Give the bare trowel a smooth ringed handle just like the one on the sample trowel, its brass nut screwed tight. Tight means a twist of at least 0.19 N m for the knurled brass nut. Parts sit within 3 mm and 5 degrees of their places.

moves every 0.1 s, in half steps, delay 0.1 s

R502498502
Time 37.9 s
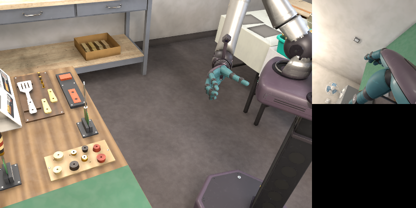C537 R573626446540491409409502460096t515488623i521606624m504606625r487607622l472604602e594556542

Rm500498500
Ri498500500m500481499r500489501l500498501
Ri496500500m500456485r500458494l502476507
R504500499i495500500m502445462r502437467l506446496
Rm502460457r503451448l507440468
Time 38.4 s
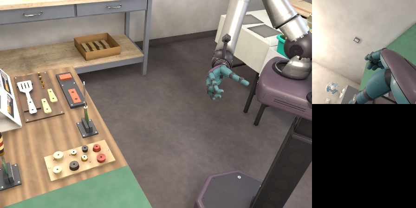C537 R573626446540491409409502460085t515488623i518605624m504571617r487575620l473588608e594556542

Ri498500500m502484470l505463455
Rl501490466
Rm500499494l500500486
Rm500500495r500500495l500501494
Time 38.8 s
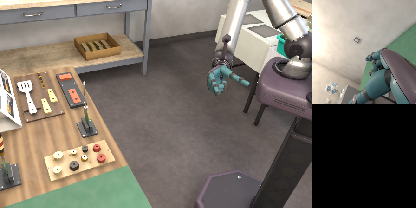C537 R573626446540491409409502460072t515488623i515605624m506544578r490540571l478538564e594556542

Rm500500497 B502499503
Rr500500498 B508496512
Rr500500499 B516492524
B525489536
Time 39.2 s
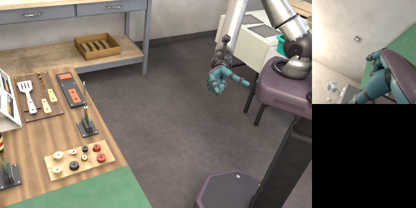C537 R573626445542491410410502457072t515488623i515606624m506544575r490540567l479539560e592556542

B532486546
B538483555
R500498502 B543481563
B548480570
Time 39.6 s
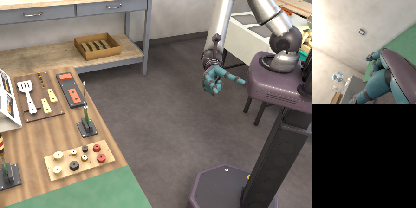C537 R571626446555491417417502444072t515488623i515606624m506544575r490540566l479539560e577556544

B551480574
B553479577
B553478577
B552479576
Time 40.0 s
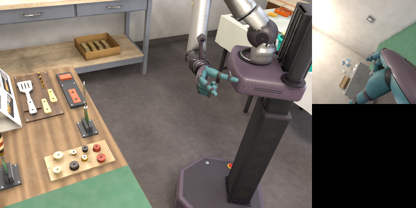C537 R567626445573491432432502427072t515488623i515606624m506544575r490540566l479539560e552556542

B549480572
B546481567
B541482560
B535485552
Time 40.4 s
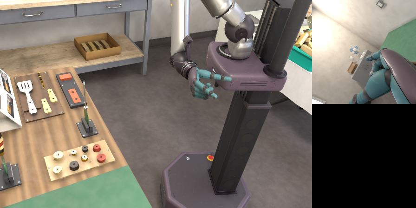C537 R565626443585491449449502414072t515488623i515606624m506544575r490540566l479539560e529556535

B528488542
B521490531
B513493520
hold
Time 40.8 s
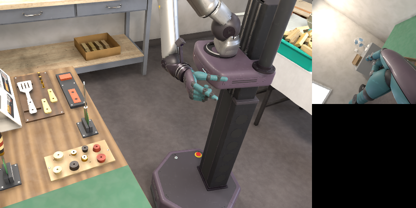C537 R563626442591491459459502409072t515488623i515606624m506544575r490540566l479539560e515556527

hold
hold
hold
hold
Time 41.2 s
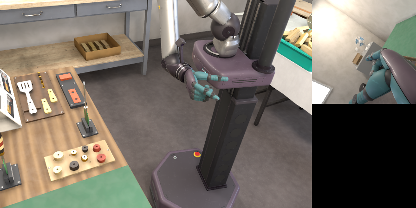C537 R564626442591491460460502408072t515488623i515606624m506544575r490540566l479539560e514556527

hold
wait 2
R502500502
R502502498503500504500
R501508492507500507500
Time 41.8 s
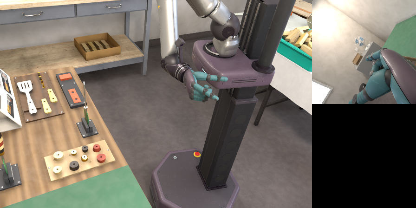C537 R563626442591491460460502408072t515488623i515606624m506544575r490540566l479539560e514556527

R499514482514502512500
R500522472519502519500
R496526464524504525500e536464482
R493530457531506531500e546456481
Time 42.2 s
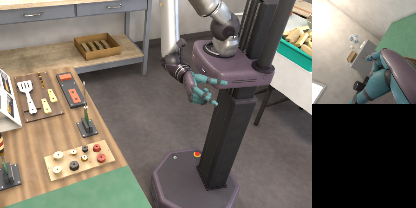C537 R563629438591501459459506409072t515488623i515606624m506544575r490540566l479539560e516553525

R486532450536508537500e557448479
R479530447539512542500e569442477
R471526444542516546500e581438477
R461516443542522548500e592436479
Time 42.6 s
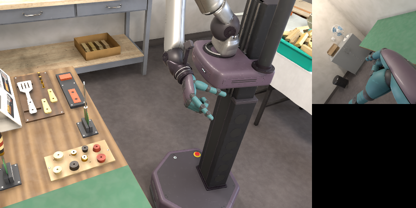C537 R561635430587527458453515413072t515488623i515606624m506544575r490540566l479539560e524546522

R447504446544530550500e599438484
R432492452542538550500
R411476464540548548500
R389460477537558545500
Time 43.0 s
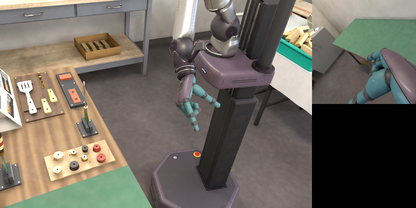C537 R551638421568558455435519426072t515488623i515606624m506544575r490540566l479539560e539536519

R366444495535570541500
R347428516532580535500e592466518
R338412538527588532500
R338398562522592527500
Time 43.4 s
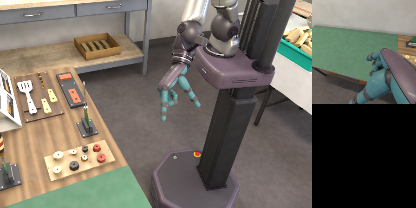C537 R528631419535579449410513459072t515488623i515606624m506544575r490540566l479539560e554529520

R349388581516592522500
R367384594511592517500
R391386602508588513500
R415390605506582509500
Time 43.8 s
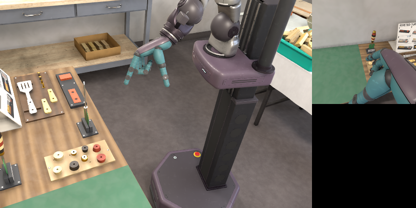C537 R506616428503585448400505502072t515488623i515606624m506544575r490540566l479539560e566526524

R437398603501574508500
R457406596499566506500
R471418588499558504500
R484432576498548502500
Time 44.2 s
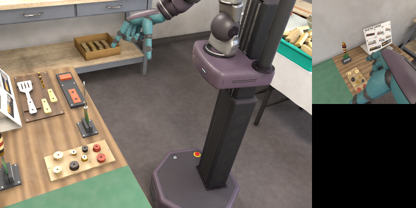C537 R492598446475585454412500547072t515488623i515606624m506544575r490540566l479539560e574524528

R492448562498538500500
R495462547498528500500
R497476531500518500500
hold
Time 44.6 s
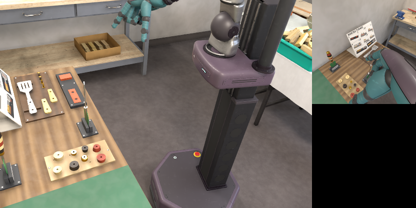C537 R490590454467585459422500563072t515488623i515606624m506544575r490540566l479539560e579524530

hold
hold
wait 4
R503498506
hold
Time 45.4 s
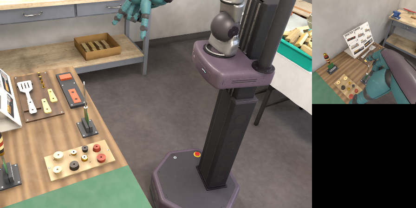C537 R490589456465585460425500566072t515488623i515606624m506544575r490540566l479539560e579524531

hold
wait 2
R501500504
R501504504
R501510504e502512500
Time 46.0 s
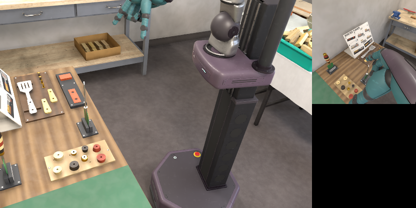C537 R490589456465585460425500566072t515488623i515606624m506544575r490540566l479539560e579524531

R501520504e502522500
R502530502e502534500
R502540502e502544500
R501550504e500552500
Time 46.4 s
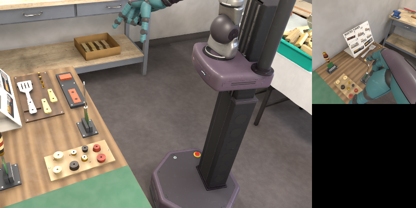C537 R490592456465585460425500566072t515488623i515606624m506544575r490540566l479539560e580527531

R501558504e500556500
R501566504e498558498
R501566504e498558498
R501564504e498558500
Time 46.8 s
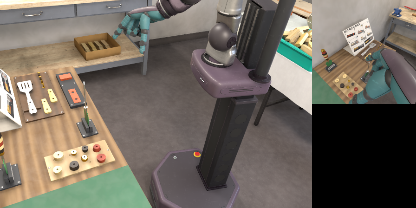C537 R490602456465585460425500566072t515488623i515606624m506544575r490540566l479539560e579535531

R501560504e500558500
R501558504e500558500
R502558502e500558500
R502558502e500558500
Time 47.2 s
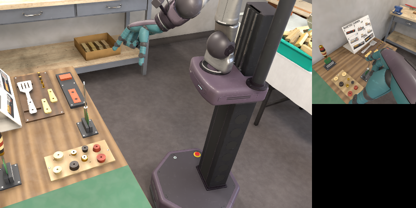C537 R490612456465585461425500566072t515488623i515606624m506544575r490540566l479539560e579544530

R500554502e500558500
R501556504e500558500
R501554504e500558502
R501558504e500558500
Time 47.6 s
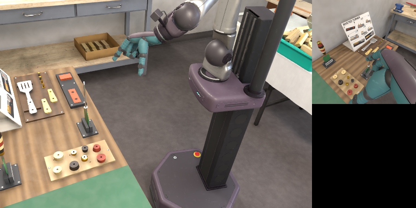C537 R490620456465585460425500566072t515488623i515606624m506544575r490540566l479539560e579554530

R501556504e500558500
R502558502e500558500
R502556502e500558500
R500554502e500558500
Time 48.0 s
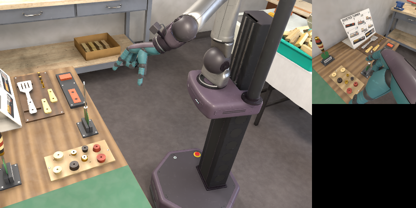C537 R490630456465585460425500566072t515488623i515606624m506544575r490540566l479539560e579563530

R500556502e500558500
R501558504e500558500
R501558504e500558500
R501558504e500558500
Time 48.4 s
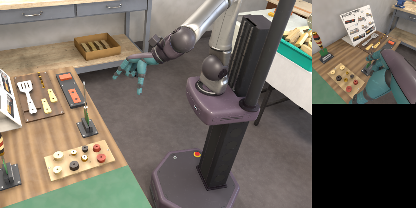C537 R490639456465585461425500566072t515488623i515606624m506544575r490540566l479539560e579572530

R500556502e500558500
R502556502e500558500
R502556502e500558500
R501554504e502558502
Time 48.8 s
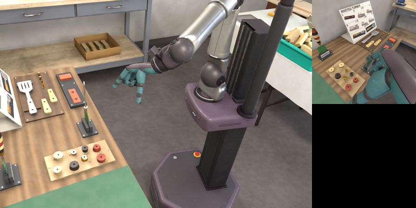C537 R490649456465585460425500566072t515488623i515606624m506544575r490540566l479539560e579581530

R501556504e500558502
R501556504e500558500
R500556502e500558500
R500558502e500558500
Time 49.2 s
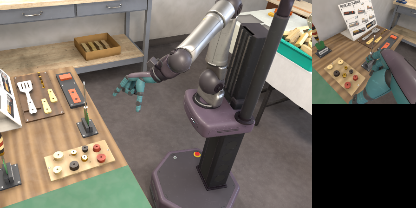C537 R490658457465585460425500566072t515488623i515606624m506544575r490540566l479539560e579590531

R500556502e500558500
R500554502e502558500
R502550502e502558502
R502544502e505558503
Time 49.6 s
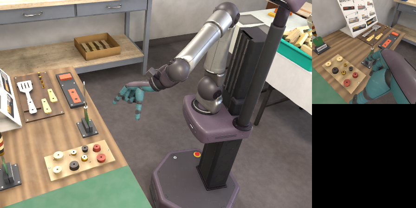C537 R490666456465585461425500566072t515488623i515606624m506544575r490540566l479539560e579600530

R501534504e503546504
R501524504e502532502
hold
hold
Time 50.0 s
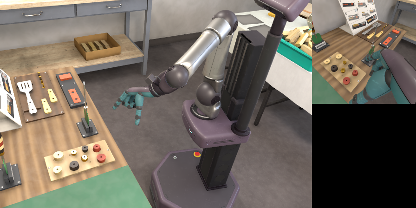C537 R490672457465585460425500566072t515488623i515606624m506544575r490540566l479539560e580608531

hold
R500502502
hold
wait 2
R486514502498504500500t500503501i500497501
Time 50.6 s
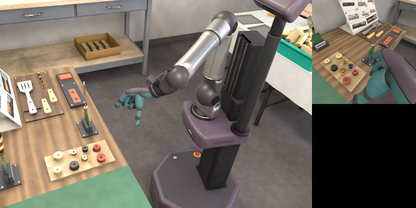C537 R490673456465585460425500566072t515488623i515606624m506544575r490540566l479539560e580608531

R466532503498508500500t500512501i500489501
R440556505498512500500i500489501
R420576507498514500500t500512500i500487500
R406588507498516502500t500511500i500487500
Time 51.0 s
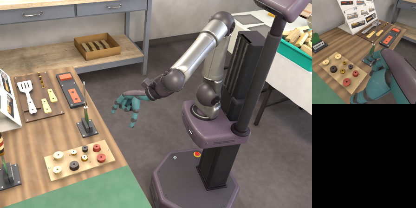C537 R486677456464585461427500568056t515498625i515595625m506544575r490540566l479539560e575609528

R400592508498516502500t500513500i500487500
R398592506498518502500t500513500i500487500
R398592506498518502500t500511500i500488500
R398592506498518502500t500510500i500495500
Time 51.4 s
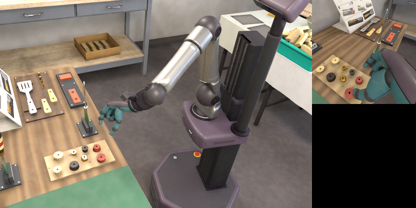C537 R470691457460584464433500575034t515512624i515579625m506544575r490540566l479539560e560612520

R402590508498516502500t500507500i500496500
R416574507498514502500t500502499i500494499m500500499l500500499
R436556506498512502500t501515496i502480495m500500497r500501498l500500498
R462532504t500506499i500495499m500500499r500500499l501500500
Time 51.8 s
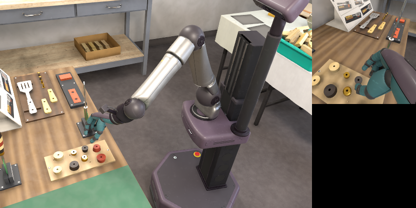C537 R454705458456584467440500580020t515522624i516571625m506544574r490540566l479539560e545619511

R482516503t501516497i501488497m500500498r500501498l501500498
Rt499493502i498510503m500500502r500500501l500500501
hold
hold
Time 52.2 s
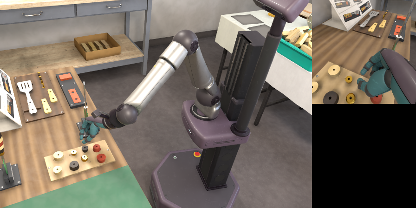C537 R449710458455583468443500582003t516534622i516560623m506543572r490541565l479539558e541622508

hold
hold
Ri500501500
R495504497
R482514489
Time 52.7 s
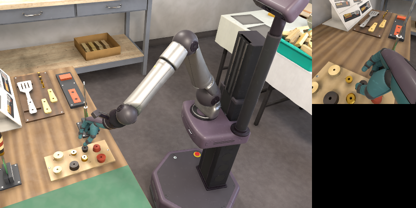C537 R449710458455583468443500582018t515523624i515570626m506544574r490540566l478539560e541622508

R469528481
R462542476
R464546475
R473544482
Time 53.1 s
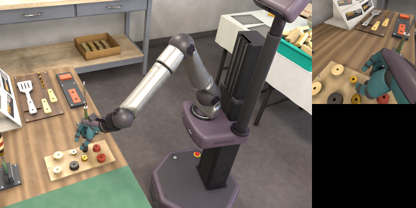C537 R446712456455583468443500582019t514523624i515570626m506544574r490540566l478539560e537625505

R482536491
R491526497
R496516499
hold
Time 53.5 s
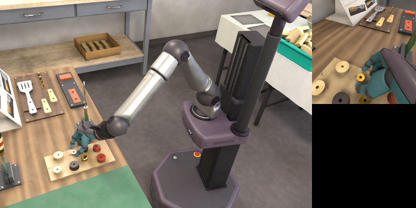C537 R441720453455583468443500582019t514523624i515570626m506544574r490540566l478539560e533630502

hold
hold
hold
Rt501505500i500495500
hold
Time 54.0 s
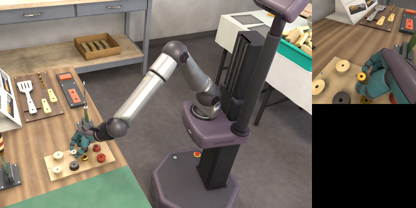C537 R441721452455583468443500582019t514523624i515570626m506544574r490540566l478539560e532630501

Ri500494500
Rt500504500i500494500
Ri501494500
Rt500504500i501494500
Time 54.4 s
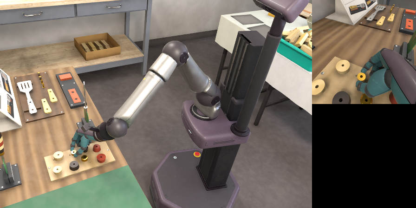C537 R441721452455583468443500582010t515528624i515564626m506544574r490540566l478539560e532630501

Rt500501500i500497499
Rt500505499i500494498m500500499r500500499l501500499
Rt501510497i502490496m500500497r500500497l501500497
Rt501512496i502489496
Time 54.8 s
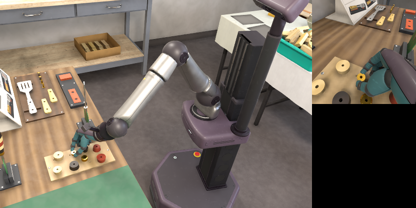C537 R441721452455583468443500582008t515529625i515561626m506544574r490540566l479539559e532630501

R502494502t501513496i502488496m500500497r500500497l501500497
R503486504t501512497i501489497m500500497r500500497l501500498
R500472500m500500497l500500498e502494512
R499454492m500500497r500500497l500500498e504492514
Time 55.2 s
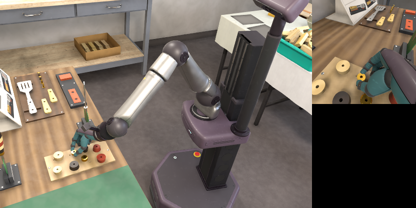C537 R441720452455583468443500582007t515530624i516560626m506544570r491540561l480539555e532630501

R499426492
R500396498500498500500i502488496m500500497r500501497l500501498
R504374514
R509362531500496500500m500500497l500501498
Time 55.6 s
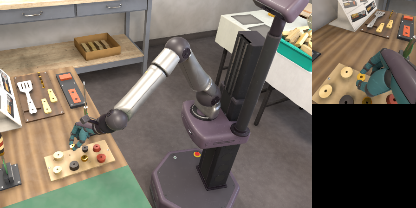C537 R441708451455583468443500582007t515530624i515560626m506544566r491541558l479540553e534627504

R512362549m500500497r499501498
R516364562500496500500
R518370574
R519376582498496500500m500501499r500502499l500501500
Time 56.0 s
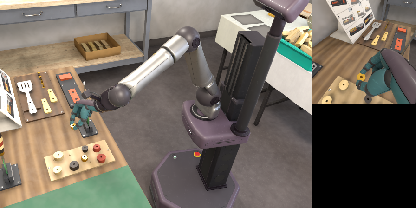C537 R442687458455583467441500581007t515530624i516560626m506544563r490542556l479540551e543620512

R522382590
R524388597500496500500
R527396605
R528404613500496500500
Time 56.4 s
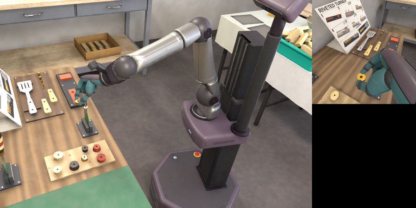C537 R445668472456583466440500580007t515530624i516560626m507545563r490543556l478541551e554613522

R528424613
R525450605
R520478586500498500500
R516500562
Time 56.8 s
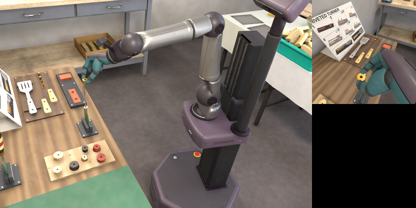C537 R449657489456583465439501579007t515530624i516560626m507545563r490543556l478541551e567610529

R510510539
hold
hold
hold
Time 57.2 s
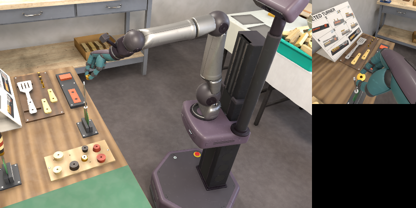C537 R450658495457583465438501579007t515530624i516560626m507545563r490543556l478541551e572609530

hold
R493498495
R482498489
R477500485
R477502485
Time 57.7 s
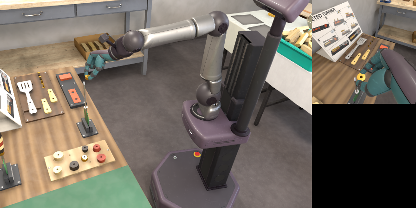C537 R449658495457583465438501579007t515530624i516560626m507545563r490543556l478541551e571609530

R486504490
R493506495
R500506500
R502508502
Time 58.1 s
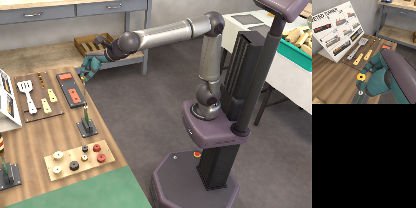C537 R446659493457583465438501579007t515530624i516560626m507545563r490543556l478541551e567610529

R503510504
R502510502
R500508502
hold
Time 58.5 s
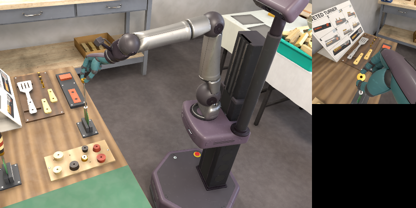C537 R446661493457583465438501579007t515530624i516560626m507545563r490543556l478541551e567610529

hold
hold
hold
R503512504
R503530504
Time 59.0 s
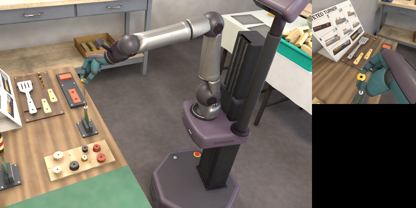C537 R446661493457583465438501579007t515530624i516560626m507545563r490543556l478541551e567610529

R502556502
R502580502e482504503
R502594502
R502600502t502512497
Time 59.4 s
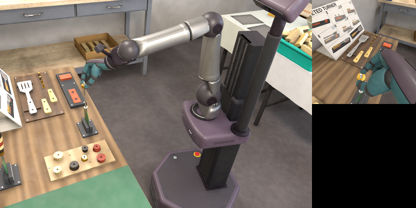C537 R446669493457583465438500579007t515530624i516560625m507545563r490543556l478541551e565610529

R503602504
R501600504
R501580504
R501554504i501490497
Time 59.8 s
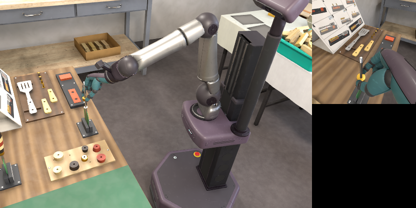C537 R446685493457583465438501579007t516530624i516560625m507545563r490543556l478541551e561611528

R501528504
hold
hold
hold
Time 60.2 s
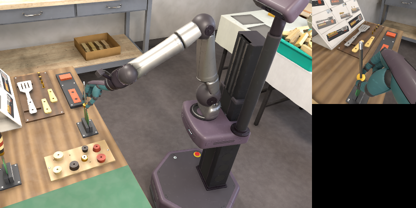C537 R446692493457583465438501579008t516529624i516560625m507545563r490543556l478541551e558612527

hold
R503500504t501506499i501495499
R505498505t499500500i500499500
R514498510t500498500i500502500
R524496512t500496500i500504500
R546498511t499491499i499512499m500500502r500499502l500499502
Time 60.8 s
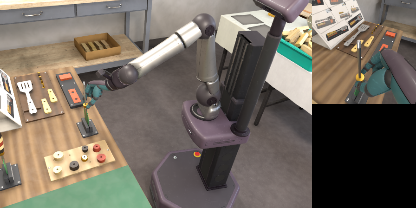C537 R447692494457583465438501579011t516527625i516561626m507545563r490543556l478541551e559612527

R567502501500498500500t499493500i499511500m500497504r500496503l500499504
R583518475500494500500t499497500i499507500m500500505r500499505l500499503
R585536446502488500500i500502500m500500506r500499503l501499505
R568552418502484500500t500502500m500500506r500501505l501499504
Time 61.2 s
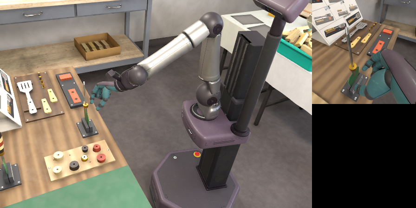C537 R457693492457583465437500578022t515520625i515572625m507544567r490541560l478540555e566610528

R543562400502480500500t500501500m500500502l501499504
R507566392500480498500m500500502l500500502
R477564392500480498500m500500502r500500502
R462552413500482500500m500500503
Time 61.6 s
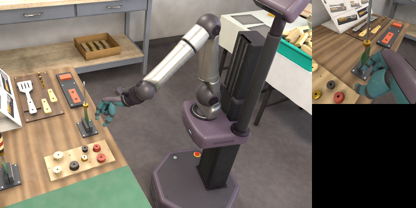C537 R463703477461584461429500571021t515522625i515572625m507544571r490541564l479539559e563611525

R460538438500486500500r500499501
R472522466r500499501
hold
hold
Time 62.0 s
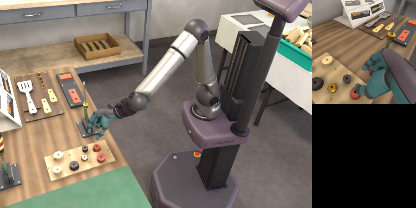C537 R458709466464584459425500566021t515522625i515572625m507544574r490540566l478539559e551615519

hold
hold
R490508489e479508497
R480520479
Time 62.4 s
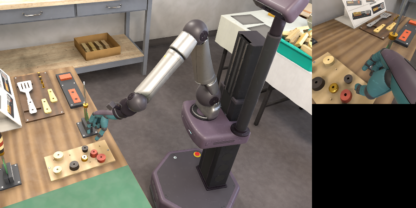C537 R457710466464584459424500565021t515522625i515572625m507544574r490540566l478539559e551615519

R468536467
R466546463
R473548468500498500500
R480542479
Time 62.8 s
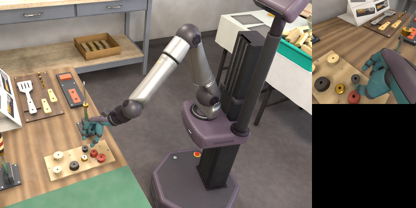C537 R453714461465584459424500565021t515522625i515572625m507544574r490540566l478539559e544618516

R490532489
R495520497
R500512500
hold
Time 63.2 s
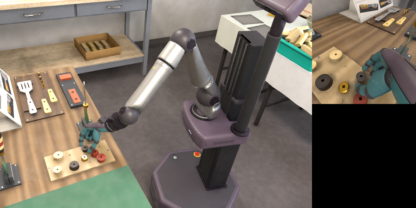C537 R451721458465584458424500565021t515522625i515572625m507544574r490540566l478539559e539622512

hold
hold
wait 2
R500498502t500506500i500495500
hold
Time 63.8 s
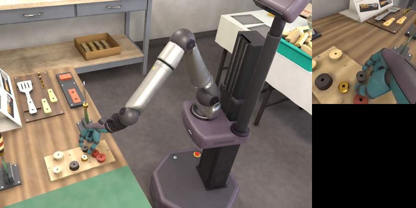C537 R451721458465584458424500565021t515522625i515572625m507544574r490540566l478539559e539622512

Rt500506500i500495500
Rt500505500i500495500
Rt500505500i500495500
Rt499505500i500495500
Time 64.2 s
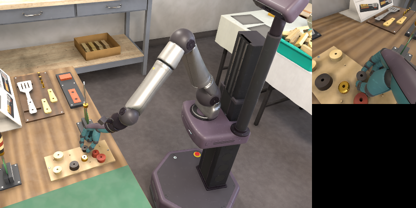C537 R451721458465584458424500565011t515529625i515566626m507544574r490540566l478539559e538622512

Rt500503499i501497499
Rt500507498i501493498m500500498r500500498l501500498
Rt501511496i502489496m500500497r500500497
Rm500500497r500500497l501500497
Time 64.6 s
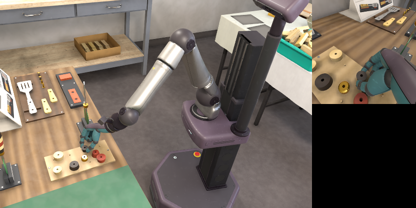C537 R451721458465584458424500565009t515530625i515565625m507544573r490540565l479539559e538622512

R502494502t501512497i501488497m500500497r500500497
R502486502t501512497i501489497m500500497r500500497l500500498
R502470502500502500500m500500497r500500497l500500498
R500450502500504500500
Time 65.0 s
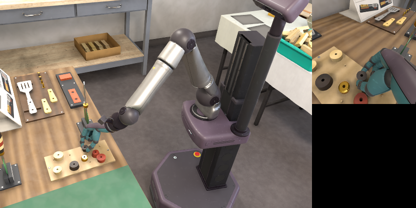C537 R451720458465584458424500565008t515531624i515564625m507544569r490540561l479539555e539622512

R501422506500506500500m500500497r500500497l500501498
R500392510500508500500
R501368518500510500500m500500497r500501498l500501498
R500356524500510500500
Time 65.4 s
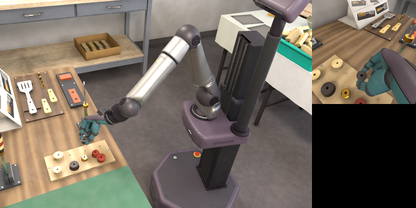C537 R450708459463584460426500568008t515531624i515564625m507544566r491540558l479540553e543619515

R499354535500510500500m500501498r499501499l500501498
R497354545500510500500e551474542
R497358555500508500500
R494362566500510500500r500502499
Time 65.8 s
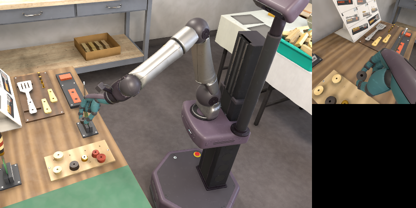C537 R450685465461584462430500572009t515531624i515564625m507545563r490541557l478541551e552614521

R494370580500510500500
R492380592500510500500
R492402603500510500500
R492432601500508500500
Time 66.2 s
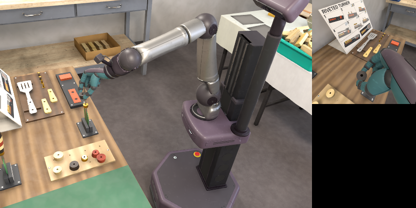C537 R448665477459584464434500575009t515531624i515564625m507545563r490543556l478541551e560611527

R494460588500508500500
R495484570
R497496547
R500500526500502500500
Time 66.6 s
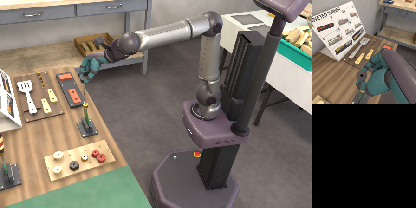C537 R447658490458584466437500578009t515531624i515564625m507545563r490543556l478541551e565610530

hold
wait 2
R500498502
hold
R502500500
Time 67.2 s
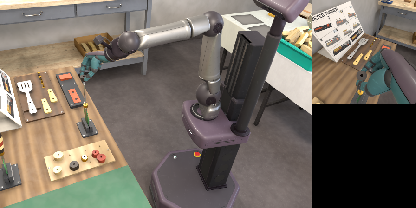C537 R446658492458584466438500578009t515531624i515564625m507545563r490543556l478541551e566610530

R502504500
R502508500
R502510500
R502510502
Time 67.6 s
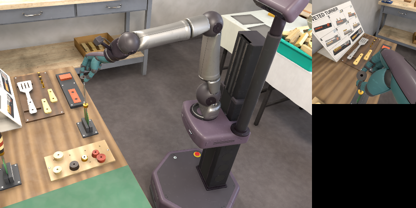C537 R446659492458584466438500578009t515531624i515564625m507545563r490543556l478541551e566610530

R502510502
R502516502
R502526502
R502542502
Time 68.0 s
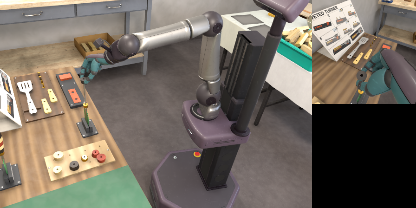C537 R446662492458584466438500578009t515531624i515564625m507545563r490543556l478541551e566610530

R502560502
R502578502
R502586502
R502590502
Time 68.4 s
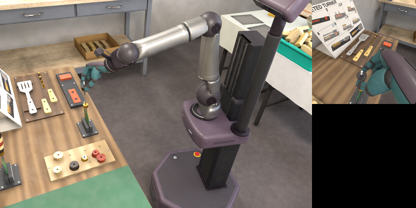C537 R446671492458584466438500578009t515531624i515564625m507545563r490543556l478541551e564610530

R502592500
R504580499
R504560499
R504536501
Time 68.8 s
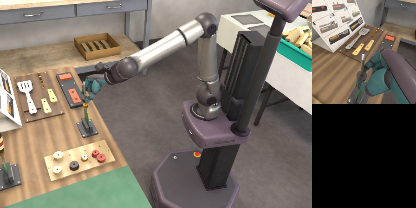C537 R447685492458584466438500578009t515531624i515564625m507545563r490543556l478541551e561611528

hold
R502506502
hold
hold
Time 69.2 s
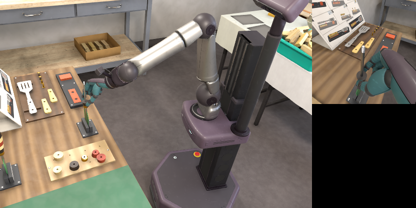C537 R447689492458584466438500578009t515531624i515564625m507545563r490543556l478541551e559611528

hold
hold
R502500500
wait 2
Rt501509498i501491498
R506500501t500503499i500497499
R513498506t500499500i500501500
R524496512t500496500i500503500
R545496513t500494500i500504500
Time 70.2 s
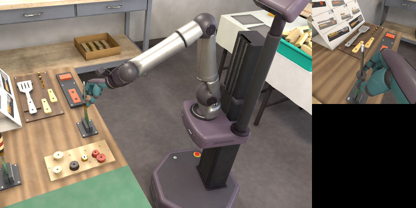C537 R448689492458584466438500578010t515530624i515567625m507545563r490543556l478541551e559611528

R561500504t500489500i500509500m500499505r500499502l500500503
R569512473498496500500i500507500m500498507r500498506l500499503
R563526437498492502500i500504500m499498507r500499504l501498506
R544536406498488502500m499500506l500499504
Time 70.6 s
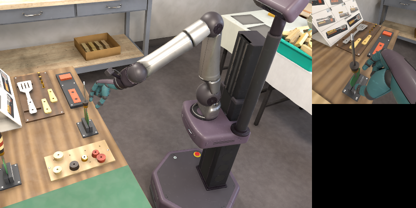C537 R455689492458584466437500578023t515521624i515574625m507544568r490541559l478541553e566610529

R521542389498486502500r500500502e450512480
R498546383498484500500l500500502
R481544380498484500500m500500501r500500502
R465542382498484500500r500500502
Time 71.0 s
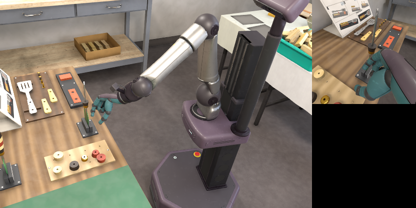C537 R460696473460583462431500573025t515519624i515575625m506543573r490541562l478540558e561611526

R453542386498484502500m500500501r500500502l501500501
R440540390498484502500r500500502
R431538396498484502500
R421536401498484502500r500499501l500499501
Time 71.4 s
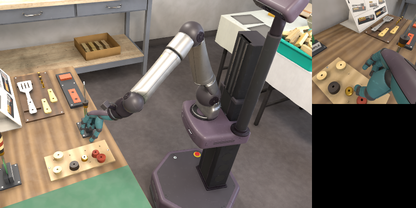C537 R452703455463583458425500566025t515519624i515575625m506543574r490541565l479540559e547617518

R417532410498486502500r500499501
R426526429498486502500e427558463
R441518449498490502500e444546477
R465510471
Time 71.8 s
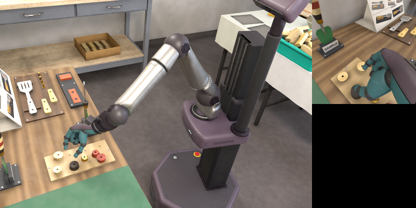C537 R440708440466583455420500560025t515519624i515575625m506543574r490540566l478539560e533626509

R482502489498496502500
hold
hold
R500498502
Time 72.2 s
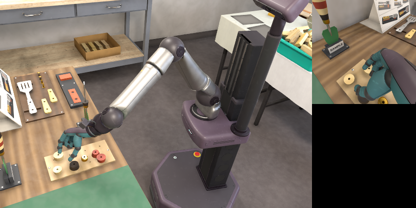C537 R437709437466582454419500558025t515519624i515575625m506543574r490540566l478539560e529629508

hold
R500500500
R492510489
R482522477
R474536466
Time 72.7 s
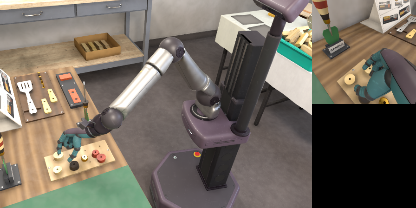C537 R436710436466582454419500558025t515519624i515575625m506543574r490540566l478539560e529630508

R470546462
R475546470
R482542479
R492530487498500500500
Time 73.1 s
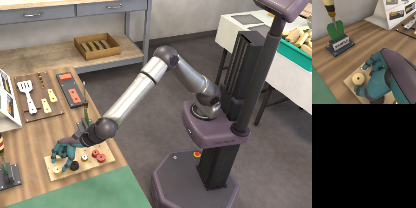C537 R431717431467582454419500558025t515519624i515575625m506543574r490540566l478539560e524637502

R497522494
hold
hold
hold
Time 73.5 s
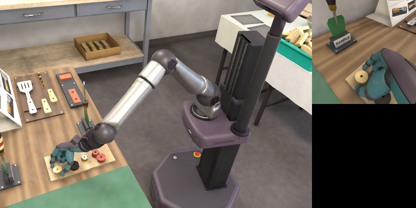C537 R431721429467582453419500558025t515519624i515575625m506543574r490540566l478539560e522639500

hold
hold
R503498504
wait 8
Rt500505500i500495500
hold
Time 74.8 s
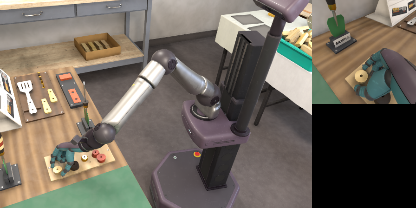C537 R431721430467582453419500558025t515519624i515575625m506543574r490540566l478539560e522639500

Ri500494500
Rt500504500i500494500
Ri500494500
Rt500504500i500494500
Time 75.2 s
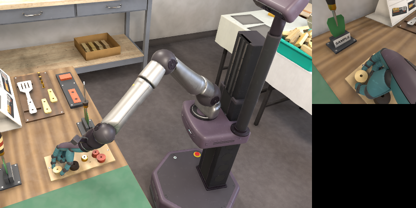C537 R431721430467582453419500558018t515523624i515570626m506543574r490540566l478539560e522639500

Rt500501500i500498500
Rt500505499i501494498m500500499r500500499l500501499
Rt500509498i501490497m500500497r500500497l501500497
Rt501512497i502489497l501501497
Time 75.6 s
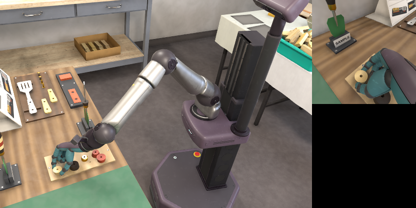C537 R431721430467582453419500558015t515525625i515566626m506543574r490540566l478539560e522639500

R503494504i501490497m500500497r500500497
R503486504t501512497i501489497m500500497r500500497l501500497
R503470506500502500500i501488497m500500497l500500498
R503452508500504500500m500500497r500500497l500500498
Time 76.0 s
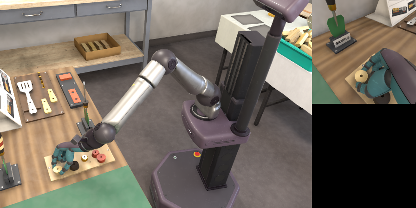C537 R431721430467582453419500558013t515526624i515566625m506544570r490540562l479540556e522639500

R505428517500506500500m500500497r500500497l500500498
R510402535500508500500e526460536
R514384552500510500500m500500497r500501498l500501498e536450547
R519378566500512500500e543444556
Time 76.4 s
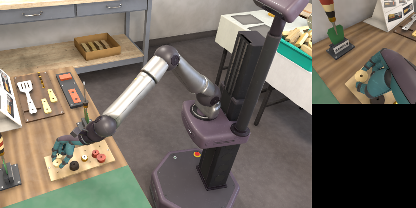C537 R431711432465582454420500561013t515526624i515566625m506544566r490540558l479540553e525635503

R522378575500512500500
R523382581500512500500m500501498r499501499l500501499
R524386589500510500500
R527390593500510500500
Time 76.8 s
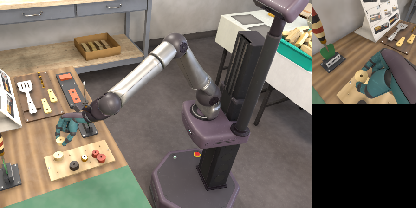C537 R434692443462582456425500566013t515526624i515566625m506544564r490541557l478541552e533626512

R528394599500510500500r500502499
R529398603500512500500
R529402607500512500500
R531406608500512498500
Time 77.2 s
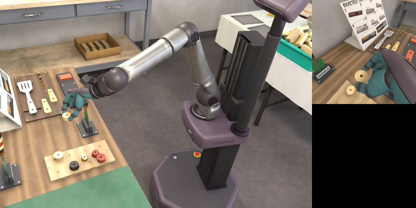C537 R437677456460582458428500569013t515526624i515566625m506545563r490542556l478541551e544617521

R532412612500512498500
R533422618500512500500
R533438616500510500500
R529462607500510500500
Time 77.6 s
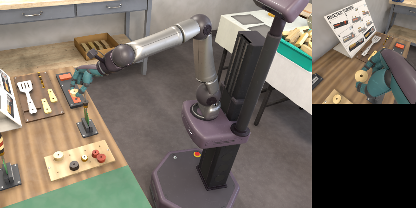C537 R442661476457582461433500574013t515527624i515566625m506545563r490543556l478541551e556612528

R524486585502510500500
R518504562
R512512537
R507510521500502500500
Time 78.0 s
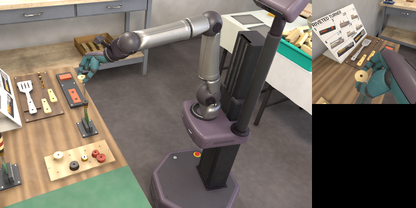C537 R446657490455582464437500578013t515527624i515566625m506545563r490543556l478541551e566610531

hold
hold
hold
hold
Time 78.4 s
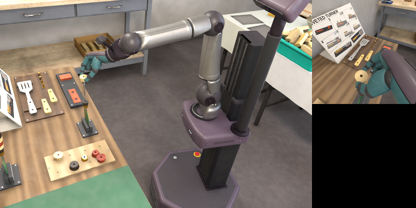C537 R446659493455582464438500578013t515527624i515566625m506545563r490543556l478541551e567609531

R502500500
R500504500
R500508500
R500510500
R502512502
R502514502
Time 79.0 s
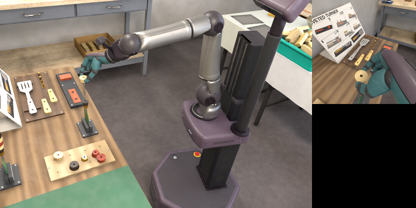C537 R446660492455582464438500578013t515527624i515566625m506545563r490543556l478541551e567610531

R502524502
R502536502
R502560502
R503580504
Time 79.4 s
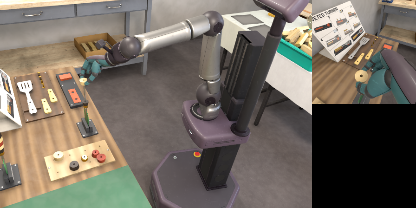C537 R446663492455582464438500578013t515527624i515566625m506545563r490543556l478541551e566610531

R501598504e472506502
R501600504
R501582504
R501556504
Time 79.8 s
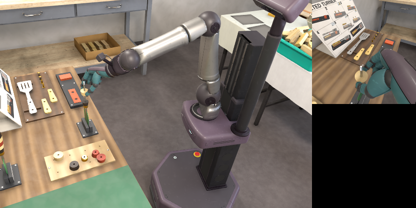C537 R446677492455582464438500578014t515526624i515565625m506545563r490543556l478541551e563610531

R501530504
hold
hold
hold
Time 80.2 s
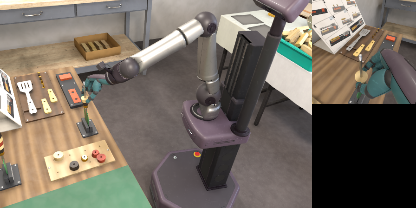C537 R446684492455582464438500578014t515526624i515565625m506545563r490543556l478541551e560611531

hold
R503500504t501506499i501495499
R505498503t499500500i500501500
R515498506t500498500i500502500
R526496508t500496500i500504500
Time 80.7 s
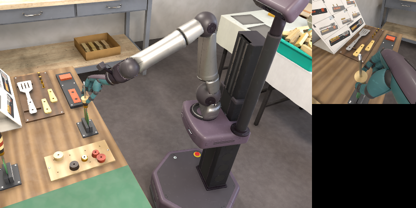C537 R446684493455582464438500578016t515524624i515566626m506545563r490543556l478541551e561611531

R548498509t500491500i500511500m500499503r500499502l500499502
R567504503500498500500t500493500m500499506r500497503l500499504
R578524481500488500500t500496500i500506500m500500506r500499505l500499503
R578544455502476498500m500500506r500499503l501499505
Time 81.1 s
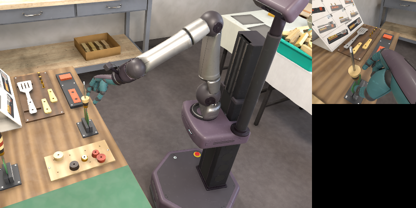C537 R452685494455582464438500578027t515517624i515575626m506543566r490542558l478541553e566610531

R566562429502468498500m500500506r500500502
R553572411501464496500r500500502l501499504
R541574398501462496500r500500502l500500502
R533572391502460498500r500500502
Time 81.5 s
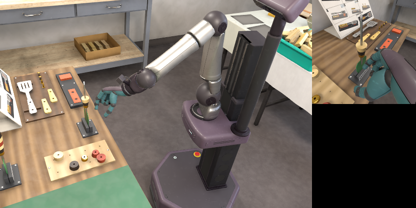C537 R464694482462583458425500567029t515516624i515577626m506543574r490541562l479539559e570609531

R531570390504460497500r500500502
R531564390504462497500r500500502
R528550406502466498500r500500502
R523536429502472500500
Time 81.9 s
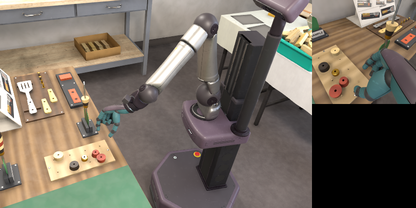C537 R469706464473584453413500549029t515516624i515577626m506544574r490541565l478539559e561611527

R516520459500480500500e475508496
hold
R505502493
hold
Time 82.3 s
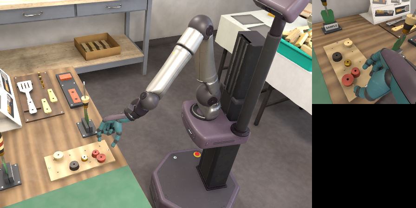C537 R472709457479584451408500540029t515516624i515577626m506544574r490541566l478539559e556612525

hold
hold
R497504496500490500500
R492510487500478500500
R487518480500464500500
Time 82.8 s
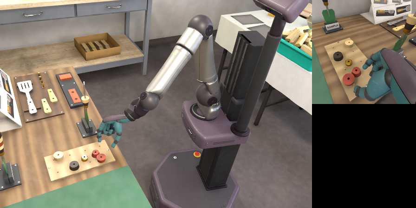C537 R472709457479584450408500538029t515516624i515577626m506544574r490541566l478539559e555613526

R484522474500456500500
R483526472500452500500
R482528475498450500500
R484532476498450500500
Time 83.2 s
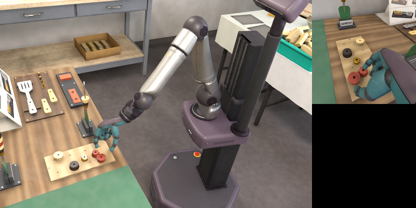C537 R470712453489585448402500521029t515516624i515577626m506544574r490541566l478539559e550614526

R487534480498450500500e454522489
R489528483498458500500e468516475
R492524489500466500500e481512469
R495516497500476500500e486508478
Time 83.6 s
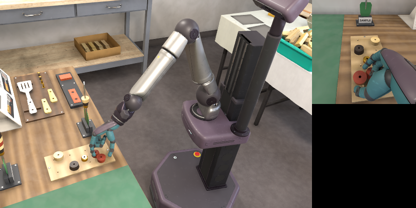C537 R468718449505584446400500491029t515516624i515577626m506544574r490541566l478539559e543618525

R498510500500484500500e490506487
Re491504495
R500502502
hold
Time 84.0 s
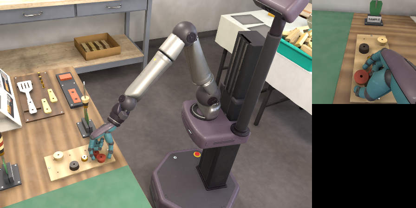C537 R468721448511584447402500481029t515516624i515577626m506544574r490541566l478539559e541619522

hold
hold
Rt500505500i500495500
hold
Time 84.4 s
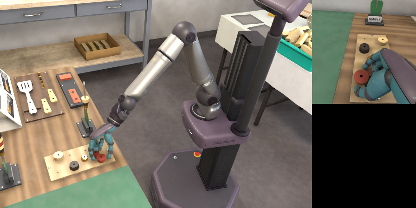C537 R468721448511584447402500480029t515516624i515577626m506544574r490541566l478539559e540619522

Rt500505500i500495500
R502498502t500504500i500494500
Rt500504500i500494500
Rt500504500i500494500
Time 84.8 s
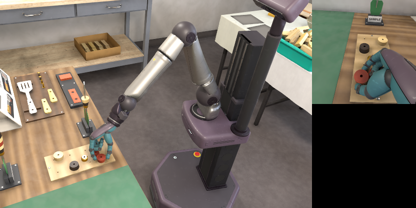C537 R468721448511584447402500480019t515522624i515570626m506544574r490541566l478539559e540619522

Rt500502499i500497499
Rt500506499i501493498m500500499r500500499l501500499
Rt500511498i501489497m500500497r500500497l501500497
Rt500512497
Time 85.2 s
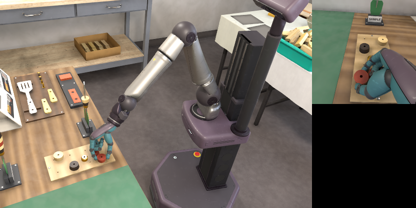C537 R468721448511584447402500480018t515523624i515568625m506544573r490541565l479539559e541619522

Rt501513497i502489497m500500497r500500497l501500497
R500490502m500500497r500500497l501500498
R500482502500502500500t501512498i502488497m500500497l500500498
R501462504500510500500m500500497r500500497l500500498
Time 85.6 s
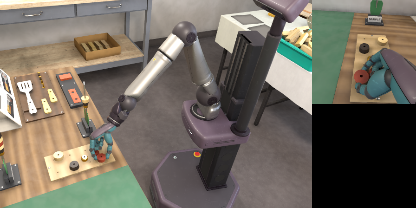C537 R468721448511584447402500480017t515524624i516568625m507544570r490541561l479540556e541619522

R501448508500520500500
R502442510500524500500m500500497r500501497l500501498
R500446512500522502500
R498452514500518500500m500500497l500501498
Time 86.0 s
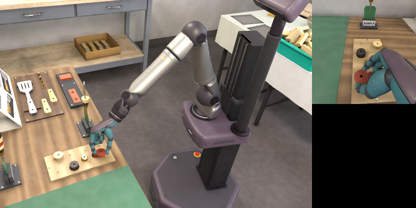C537 R467713449506584447401501489017t515524624i516567625m507544566r490541558l479540553e549616517

R496456515500516500500m500501498r499501499
R496458515500516500500
R496460515500516500500e554498457
R495460517500516500500m500501499r500501499l500501499e559504440
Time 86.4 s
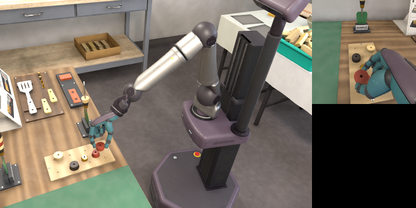C537 R467707451501584446400500498017t515524624i516567625m507545563r490542557l478541551e558614512

R495462517500514500500e563510427
R495462517500514500500e562516419
R495462519500514500500e563526411
R495462519500514500500e561538399
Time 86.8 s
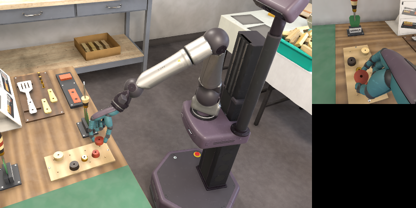C537 R465701453498585447400501506018t515524624i516567625m507546562r490543556l478542551e568615502

R493460519498514502500e561554385
R493464521500514500500e557582359
R495460517498512502500e552626330
R499458508499508504500e541628348
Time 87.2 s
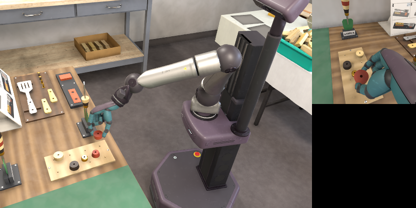C537 R464697456494585447401502514017t515524624i516567625m507546562r490543556l478542551e577622485

R502464500e525594401
R504476497499500504500
hold
R500496502
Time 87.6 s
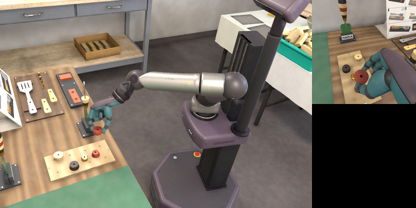C537 R464692456491584447401500517018t515524624i516567625m507546562r490543556l478542551e582638466

hold
hold
Rt502512497i501489497
hold
R501490504500490500500
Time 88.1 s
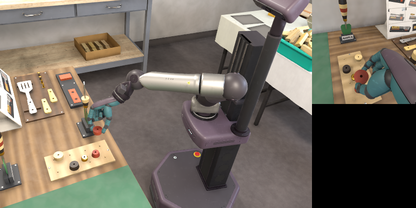C537 R464692456491584447401500517017t516524624i515567625m507546562r490543556l478542551e582639466

R499478504500474500500
R496454503500460500500
R496428503500452500500
R498400502500448500500
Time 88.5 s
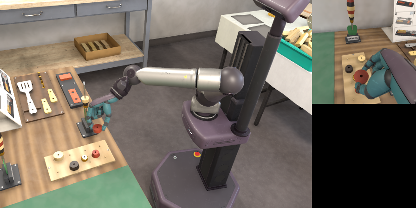C537 R464688456499584446400500503017t516524624i515568625m507546562r490543556l478542551e579635469

R499378504498448500500
R499366504498456500500
R499360504498468500500
R501372504500480500500
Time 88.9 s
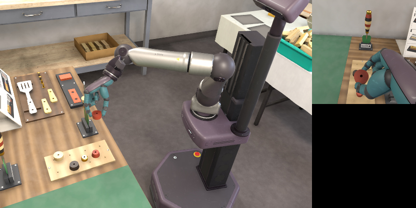C537 R464670456513584448403500477017t516524624i515568625m507546562r490543556l478542551e571627478

R503392504
R503426504
R503458504
hold
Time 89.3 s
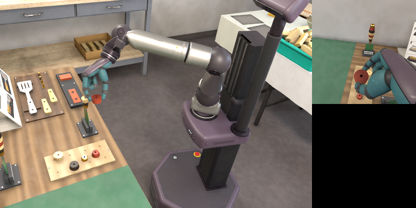C537 R464654456516584449404500470017t516524624i515568625m507546562r490543556l478542551e568624483

Rt500512498
hold
hold
hold
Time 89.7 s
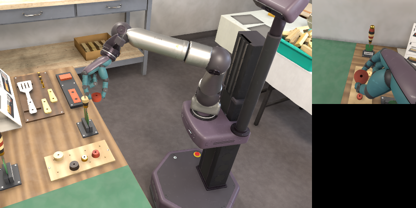C537 R464652456516584449404500470017t516524624i515568625m507546562r490543556l478542551e568624484

Re501494508
Re506482525
Re507472543
Re509466555
R501498504498500502500e509468557
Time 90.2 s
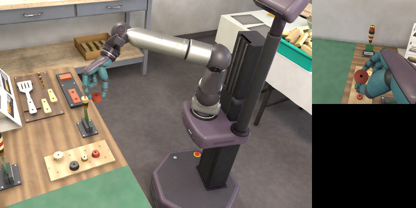C537 R464653456516584449405500470017t516524625i515568625m507546562r490543556l478542551e568622487

R501498508490504502500t499512497e512472549
R499498516482510503500e515478542
R498500527472516502500
R497502533466520501500
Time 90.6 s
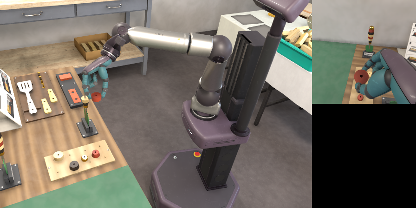C537 R463652457515582445404498472017t515524624i515568625m507546562r490543556l478542551e570617495

R498502539462524502500
R496502541460526502500
R495502545462528502500
R495504545462530504500
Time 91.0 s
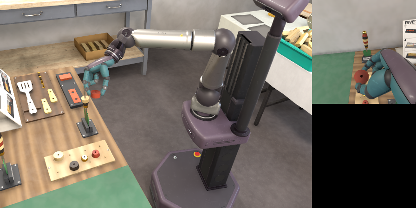C537 R463652461508572431402494483017t515524624i515568625m507546562r490543556l478542551e574614502

R494504550464532504500
R496502551466536505500
R494502554472538504500
R493504556476540504500
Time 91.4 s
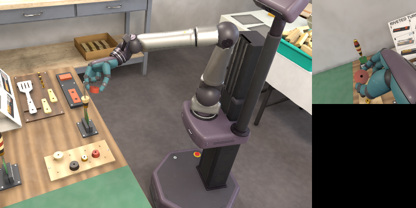C537 R461652467494556417400490500017t515524624i515568625m507546562r490543556l478542551e578611512

R491508556482544503500e513488660
R493506556488544502500e505496669
R496504551496542501500e505502635
R499500545502536498500e513504571
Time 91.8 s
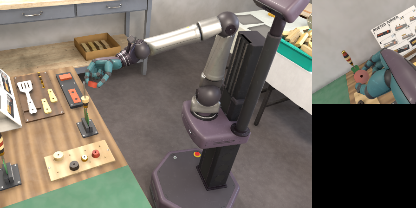C537 R458652476471543415404489527017t515524624i515568625m507546562r490543556l478542551e581608533

R500500536506532497500e521502517
R495502535509532494500e520500497
R494504537513536492500e513500494
R492506536518538489500
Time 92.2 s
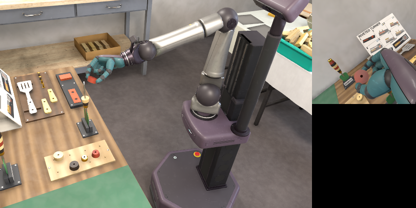C537 R457652483456545422411490545017t515524624i515568625m507546562r490543556l478542551e584609541

R492504536522538484500
R491504534523538482500
R493504532525534478500
R492506528524532474500
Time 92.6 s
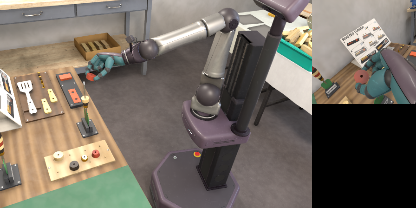C537 R454654489445556438422490561017t515524624i515568625m507546562r490543556l478542551e584609540

R492506526524530470500t502512497
R491508522521526466500
R491508520518524463500
R493508517514518463500
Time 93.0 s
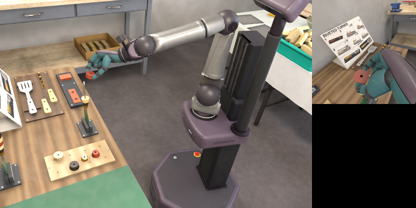C537 R453655494445571456432492573017t515524624i515568625m507546562r490543556l478542551e582608533

R494508511509514468500
R495506507504508477500
hold
R501500504
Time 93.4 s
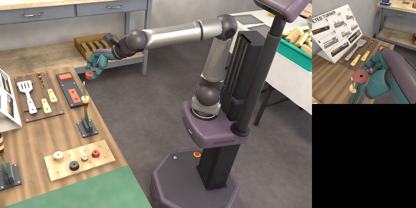C537 R452657497456583466438499578017t516524624i515568625m507546562r490543556l478542551e578609522

hold
hold
hold
R489500492
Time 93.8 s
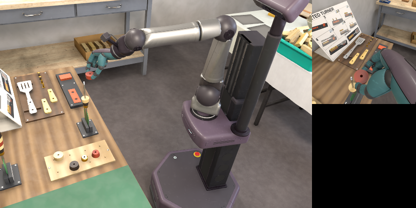C537 R452657497458584466438500579017t516524624i515568625m507546562r490543556l478542551e577609521

R477502483
R470504476
R470506478
R480506487
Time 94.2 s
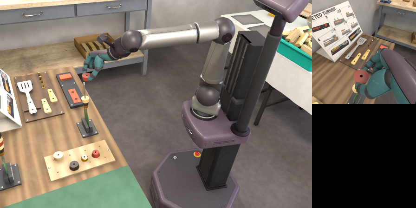C537 R448658494458584466438500579017t516524624i515568625m507546562r490543556l478542551e575610517

R491508493
R498506498e498504486
R500508500
R502510502
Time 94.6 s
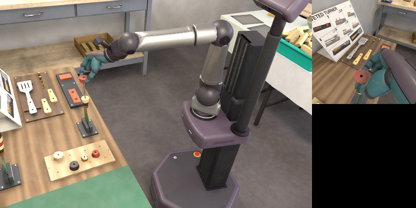C537 R446659492458584466438500579017t516524624i515568625m507546562r490543556l478542551e573611513

R502510502
R503508504t500512498i502489498
hold
hold
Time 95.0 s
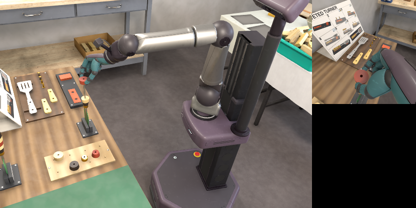C537 R446661492458584466438500579017t516524624i515568625m507546562r490543556l478542551e573611512

hold
hold
R500510502
R500524502
R500548502
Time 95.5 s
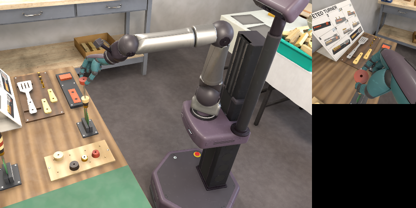C537 R446662492458584466438500579017t515524624i516568626m507546562r490543556l478542551e573611512

R503566504
R502578502
R504580501
R504566499
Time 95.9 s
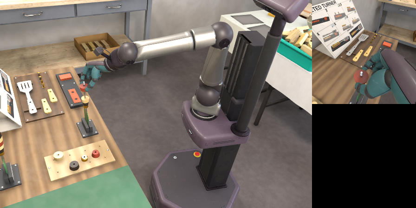C537 R446671492458584466438500579017t515524625i516568626m507546562r490543556l478542551e572612509

R504546501
R502524502
hold
hold
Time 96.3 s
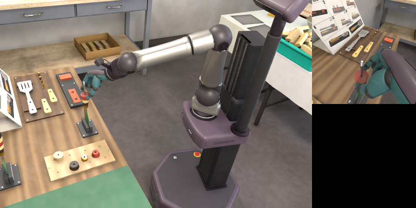C537 R447680492458584466438500579017t515524625i516568626m507546562r490543556l478542551e571613506

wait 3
R503500504t500506499i500494499
R505500505t499500500i500499500
R514498510t500498500i500502500
R525498516t500496500i501504500
R548496521t500491500i500509500m500499503r500499502l500499501
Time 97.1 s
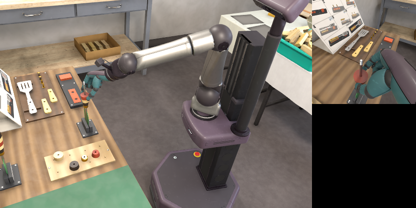C537 R447680493458584466438500579019t515523625i515569626m507546562r490543556l478542551e571613507

R570504517t500494500m500498507r500497503l501498505
R579522485500496500500i499504500m500498507r500498506l500499504
R573544448500492500500m500499507r500499504l501498504
R545562412500490500500m500500505l501499504
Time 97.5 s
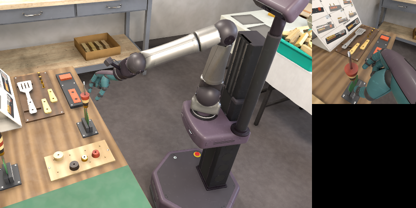C537 R456681494457584466438500578029t515516625i515578626m507543569r490540560l478540554e578610515

R513568393498488502500r500500502l501499504
R479572384498488502500r500500502
R453572386498488502500m500500501r500500502
R433572395498488500500r500500502l500500501
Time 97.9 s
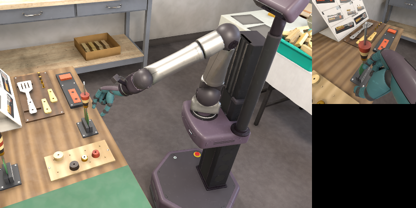C537 R461689481459584464434500575029t515516625i515577626m507543573r490540563l479539558e578612506

R416570404498488500500r500500502
R400566419496488501500
R392562432496488503500
R401550451496488503500
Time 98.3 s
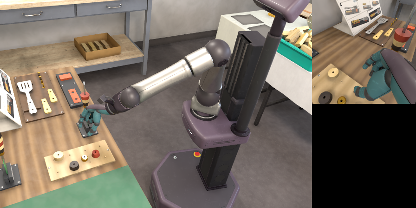C537 R449702462461583461429500570029t515516625i515577626m507543574r490540565l479539560e566621489

R422536468498490502500
R451518484
hold
hold
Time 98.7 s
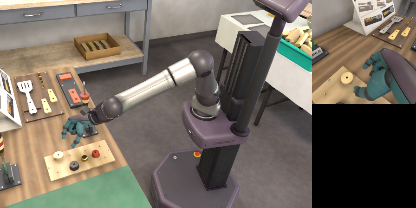C537 R435709455463583458425500566029t515516625i515577626m507543574r490540566l479539560e553629483

hold
hold
hold
R491508491
R480520479
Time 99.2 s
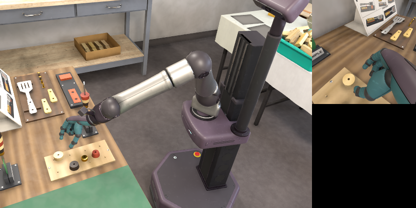C537 R434709455463582457425500566029t515516625i515577626m507543574r490540566l479539560e552629483

R471538468
R466546463
R473548470
R482542479
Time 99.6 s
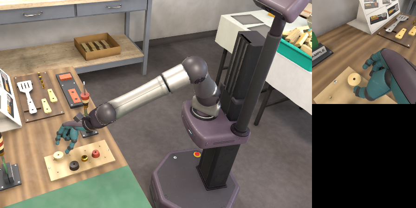C537 R430714450463582457425500566029t515516625i515577626m507543574r490540566l479539560e548634479

R490530489
R495520497
R498512500
hold
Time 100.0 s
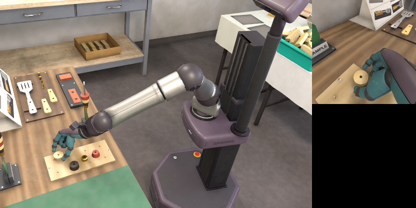C537 R427720447463582457425500566029t515516625i515577626m507543574r490540566l479539560e545639476

hold
hold
hold
Rt500506500i500493500
hold
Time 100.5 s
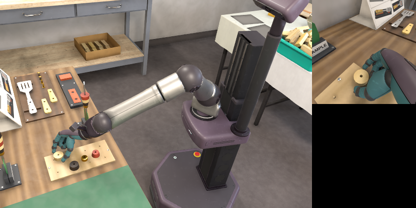C537 R427721447463582457425500566029t515516625i515577626m507543574r490540566l479539560e545640475

Rt500505500i500492500
Rt500505500i500492500
Rt500501499i500496499
Rt500506499i501493498m500500499l500500499
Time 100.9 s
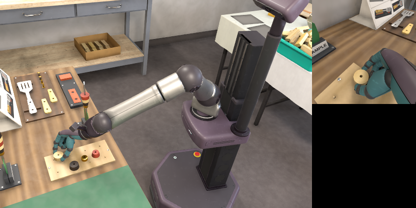C537 R427721447463582457425500566020t515521625i515570627m507543574r490540566l479539560e545640475

Rt500511498i501490497m500500497r500500497l501500497
Rt501514497i502488497
R502492502m500500497r500500497l501501497
R502486502m500500497r500500497l501501497
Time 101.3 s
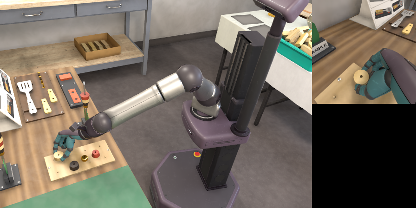C537 R427721447463582457425500566019t515521624i515568626m507543571r490540563l479539557e545640475

R502472502t501512498i501488497m500500497
R500454502500502500500m500500497r500500497l500500498
R501428504500504500500
R503400508500506500500t501513497m500500497r500501497l500500498
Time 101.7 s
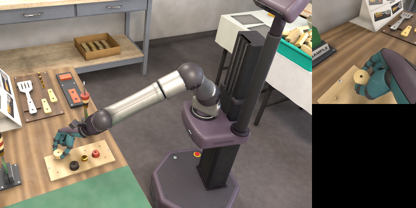C537 R427718447462582457425500566019t515521624i515568625m507543568r490540560l479540554e545638477

R506380513498508500500e521452543
R511370518500508500500m500500497l500501498
R512366526500508500500
R516366534500506500500t501512498m500501498r499501499l500501499
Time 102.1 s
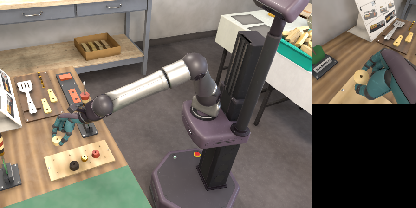C537 R428698449461582459428500569019t515522624i515568625m507544564r490541557l479540552e548631482

R519368544500506500500
R525374553500508500500
R530380564500508500500t501513497m500501500r500502499l500501500
R534388574500508500500
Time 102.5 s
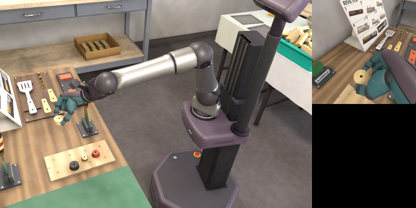C537 R431678456459582461431500572020t516521624i515568625m507544563r490542557l478541551e553624490

R540400585500508500500
R544414596500508500500
R548432608500508500500t500512498
R551448617500508500500
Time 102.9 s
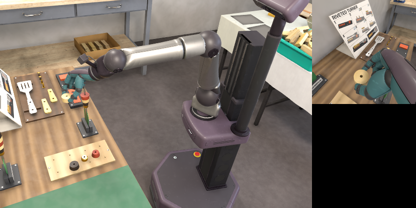C537 R437662469457582462434500575020t516522624i515568625m507545563r490543556l478542551e560617500

R550468613
R545484602500506500500
R537498581500506498500
R528506560
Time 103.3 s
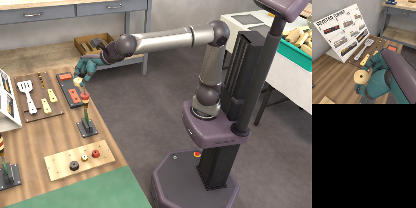C537 R444657486456582464436500577020t515521624i515568625m507545563r490543556l478542551e569611512

R518506540
R512504522500502500500
hold
hold
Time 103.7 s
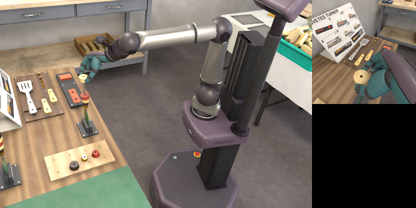C537 R446658492456582465438500578020t515521624i515568625m507545563r490543556l478542551e573610517

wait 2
R500502502
R498506502
R498510502
R500510502
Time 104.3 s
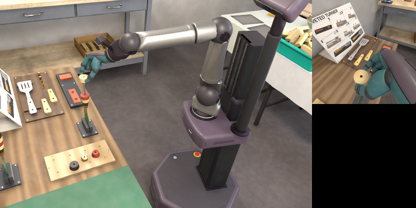C537 R446659493455582465438500578020t515521624i515568625m507545563r490543556l478542551e573610517

R500510502
R503512504
R503522504
R503536504
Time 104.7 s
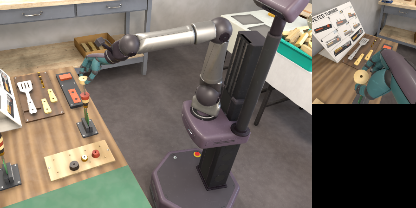C537 R446661493455582465438500578020t515521624i515568625m507545563r490543556l478542551e572610517

R501560504
R499578504
R501574504
R501554504
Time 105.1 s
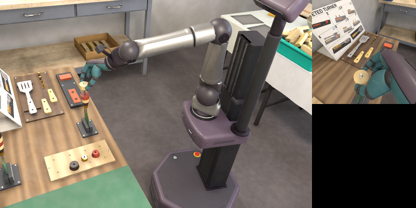C537 R446669493455582465438500578020t515521624i515568625m507545563r490543556l478542551e571610515

R501530504
hold
hold
hold
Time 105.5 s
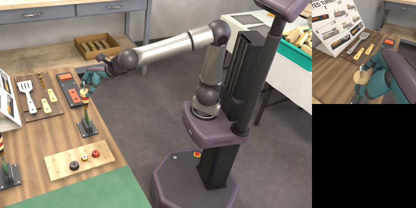C537 R446676493455582465438500578020t515521624i515568625m507545563r490543556l478542551e570611513

hold
R503500504t500507499i501494499
R505500505t499500500i500500501
R513498508t500498500i500502500
R526498510t500496500i500504500
R550498508t500494500i500509499m500499503r500499502l500499501
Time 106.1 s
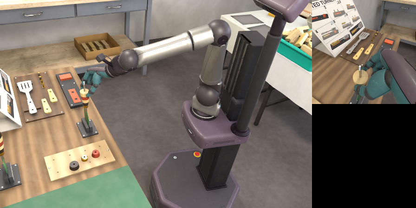C537 R447676493455582465438500578023t515519625i515569626m507545563r490543556l478542551e571611514

R569504499t500497500m500499507r500500504l501498505
R576520470500494500500m500498507r500499504l500499503
R571540436500488500500t500501500i500501500m499500506l501498503
R548558407500484500500m499500504r500497504l501498503
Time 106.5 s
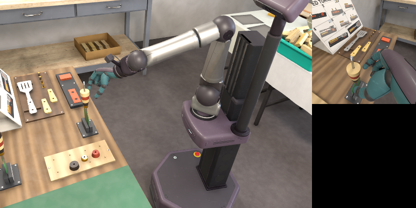C537 R454676494455582465438500578030t515515625i515577625m507544568r490543559l478540554e576609521

R525568391500482500500m500500503r500498504
R502572382500482500500
R487576381500482498500m500500501r500500502l500500501
R475576382500480498500r500500502l500500501
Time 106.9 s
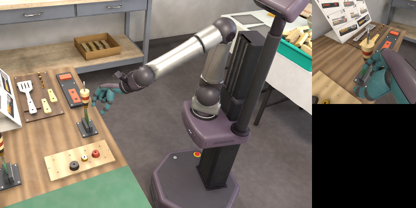C537 R461687477459582461431500572029t515516625i515577625m506543573r490540564l479538557e576610515

R466578386500480498500
R456578392500480500500l500501501
R453578398500482500500
R457568418500484500500l500501501
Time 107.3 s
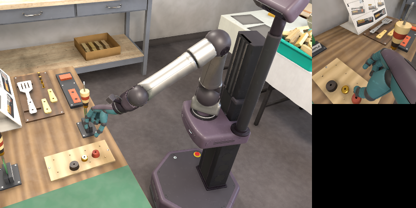C537 R457698460463583458424500565029t515516625i515577625m506543574r490540565l479538558e568616498

R466552439500486500500
R478530465
hold
R497504496
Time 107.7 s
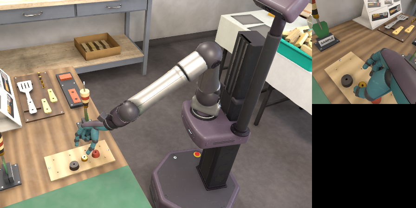C537 R451709446468583455419500558029t515516625i515577625m506543574r490540566l478539560e560623488

hold
hold
hold
R492508489
R482520477
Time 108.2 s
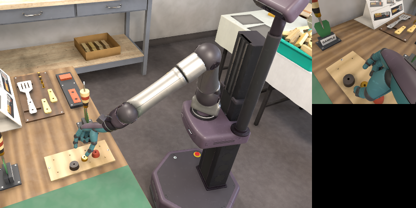C537 R450710445468583455418500558029t515516625i515577625m506543574r490540566l478539560e560623488

R474536464
R471548460498500500500
R477548467
R482542479
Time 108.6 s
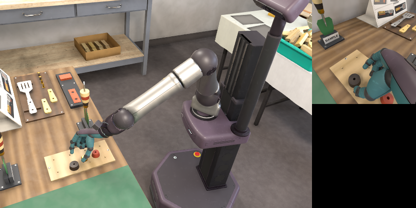C537 R447714440468583455418500558029t515516625i515577625m506543574r490540566l478539560e556628483

R490530489
R495520497
R500512498
hold
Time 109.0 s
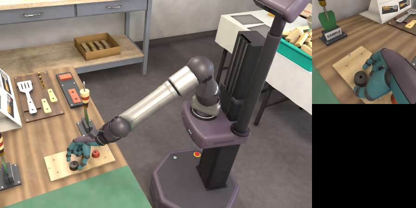C537 R444720437468583454418500558029t515516625i515577625m506543574r490540566l478539560e553632478

hold
hold
hold
Rt499505500i500495500
hold
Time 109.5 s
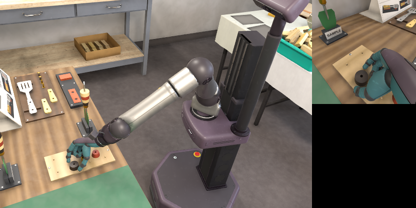C537 R444721437468583454418500558029t515516625i515577625m506543574r490540566l478539560e553633478

Rt500505500i500495500
Rt500505500i500496500
Rt500505500i500496500
Rt500505500i500496500
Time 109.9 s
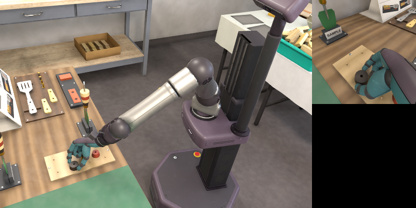C537 R444721437468583454418500558020t515522625i515571625m506543574r490540566l478539560e553633478

Rt500505500i500496500
Rt500503499i500497499
Rt501507498i501493498m500500499r500500499l501500498
Rt501511497i501489497m500500497r500500497
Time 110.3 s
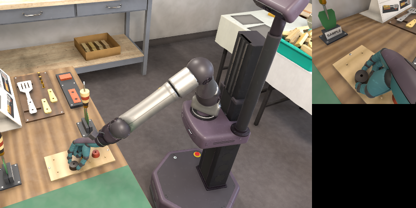C537 R444721437468583454418500558017t515525625i515570625m506543574r490540566l478539560e553633478

R500494502l501500497
R501486504m500500497r500500497
R501470504500502500500m500500497r500500497l501500498
R501450508500504500500m500500497r500500497l500500498
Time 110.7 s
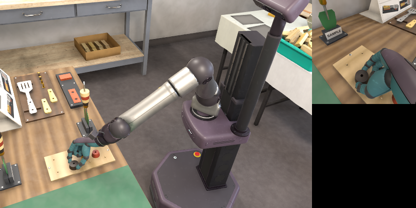C537 R444720437468583454418500558016t515525624i515569625m506544570r490540562l479539556e553632478

R503424518500508500500i502489498m500500497r500500497l500500498
R503396532500510500500
R504378550500512500500m500500497r500501497l500501498
R506370564500512500500e526444577
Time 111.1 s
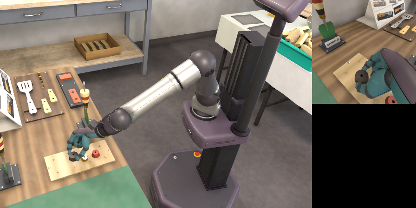C537 R444708440466583455421500561016t515526624i516569625m506544567r490540559l479539554e555628483

R506370576500512500500m500500497l500501498e529448580
R507372584500514500500e531452580
R507376592500514500500m500501498r500501499l500501499
R507382596500514500500
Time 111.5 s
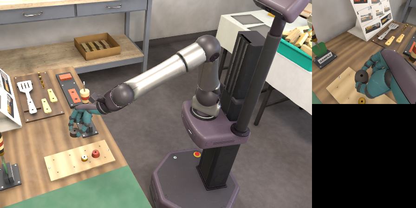C537 R445690450463583458425500566016t515526624i516569625m506544564r490541557l478541552e560619495

R506386602500514500500
R507392606500514500500m500501500r499502499
R508398612500512500500
R509404620500512500500
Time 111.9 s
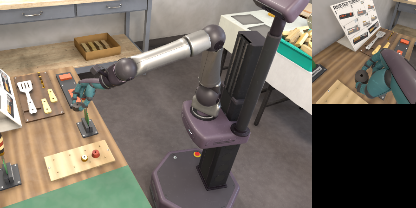C537 R445670467460583461431500572016t515526624i516569625m506545562r490542556l478541551e565614507

R509420618500512500500
R507442610500512500500
R506470590500512500500
R505490568
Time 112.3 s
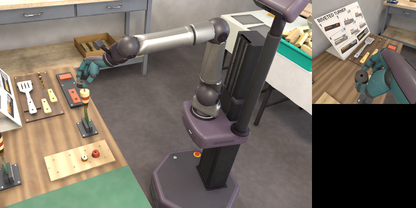C537 R446658485457583464435500576016t515526624i516569625m506545563r490543556l478542551e570610517

R503502544500506500500
R504504524
R502502512
hold
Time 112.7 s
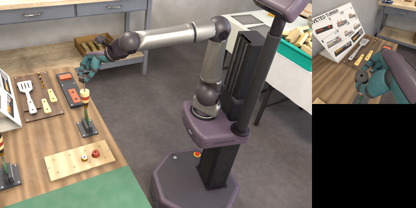C537 R446658492456583465438500578016t515526624i516569625m506545563r490543556l478542551e572610519

hold
hold
R502502502
R504506499
R504508499
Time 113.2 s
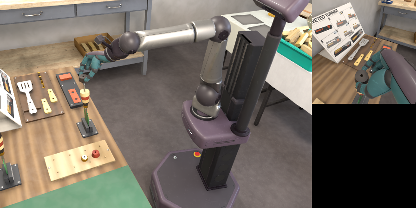C537 R446658492456583465438500578016t515526624i516569625m506545563r490543556l478542551e572610520

R502510500
R502510502
R502512502
R502518502
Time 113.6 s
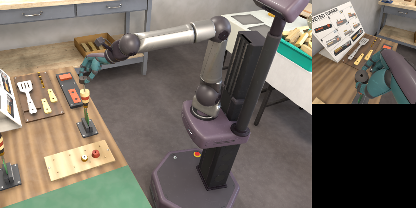C537 R446660492456583465438500578016t515526624i516569625m506545563r490543556l478542551e571610519

R502528502
R502544502
R504554499
R504550499
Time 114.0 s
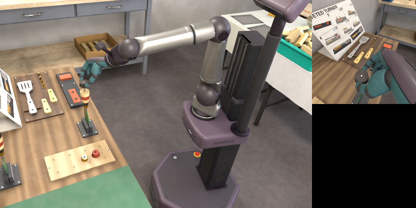C537 R446665492456583465438500578016t515526624i516569625m506545563r490543556l478542551e571610519

R504536501
R502520502
R502510502
hold
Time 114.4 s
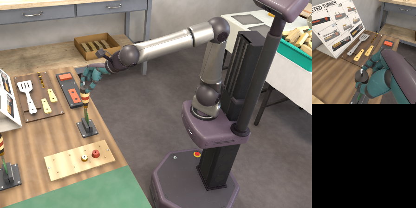C537 R447671492456583465438500578016t515526624i516569625m506545563r490543556l478542551e570610518

hold
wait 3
R503498504t501505499i500494499
R507498505t500499500i500499500
R514498510t500498500i500502500
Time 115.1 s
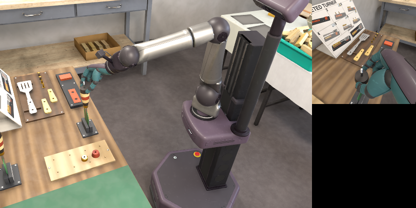C537 R447672492456583465438500578017t515526624i516569625m506545563r490543556l478542551e570610517

R525498516t500496500i501504500
R546504521t500492500i500507500m500499503r500499502l500499502
R564516518m500499506r501497503l500499504
R572544495500496500500i499503500r500498506l500499503
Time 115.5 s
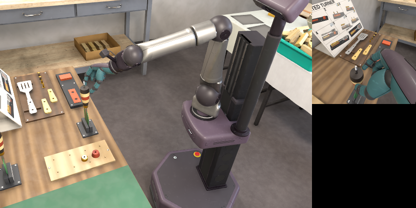C537 R451672494456583465438500578026t515519624i516576626m506545564r490542557l478541552e573610520

R569572465500492498500m500500506r500499504l501498503
R556594434502488498500m500500505l501499503
R543602416502486498500m500499505r500500502l501499504
R534604406502486498500r500500502l500500503
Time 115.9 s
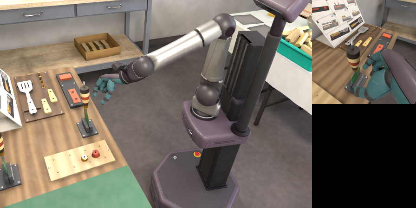C537 R461683488458583464435500576029t515516624i515577625m506544572r490540562l479539557e577609525

R529602400502486498500r500500502
R526600397502486498500r500500502
R524596397502486498500r500500502
R521580414500488498500
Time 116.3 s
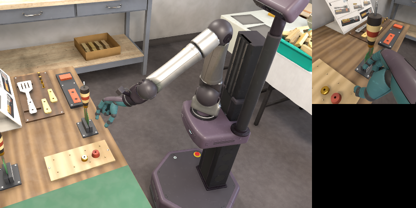C537 R466699472462584462429500571029t515516624i515577625m506543574r490540565l478539559e572611514

R516560435500490500500r500500501
R512534462
R507516483
hold
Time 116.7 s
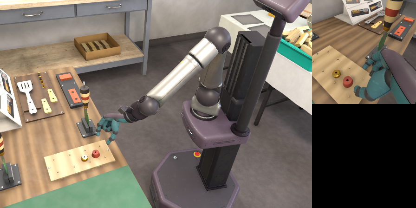C537 R469709461464584460426500567029t515516624i515577625m506543574r490540566l478539559e569614504

hold
hold
hold
R491510491t500503500i500497500
R480522479t500508499i501492499m500500498r500500498l501500499
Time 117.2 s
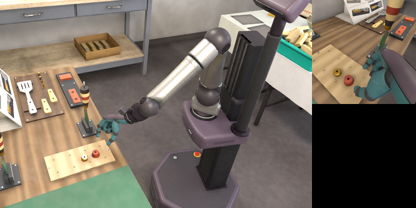C537 R469709461464584460425500567029t515516624i515577625m506543574r490540566l478539559e569614503

R470538466t500503500i500497500m500501500r500500501l501500500
R466548463t500499500i500501500m500500501r500500501
R473548470r500500501l500500501
R481542481
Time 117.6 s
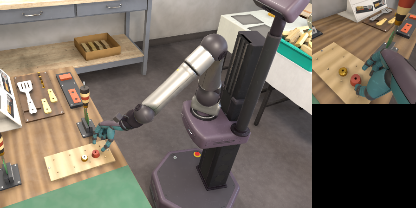C537 R465714457464584460425500567023t515520624i515573625m506544574r490540566l479539559e565618496

R490530489
R495522497
hold
hold
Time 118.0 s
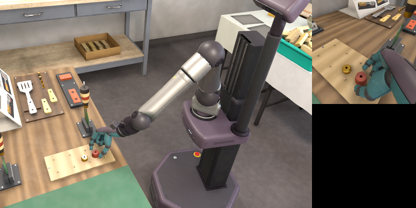C537 R462721454464584460425500567025t515518624i515575625m506543574r490540566l479539560e563621490

hold
hold
Rt500505500i500496500
hold
Rt500505500i500495500
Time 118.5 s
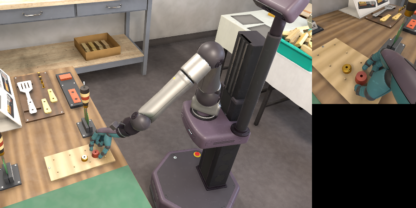C537 R462721454464584460425500567022t515521624i515573625m506543574r490540566l479539560e563622489

Rt500504500i500495500
hold
Rt500503500i500495500
Rt500503500i500495500
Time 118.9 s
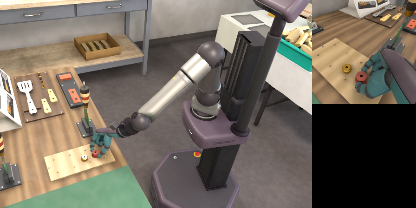C537 R462721454464584460425500567015t515525624i515568625m506543574r490540566l479539560e563622489

Rt500503500i500495500
Rt500502499i500497499
Rt500506499i501494498m500500498r500500498l500500498
Rt500511498i501490497m500500497r500500497l501500497
Rt501511497m500500497r500500497
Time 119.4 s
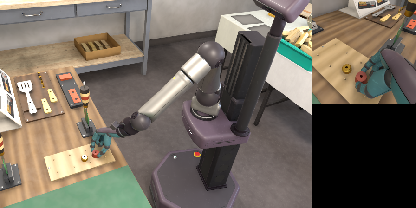C537 R462721454464584460425500567013t515526624i516565625m506543574r490540566l479539559e563622489

R502494502t501512497i501489497m500500497r500500497l501501497
R500488502m500500497r500500497
R501472504m500500497r500500497l500500498
R501454504500502500500m500500497r500500497l500500498
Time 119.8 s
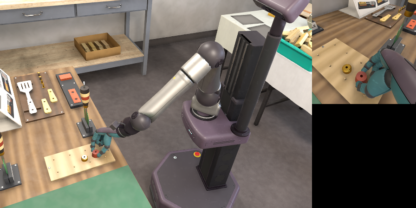C537 R462721454464584460425500567011t515527624i515565625m506543570r490540562l479540556e563622489

R498430511500504500500
R495404519500506500500m500500497r500501497l500501498
R491386530500508500500
R488376540500508498500m500500497l500501498
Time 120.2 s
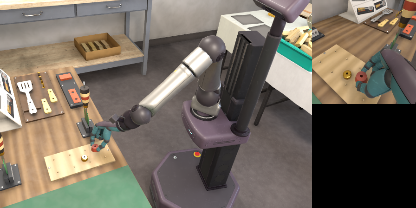C537 R462711455463584461427500568011t515527624i515565625m506543567r490540559l479540553e564618496

R483374547500508498500m500501498r500501499
R483376555500508500500
R479378560500508500500
R478380564498508500500t500511497m500501499r499501499l500501500
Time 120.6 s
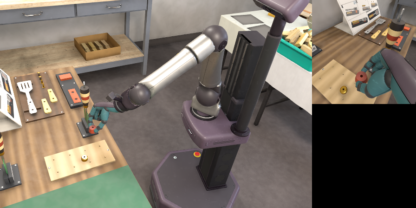C537 R459694460462584462429500571012t515527624i515565625m507544564r490541557l478541551e567613507

R475382569498508500500
R473386575500508500500
R470392582500508500500
R469398588500508500500
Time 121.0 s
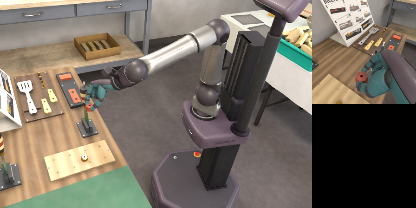C537 R455673472460584464433500574012t515528624i515565625m507545563r490542556l478542551e570611515

R468414590500508500500
R469438586500508502500
R475466573
R481488556500504502500
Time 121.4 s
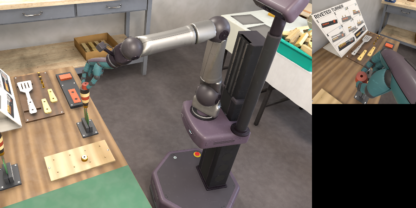C537 R449659485459584466436500577012t515528624i515565625m507545563r490542556l478542551e571610519

R488500538500504500500
hold
R500502510
hold
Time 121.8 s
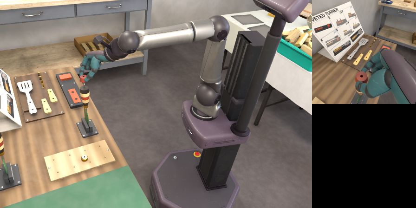C537 R446658492458584466438500578012t515528624i515565625m507545563r490542556l478542551e570610520

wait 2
R502502502
R502506500
R502508500
R502510502
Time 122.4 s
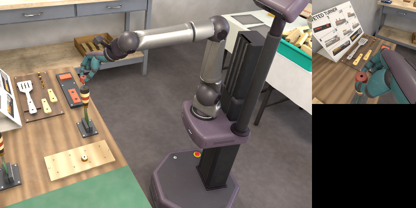C537 R446659492458584467438500579012t515528624i515565625m507545563r490542556l478542551e570610520

R500510502
R500512502
R501522504
R501534504
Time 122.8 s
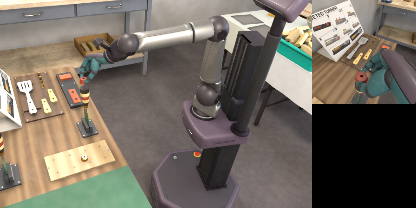C537 R446661492458584467438500579012t515528624i515565625m507545563r490542556l478542551e570610520

R501536506
R501532504
R501522504
hold
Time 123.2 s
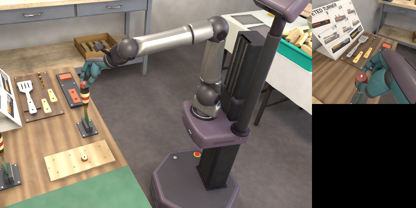C537 R446666492458584467438500579013t515527624i515564625m507545563r490542556l478542551e569610519

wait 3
Rt501506499i501495499
R503500504t499500500i500500501
Rt500498500i500502500
Rt500496500i500504500
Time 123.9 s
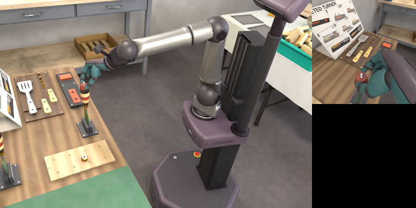C537 R446667492458584467438500579014t515526624i515565626m507545563r490542556l478542551e569610519

Rt500492500i500510499m500500502r500499502l500499501
Rt500492500i500509500m500499506r501497503l501498505
Rt500496500r500499506l500499503
Rm500500506r500500504l501499505
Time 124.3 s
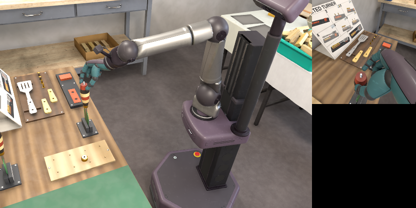C537 R446667493458584467438500579025t515518624i515574625m507545565r490541558l478541553e569610519

R505496503t500501500m500500505r500500503l500499504
R511496506m500499505r500500502
R522496509r500500502l500499502
R532496513r500500502
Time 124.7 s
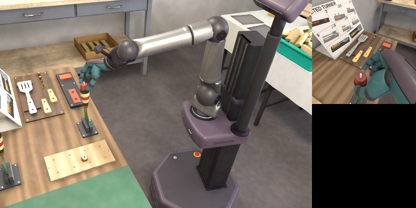C537 R447667493458584467438500579026t515518624i515575625m507544573r490540563l478539558e570610519

R547498513502492498500r500500502l501500501
R558504511505478495500r500500502
R561514502509466491500
R559526491510458488500
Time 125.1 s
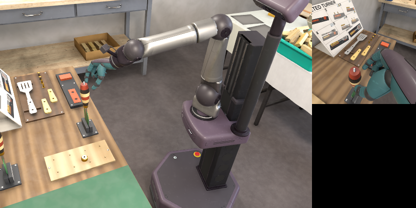C537 R452667494459585466437500577026t515518624i515575625m507543574r490540565l479539559e575609524

R549536476512454488500
R537544464515454490500
R523548454515454490500
R510552450515454492500
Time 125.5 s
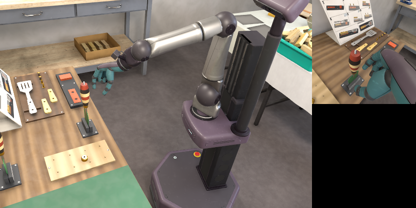C537 R461673491473589464419500559026t515518624i515575625m507543574r490540566l479539560e579608529

R502552447515454492500
R495552446515454494500
R489550445515454494500
R485550444515454496500
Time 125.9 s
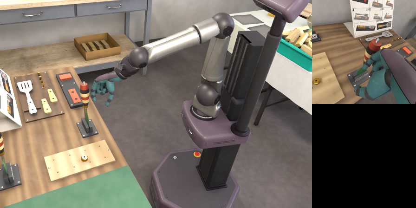C537 R463681483487593467407500537026t515518624i515575625m507543574r490540566l479539560e575609525

R481550444518452497500
R479550445518452497500
R479550445518454499500
R477548445516454499500
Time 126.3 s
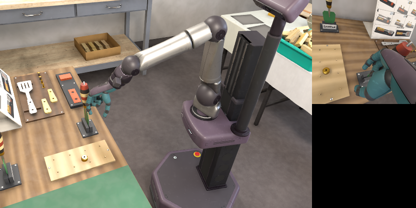C537 R461690474497597474401500511026t515518624i515575625m507543574r490540566l479539560e567610519

R475548445516454501500
R471546448516454501500
R471546446517454503500
R469546446517454505500
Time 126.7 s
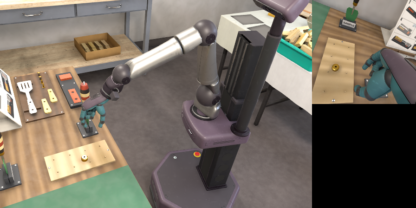C537 R457698465503599484401500486026t515518624i515575625m507543574r490540566l479539560e557613515

R469546446515454506500
R467546448515454508500
R470540454513456508500
R476532463511462506500
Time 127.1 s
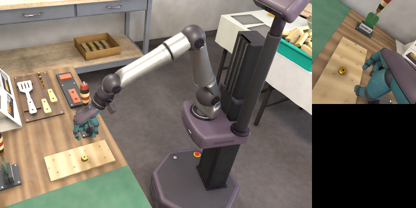C537 R452705457503600494408500461026t515518624i515575625m507543574r490540566l479539560e546618512

R484520476507472505500
R490510489505484503500
hold
hold
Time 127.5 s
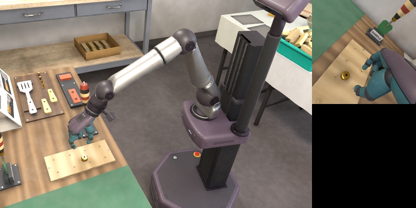C537 R448710452501600500416500446026t515518624i515575625m507543574r490540566l479539560e539622511

hold
hold
R507510493t500502500i500498500
R514524484t501507499i501494499m500500499r500500499l500500499
R518540475t500502500i500498500m499500500r499500500l500499500
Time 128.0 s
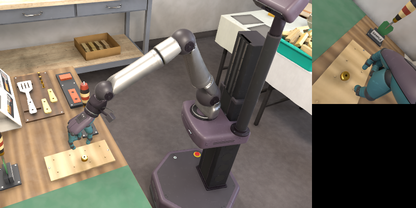C537 R448710451500600500417500445025t515518624i515575625m507543574r490540566l479539560e539622511

R520550473t500505499i500495499m500500499r500500499l500500499
R517548479t499500500i499500500m500500501r500500501l500500501
R512542488t500505499i500495499m500500499r500500499l500501499
R507528495t500500501i500500501m500500501r500500501l501500500
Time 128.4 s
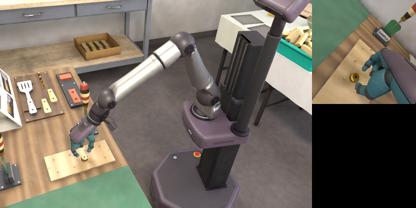C537 R451717447500600500417500445018t515523624i515570625m506543573r490540565l479539559e538624508

R504520497t500498501i500502501
Rl500500501
hold
R500500502
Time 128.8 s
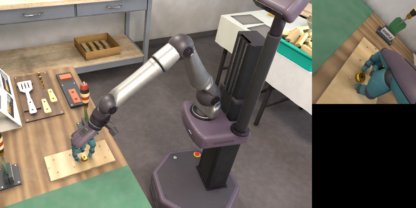C537 R452721446500600500417500445019t515523624i515571626m506543574r490540566l479539559e537625506

hold
hold
Rt500506500i500494500
hold
Rt500506500i500494500
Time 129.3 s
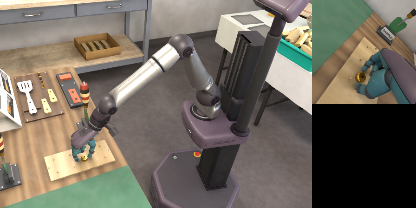C537 R451722446500600500417500445016t515525625i515569626m506543574r490540566l478539560e537625506

Rt500505500i500494500
Rt500505500i500494500
Rt500501499i500497499
Rt501505498i501493498m500500499r500500499l501500499
Rt501510497i502489496m500500497r500500497l501500497
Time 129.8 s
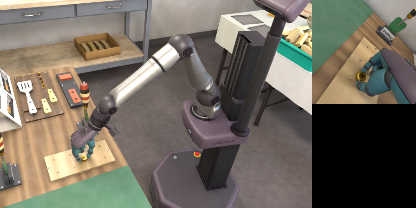C537 R451721446500600500417500445010t515528625i515565626m506543574r490540566l478539560e537625506

Rt501513497i502488497
Rt501512497m500500497r500500497l501500497
R502494502i501489497m500500497r500500497
R502486502m500500497r500500497l500500498
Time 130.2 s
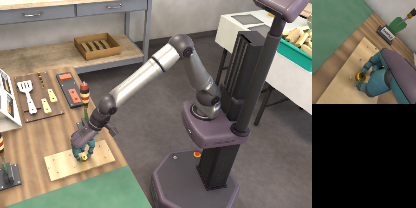C537 R451722446500600500417500445009t515529624i516564626m507543571r490540563l479539557e537625506

R502474502m500500497r500500497l500500498
R500456502
R500456502m500500497r500501497l500501498
R500466502
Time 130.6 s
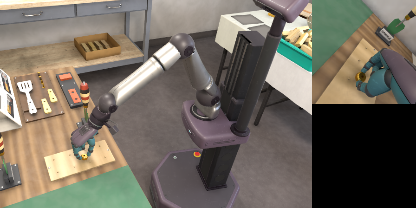C537 R452718446500600500417500445009t515529624i515564626m507543567r490540560l479539554e538624507

Rm500500497l500501498
Rm500501498r500501498l500501498
hold
hold
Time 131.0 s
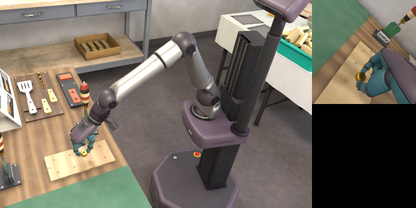C537 R451715446500600500417500445010t515529624i515564626m507544564r490541557l478541552e539623507

Rm500501499r499502499
R502494502
R502486502e501488496
R502474502e501476496
R500464502e499464496
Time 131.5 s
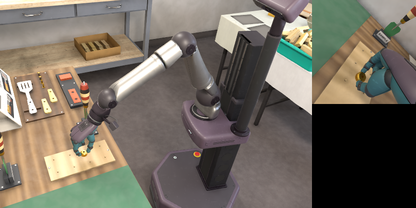C537 R452714446500600500417500445010t515529624i515564626m507545563r490543556l478541551e539623507

R500454502e500454498
R501444504e500448500
R500432502e502442502
R502430502e502440502
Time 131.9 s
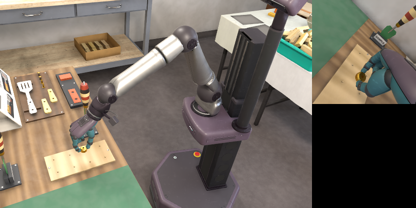C537 R451707446500600500417500445010t515529624i515564626m507545563r490543556l478541551e540616507

R502432502e502440500
R502438502e500442500
R500440502e500444500
R501444504e498446500
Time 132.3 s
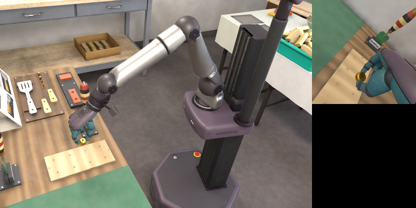C537 R452697446500600500417500445010t515529624i515564626m507545563r490543556l478541551e540606507

R501442504e500446500
R503444504e500446500
R502444502e500446498
R502442502e500444498
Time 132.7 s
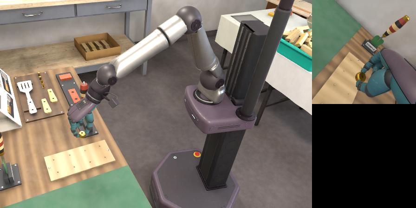C537 R451688446500600500417500445010t515529624i515564626m507545563r490543556l478541551e540598507

R500442502e498444498
R500440502e498442500
R500438502e498442500
R502440502e498442500
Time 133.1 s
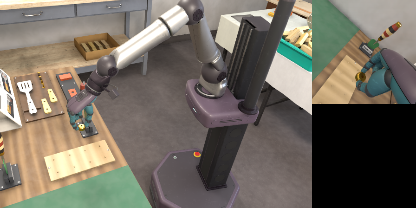C537 R451679446500600500417500445010t515529624i515564626m507545563r490543556l478541551e540589507

R503440504e500442500
R503440504e500442500
R501440504e500442500
R502440502e498444498
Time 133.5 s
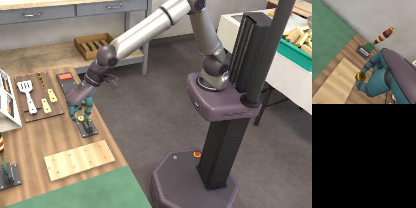C537 R451670446500600500417500445010t515529624i515564626m507545563r490543556l478541551e540579507

R502442502e498444498
R502442502e498444498
R502440502e500444500
R500442502e500446500
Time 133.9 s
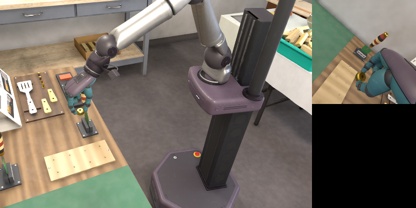C537 R452662446500600500417500445010t515529624i515564626m507545563r490543556l478541551e540570507

R501442504e500446500
R501444504e498446498
R503446504e498446498
R502454502e495448497
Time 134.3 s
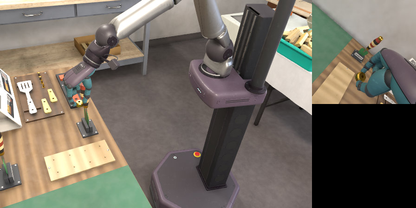C537 R451652446500600500417500445010t515529624i515564626m507545563r490543556l478541551e540561507

R502464502e495458497
R502476502e495472497
hold
hold
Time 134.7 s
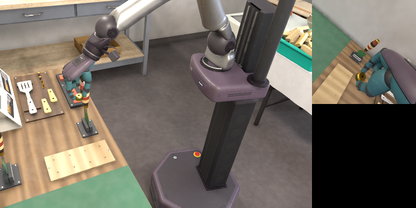C537 R452646446500600500417500445010t515529624i515564626m507545563r490543556l478541551e540554507

hold
R501496504
hold
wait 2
R500492522500494500500
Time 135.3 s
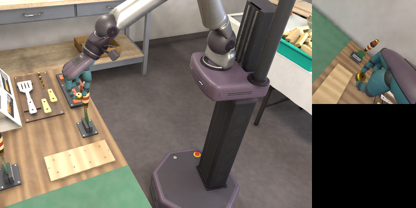C537 R451645446500600500417500445010t515529624i515564626m507545563r490543556l478541551e540554507

R495490545500486500500
R489496583500480500500
R483508612498476500500
R482520630498472500500t500512497
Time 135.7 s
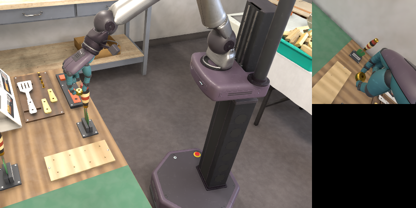C537 R451645452500600500420500440010t515529624i515564626m507545563r490543556l478541551e538553512

R481526637498470500500
R481532637500470500500
R481536635500470500500
R483536620500472500500
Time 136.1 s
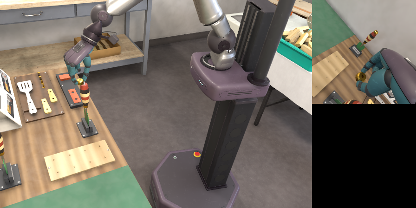C537 R447650475500600500431500427010t514529624i515564626m507545563r490543556l478541551e532554530

R486530603498474500500
R490522577498478500500
R494516554500484500500
R497510531500490500500
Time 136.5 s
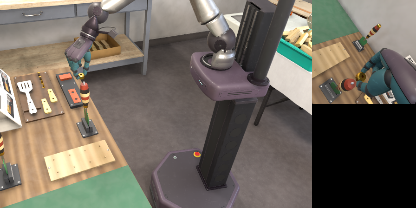C537 R444655490500600500442500419010t514529624i515564626m507545563r490543556l478541551e528558545

hold
hold
hold
R502498502
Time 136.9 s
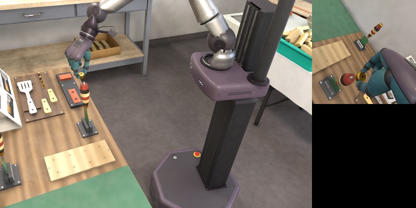C537 R443656493500600500445500417010t514529624i515564626m507545563r490543556l478541551e527560548

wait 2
R508504497
R513512494
R515516492
R515516492
R511514494
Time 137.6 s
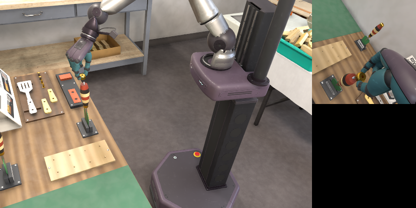C537 R445657492500600500445500417010t514529624i515564626m507545563r490543556l478541551e526560548

R508512497
R504510499
R502510500
R502510502
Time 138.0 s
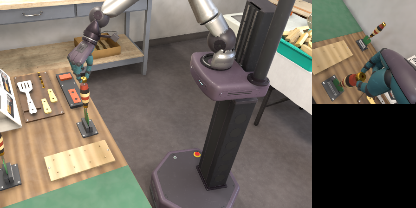C537 R446659491500600500445500417010t514529624i515564626m507545563r490543556l478541551e526561548

R502510502
hold
hold
hold
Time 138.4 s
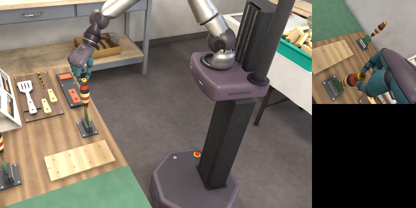C537 R446661491500600500445500417010t514529624i515564626m507545563r490543556l478541551e525561549

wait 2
R502504500t502512497
R502508500
hold
R502504502
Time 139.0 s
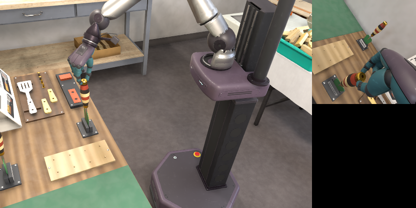C537 R446662491500600500445500417010t515529624i515564626m507545563r490543556l478541551e525562549

hold
hold
R502502502500522500500t502516495i502485495
R502502502500548500500t503517495i503484495
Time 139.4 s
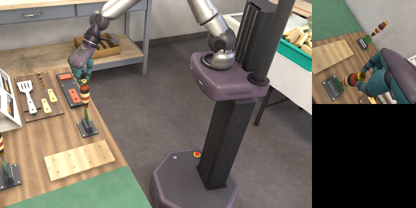C537 R446662491500600500444500417010t515529624i515563626m507545563r490543556l478541551e525562549

R502502502500572500500t502517495
R502502502500586500500i503484494
R502502502500592500500e548460357
R502500502500590500500
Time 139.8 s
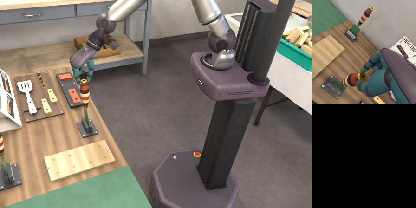C537 R446663491501600500418500443010t514529624i516563625m507545563r490543556l478541551e529556538

R502500502500586502500e551488336
R502500502500584502500e552502334
R502500502500586502500t505517495i502484495e552520332
R502500502502596502500e553540323
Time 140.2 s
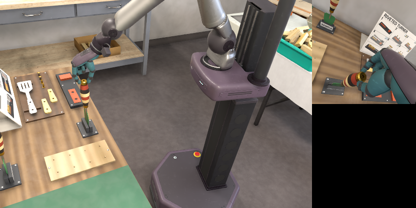C537 R446663491501600499401501486010t513529624i516563625m507545563r490543556l478541551e537553514

R502498502502604502500
R502498502502618502500
R502498502502630502500
R502496502502638502500
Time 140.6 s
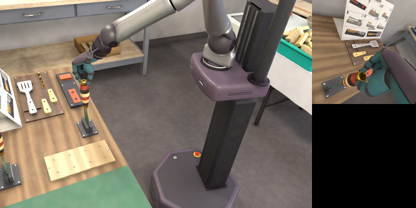C537 R446663492502600498409502542010t515529624i516563625m507545563r490543556l478541551e544560488

R502496500504644501500
R502498500504646501500
R502498500504646501500
R502498500502646500500
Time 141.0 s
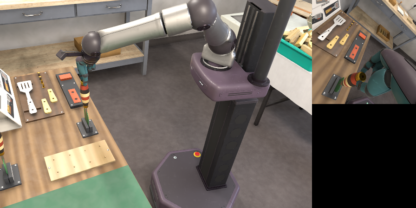C537 R446663492500600499456501590010t515529624i516563625m507545563r490543556l478541551e543578470

R502498502502644500500
R502498502500628498500
R502498502500606498500
R504498501500572498500
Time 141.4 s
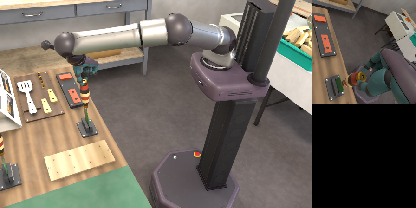C537 R446663492499600500539501592010t514530624i516564625m507545563r490543556l478541551e527593472

hold
R502498502
hold
hold
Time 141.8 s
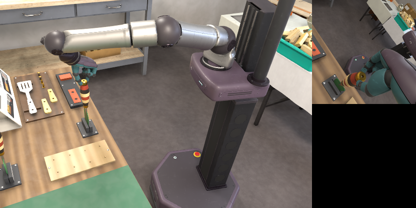C537 R446663491500600500559500581010t515530624i516564625m507545563r490543556l478541551e519598477

hold
R502498502500498500500t503514496i501486496
R502498502500490500500t501506499i500494499
R502498502500470500500t500499500i500501500
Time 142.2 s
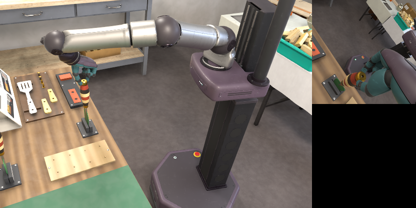C537 R446663491500600500559500581010t515529624i515564625m507545563r490543556l478541551e519598477

R503500504500446500500t500497500i501502500
R501498504500414500500t500495500i501504500
R501498504500386500500t499494500i500506500m500499504r500499504l500500502
R503496504500366502500m500499506l500499503
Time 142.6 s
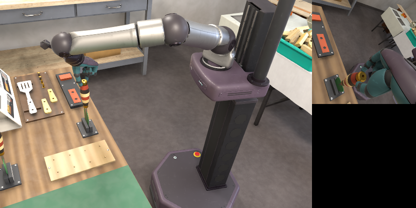C537 R446663492500600499531501595016t515525624i516568626m507545563r490543556l478541551e525594473

R505498503500356502500t500498500m500500506r500498507l501498506
R505498503502354502500i499500500m499500506
R504498501502352502500i500499500m499499505r500501503l500500503
R504500501502352502500m500500502r500500502l500500502
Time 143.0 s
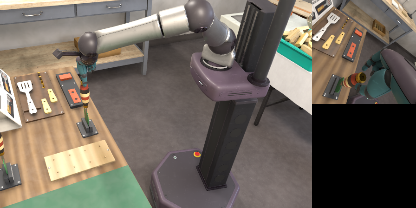C537 R445663492500600499456501590020t515522624i515572626m506544571r490541563l479539557e541579470

R504500501500354502500m500500502r500500502
R504500501500366502500r500499502
R502496500501380504500l501500501
R502494498499394504500m500500501e461436662
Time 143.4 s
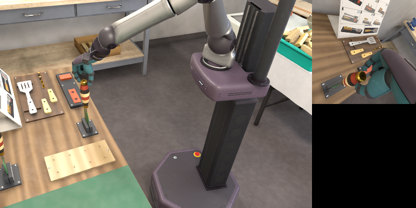C537 R446664492502600500406502534020t515522624i515571626m506544573r490541565l478539559e545562485

R502492498499404504500
R500492500499410504500e454472669
R498490502499414504500e454488669
R498490502496414503500e452506670
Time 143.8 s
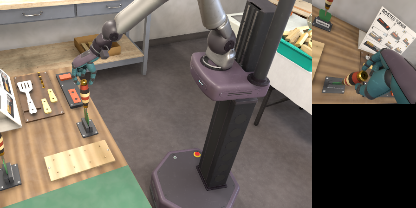C537 R446664491502600501401502487020t515522624i515571626m506543574r490540566l479539559e538554510

R498490502496406503500e448524672
R498492502496398503500
R498490502496386503500
R498490502494372501500e432584634
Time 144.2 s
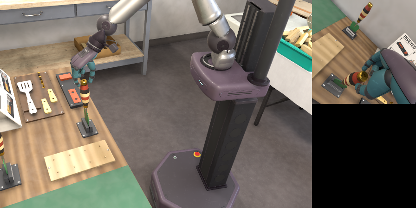C537 R446664491501600502424502435020t515522624i515571626m506543574r490540566l479539559e530556535

R498490502494362501500
R499492504494356501500
R499494504496354499500
R501496506498352498500
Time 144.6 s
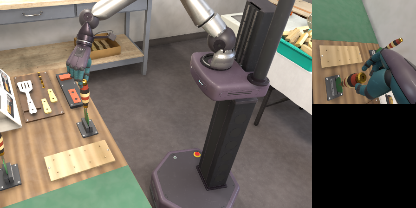C537 R446663491500600501478501402020t515522624i515571626m506543574r490540566l479539559e518569552

R503498506498352498500
R503498506500354498500
R503498506500374498500
R505498505501402496500
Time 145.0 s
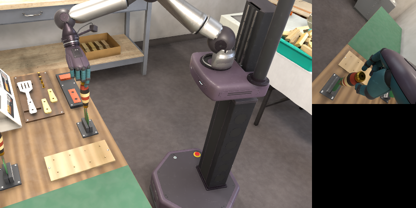C537 R445663491498600500563501422020t515522624i515571626m506543574r490540566l479539559e505587548

R505496505501438496500
hold
hold
hold
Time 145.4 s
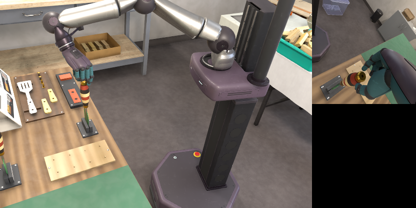C537 R446663491500600500585500448020t515522624i515571626m506543574r490540566l479539559e500595538

R502500502500498500500
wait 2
Rt500502500i500497500
Rt500505500i500494500
Ri500494500
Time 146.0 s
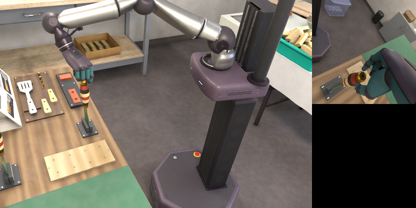C537 R446663492500600500586500449019t515523624i515571626m506543574r490540566l479539559e499596537

Rt500504500i500494500
Rt500504500i500494500
Rt500504500i500499499
Rt500504499i500493498
Rt501511497i502486496m500500497r500500497l500500498
Rt502516495i503480494
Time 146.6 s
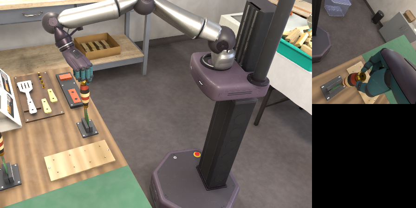C537 R446663492500600500586500449012t515528625i515566626m506544574r490540566l479539559e499596537

R502498502500516500500m500500497r500500497l501500497
R502498502500540500500t502517495i503481494m500500497r500500497
R502498502500576500500m500500497l501501498
R502498502500608500500m500500497r500500497l500500498
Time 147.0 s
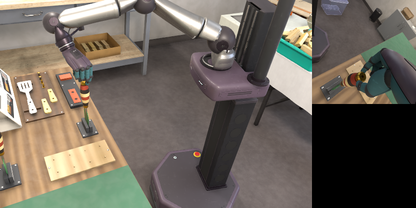C537 R446663491500600500582500443010t515529624i516563626m506544570r490540562l479539556e500595539

R503498504500630500500
R505498503498642500500m500500497r500501497l500500498
R505498503498648500500
R505498503498650500500m500500497r500501498l500501498
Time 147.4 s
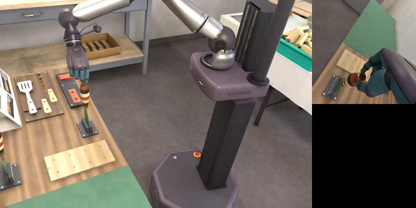C537 R446663491500600501533501406010t515528624i516563626m506544567r490541559l479540554e508582551

R505498503498650500500
R504500501500648502500m500501498r500501498
R505500503500636502500
R507498503500620502500t504518495m500501499r500501499l500501499
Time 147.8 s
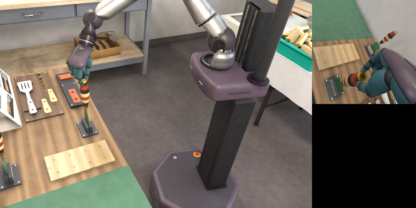C537 R446663491501600500464501407010t514528624i516563626m506544564r490541557l478541552e522565550

R505498503498606502500
R504498501500596502500e556460343
R504498501500590502500
R504498501500584502500e552494334
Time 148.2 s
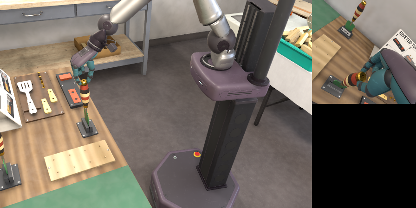C537 R446663491501600500414501448010t514529624i516564626m506545563r490542556l478542551e532554529

R504498499500582502500e552510334
R504498499500590502500e554530329
R504498499502600502500t504516495r499501500
R504496499502610502500
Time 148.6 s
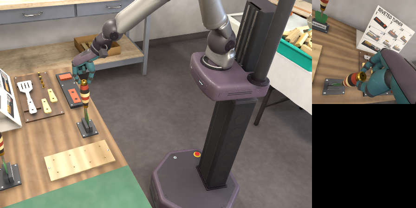C537 R446663492501600499400501499010t514529624i516564626m506545563r490542556l478542551e540554505

R504496497504624501500e534592333
R502494498504636501500
R502494498504644501500
R502496498504646501500
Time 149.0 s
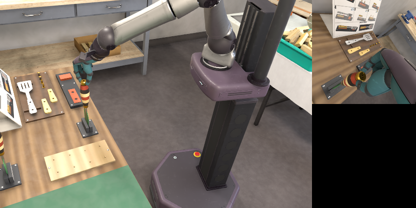C537 R446663492501600498414502551010t516529624i516564626m506545563r490543556l478542551e546566479

R502496498502648502500
R502496498502648500500
R502496498502648500500
R502496498500640498500
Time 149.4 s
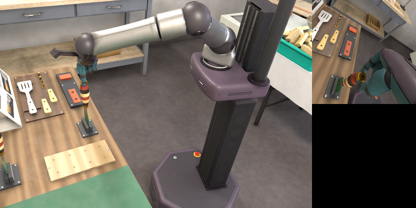C537 R446663492499600499487501599010t515529624i516563626m506545563r490543556l478542551e537584469

R502496498500622498500
R502496500500594498500
R502496500500558498500
R502496500500530498500
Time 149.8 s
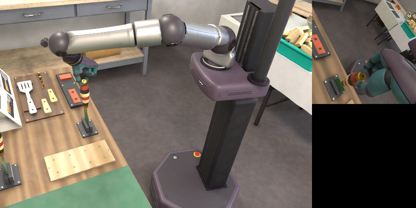C537 R446663492499600500553500585010t515529624i516564626m506545563r490543556l478542551e521597476

hold
hold
hold
hold
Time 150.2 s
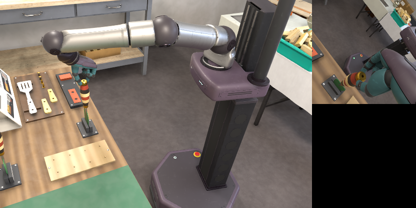C537 R446663491500600500564500577010t516529624i516564626m506545563r490543556l478542551e517599479

R500496500498496500500t502511497i501487496
R500496500498488500500t500503499i500497499
R500496500500468500500t500498500i500501500
R502496500500446500500t500496500i500503500
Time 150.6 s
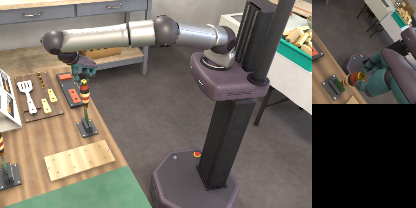C537 R446663491500600500561500579011t515529624i515566626m507545563r490543556l478542551e517599479

R502496502500414500500t500493500i501507499m500500501r500499501l500500501
R502498502500388502500t500495500i500507499m500498504r500498503l501498503
R503498504500368502500i500504499m500500506r500499503l501498505
R505496503502360502500i499500500m500500506r500499506l500499503
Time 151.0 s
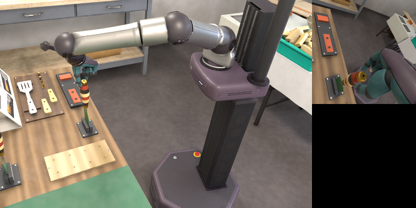C537 R445663491500600499519501598020t515523624i516573625m507544566r490542558l478540553e527592472

R505496503502356500500m500500506l500500502
R504498501502354500500m500499505r500500503l500500502
R504500501502354502500i500499500m500500502r500500502
R504500501502356502500m500500502r500500502l501500502
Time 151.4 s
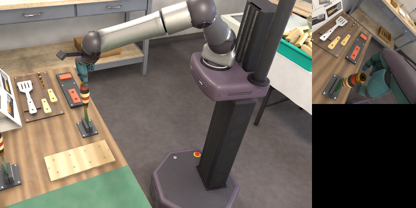C537 R445663492501600499445502583020t515522624i515572625m507544573r490541563l478540557e542576471

R504500499500364502500
R504500499500374502500r500500501l501500502
R504496499499386504500r500499501e465428663
R502494500499398504500
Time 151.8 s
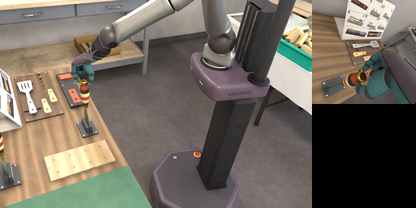C537 R446664492502600500403502525020t515522624i515572625m507544574r490541565l479540559e544560488

R502492500499408504500e456466667
R500490502499414504500e454482669
R498490502498414502500e452500668
R498490502496414503500e452516668
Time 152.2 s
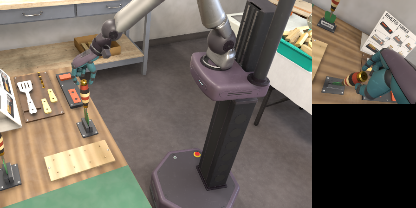C537 R446664491501600501403502475020t515522624i515572625m507544574r490540566l479540559e537553514

R498492502496410503500e451532662
R498492500496398501500e445554663
R498492500496382501500e435578654
R498490502494368501500e426598631
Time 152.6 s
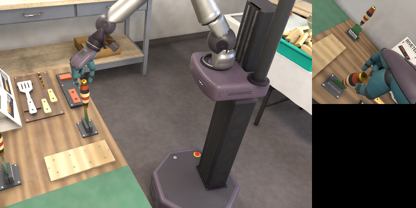C537 R446664491501600502428502430020t515522624i515572625m507544574r490540566l479540559e529557538

R499490504494360501500
R499492506494356501500
R501496506496356499500
R501498506498356498500
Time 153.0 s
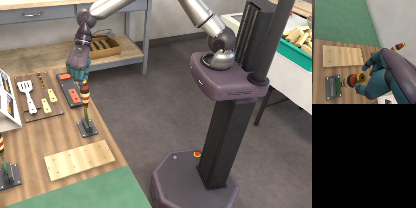C537 R446663491499600501496501400020t515522624i515572625m507544574r490540566l479540559e517572554

R503498506500356498500
R505500505500376498500
R507500505499404496500
R507500507501440496500
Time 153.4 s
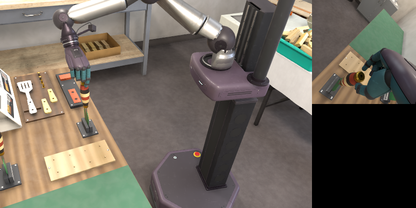C537 R445663491498600500559501419020t515522624i515572625m507544574r490540566l479540559e504589548

R505500505502468498500
hold
hold
hold
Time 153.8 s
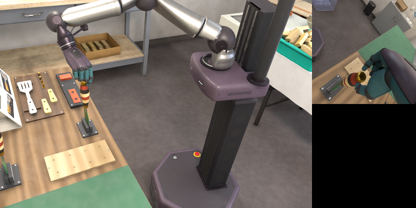C537 R446663492500600500578500437020t515522624i515572625m507544574r490540566l479540559e501594542

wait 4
R504500499
hold
hold
hold
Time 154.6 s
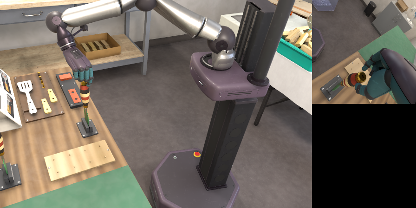C537 R446663491500600500578500437020t515522624i515572625m507544574r490540566l479540559e501594542

R502498502t500501500i500497500
Rt500504500i500495500
Ri500495500
Rt500503500i500494500
Rt499503500i500494500
Ri500494500
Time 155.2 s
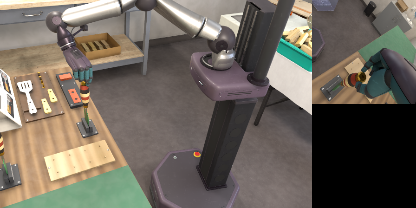C537 R446663491500600500578500437014t515526624i515566626m507544574r490540566l479540559e501594542

Rt500499500i500498499
Rt501506498i502492497m500500499r500500499l500500499
Rt501513496i502486495m500500497r500500497l500500497
Rt501517496i502483495
Rm500500497r500500497l501500497
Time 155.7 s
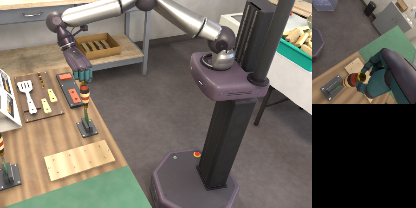C537 R446663491500600500578500437010t516528624i515563625m507544572r490540564l478540557e501594542

R502498502500516500500i503484495m500500497r500500497
R502498502500540500500m500500497l501501498
R502498502500574500500m500500497r500500497l500501498
R502498502500604500500
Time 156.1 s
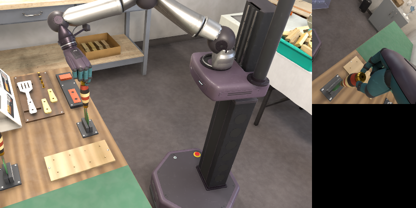C537 R446663491500600500570500428010t514528624i516562625m507544569r490540561l479540555e501593544

R500498502498626500500t503515495m500500497r500501497l500500498
R500498500498638500500
R500498502498644500500m500500497r500501498l500501498
R502498502498646500500
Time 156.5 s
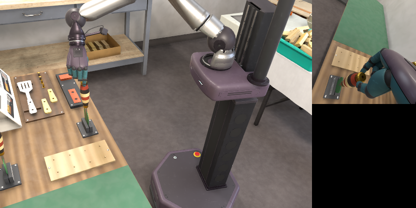C537 R446663491500600501520501402010t514528624i516562625m507544566r490541558l479540553e510580554

R502498502498646502500t504516496m500501498r500501499
R503500504500646502500
R503498504500632502500
R503498504499614504500t505516496m500500499r500501499
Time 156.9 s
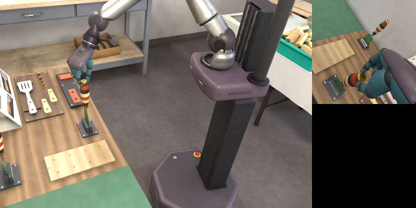C537 R446663491501600501445501417010t514527624i516562625m507545563r490542557l478542551e523563549

R503498504499598504500e557452347
R503498504501588504500e554470342
R504498501500584502500
R504496501500582502500e552504334
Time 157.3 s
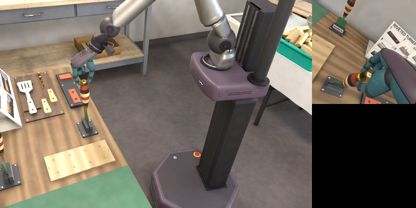C537 R445663492501600500406501467010t515528624i516562625m507545563r490542556l478542551e533554526

R504496501500580502500
R502498502502586502500e549536336
R502498502502598500500
R502496500502610502500
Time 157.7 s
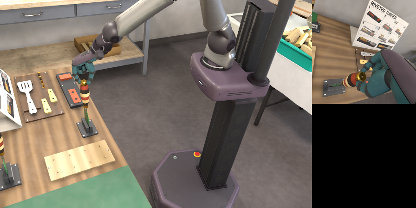C537 R446663492501600499401501512010t516528624i516563625m507545563r490542556l478542551e541555501

R502496500504624501500
R502494500504634501500
R502494500504640501500
R502496500504642501500
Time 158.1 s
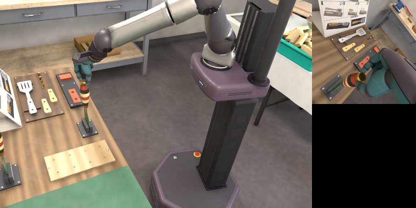C537 R446663492501600499430502571011t516527624i516562625m507545563r490542556l478542551e546568477

R504496497502644500500
R504496497502644500500t505517495i501486495r499501500
R504496497502644498500
R504496497502640498500
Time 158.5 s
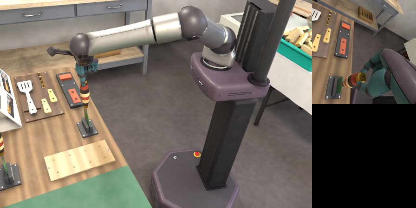C537 R446663492499600499491501600011t514527624i516562625m507545563r490543556l478542551e536586469

R504496499502622498500
R504496501500596498500
R504496501500560498500t506514496i503483495
R502496502500532498500
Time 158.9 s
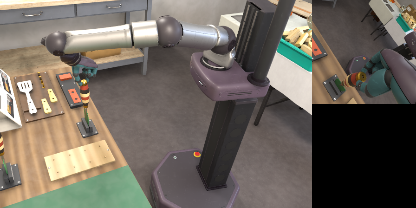C537 R446663492499600500561500580010t515529624i515563625m507545563r490543556l478542551e520598476

R502496502
hold
hold
hold
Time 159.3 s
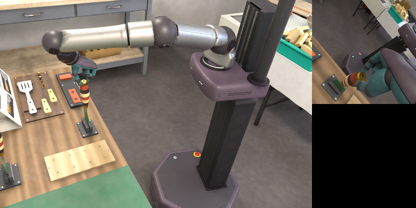C537 R446663492500600500568500574010t517528624i516563626m507545562r490543556l478542551e517600479

R500496502500496500500t502510497i501488496
R500496502500488500500t500503499i500497499
R500496502500468500500t500499500i500501500
R500496502500446500500t500497500i500503500
R500496502500414500500t501495500i501506500m500500501
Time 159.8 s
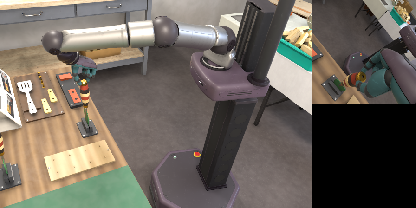C537 R446663492500600500563500577012t516527624i515565626m507545562r490543556l478542551e518599478

R502498502500386500500t499493500i500507499m500500502r500500503l500499504
R502496502500368500500t499497501i500505500m500498507r500498506l500499503
R505496503502358500500m499499509r500499504l501498506
R503498504502354500500t499501500m499499507r500498505
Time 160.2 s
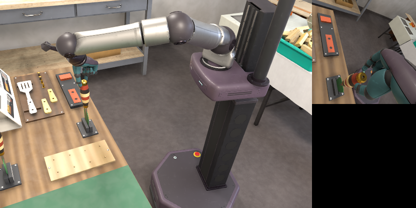C537 R445663492499600499515501599021t516521624i515572625m507544565r490542559l478541554e530590471

R502500502504352499500i500499500m500500505r500499504l500500503
R504500499502352502500r500499503l500500502
R504500499502354502500r500500502
R506500497500362502500
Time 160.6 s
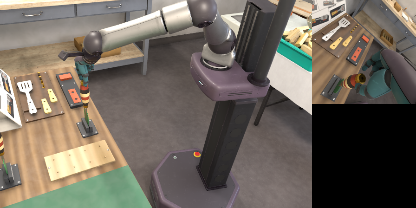C537 R445663492501600499440501580020t515522624i515572626m506543574r490540565l478540558e544574473

R504500497500372502500l501500501
R504498497501384504500e467424659
R502494498499396504500e459442662
R502492498499406504500
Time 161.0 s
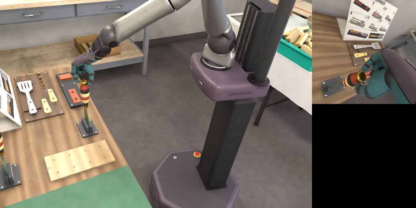C537 R445664492502600500402502521020t515522624i515572626m507543574r490541566l479539560e542558493

R500492500499412504500e452478670
R498490500498414502500e452496672
R498490500498414502500e453512663
R498490498496412503500e452528657
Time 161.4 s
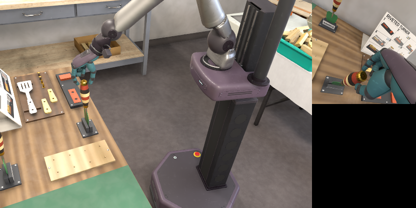C537 R446664492501600501404502472020t515522624i515572626m507543574r490541566l479539560e535553518

R500492498496398501500e446548658
R500492498496380501500e436568648
R500490500496366501500e429586625
R500490502494358501500e421600592
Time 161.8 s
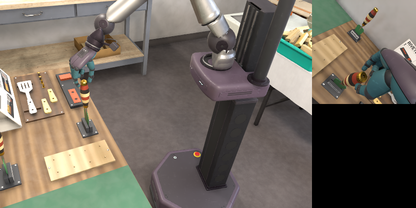C537 R446664491501600502432502427020t515522624i515572626m507543574r490541566l479539560e526559541

R500492502494356499500
R503496504496354499500
R503498504498354498500
R503498506498354498500
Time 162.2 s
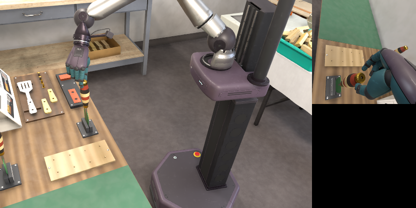C537 R445663491499600501503501400020t515522624i515572626m507543574r490541566l479539560e514574552

R505498505499376496500
R505500505499404496500
R507500505499438496500
hold
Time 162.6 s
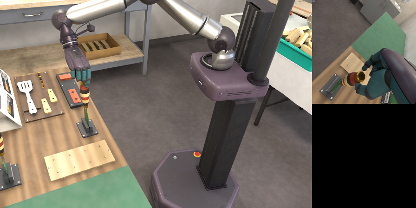C537 R445663491499600500566500425020t515522624i515572626m507543574r490541566l479539560e503590544

hold
hold
hold
hold
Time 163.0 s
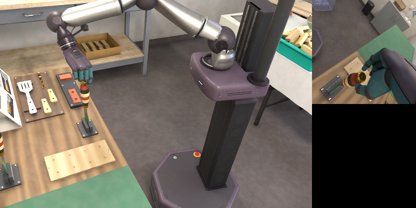C537 R446663491500600499577500436020t515522624i515572626m507543574r490541566l479539560e501593541

Rt500504500i500494500
hold
Rt500504500i500494500
Rt500504500i500494500
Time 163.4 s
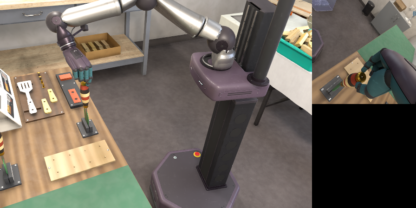C537 R446663491500600500577499436014t515526624i515567626m507543574r490541566l479539560e501593541

Ri500494500
Rt500501500i500497499
Rt500507498i501491497m500501499r500500499l500500499
Rt501514496i502485495m500500497r500500497l500500497
R502498502500506502500t501517495i503483494l501500497
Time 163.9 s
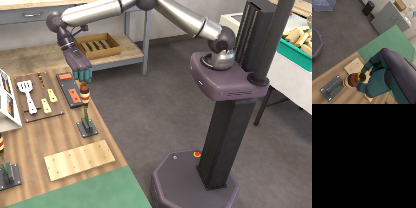C537 R446663491500600500577499436011t515527624i515563626m507543574r490541566l479539560e501593541

R502498502500528502500m500500497r500500497
R502498502500556500500t502517495i503482494m500500497r500500497l501501498
R500498502500590500500m500500497l500500498
R500498502500618500500m500500497r500500497l500500498
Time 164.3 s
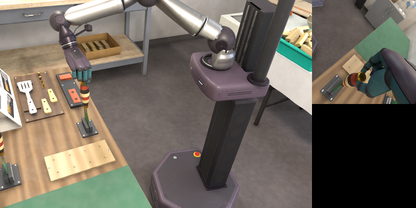C537 R446663491500600500564500423010t515528624i516562625m507544569r490540561l479540556e502590544

R502496502500636500500m500500497l500500498
R502498502498644500500m500500497r500501497l500501498
R502498502498646500500
R502498502498646502500i503483494m500500497r500501498l500501498
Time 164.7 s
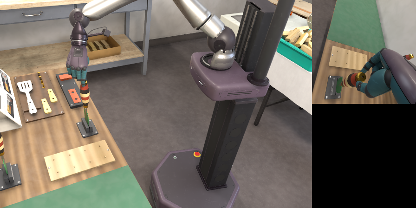C537 R446663491501600501498501400010t515528624i515562625m507544566r490541558l478540553e513576553

R502498502500644502500
R505498503500638502500
R503498504500622502500m500501499r500501499l500501499
R503498504500606502500
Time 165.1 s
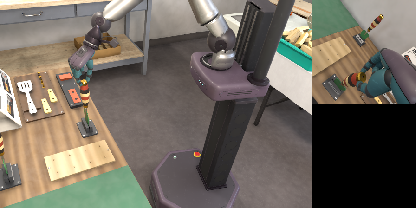C537 R446663491501600501429501430010t514528624i516562625m507544563r490541557l478541552e526560544

R503498504501592504500e554468346
R504496501501586504500
R504496501500582502500e553500338
R504496499500582502500e551516336
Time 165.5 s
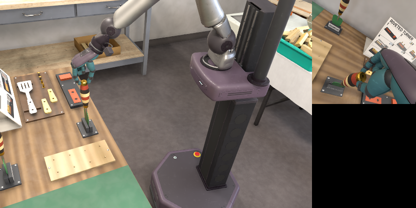C537 R446664491501600500403501474010t514529624i516563626m507545563r490542556l478542551e535553520

R502496502500584502500
R502498502502596502500t504516496r500501500e550554328
R502496502502610502500
R502494500504624501500
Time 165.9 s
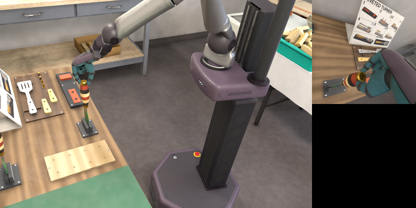C537 R446664492501600498402501522010t516528624i516563626m507545563r490543556l478542551e542557496

R502494498504634501500e511612363
R502494498504640501500
R502494498504644501500
R502496498502646500500
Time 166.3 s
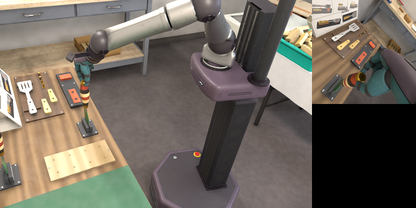C537 R446663492500600499442501581011t515527624i516562625m507545563r490543556l478542551e545572473

R504496497502646500500
R504496497502646500500
R504496497502644498500t505518495i502484495
R504496497502630498500
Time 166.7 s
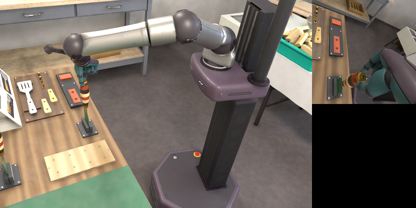C537 R446663492499600499508501600010t514528624i516562625m507545563r490543556l478542551e533589469

R502496500499608496500
R504496499499574496500
R502496502500542498500
Rt504515495i503481493
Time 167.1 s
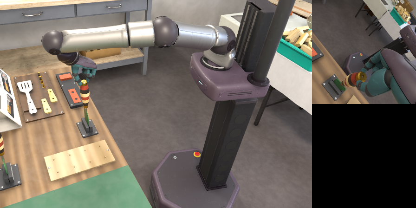C537 R446663492500600500568500574010t515529624i515564626m507545563r490543556l478542551e517600479

R502496502
hold
hold
R500496500498496500500t503514496i503484495
R500496500498490500500t501507498i501493498
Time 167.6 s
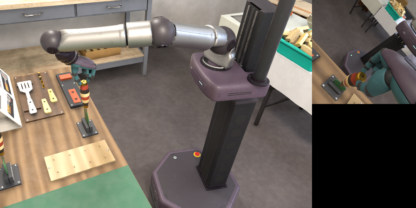C537 R446663492500600500571500570010t516529624i515563626m507545563r490543556l478542551e515601481

R500496500500470500500t500499500i500501500
R500496502500446500500t500497500i500502500
R502496502500414500500t500495500i500503500
R502496502500386500500t500493500i500507499m500499503r500499502l500499501
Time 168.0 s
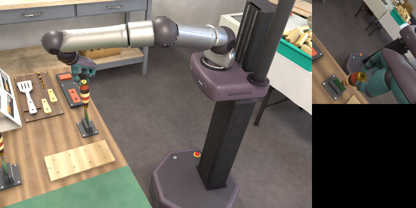C537 R446663492500600500562500579012t516528624i515566626m507545563r490543556l478542551e518599478

R504496501502368500500t500496500m500499506r500500504l501498505e614428437
R504496501502358500500i500503499m499500507r500499504l500499503
R504496501502356500500t499500500m499500506r500497504l501499505
R502498502502356502500i500499500m500500505r500498504l501499504
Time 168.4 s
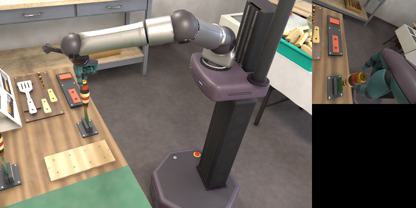C537 R445663492500600499502501600021t516522624i515572625m507544568r490542560l478540554e533588469

R504500499502356502500r500499505
R504500499502356502500m500500502l500500502
R506500499502360502500
R504500499500366502500m500500501l500500501
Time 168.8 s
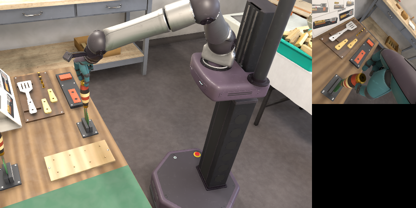C537 R445663492501600499431502572020t515522624i515572625m507543573r490540565l479539558e545571474

R504498497501380504500m500500501
R504494497499394504500
R502492498499406504500e457452663
R502492498499412504500e455470663
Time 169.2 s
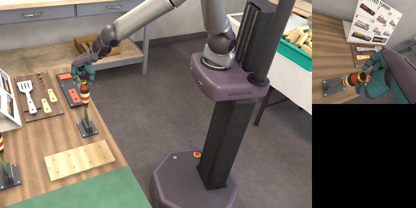C537 R445664492502600500402502520020t515522624i515571625m506543574r490540566l479539559e542557497

R500492498499416504500e453488663
R500492500498416502500e453502663
R500490500498416502500e454518657
R500492500496404501500e447538662
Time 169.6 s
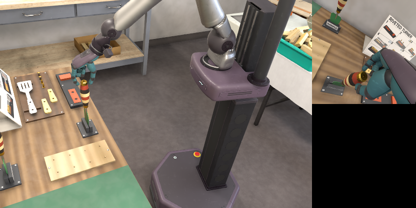C537 R446664491501600501406501467020t515522624i515571625m506543574r490540566l479539559e534554521

R500492498496390501500e439562666
R498490500494374501500e431584653
R498490502494364501500
R499490504494358501500
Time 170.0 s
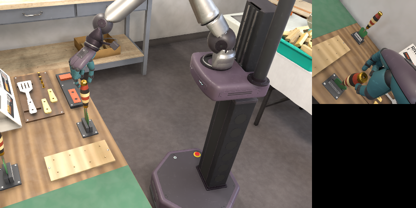C537 R446664491501600502438502421020t515522624i515571625m506543574r490540566l479539559e525561545

R501494504496356501500
R503496504496356501500
R503498506498356498500
R505500505500374498500
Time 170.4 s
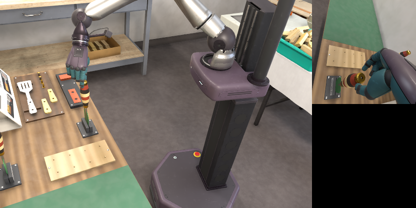C537 R445663491499600501511501401020t515522624i515571625m506543574r490540566l479539559e512577554

R505500505499400496500
R505500505500434498500
hold
hold
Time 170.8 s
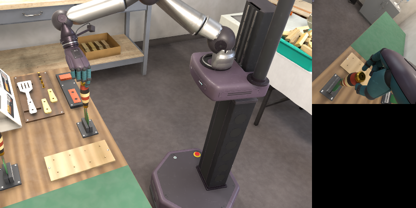C537 R446663491499600500565500424020t515522624i515572625m506543574r490540566l479539559e503590546

hold
hold
hold
Rt500504500i500496500
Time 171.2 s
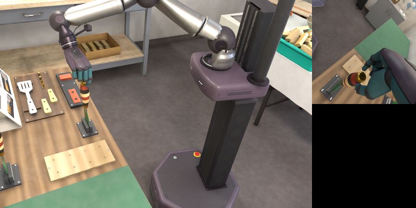C537 R446663491500600500570500428020t515522624i515572625m506543574r490540566l479539559e502592545

hold
Rt500504500
Rt500503500i500496500
Rt500503500
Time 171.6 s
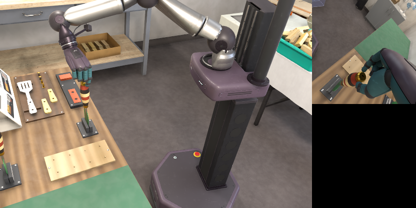C537 R446663491500600500570500428014t515526624i515568625m506543574r490540566l479539559e502592545

Rt500503500i500496500
Rt500498500i500496500
Rt500502499i500498499
Rt501510498i501492498m500500498r500500498l500500499
Rt501516496i502486496m500500497r500500497l500500497
R502498502500504500500t501517495i502485495m500500497l501500497
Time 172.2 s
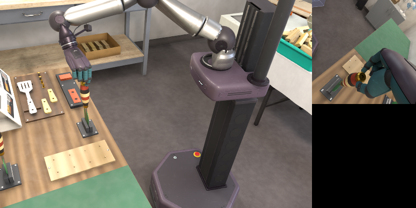C537 R446663491500600500570500428011t515527624i515564625m506543574r490540565l479539559e502592545

R502498502500524500500i503484495m500500497r500500497
R502498502500552500500m500500497r500500497l501501498
R502498502500586500500t501516496m500500497l500500498
R502498502500612500500m500500497r500500497l500500498
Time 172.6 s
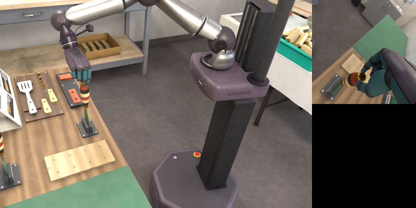C537 R446663491500600500561500421009t514529624i516563625m507543570r490540561l479540556e503590547

R502498502500630500500t503516496m500500497l500500498
R502498502498636500500t504517495m500500497r500501497l500501498
R502498502498640500500
R502498502498638502500t505517495i501486495m500501498l500501498
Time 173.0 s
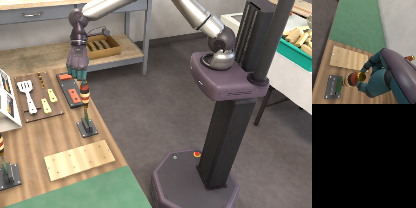C537 R446663491500600501511501401009t513528624i517563625m507544566r491540559l479540553e514576555

R504500501500634502500m500501498r499501499
R504500501500628502500
R504498501500614502500
R502498502498600502500r500501499l500501500e555448351
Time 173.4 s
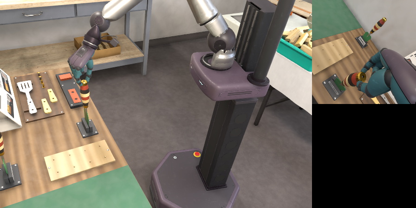C537 R446664491501600501434501425010t513529624i515563625m507545563r490541557l478541551e526560545

R502498502501590504500e551468348
R502498502500584502500
R504498499500582502500e552500334
R504496499500580502500e551514334
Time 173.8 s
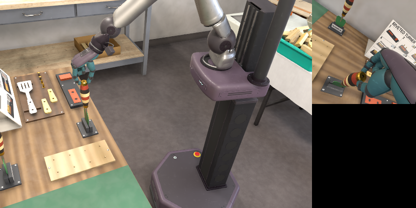C537 R446664492501600500405501469010t514529624i515564625m507545563r490542556l478542551e534553522

R502496500502582502500e549528338
R502498500504596501500
R502496500504612501500e545574325
R502494500504626501500
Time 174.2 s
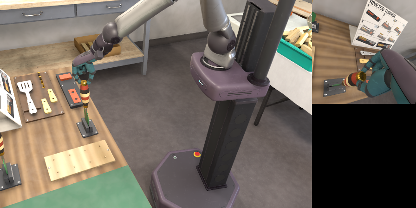C537 R446664492501600498401501515010t515529624i515564625m507545563r490542556l478542551e542556497

R502494500504634501500
R502494500504638501500
R502496498504640501500
R502496498504640499500
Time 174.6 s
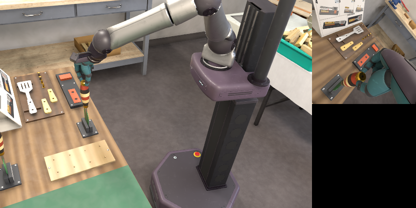C537 R446664492500600498434501575010t515529624i515563625m507544563r490542556l478542551e545571475

R502496498502640500500
R502496500502640498500
R502496500502638498500
R504496499501622496500
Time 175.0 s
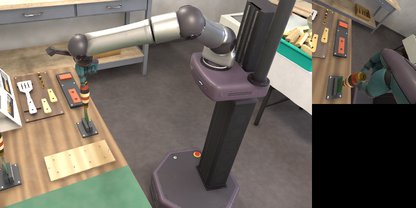C537 R446664492499600499506501600010t513529624i515564625m507544563r490542556l478542551e533587470

R504496499501602496500t506516495r500501500
R504496499499570496500
hold
hold
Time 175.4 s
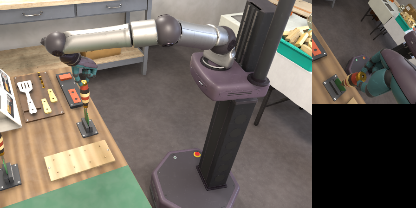C537 R446664492499600500561500579009t514530624i515564625m507544563r490543556l478542551e518598478

hold
hold
hold
Ri502488497
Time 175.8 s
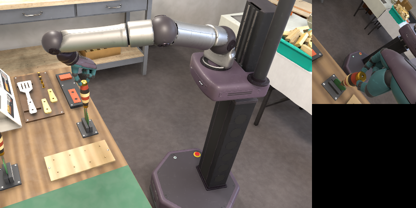C537 R446664491500600500567500574010t515530624i515564625m507544563r490543556l478542551e516599480

Rt504512497i502491498m500500501
Rt503497502i501504502m499498518r500500501
Rt501476503i503524503m498515548r500498503l501499501
R502496502500500500500t499466501i506535500m497543557r500496505l501498505
R502498502t498465497i505525499m499555540r500499504l501497505
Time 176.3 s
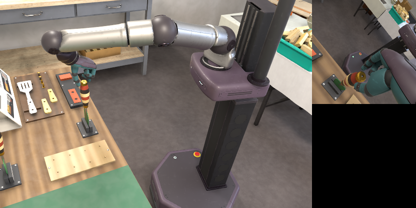C537 R446663491500600500567500575033t517516627i517581629m505548600r490542558l479541552e516599480

Ri505518496m502541514r500500503l500499505
Rt500490497m502520501r500500502l500499504
Ri502506498m501513499r500500502l500500502
Rr500500502l500500502
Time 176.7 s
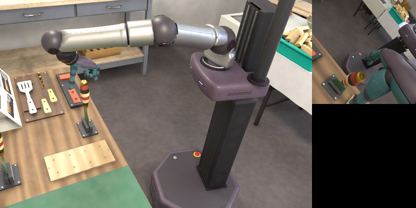C537 R446663491500600500567500574096t515489623i523604625m506598626r490541562l479539558e516599480

Rt500510501i500495501m500493500r500500503
R503500504500496500500t500517501i500485501m500488500
R503500504500490500500t500516501i500486501m500488500
R502498502500470500500t500513500i500489500m500488500
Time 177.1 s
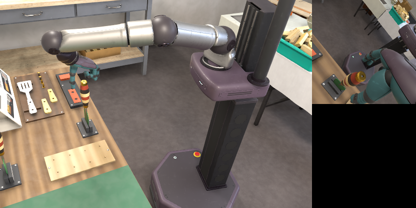C537 R446663491500600500566500575078t515501624i523594626m506595625r490540566l478539560e516599480

R502498502500446500500t500514500i500489500m500488500
R502498502500414500500t500514500i500489500m500488500
R503498504500388500500t500512500i500489500m500488500
R503496504500370502500t500502500i500489500m500490500
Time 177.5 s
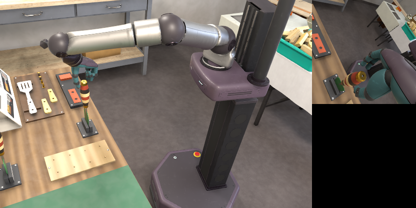C537 R446664491500600499539500592047t515518624i523580626m506580625r490540566l478539560e522595475

R503496504502360502500t500501500i500495500m500495500e612412466
R504496501502356502500t500502500i500496500m500497500
R504498501502354502500t500504499i500498499m500498499l500500499
R504498501502354502500t500502500i500498500m500499500l501500500
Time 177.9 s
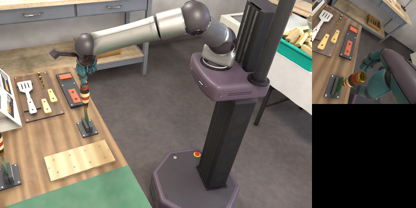C537 R445663491500600499466501594036t515521624i523572626m506572625r490540566l478539560e539582470

R504500501502356502500t500504499i500497499m500497499l501500499
R504500499500366502500t500498500i500501500m500501500l501500500
R504500499500376502500t500499500i500501500m501500500
R504498499498388502500t500499501
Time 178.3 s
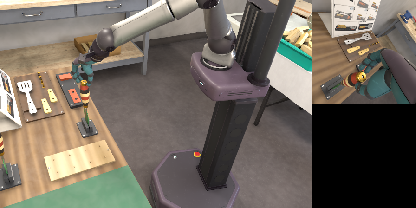C537 R446664492502600500410502544033t515523624i523571625m506571625r490540566l479539559e545565481

R502494500499400504500e461442662
R502492500499410504500
R500490500499416504500e455476663
R500490502498418502500e454492667
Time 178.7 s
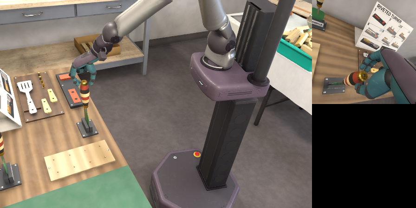C537 R446665491502600501400502491033t515523625i523571625m507571625r490540566l479539559e539555505

R498490502498416502500e453508665
R498492502496416503500e453524661
R498492502496406501500
R498492502496390501500
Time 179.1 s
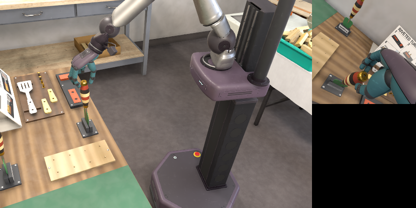C537 R446664491501600502415502448033t515523625i523571625m507571625r490540566l479539559e532554529

R498490502496374501500
R497490505494364501500
R497490505494358501500
R499492506494356499500
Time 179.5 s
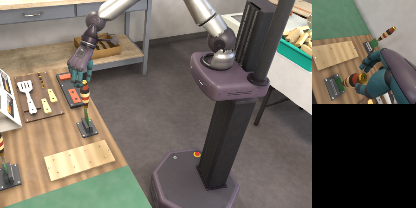C537 R446664491500600502466502406033t515523625i523571625m507571625r490540566l479539559e521566552

R501496506496356499500
R501498508498356498500
R503500506500356498500
R503498504502356498500
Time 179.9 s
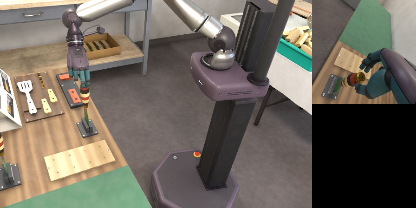C537 R446663491498600500534501406033t515523625i523571625m507571625r490540566l479539559e508584554

R502500502501370496500
R504502499501396496500
R504502499501430496500
R504500501501460496500
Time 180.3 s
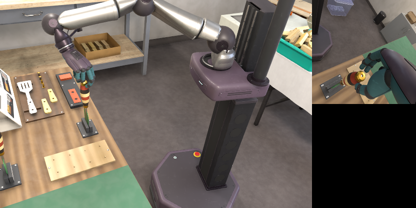C537 R446664491499600499590501456033t515523625i523571625m507571625r490540566l479539559e499598538

hold
hold
hold
hold
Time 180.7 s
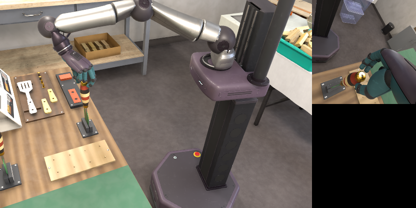C537 R446664491500600500595500468033t515523625i523571625m507571625r490540566l479539559e497601533

Rt500505500i500496500m499496500
Rt500506500i500489500m499490500
Rm500494500
Rt500502500i500495500m500496500
Rt500506498i500498499
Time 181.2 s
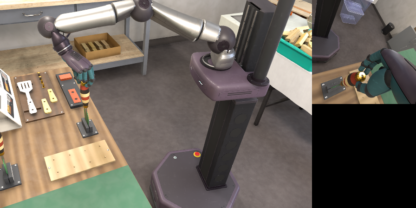C537 R446664491501600500595499468022t515527625i524564626m506564625r490540566l479539559e497601532

Rt502520494i499492497m500493497r500500498l500500498
Rt503532488i498485495m499487494r500500497
Rt504531487i498484494l500500497
R504498501500502502500i497484494r500500497
R504498501500514502500t505529488r500500497l501500498
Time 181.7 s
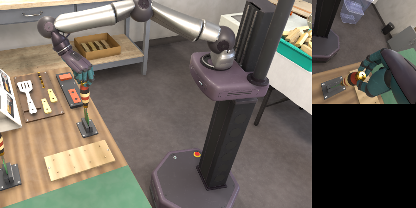C537 R446664491501600500595499468016t514530624i524563625m505560624r490540563l479539557e497601532

R504498501500530500500t505527489i497485494m500492496r500500497l501501498
R502498502500544500500t505525491i498486495m501493497r500500497l500501498
R502498502500550500500t504523492i498487496m501494498l500500498
R503498504500552500500t504521493i497488496m500495498r500501497l500500498
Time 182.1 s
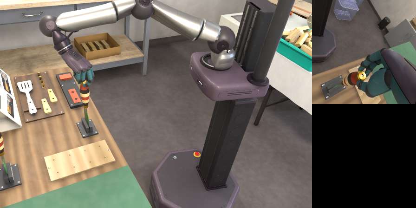C537 R445664491500600500590500456015t514531624i524563625m505560624r491540560l479540554e498600536

R503498504500556500500t504519494i497489496m500495498l500501498
R503498504498570500500t504518494m500496498r499501498
R503498504498586502500t504517494i499490496r499501499l500501499
R503498504498608502500t504519494i499489496l500501499
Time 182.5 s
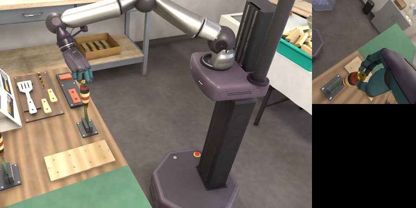C537 R445664491500600501573500431017t514530624i523563625m506560624r490541557l479541552e501595544

R503498504500624500500t504522492i498487496m500494497r500502499
R505498503500636500500t505526490i497485495m500492496
R505498503498640500500
R507498503498642500500
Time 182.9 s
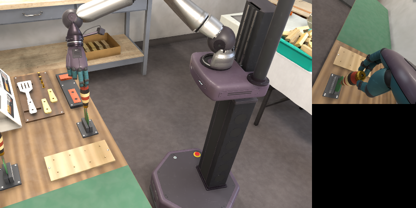C537 R445664491500600501519501402016t514530624i524563625m506560624r490543556l478542551e510582555

R507498503498640502500
R509500503498634502500
R509500503500626502500
R507500503500616502500t507525491m499493497
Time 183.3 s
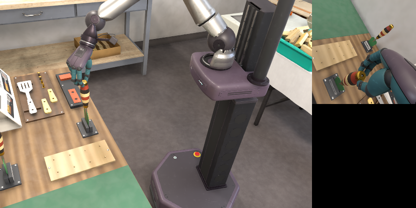C537 R445664492501600501447501416016t513530624i524563625m506560623r490543556l478542551e523565551

R506498501500602502500e558444341
R506498501498592502500
R506498501498586502500e553482336
R506498499500584502500e554498327
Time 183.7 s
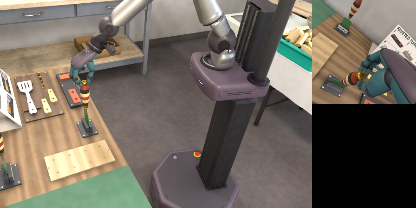C537 R446664492501600500409501459016t513531624i524563625m505561624r490543556l478542551e532554528

R504498499500584502500t508523492e552514330
R504498499502586502500e549528338
R504498499502596502500
R504496499502614502500
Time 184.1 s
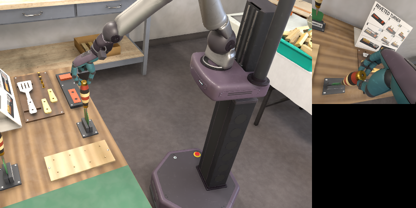C537 R446664492501600499400501504016t514531624i524564625m505561623r490543556l478542551e540555503

R504496497502628502500
R501496496505638503500
R501496496505640503500t508522492m500494498
R501496496502642502500
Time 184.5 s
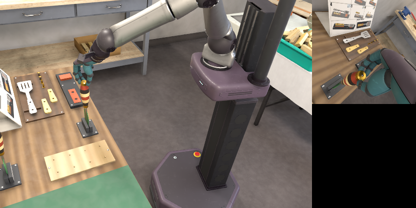C537 R446664492501600499423502563016t514531624i524563625m505560623r490543556l478542551e545567479

R502496498502642502500
R502496498502642500500
R502496500502642500500t509521492i497487495
R502498500500642500500
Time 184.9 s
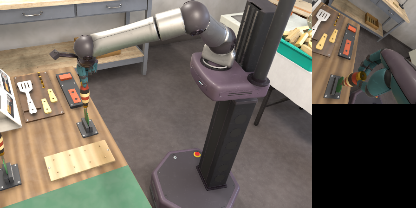C537 R446664491500600500488500599016t513531624i524562625m505562624r490543556l478542551e536584470

R504498499500628498500t510520493
R504498499500606498500t510521493m500490496
R504496499500576498500
hold
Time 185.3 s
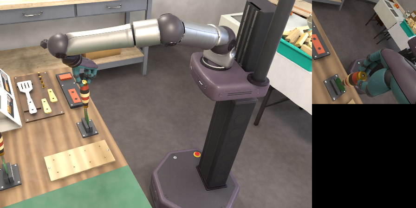C537 R446664491499600501556500583016t513531623i524563625m506563625r490543556l478542551e520597477

hold
hold
hold
hold
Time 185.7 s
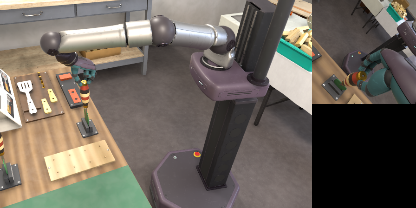C537 R446664491500600501570499572017t513531624i524563625m506563625r490543556l478542551e515600481

Rt511520493
R504498499498500500500t505510497i499494498m500495498
R504498499498498500500t500499500i500501500m500501500
R504498499498494500500t500498500i500502500m500502500
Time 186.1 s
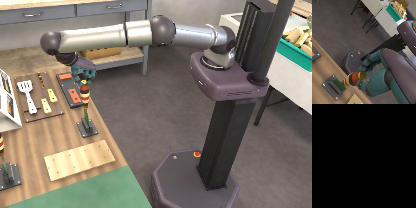C537 R446664491500600501570500571017t513531624i524563625m506563625r490543556l478542551e515600481

R504498501500488500500t500496500i499504500m500504500
R504498501500476500500t501492500i499506500m500507500r500499502l500499502
R503498504500460500500i499506499m500505500r500499504l501498503
R503498504500432500500i500503500r500497505l501498506
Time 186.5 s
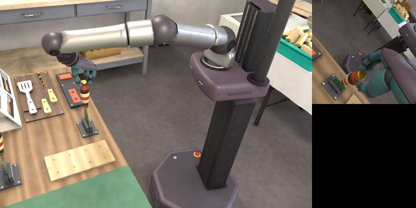C537 R446664491500600500567500574024t513528624i524568625m506567625r490543556l478542551e517599480

R503498504500402500500t501499500r500499506
R505496503500380500500l500500503
R505496505502368500500r500501503l500500502
R505496505502364500500r500500502l500500502
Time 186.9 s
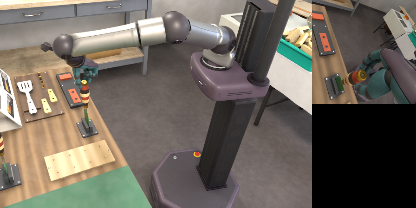C537 R446664491500600499534501594034t514522624i524572625m506571625r490540563l479540557e527591473

R505498505502368500500
R503500504502388502500r500499501
R503500504502416502500l500499501
R502500502502448502500r500500501
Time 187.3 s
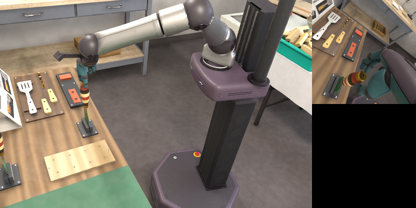C537 R446664491501600499464501593034t515522624i524572625m506571625r490541565l479540559e542577472

hold
hold
hold
hold
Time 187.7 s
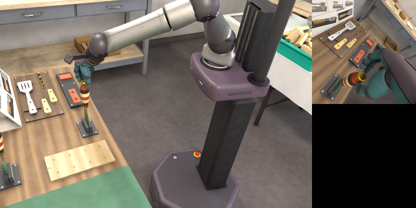C537 R446664491500600501439500579034t515522624i524572625m506571625r490540566l478539560e545572473

hold
hold
hold
R501498506
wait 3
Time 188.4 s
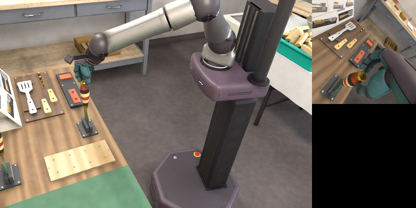C537 R446664492500600501438500579034t515522624i524572625m506571625r490540566l478539560e545572474

hold
Rt500511500i500488500m500489500
hold
Ri500494500m500495500
Rt501500500i499499500
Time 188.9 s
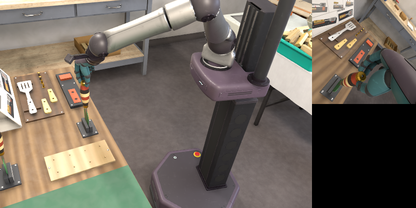C537 R446664492500600501438500579019t515528624i524563626m506562625r490540566l478539560e545572474

Rt502513496i498492497m500495497r500500498l500501498
R501500504t503526490i498485494m500488494r500500497l501500497
Rt504534485i497481493m499484493l501501497
Rr500500497l501501497
R500498502500508500500t504534485i497482493r500500497
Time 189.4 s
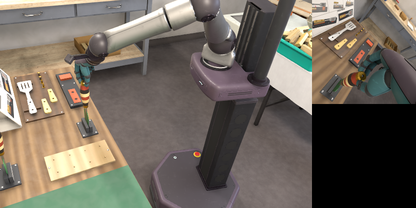C537 R446664492500600501438500579016t515530624i524562625m505561624r490540563l479540557e545572474

R500498502500524500500t504533485r500500497l500500498
R502498502500540500500t504531487i497483494m501487494r500500497l500500498
R502498502498548500500t504528489i497485495m501488495l500500498
R502498500498552500500t505525490i497486495m501489495r500501497l500501498
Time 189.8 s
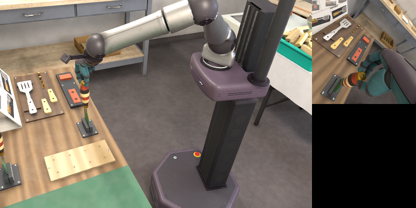C537 R446664492500600501449499586016t513531624i524561625m505561625r490540560l479540554e544574472

R502500500498554500500t506523492i497488496l500501498
R502500500500562500500t507520493i497489496m500490496
R500500500500578500500t509518495i497490497r499501499l500501499
R500498500500594500500t511517495i497491497r499501499l500501499
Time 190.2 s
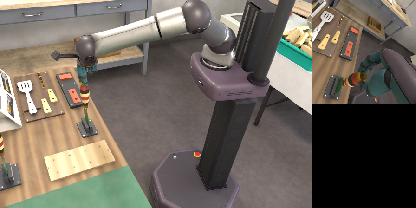C537 R446664491500600500478500598016t509531623i525561625m507563625r491541557l479541552e539581470

R500498500498606500500
R498498500498604500500t514516495r500501499
R498498500498592500500t517516496i498491497
R500498500500570498500t520516495i498490496m498489495
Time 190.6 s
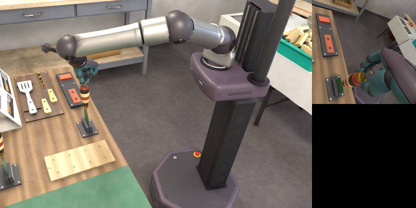C537 R446664492499600501532500595014t504532622i524561625m507563625r490542556l478542551e527591472

hold
hold
R502498500498510500500t513521492i496488496m500486494
Rt513525490i496486495m500484493
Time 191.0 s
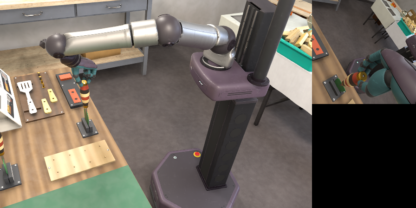C537 R445664491500600501553499585016t512531623i525561625m506563625r490543556l478542551e520597477

Rt513526490
hold
R502498500498500500500t513526490
Rt507513496i498492497m499491496
R502498500498498500500t500500499i500499500m500499500
R502498500498494500500t500498500i500502500m500502500
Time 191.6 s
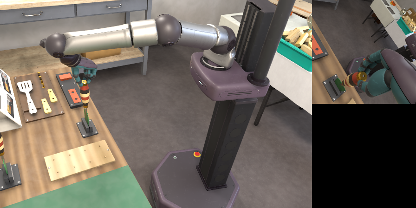C537 R445664491500600501554499584017t512531624i525562625m506564626r490543556l478542551e519597477

R502498500498492500500t501496500i500504500m500504500
R502498502500482500500t502492501i500509500m500507500r500499502l500499501
R502498502500470500500t502493501i499509500m500507500r500497503l501498505
R503498504500448500500i498507500m500504500r500498506l500499503
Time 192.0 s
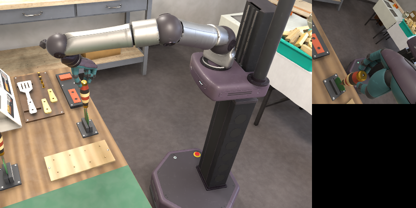C537 R445664491500600500550500586026t513526624i525567626m506568626r490542556l478542551e520596477

R503498504500418500500t501499500i499502499m500500499r500499504l501498503
R505498503500394500500i500499500l501498503
R505498503500380500500i500498500m500499500r500500502
R507498503502388502500r500500502l500500502
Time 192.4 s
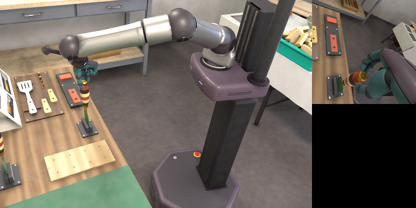C537 R445664491500600500507500600034t514522624i524572625m506571625r490540562l479539556e529589472

R505498505502408502500r500500502l500500502
R505498505502436502500r500500502
R503500506r500500502
R503500504500482500500l500501501
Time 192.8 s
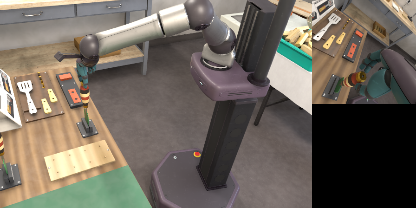C537 R446664492500600500460500592034t515522624i524571625m506571625r490540565l479538559e541578471

hold
hold
hold
hold
Rt500511500i500489500m500489500
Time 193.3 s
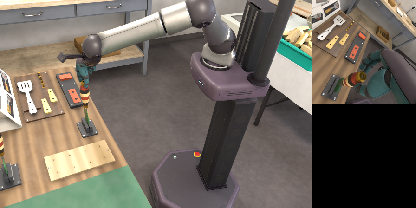C537 R446664492500600500456500590034t515522624i524571625m506571625r490540566l479539560e542576471

hold
Rt501503499i500498499m500498499
Rt502513496i499496498m500496497r500501499l500500498
Rt503526490i498490496m499490494r500500497
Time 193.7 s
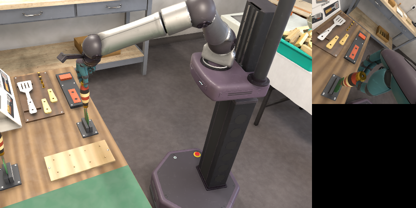C537 R446664492500600500456500590021t515528625i524564626m506564626r490540566l479539560e542576471

Rt504533486i498485494m499485493l501500497
R501496504500510500500r500500497
R501496504500526500500t503532486i497484494m500485494r500500497l501501498
R500496502500540500500r500500497l501501498
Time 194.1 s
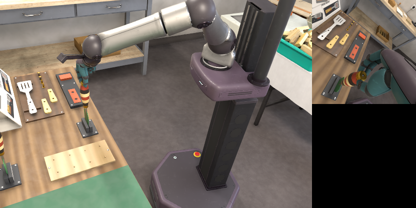C537 R446664491500600500456500590016t515531623i524563624m505562624r490540563l479539556e542577471

R500496502500548500500r500500497l500500498
R500498502500552500500t505532486r500500497l500500498
R502498502498552500500
R502496502498564500500t509532486i498485495r500501498l500501498
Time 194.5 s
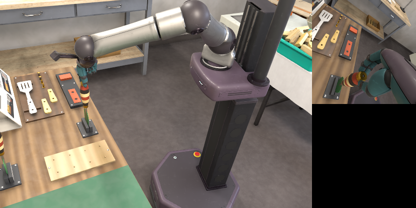C537 R446664491500600501475500597016t511531623i523562624m506563624r490540559l479540554e538582470

R502496502498586500500
R502498502500598500500t512531487i497487495m499484492l500501498
R502498502500596500500t514529488i497489496r499501499
R504496501500576500500t517527489i497490496
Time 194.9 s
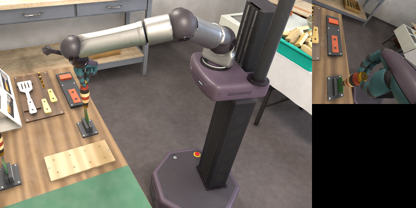C537 R445664491499600500520500598014t506533622i524560624m507564625r491541557l478541552e528590472

R504496499498548498500t518526490m499484493r499501499
R504496499t519525490i497491496r500502499
hold
Rt518525490m499485493
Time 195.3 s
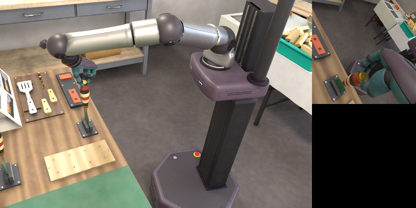C537 R445664492500600501550499587015t507532623i524560624m507564625r490542556l478541551e520596477

Rt518526490i497489496m499484493
Ri497488496
Rt509514496i499494498m499491497
Rt498500500i500499500m499500500
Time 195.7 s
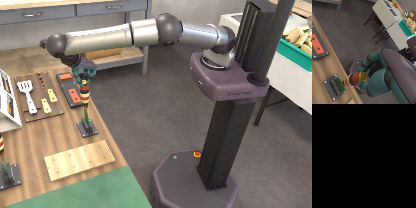C537 R445664491500600500551500586016t510532623i524562624m507564625r490543556l478541551e520596477

Rt498498500i500502500m500502500
Rt499496500i499504500m500504500
Rt502488500i500511500m500510500r500499502l500499501
R502498502t504479501i501523500m500519500r500496504l501497503
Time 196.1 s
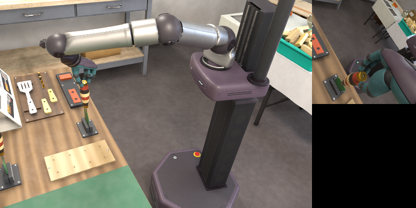C537 R445664491500600500552500586021t508529623i525565625m507567625r490543556l478541551e520596477

Rt505483501i499520500m500514500r500499505l501498505
Ri499509500r500499503
Rt502497500r500501504l500500502
Rt501499500r500501503l500500502
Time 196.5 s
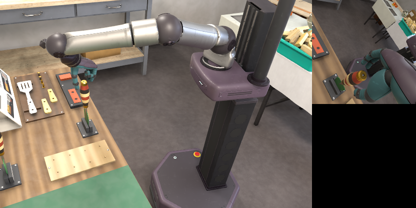C537 R445664491500600500552500586060t513510624i524586625m507584625r490541561l479539555e520596477

Rt501500500r500501503
Rr500500502l500500502
R502496502
R502494502r500499501l500500502
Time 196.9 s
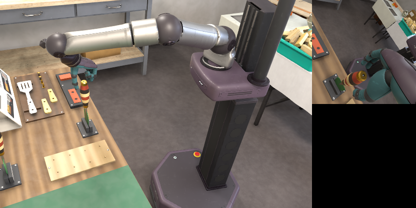C537 R445664491500600500551500586060t515509624i524585625m507584625r490541564l478539558e520596477

R503486504r500499501
R505474503
R509456507
R519434507
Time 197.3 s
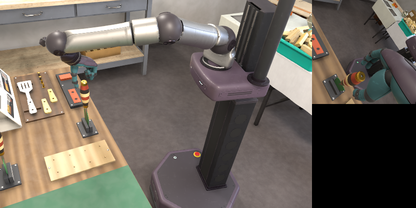C537 R446662491500600500551500586060t515509624i524585625m507584625r490540566l478539559e520595477

R538416512e541448491
R562404519
R574412523
R571432523
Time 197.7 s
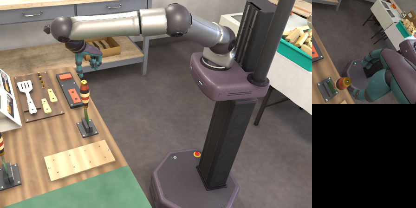C537 R452649493500600500551500586060t515509624i524585625m507584625r490540566l478539559e526587476

R554456520
hold
hold
hold
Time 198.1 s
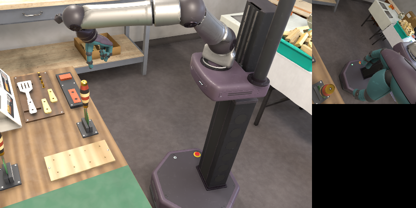C537 R460642495500600500551500586060t515509624i524585625m507584625r490540566l478539559e535578475

R505498503
hold
hold
hold
hold
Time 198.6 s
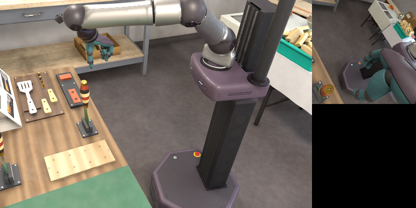C537 R460642495500600500551500586060t515509624i524585625m507584625r490540566l478539559e536578475

hold
hold
hold
hold
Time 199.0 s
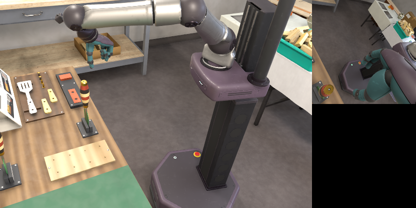C537 R460642495500600500551500586060t515509624i524585625m507584625r490540566l478539559e536578475

hold
hold
hold
hold
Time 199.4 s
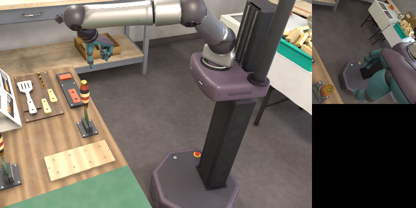C537 R460642495500600500551500586060t515509624i524585625m507584625r490540566l478539559e536578475

done
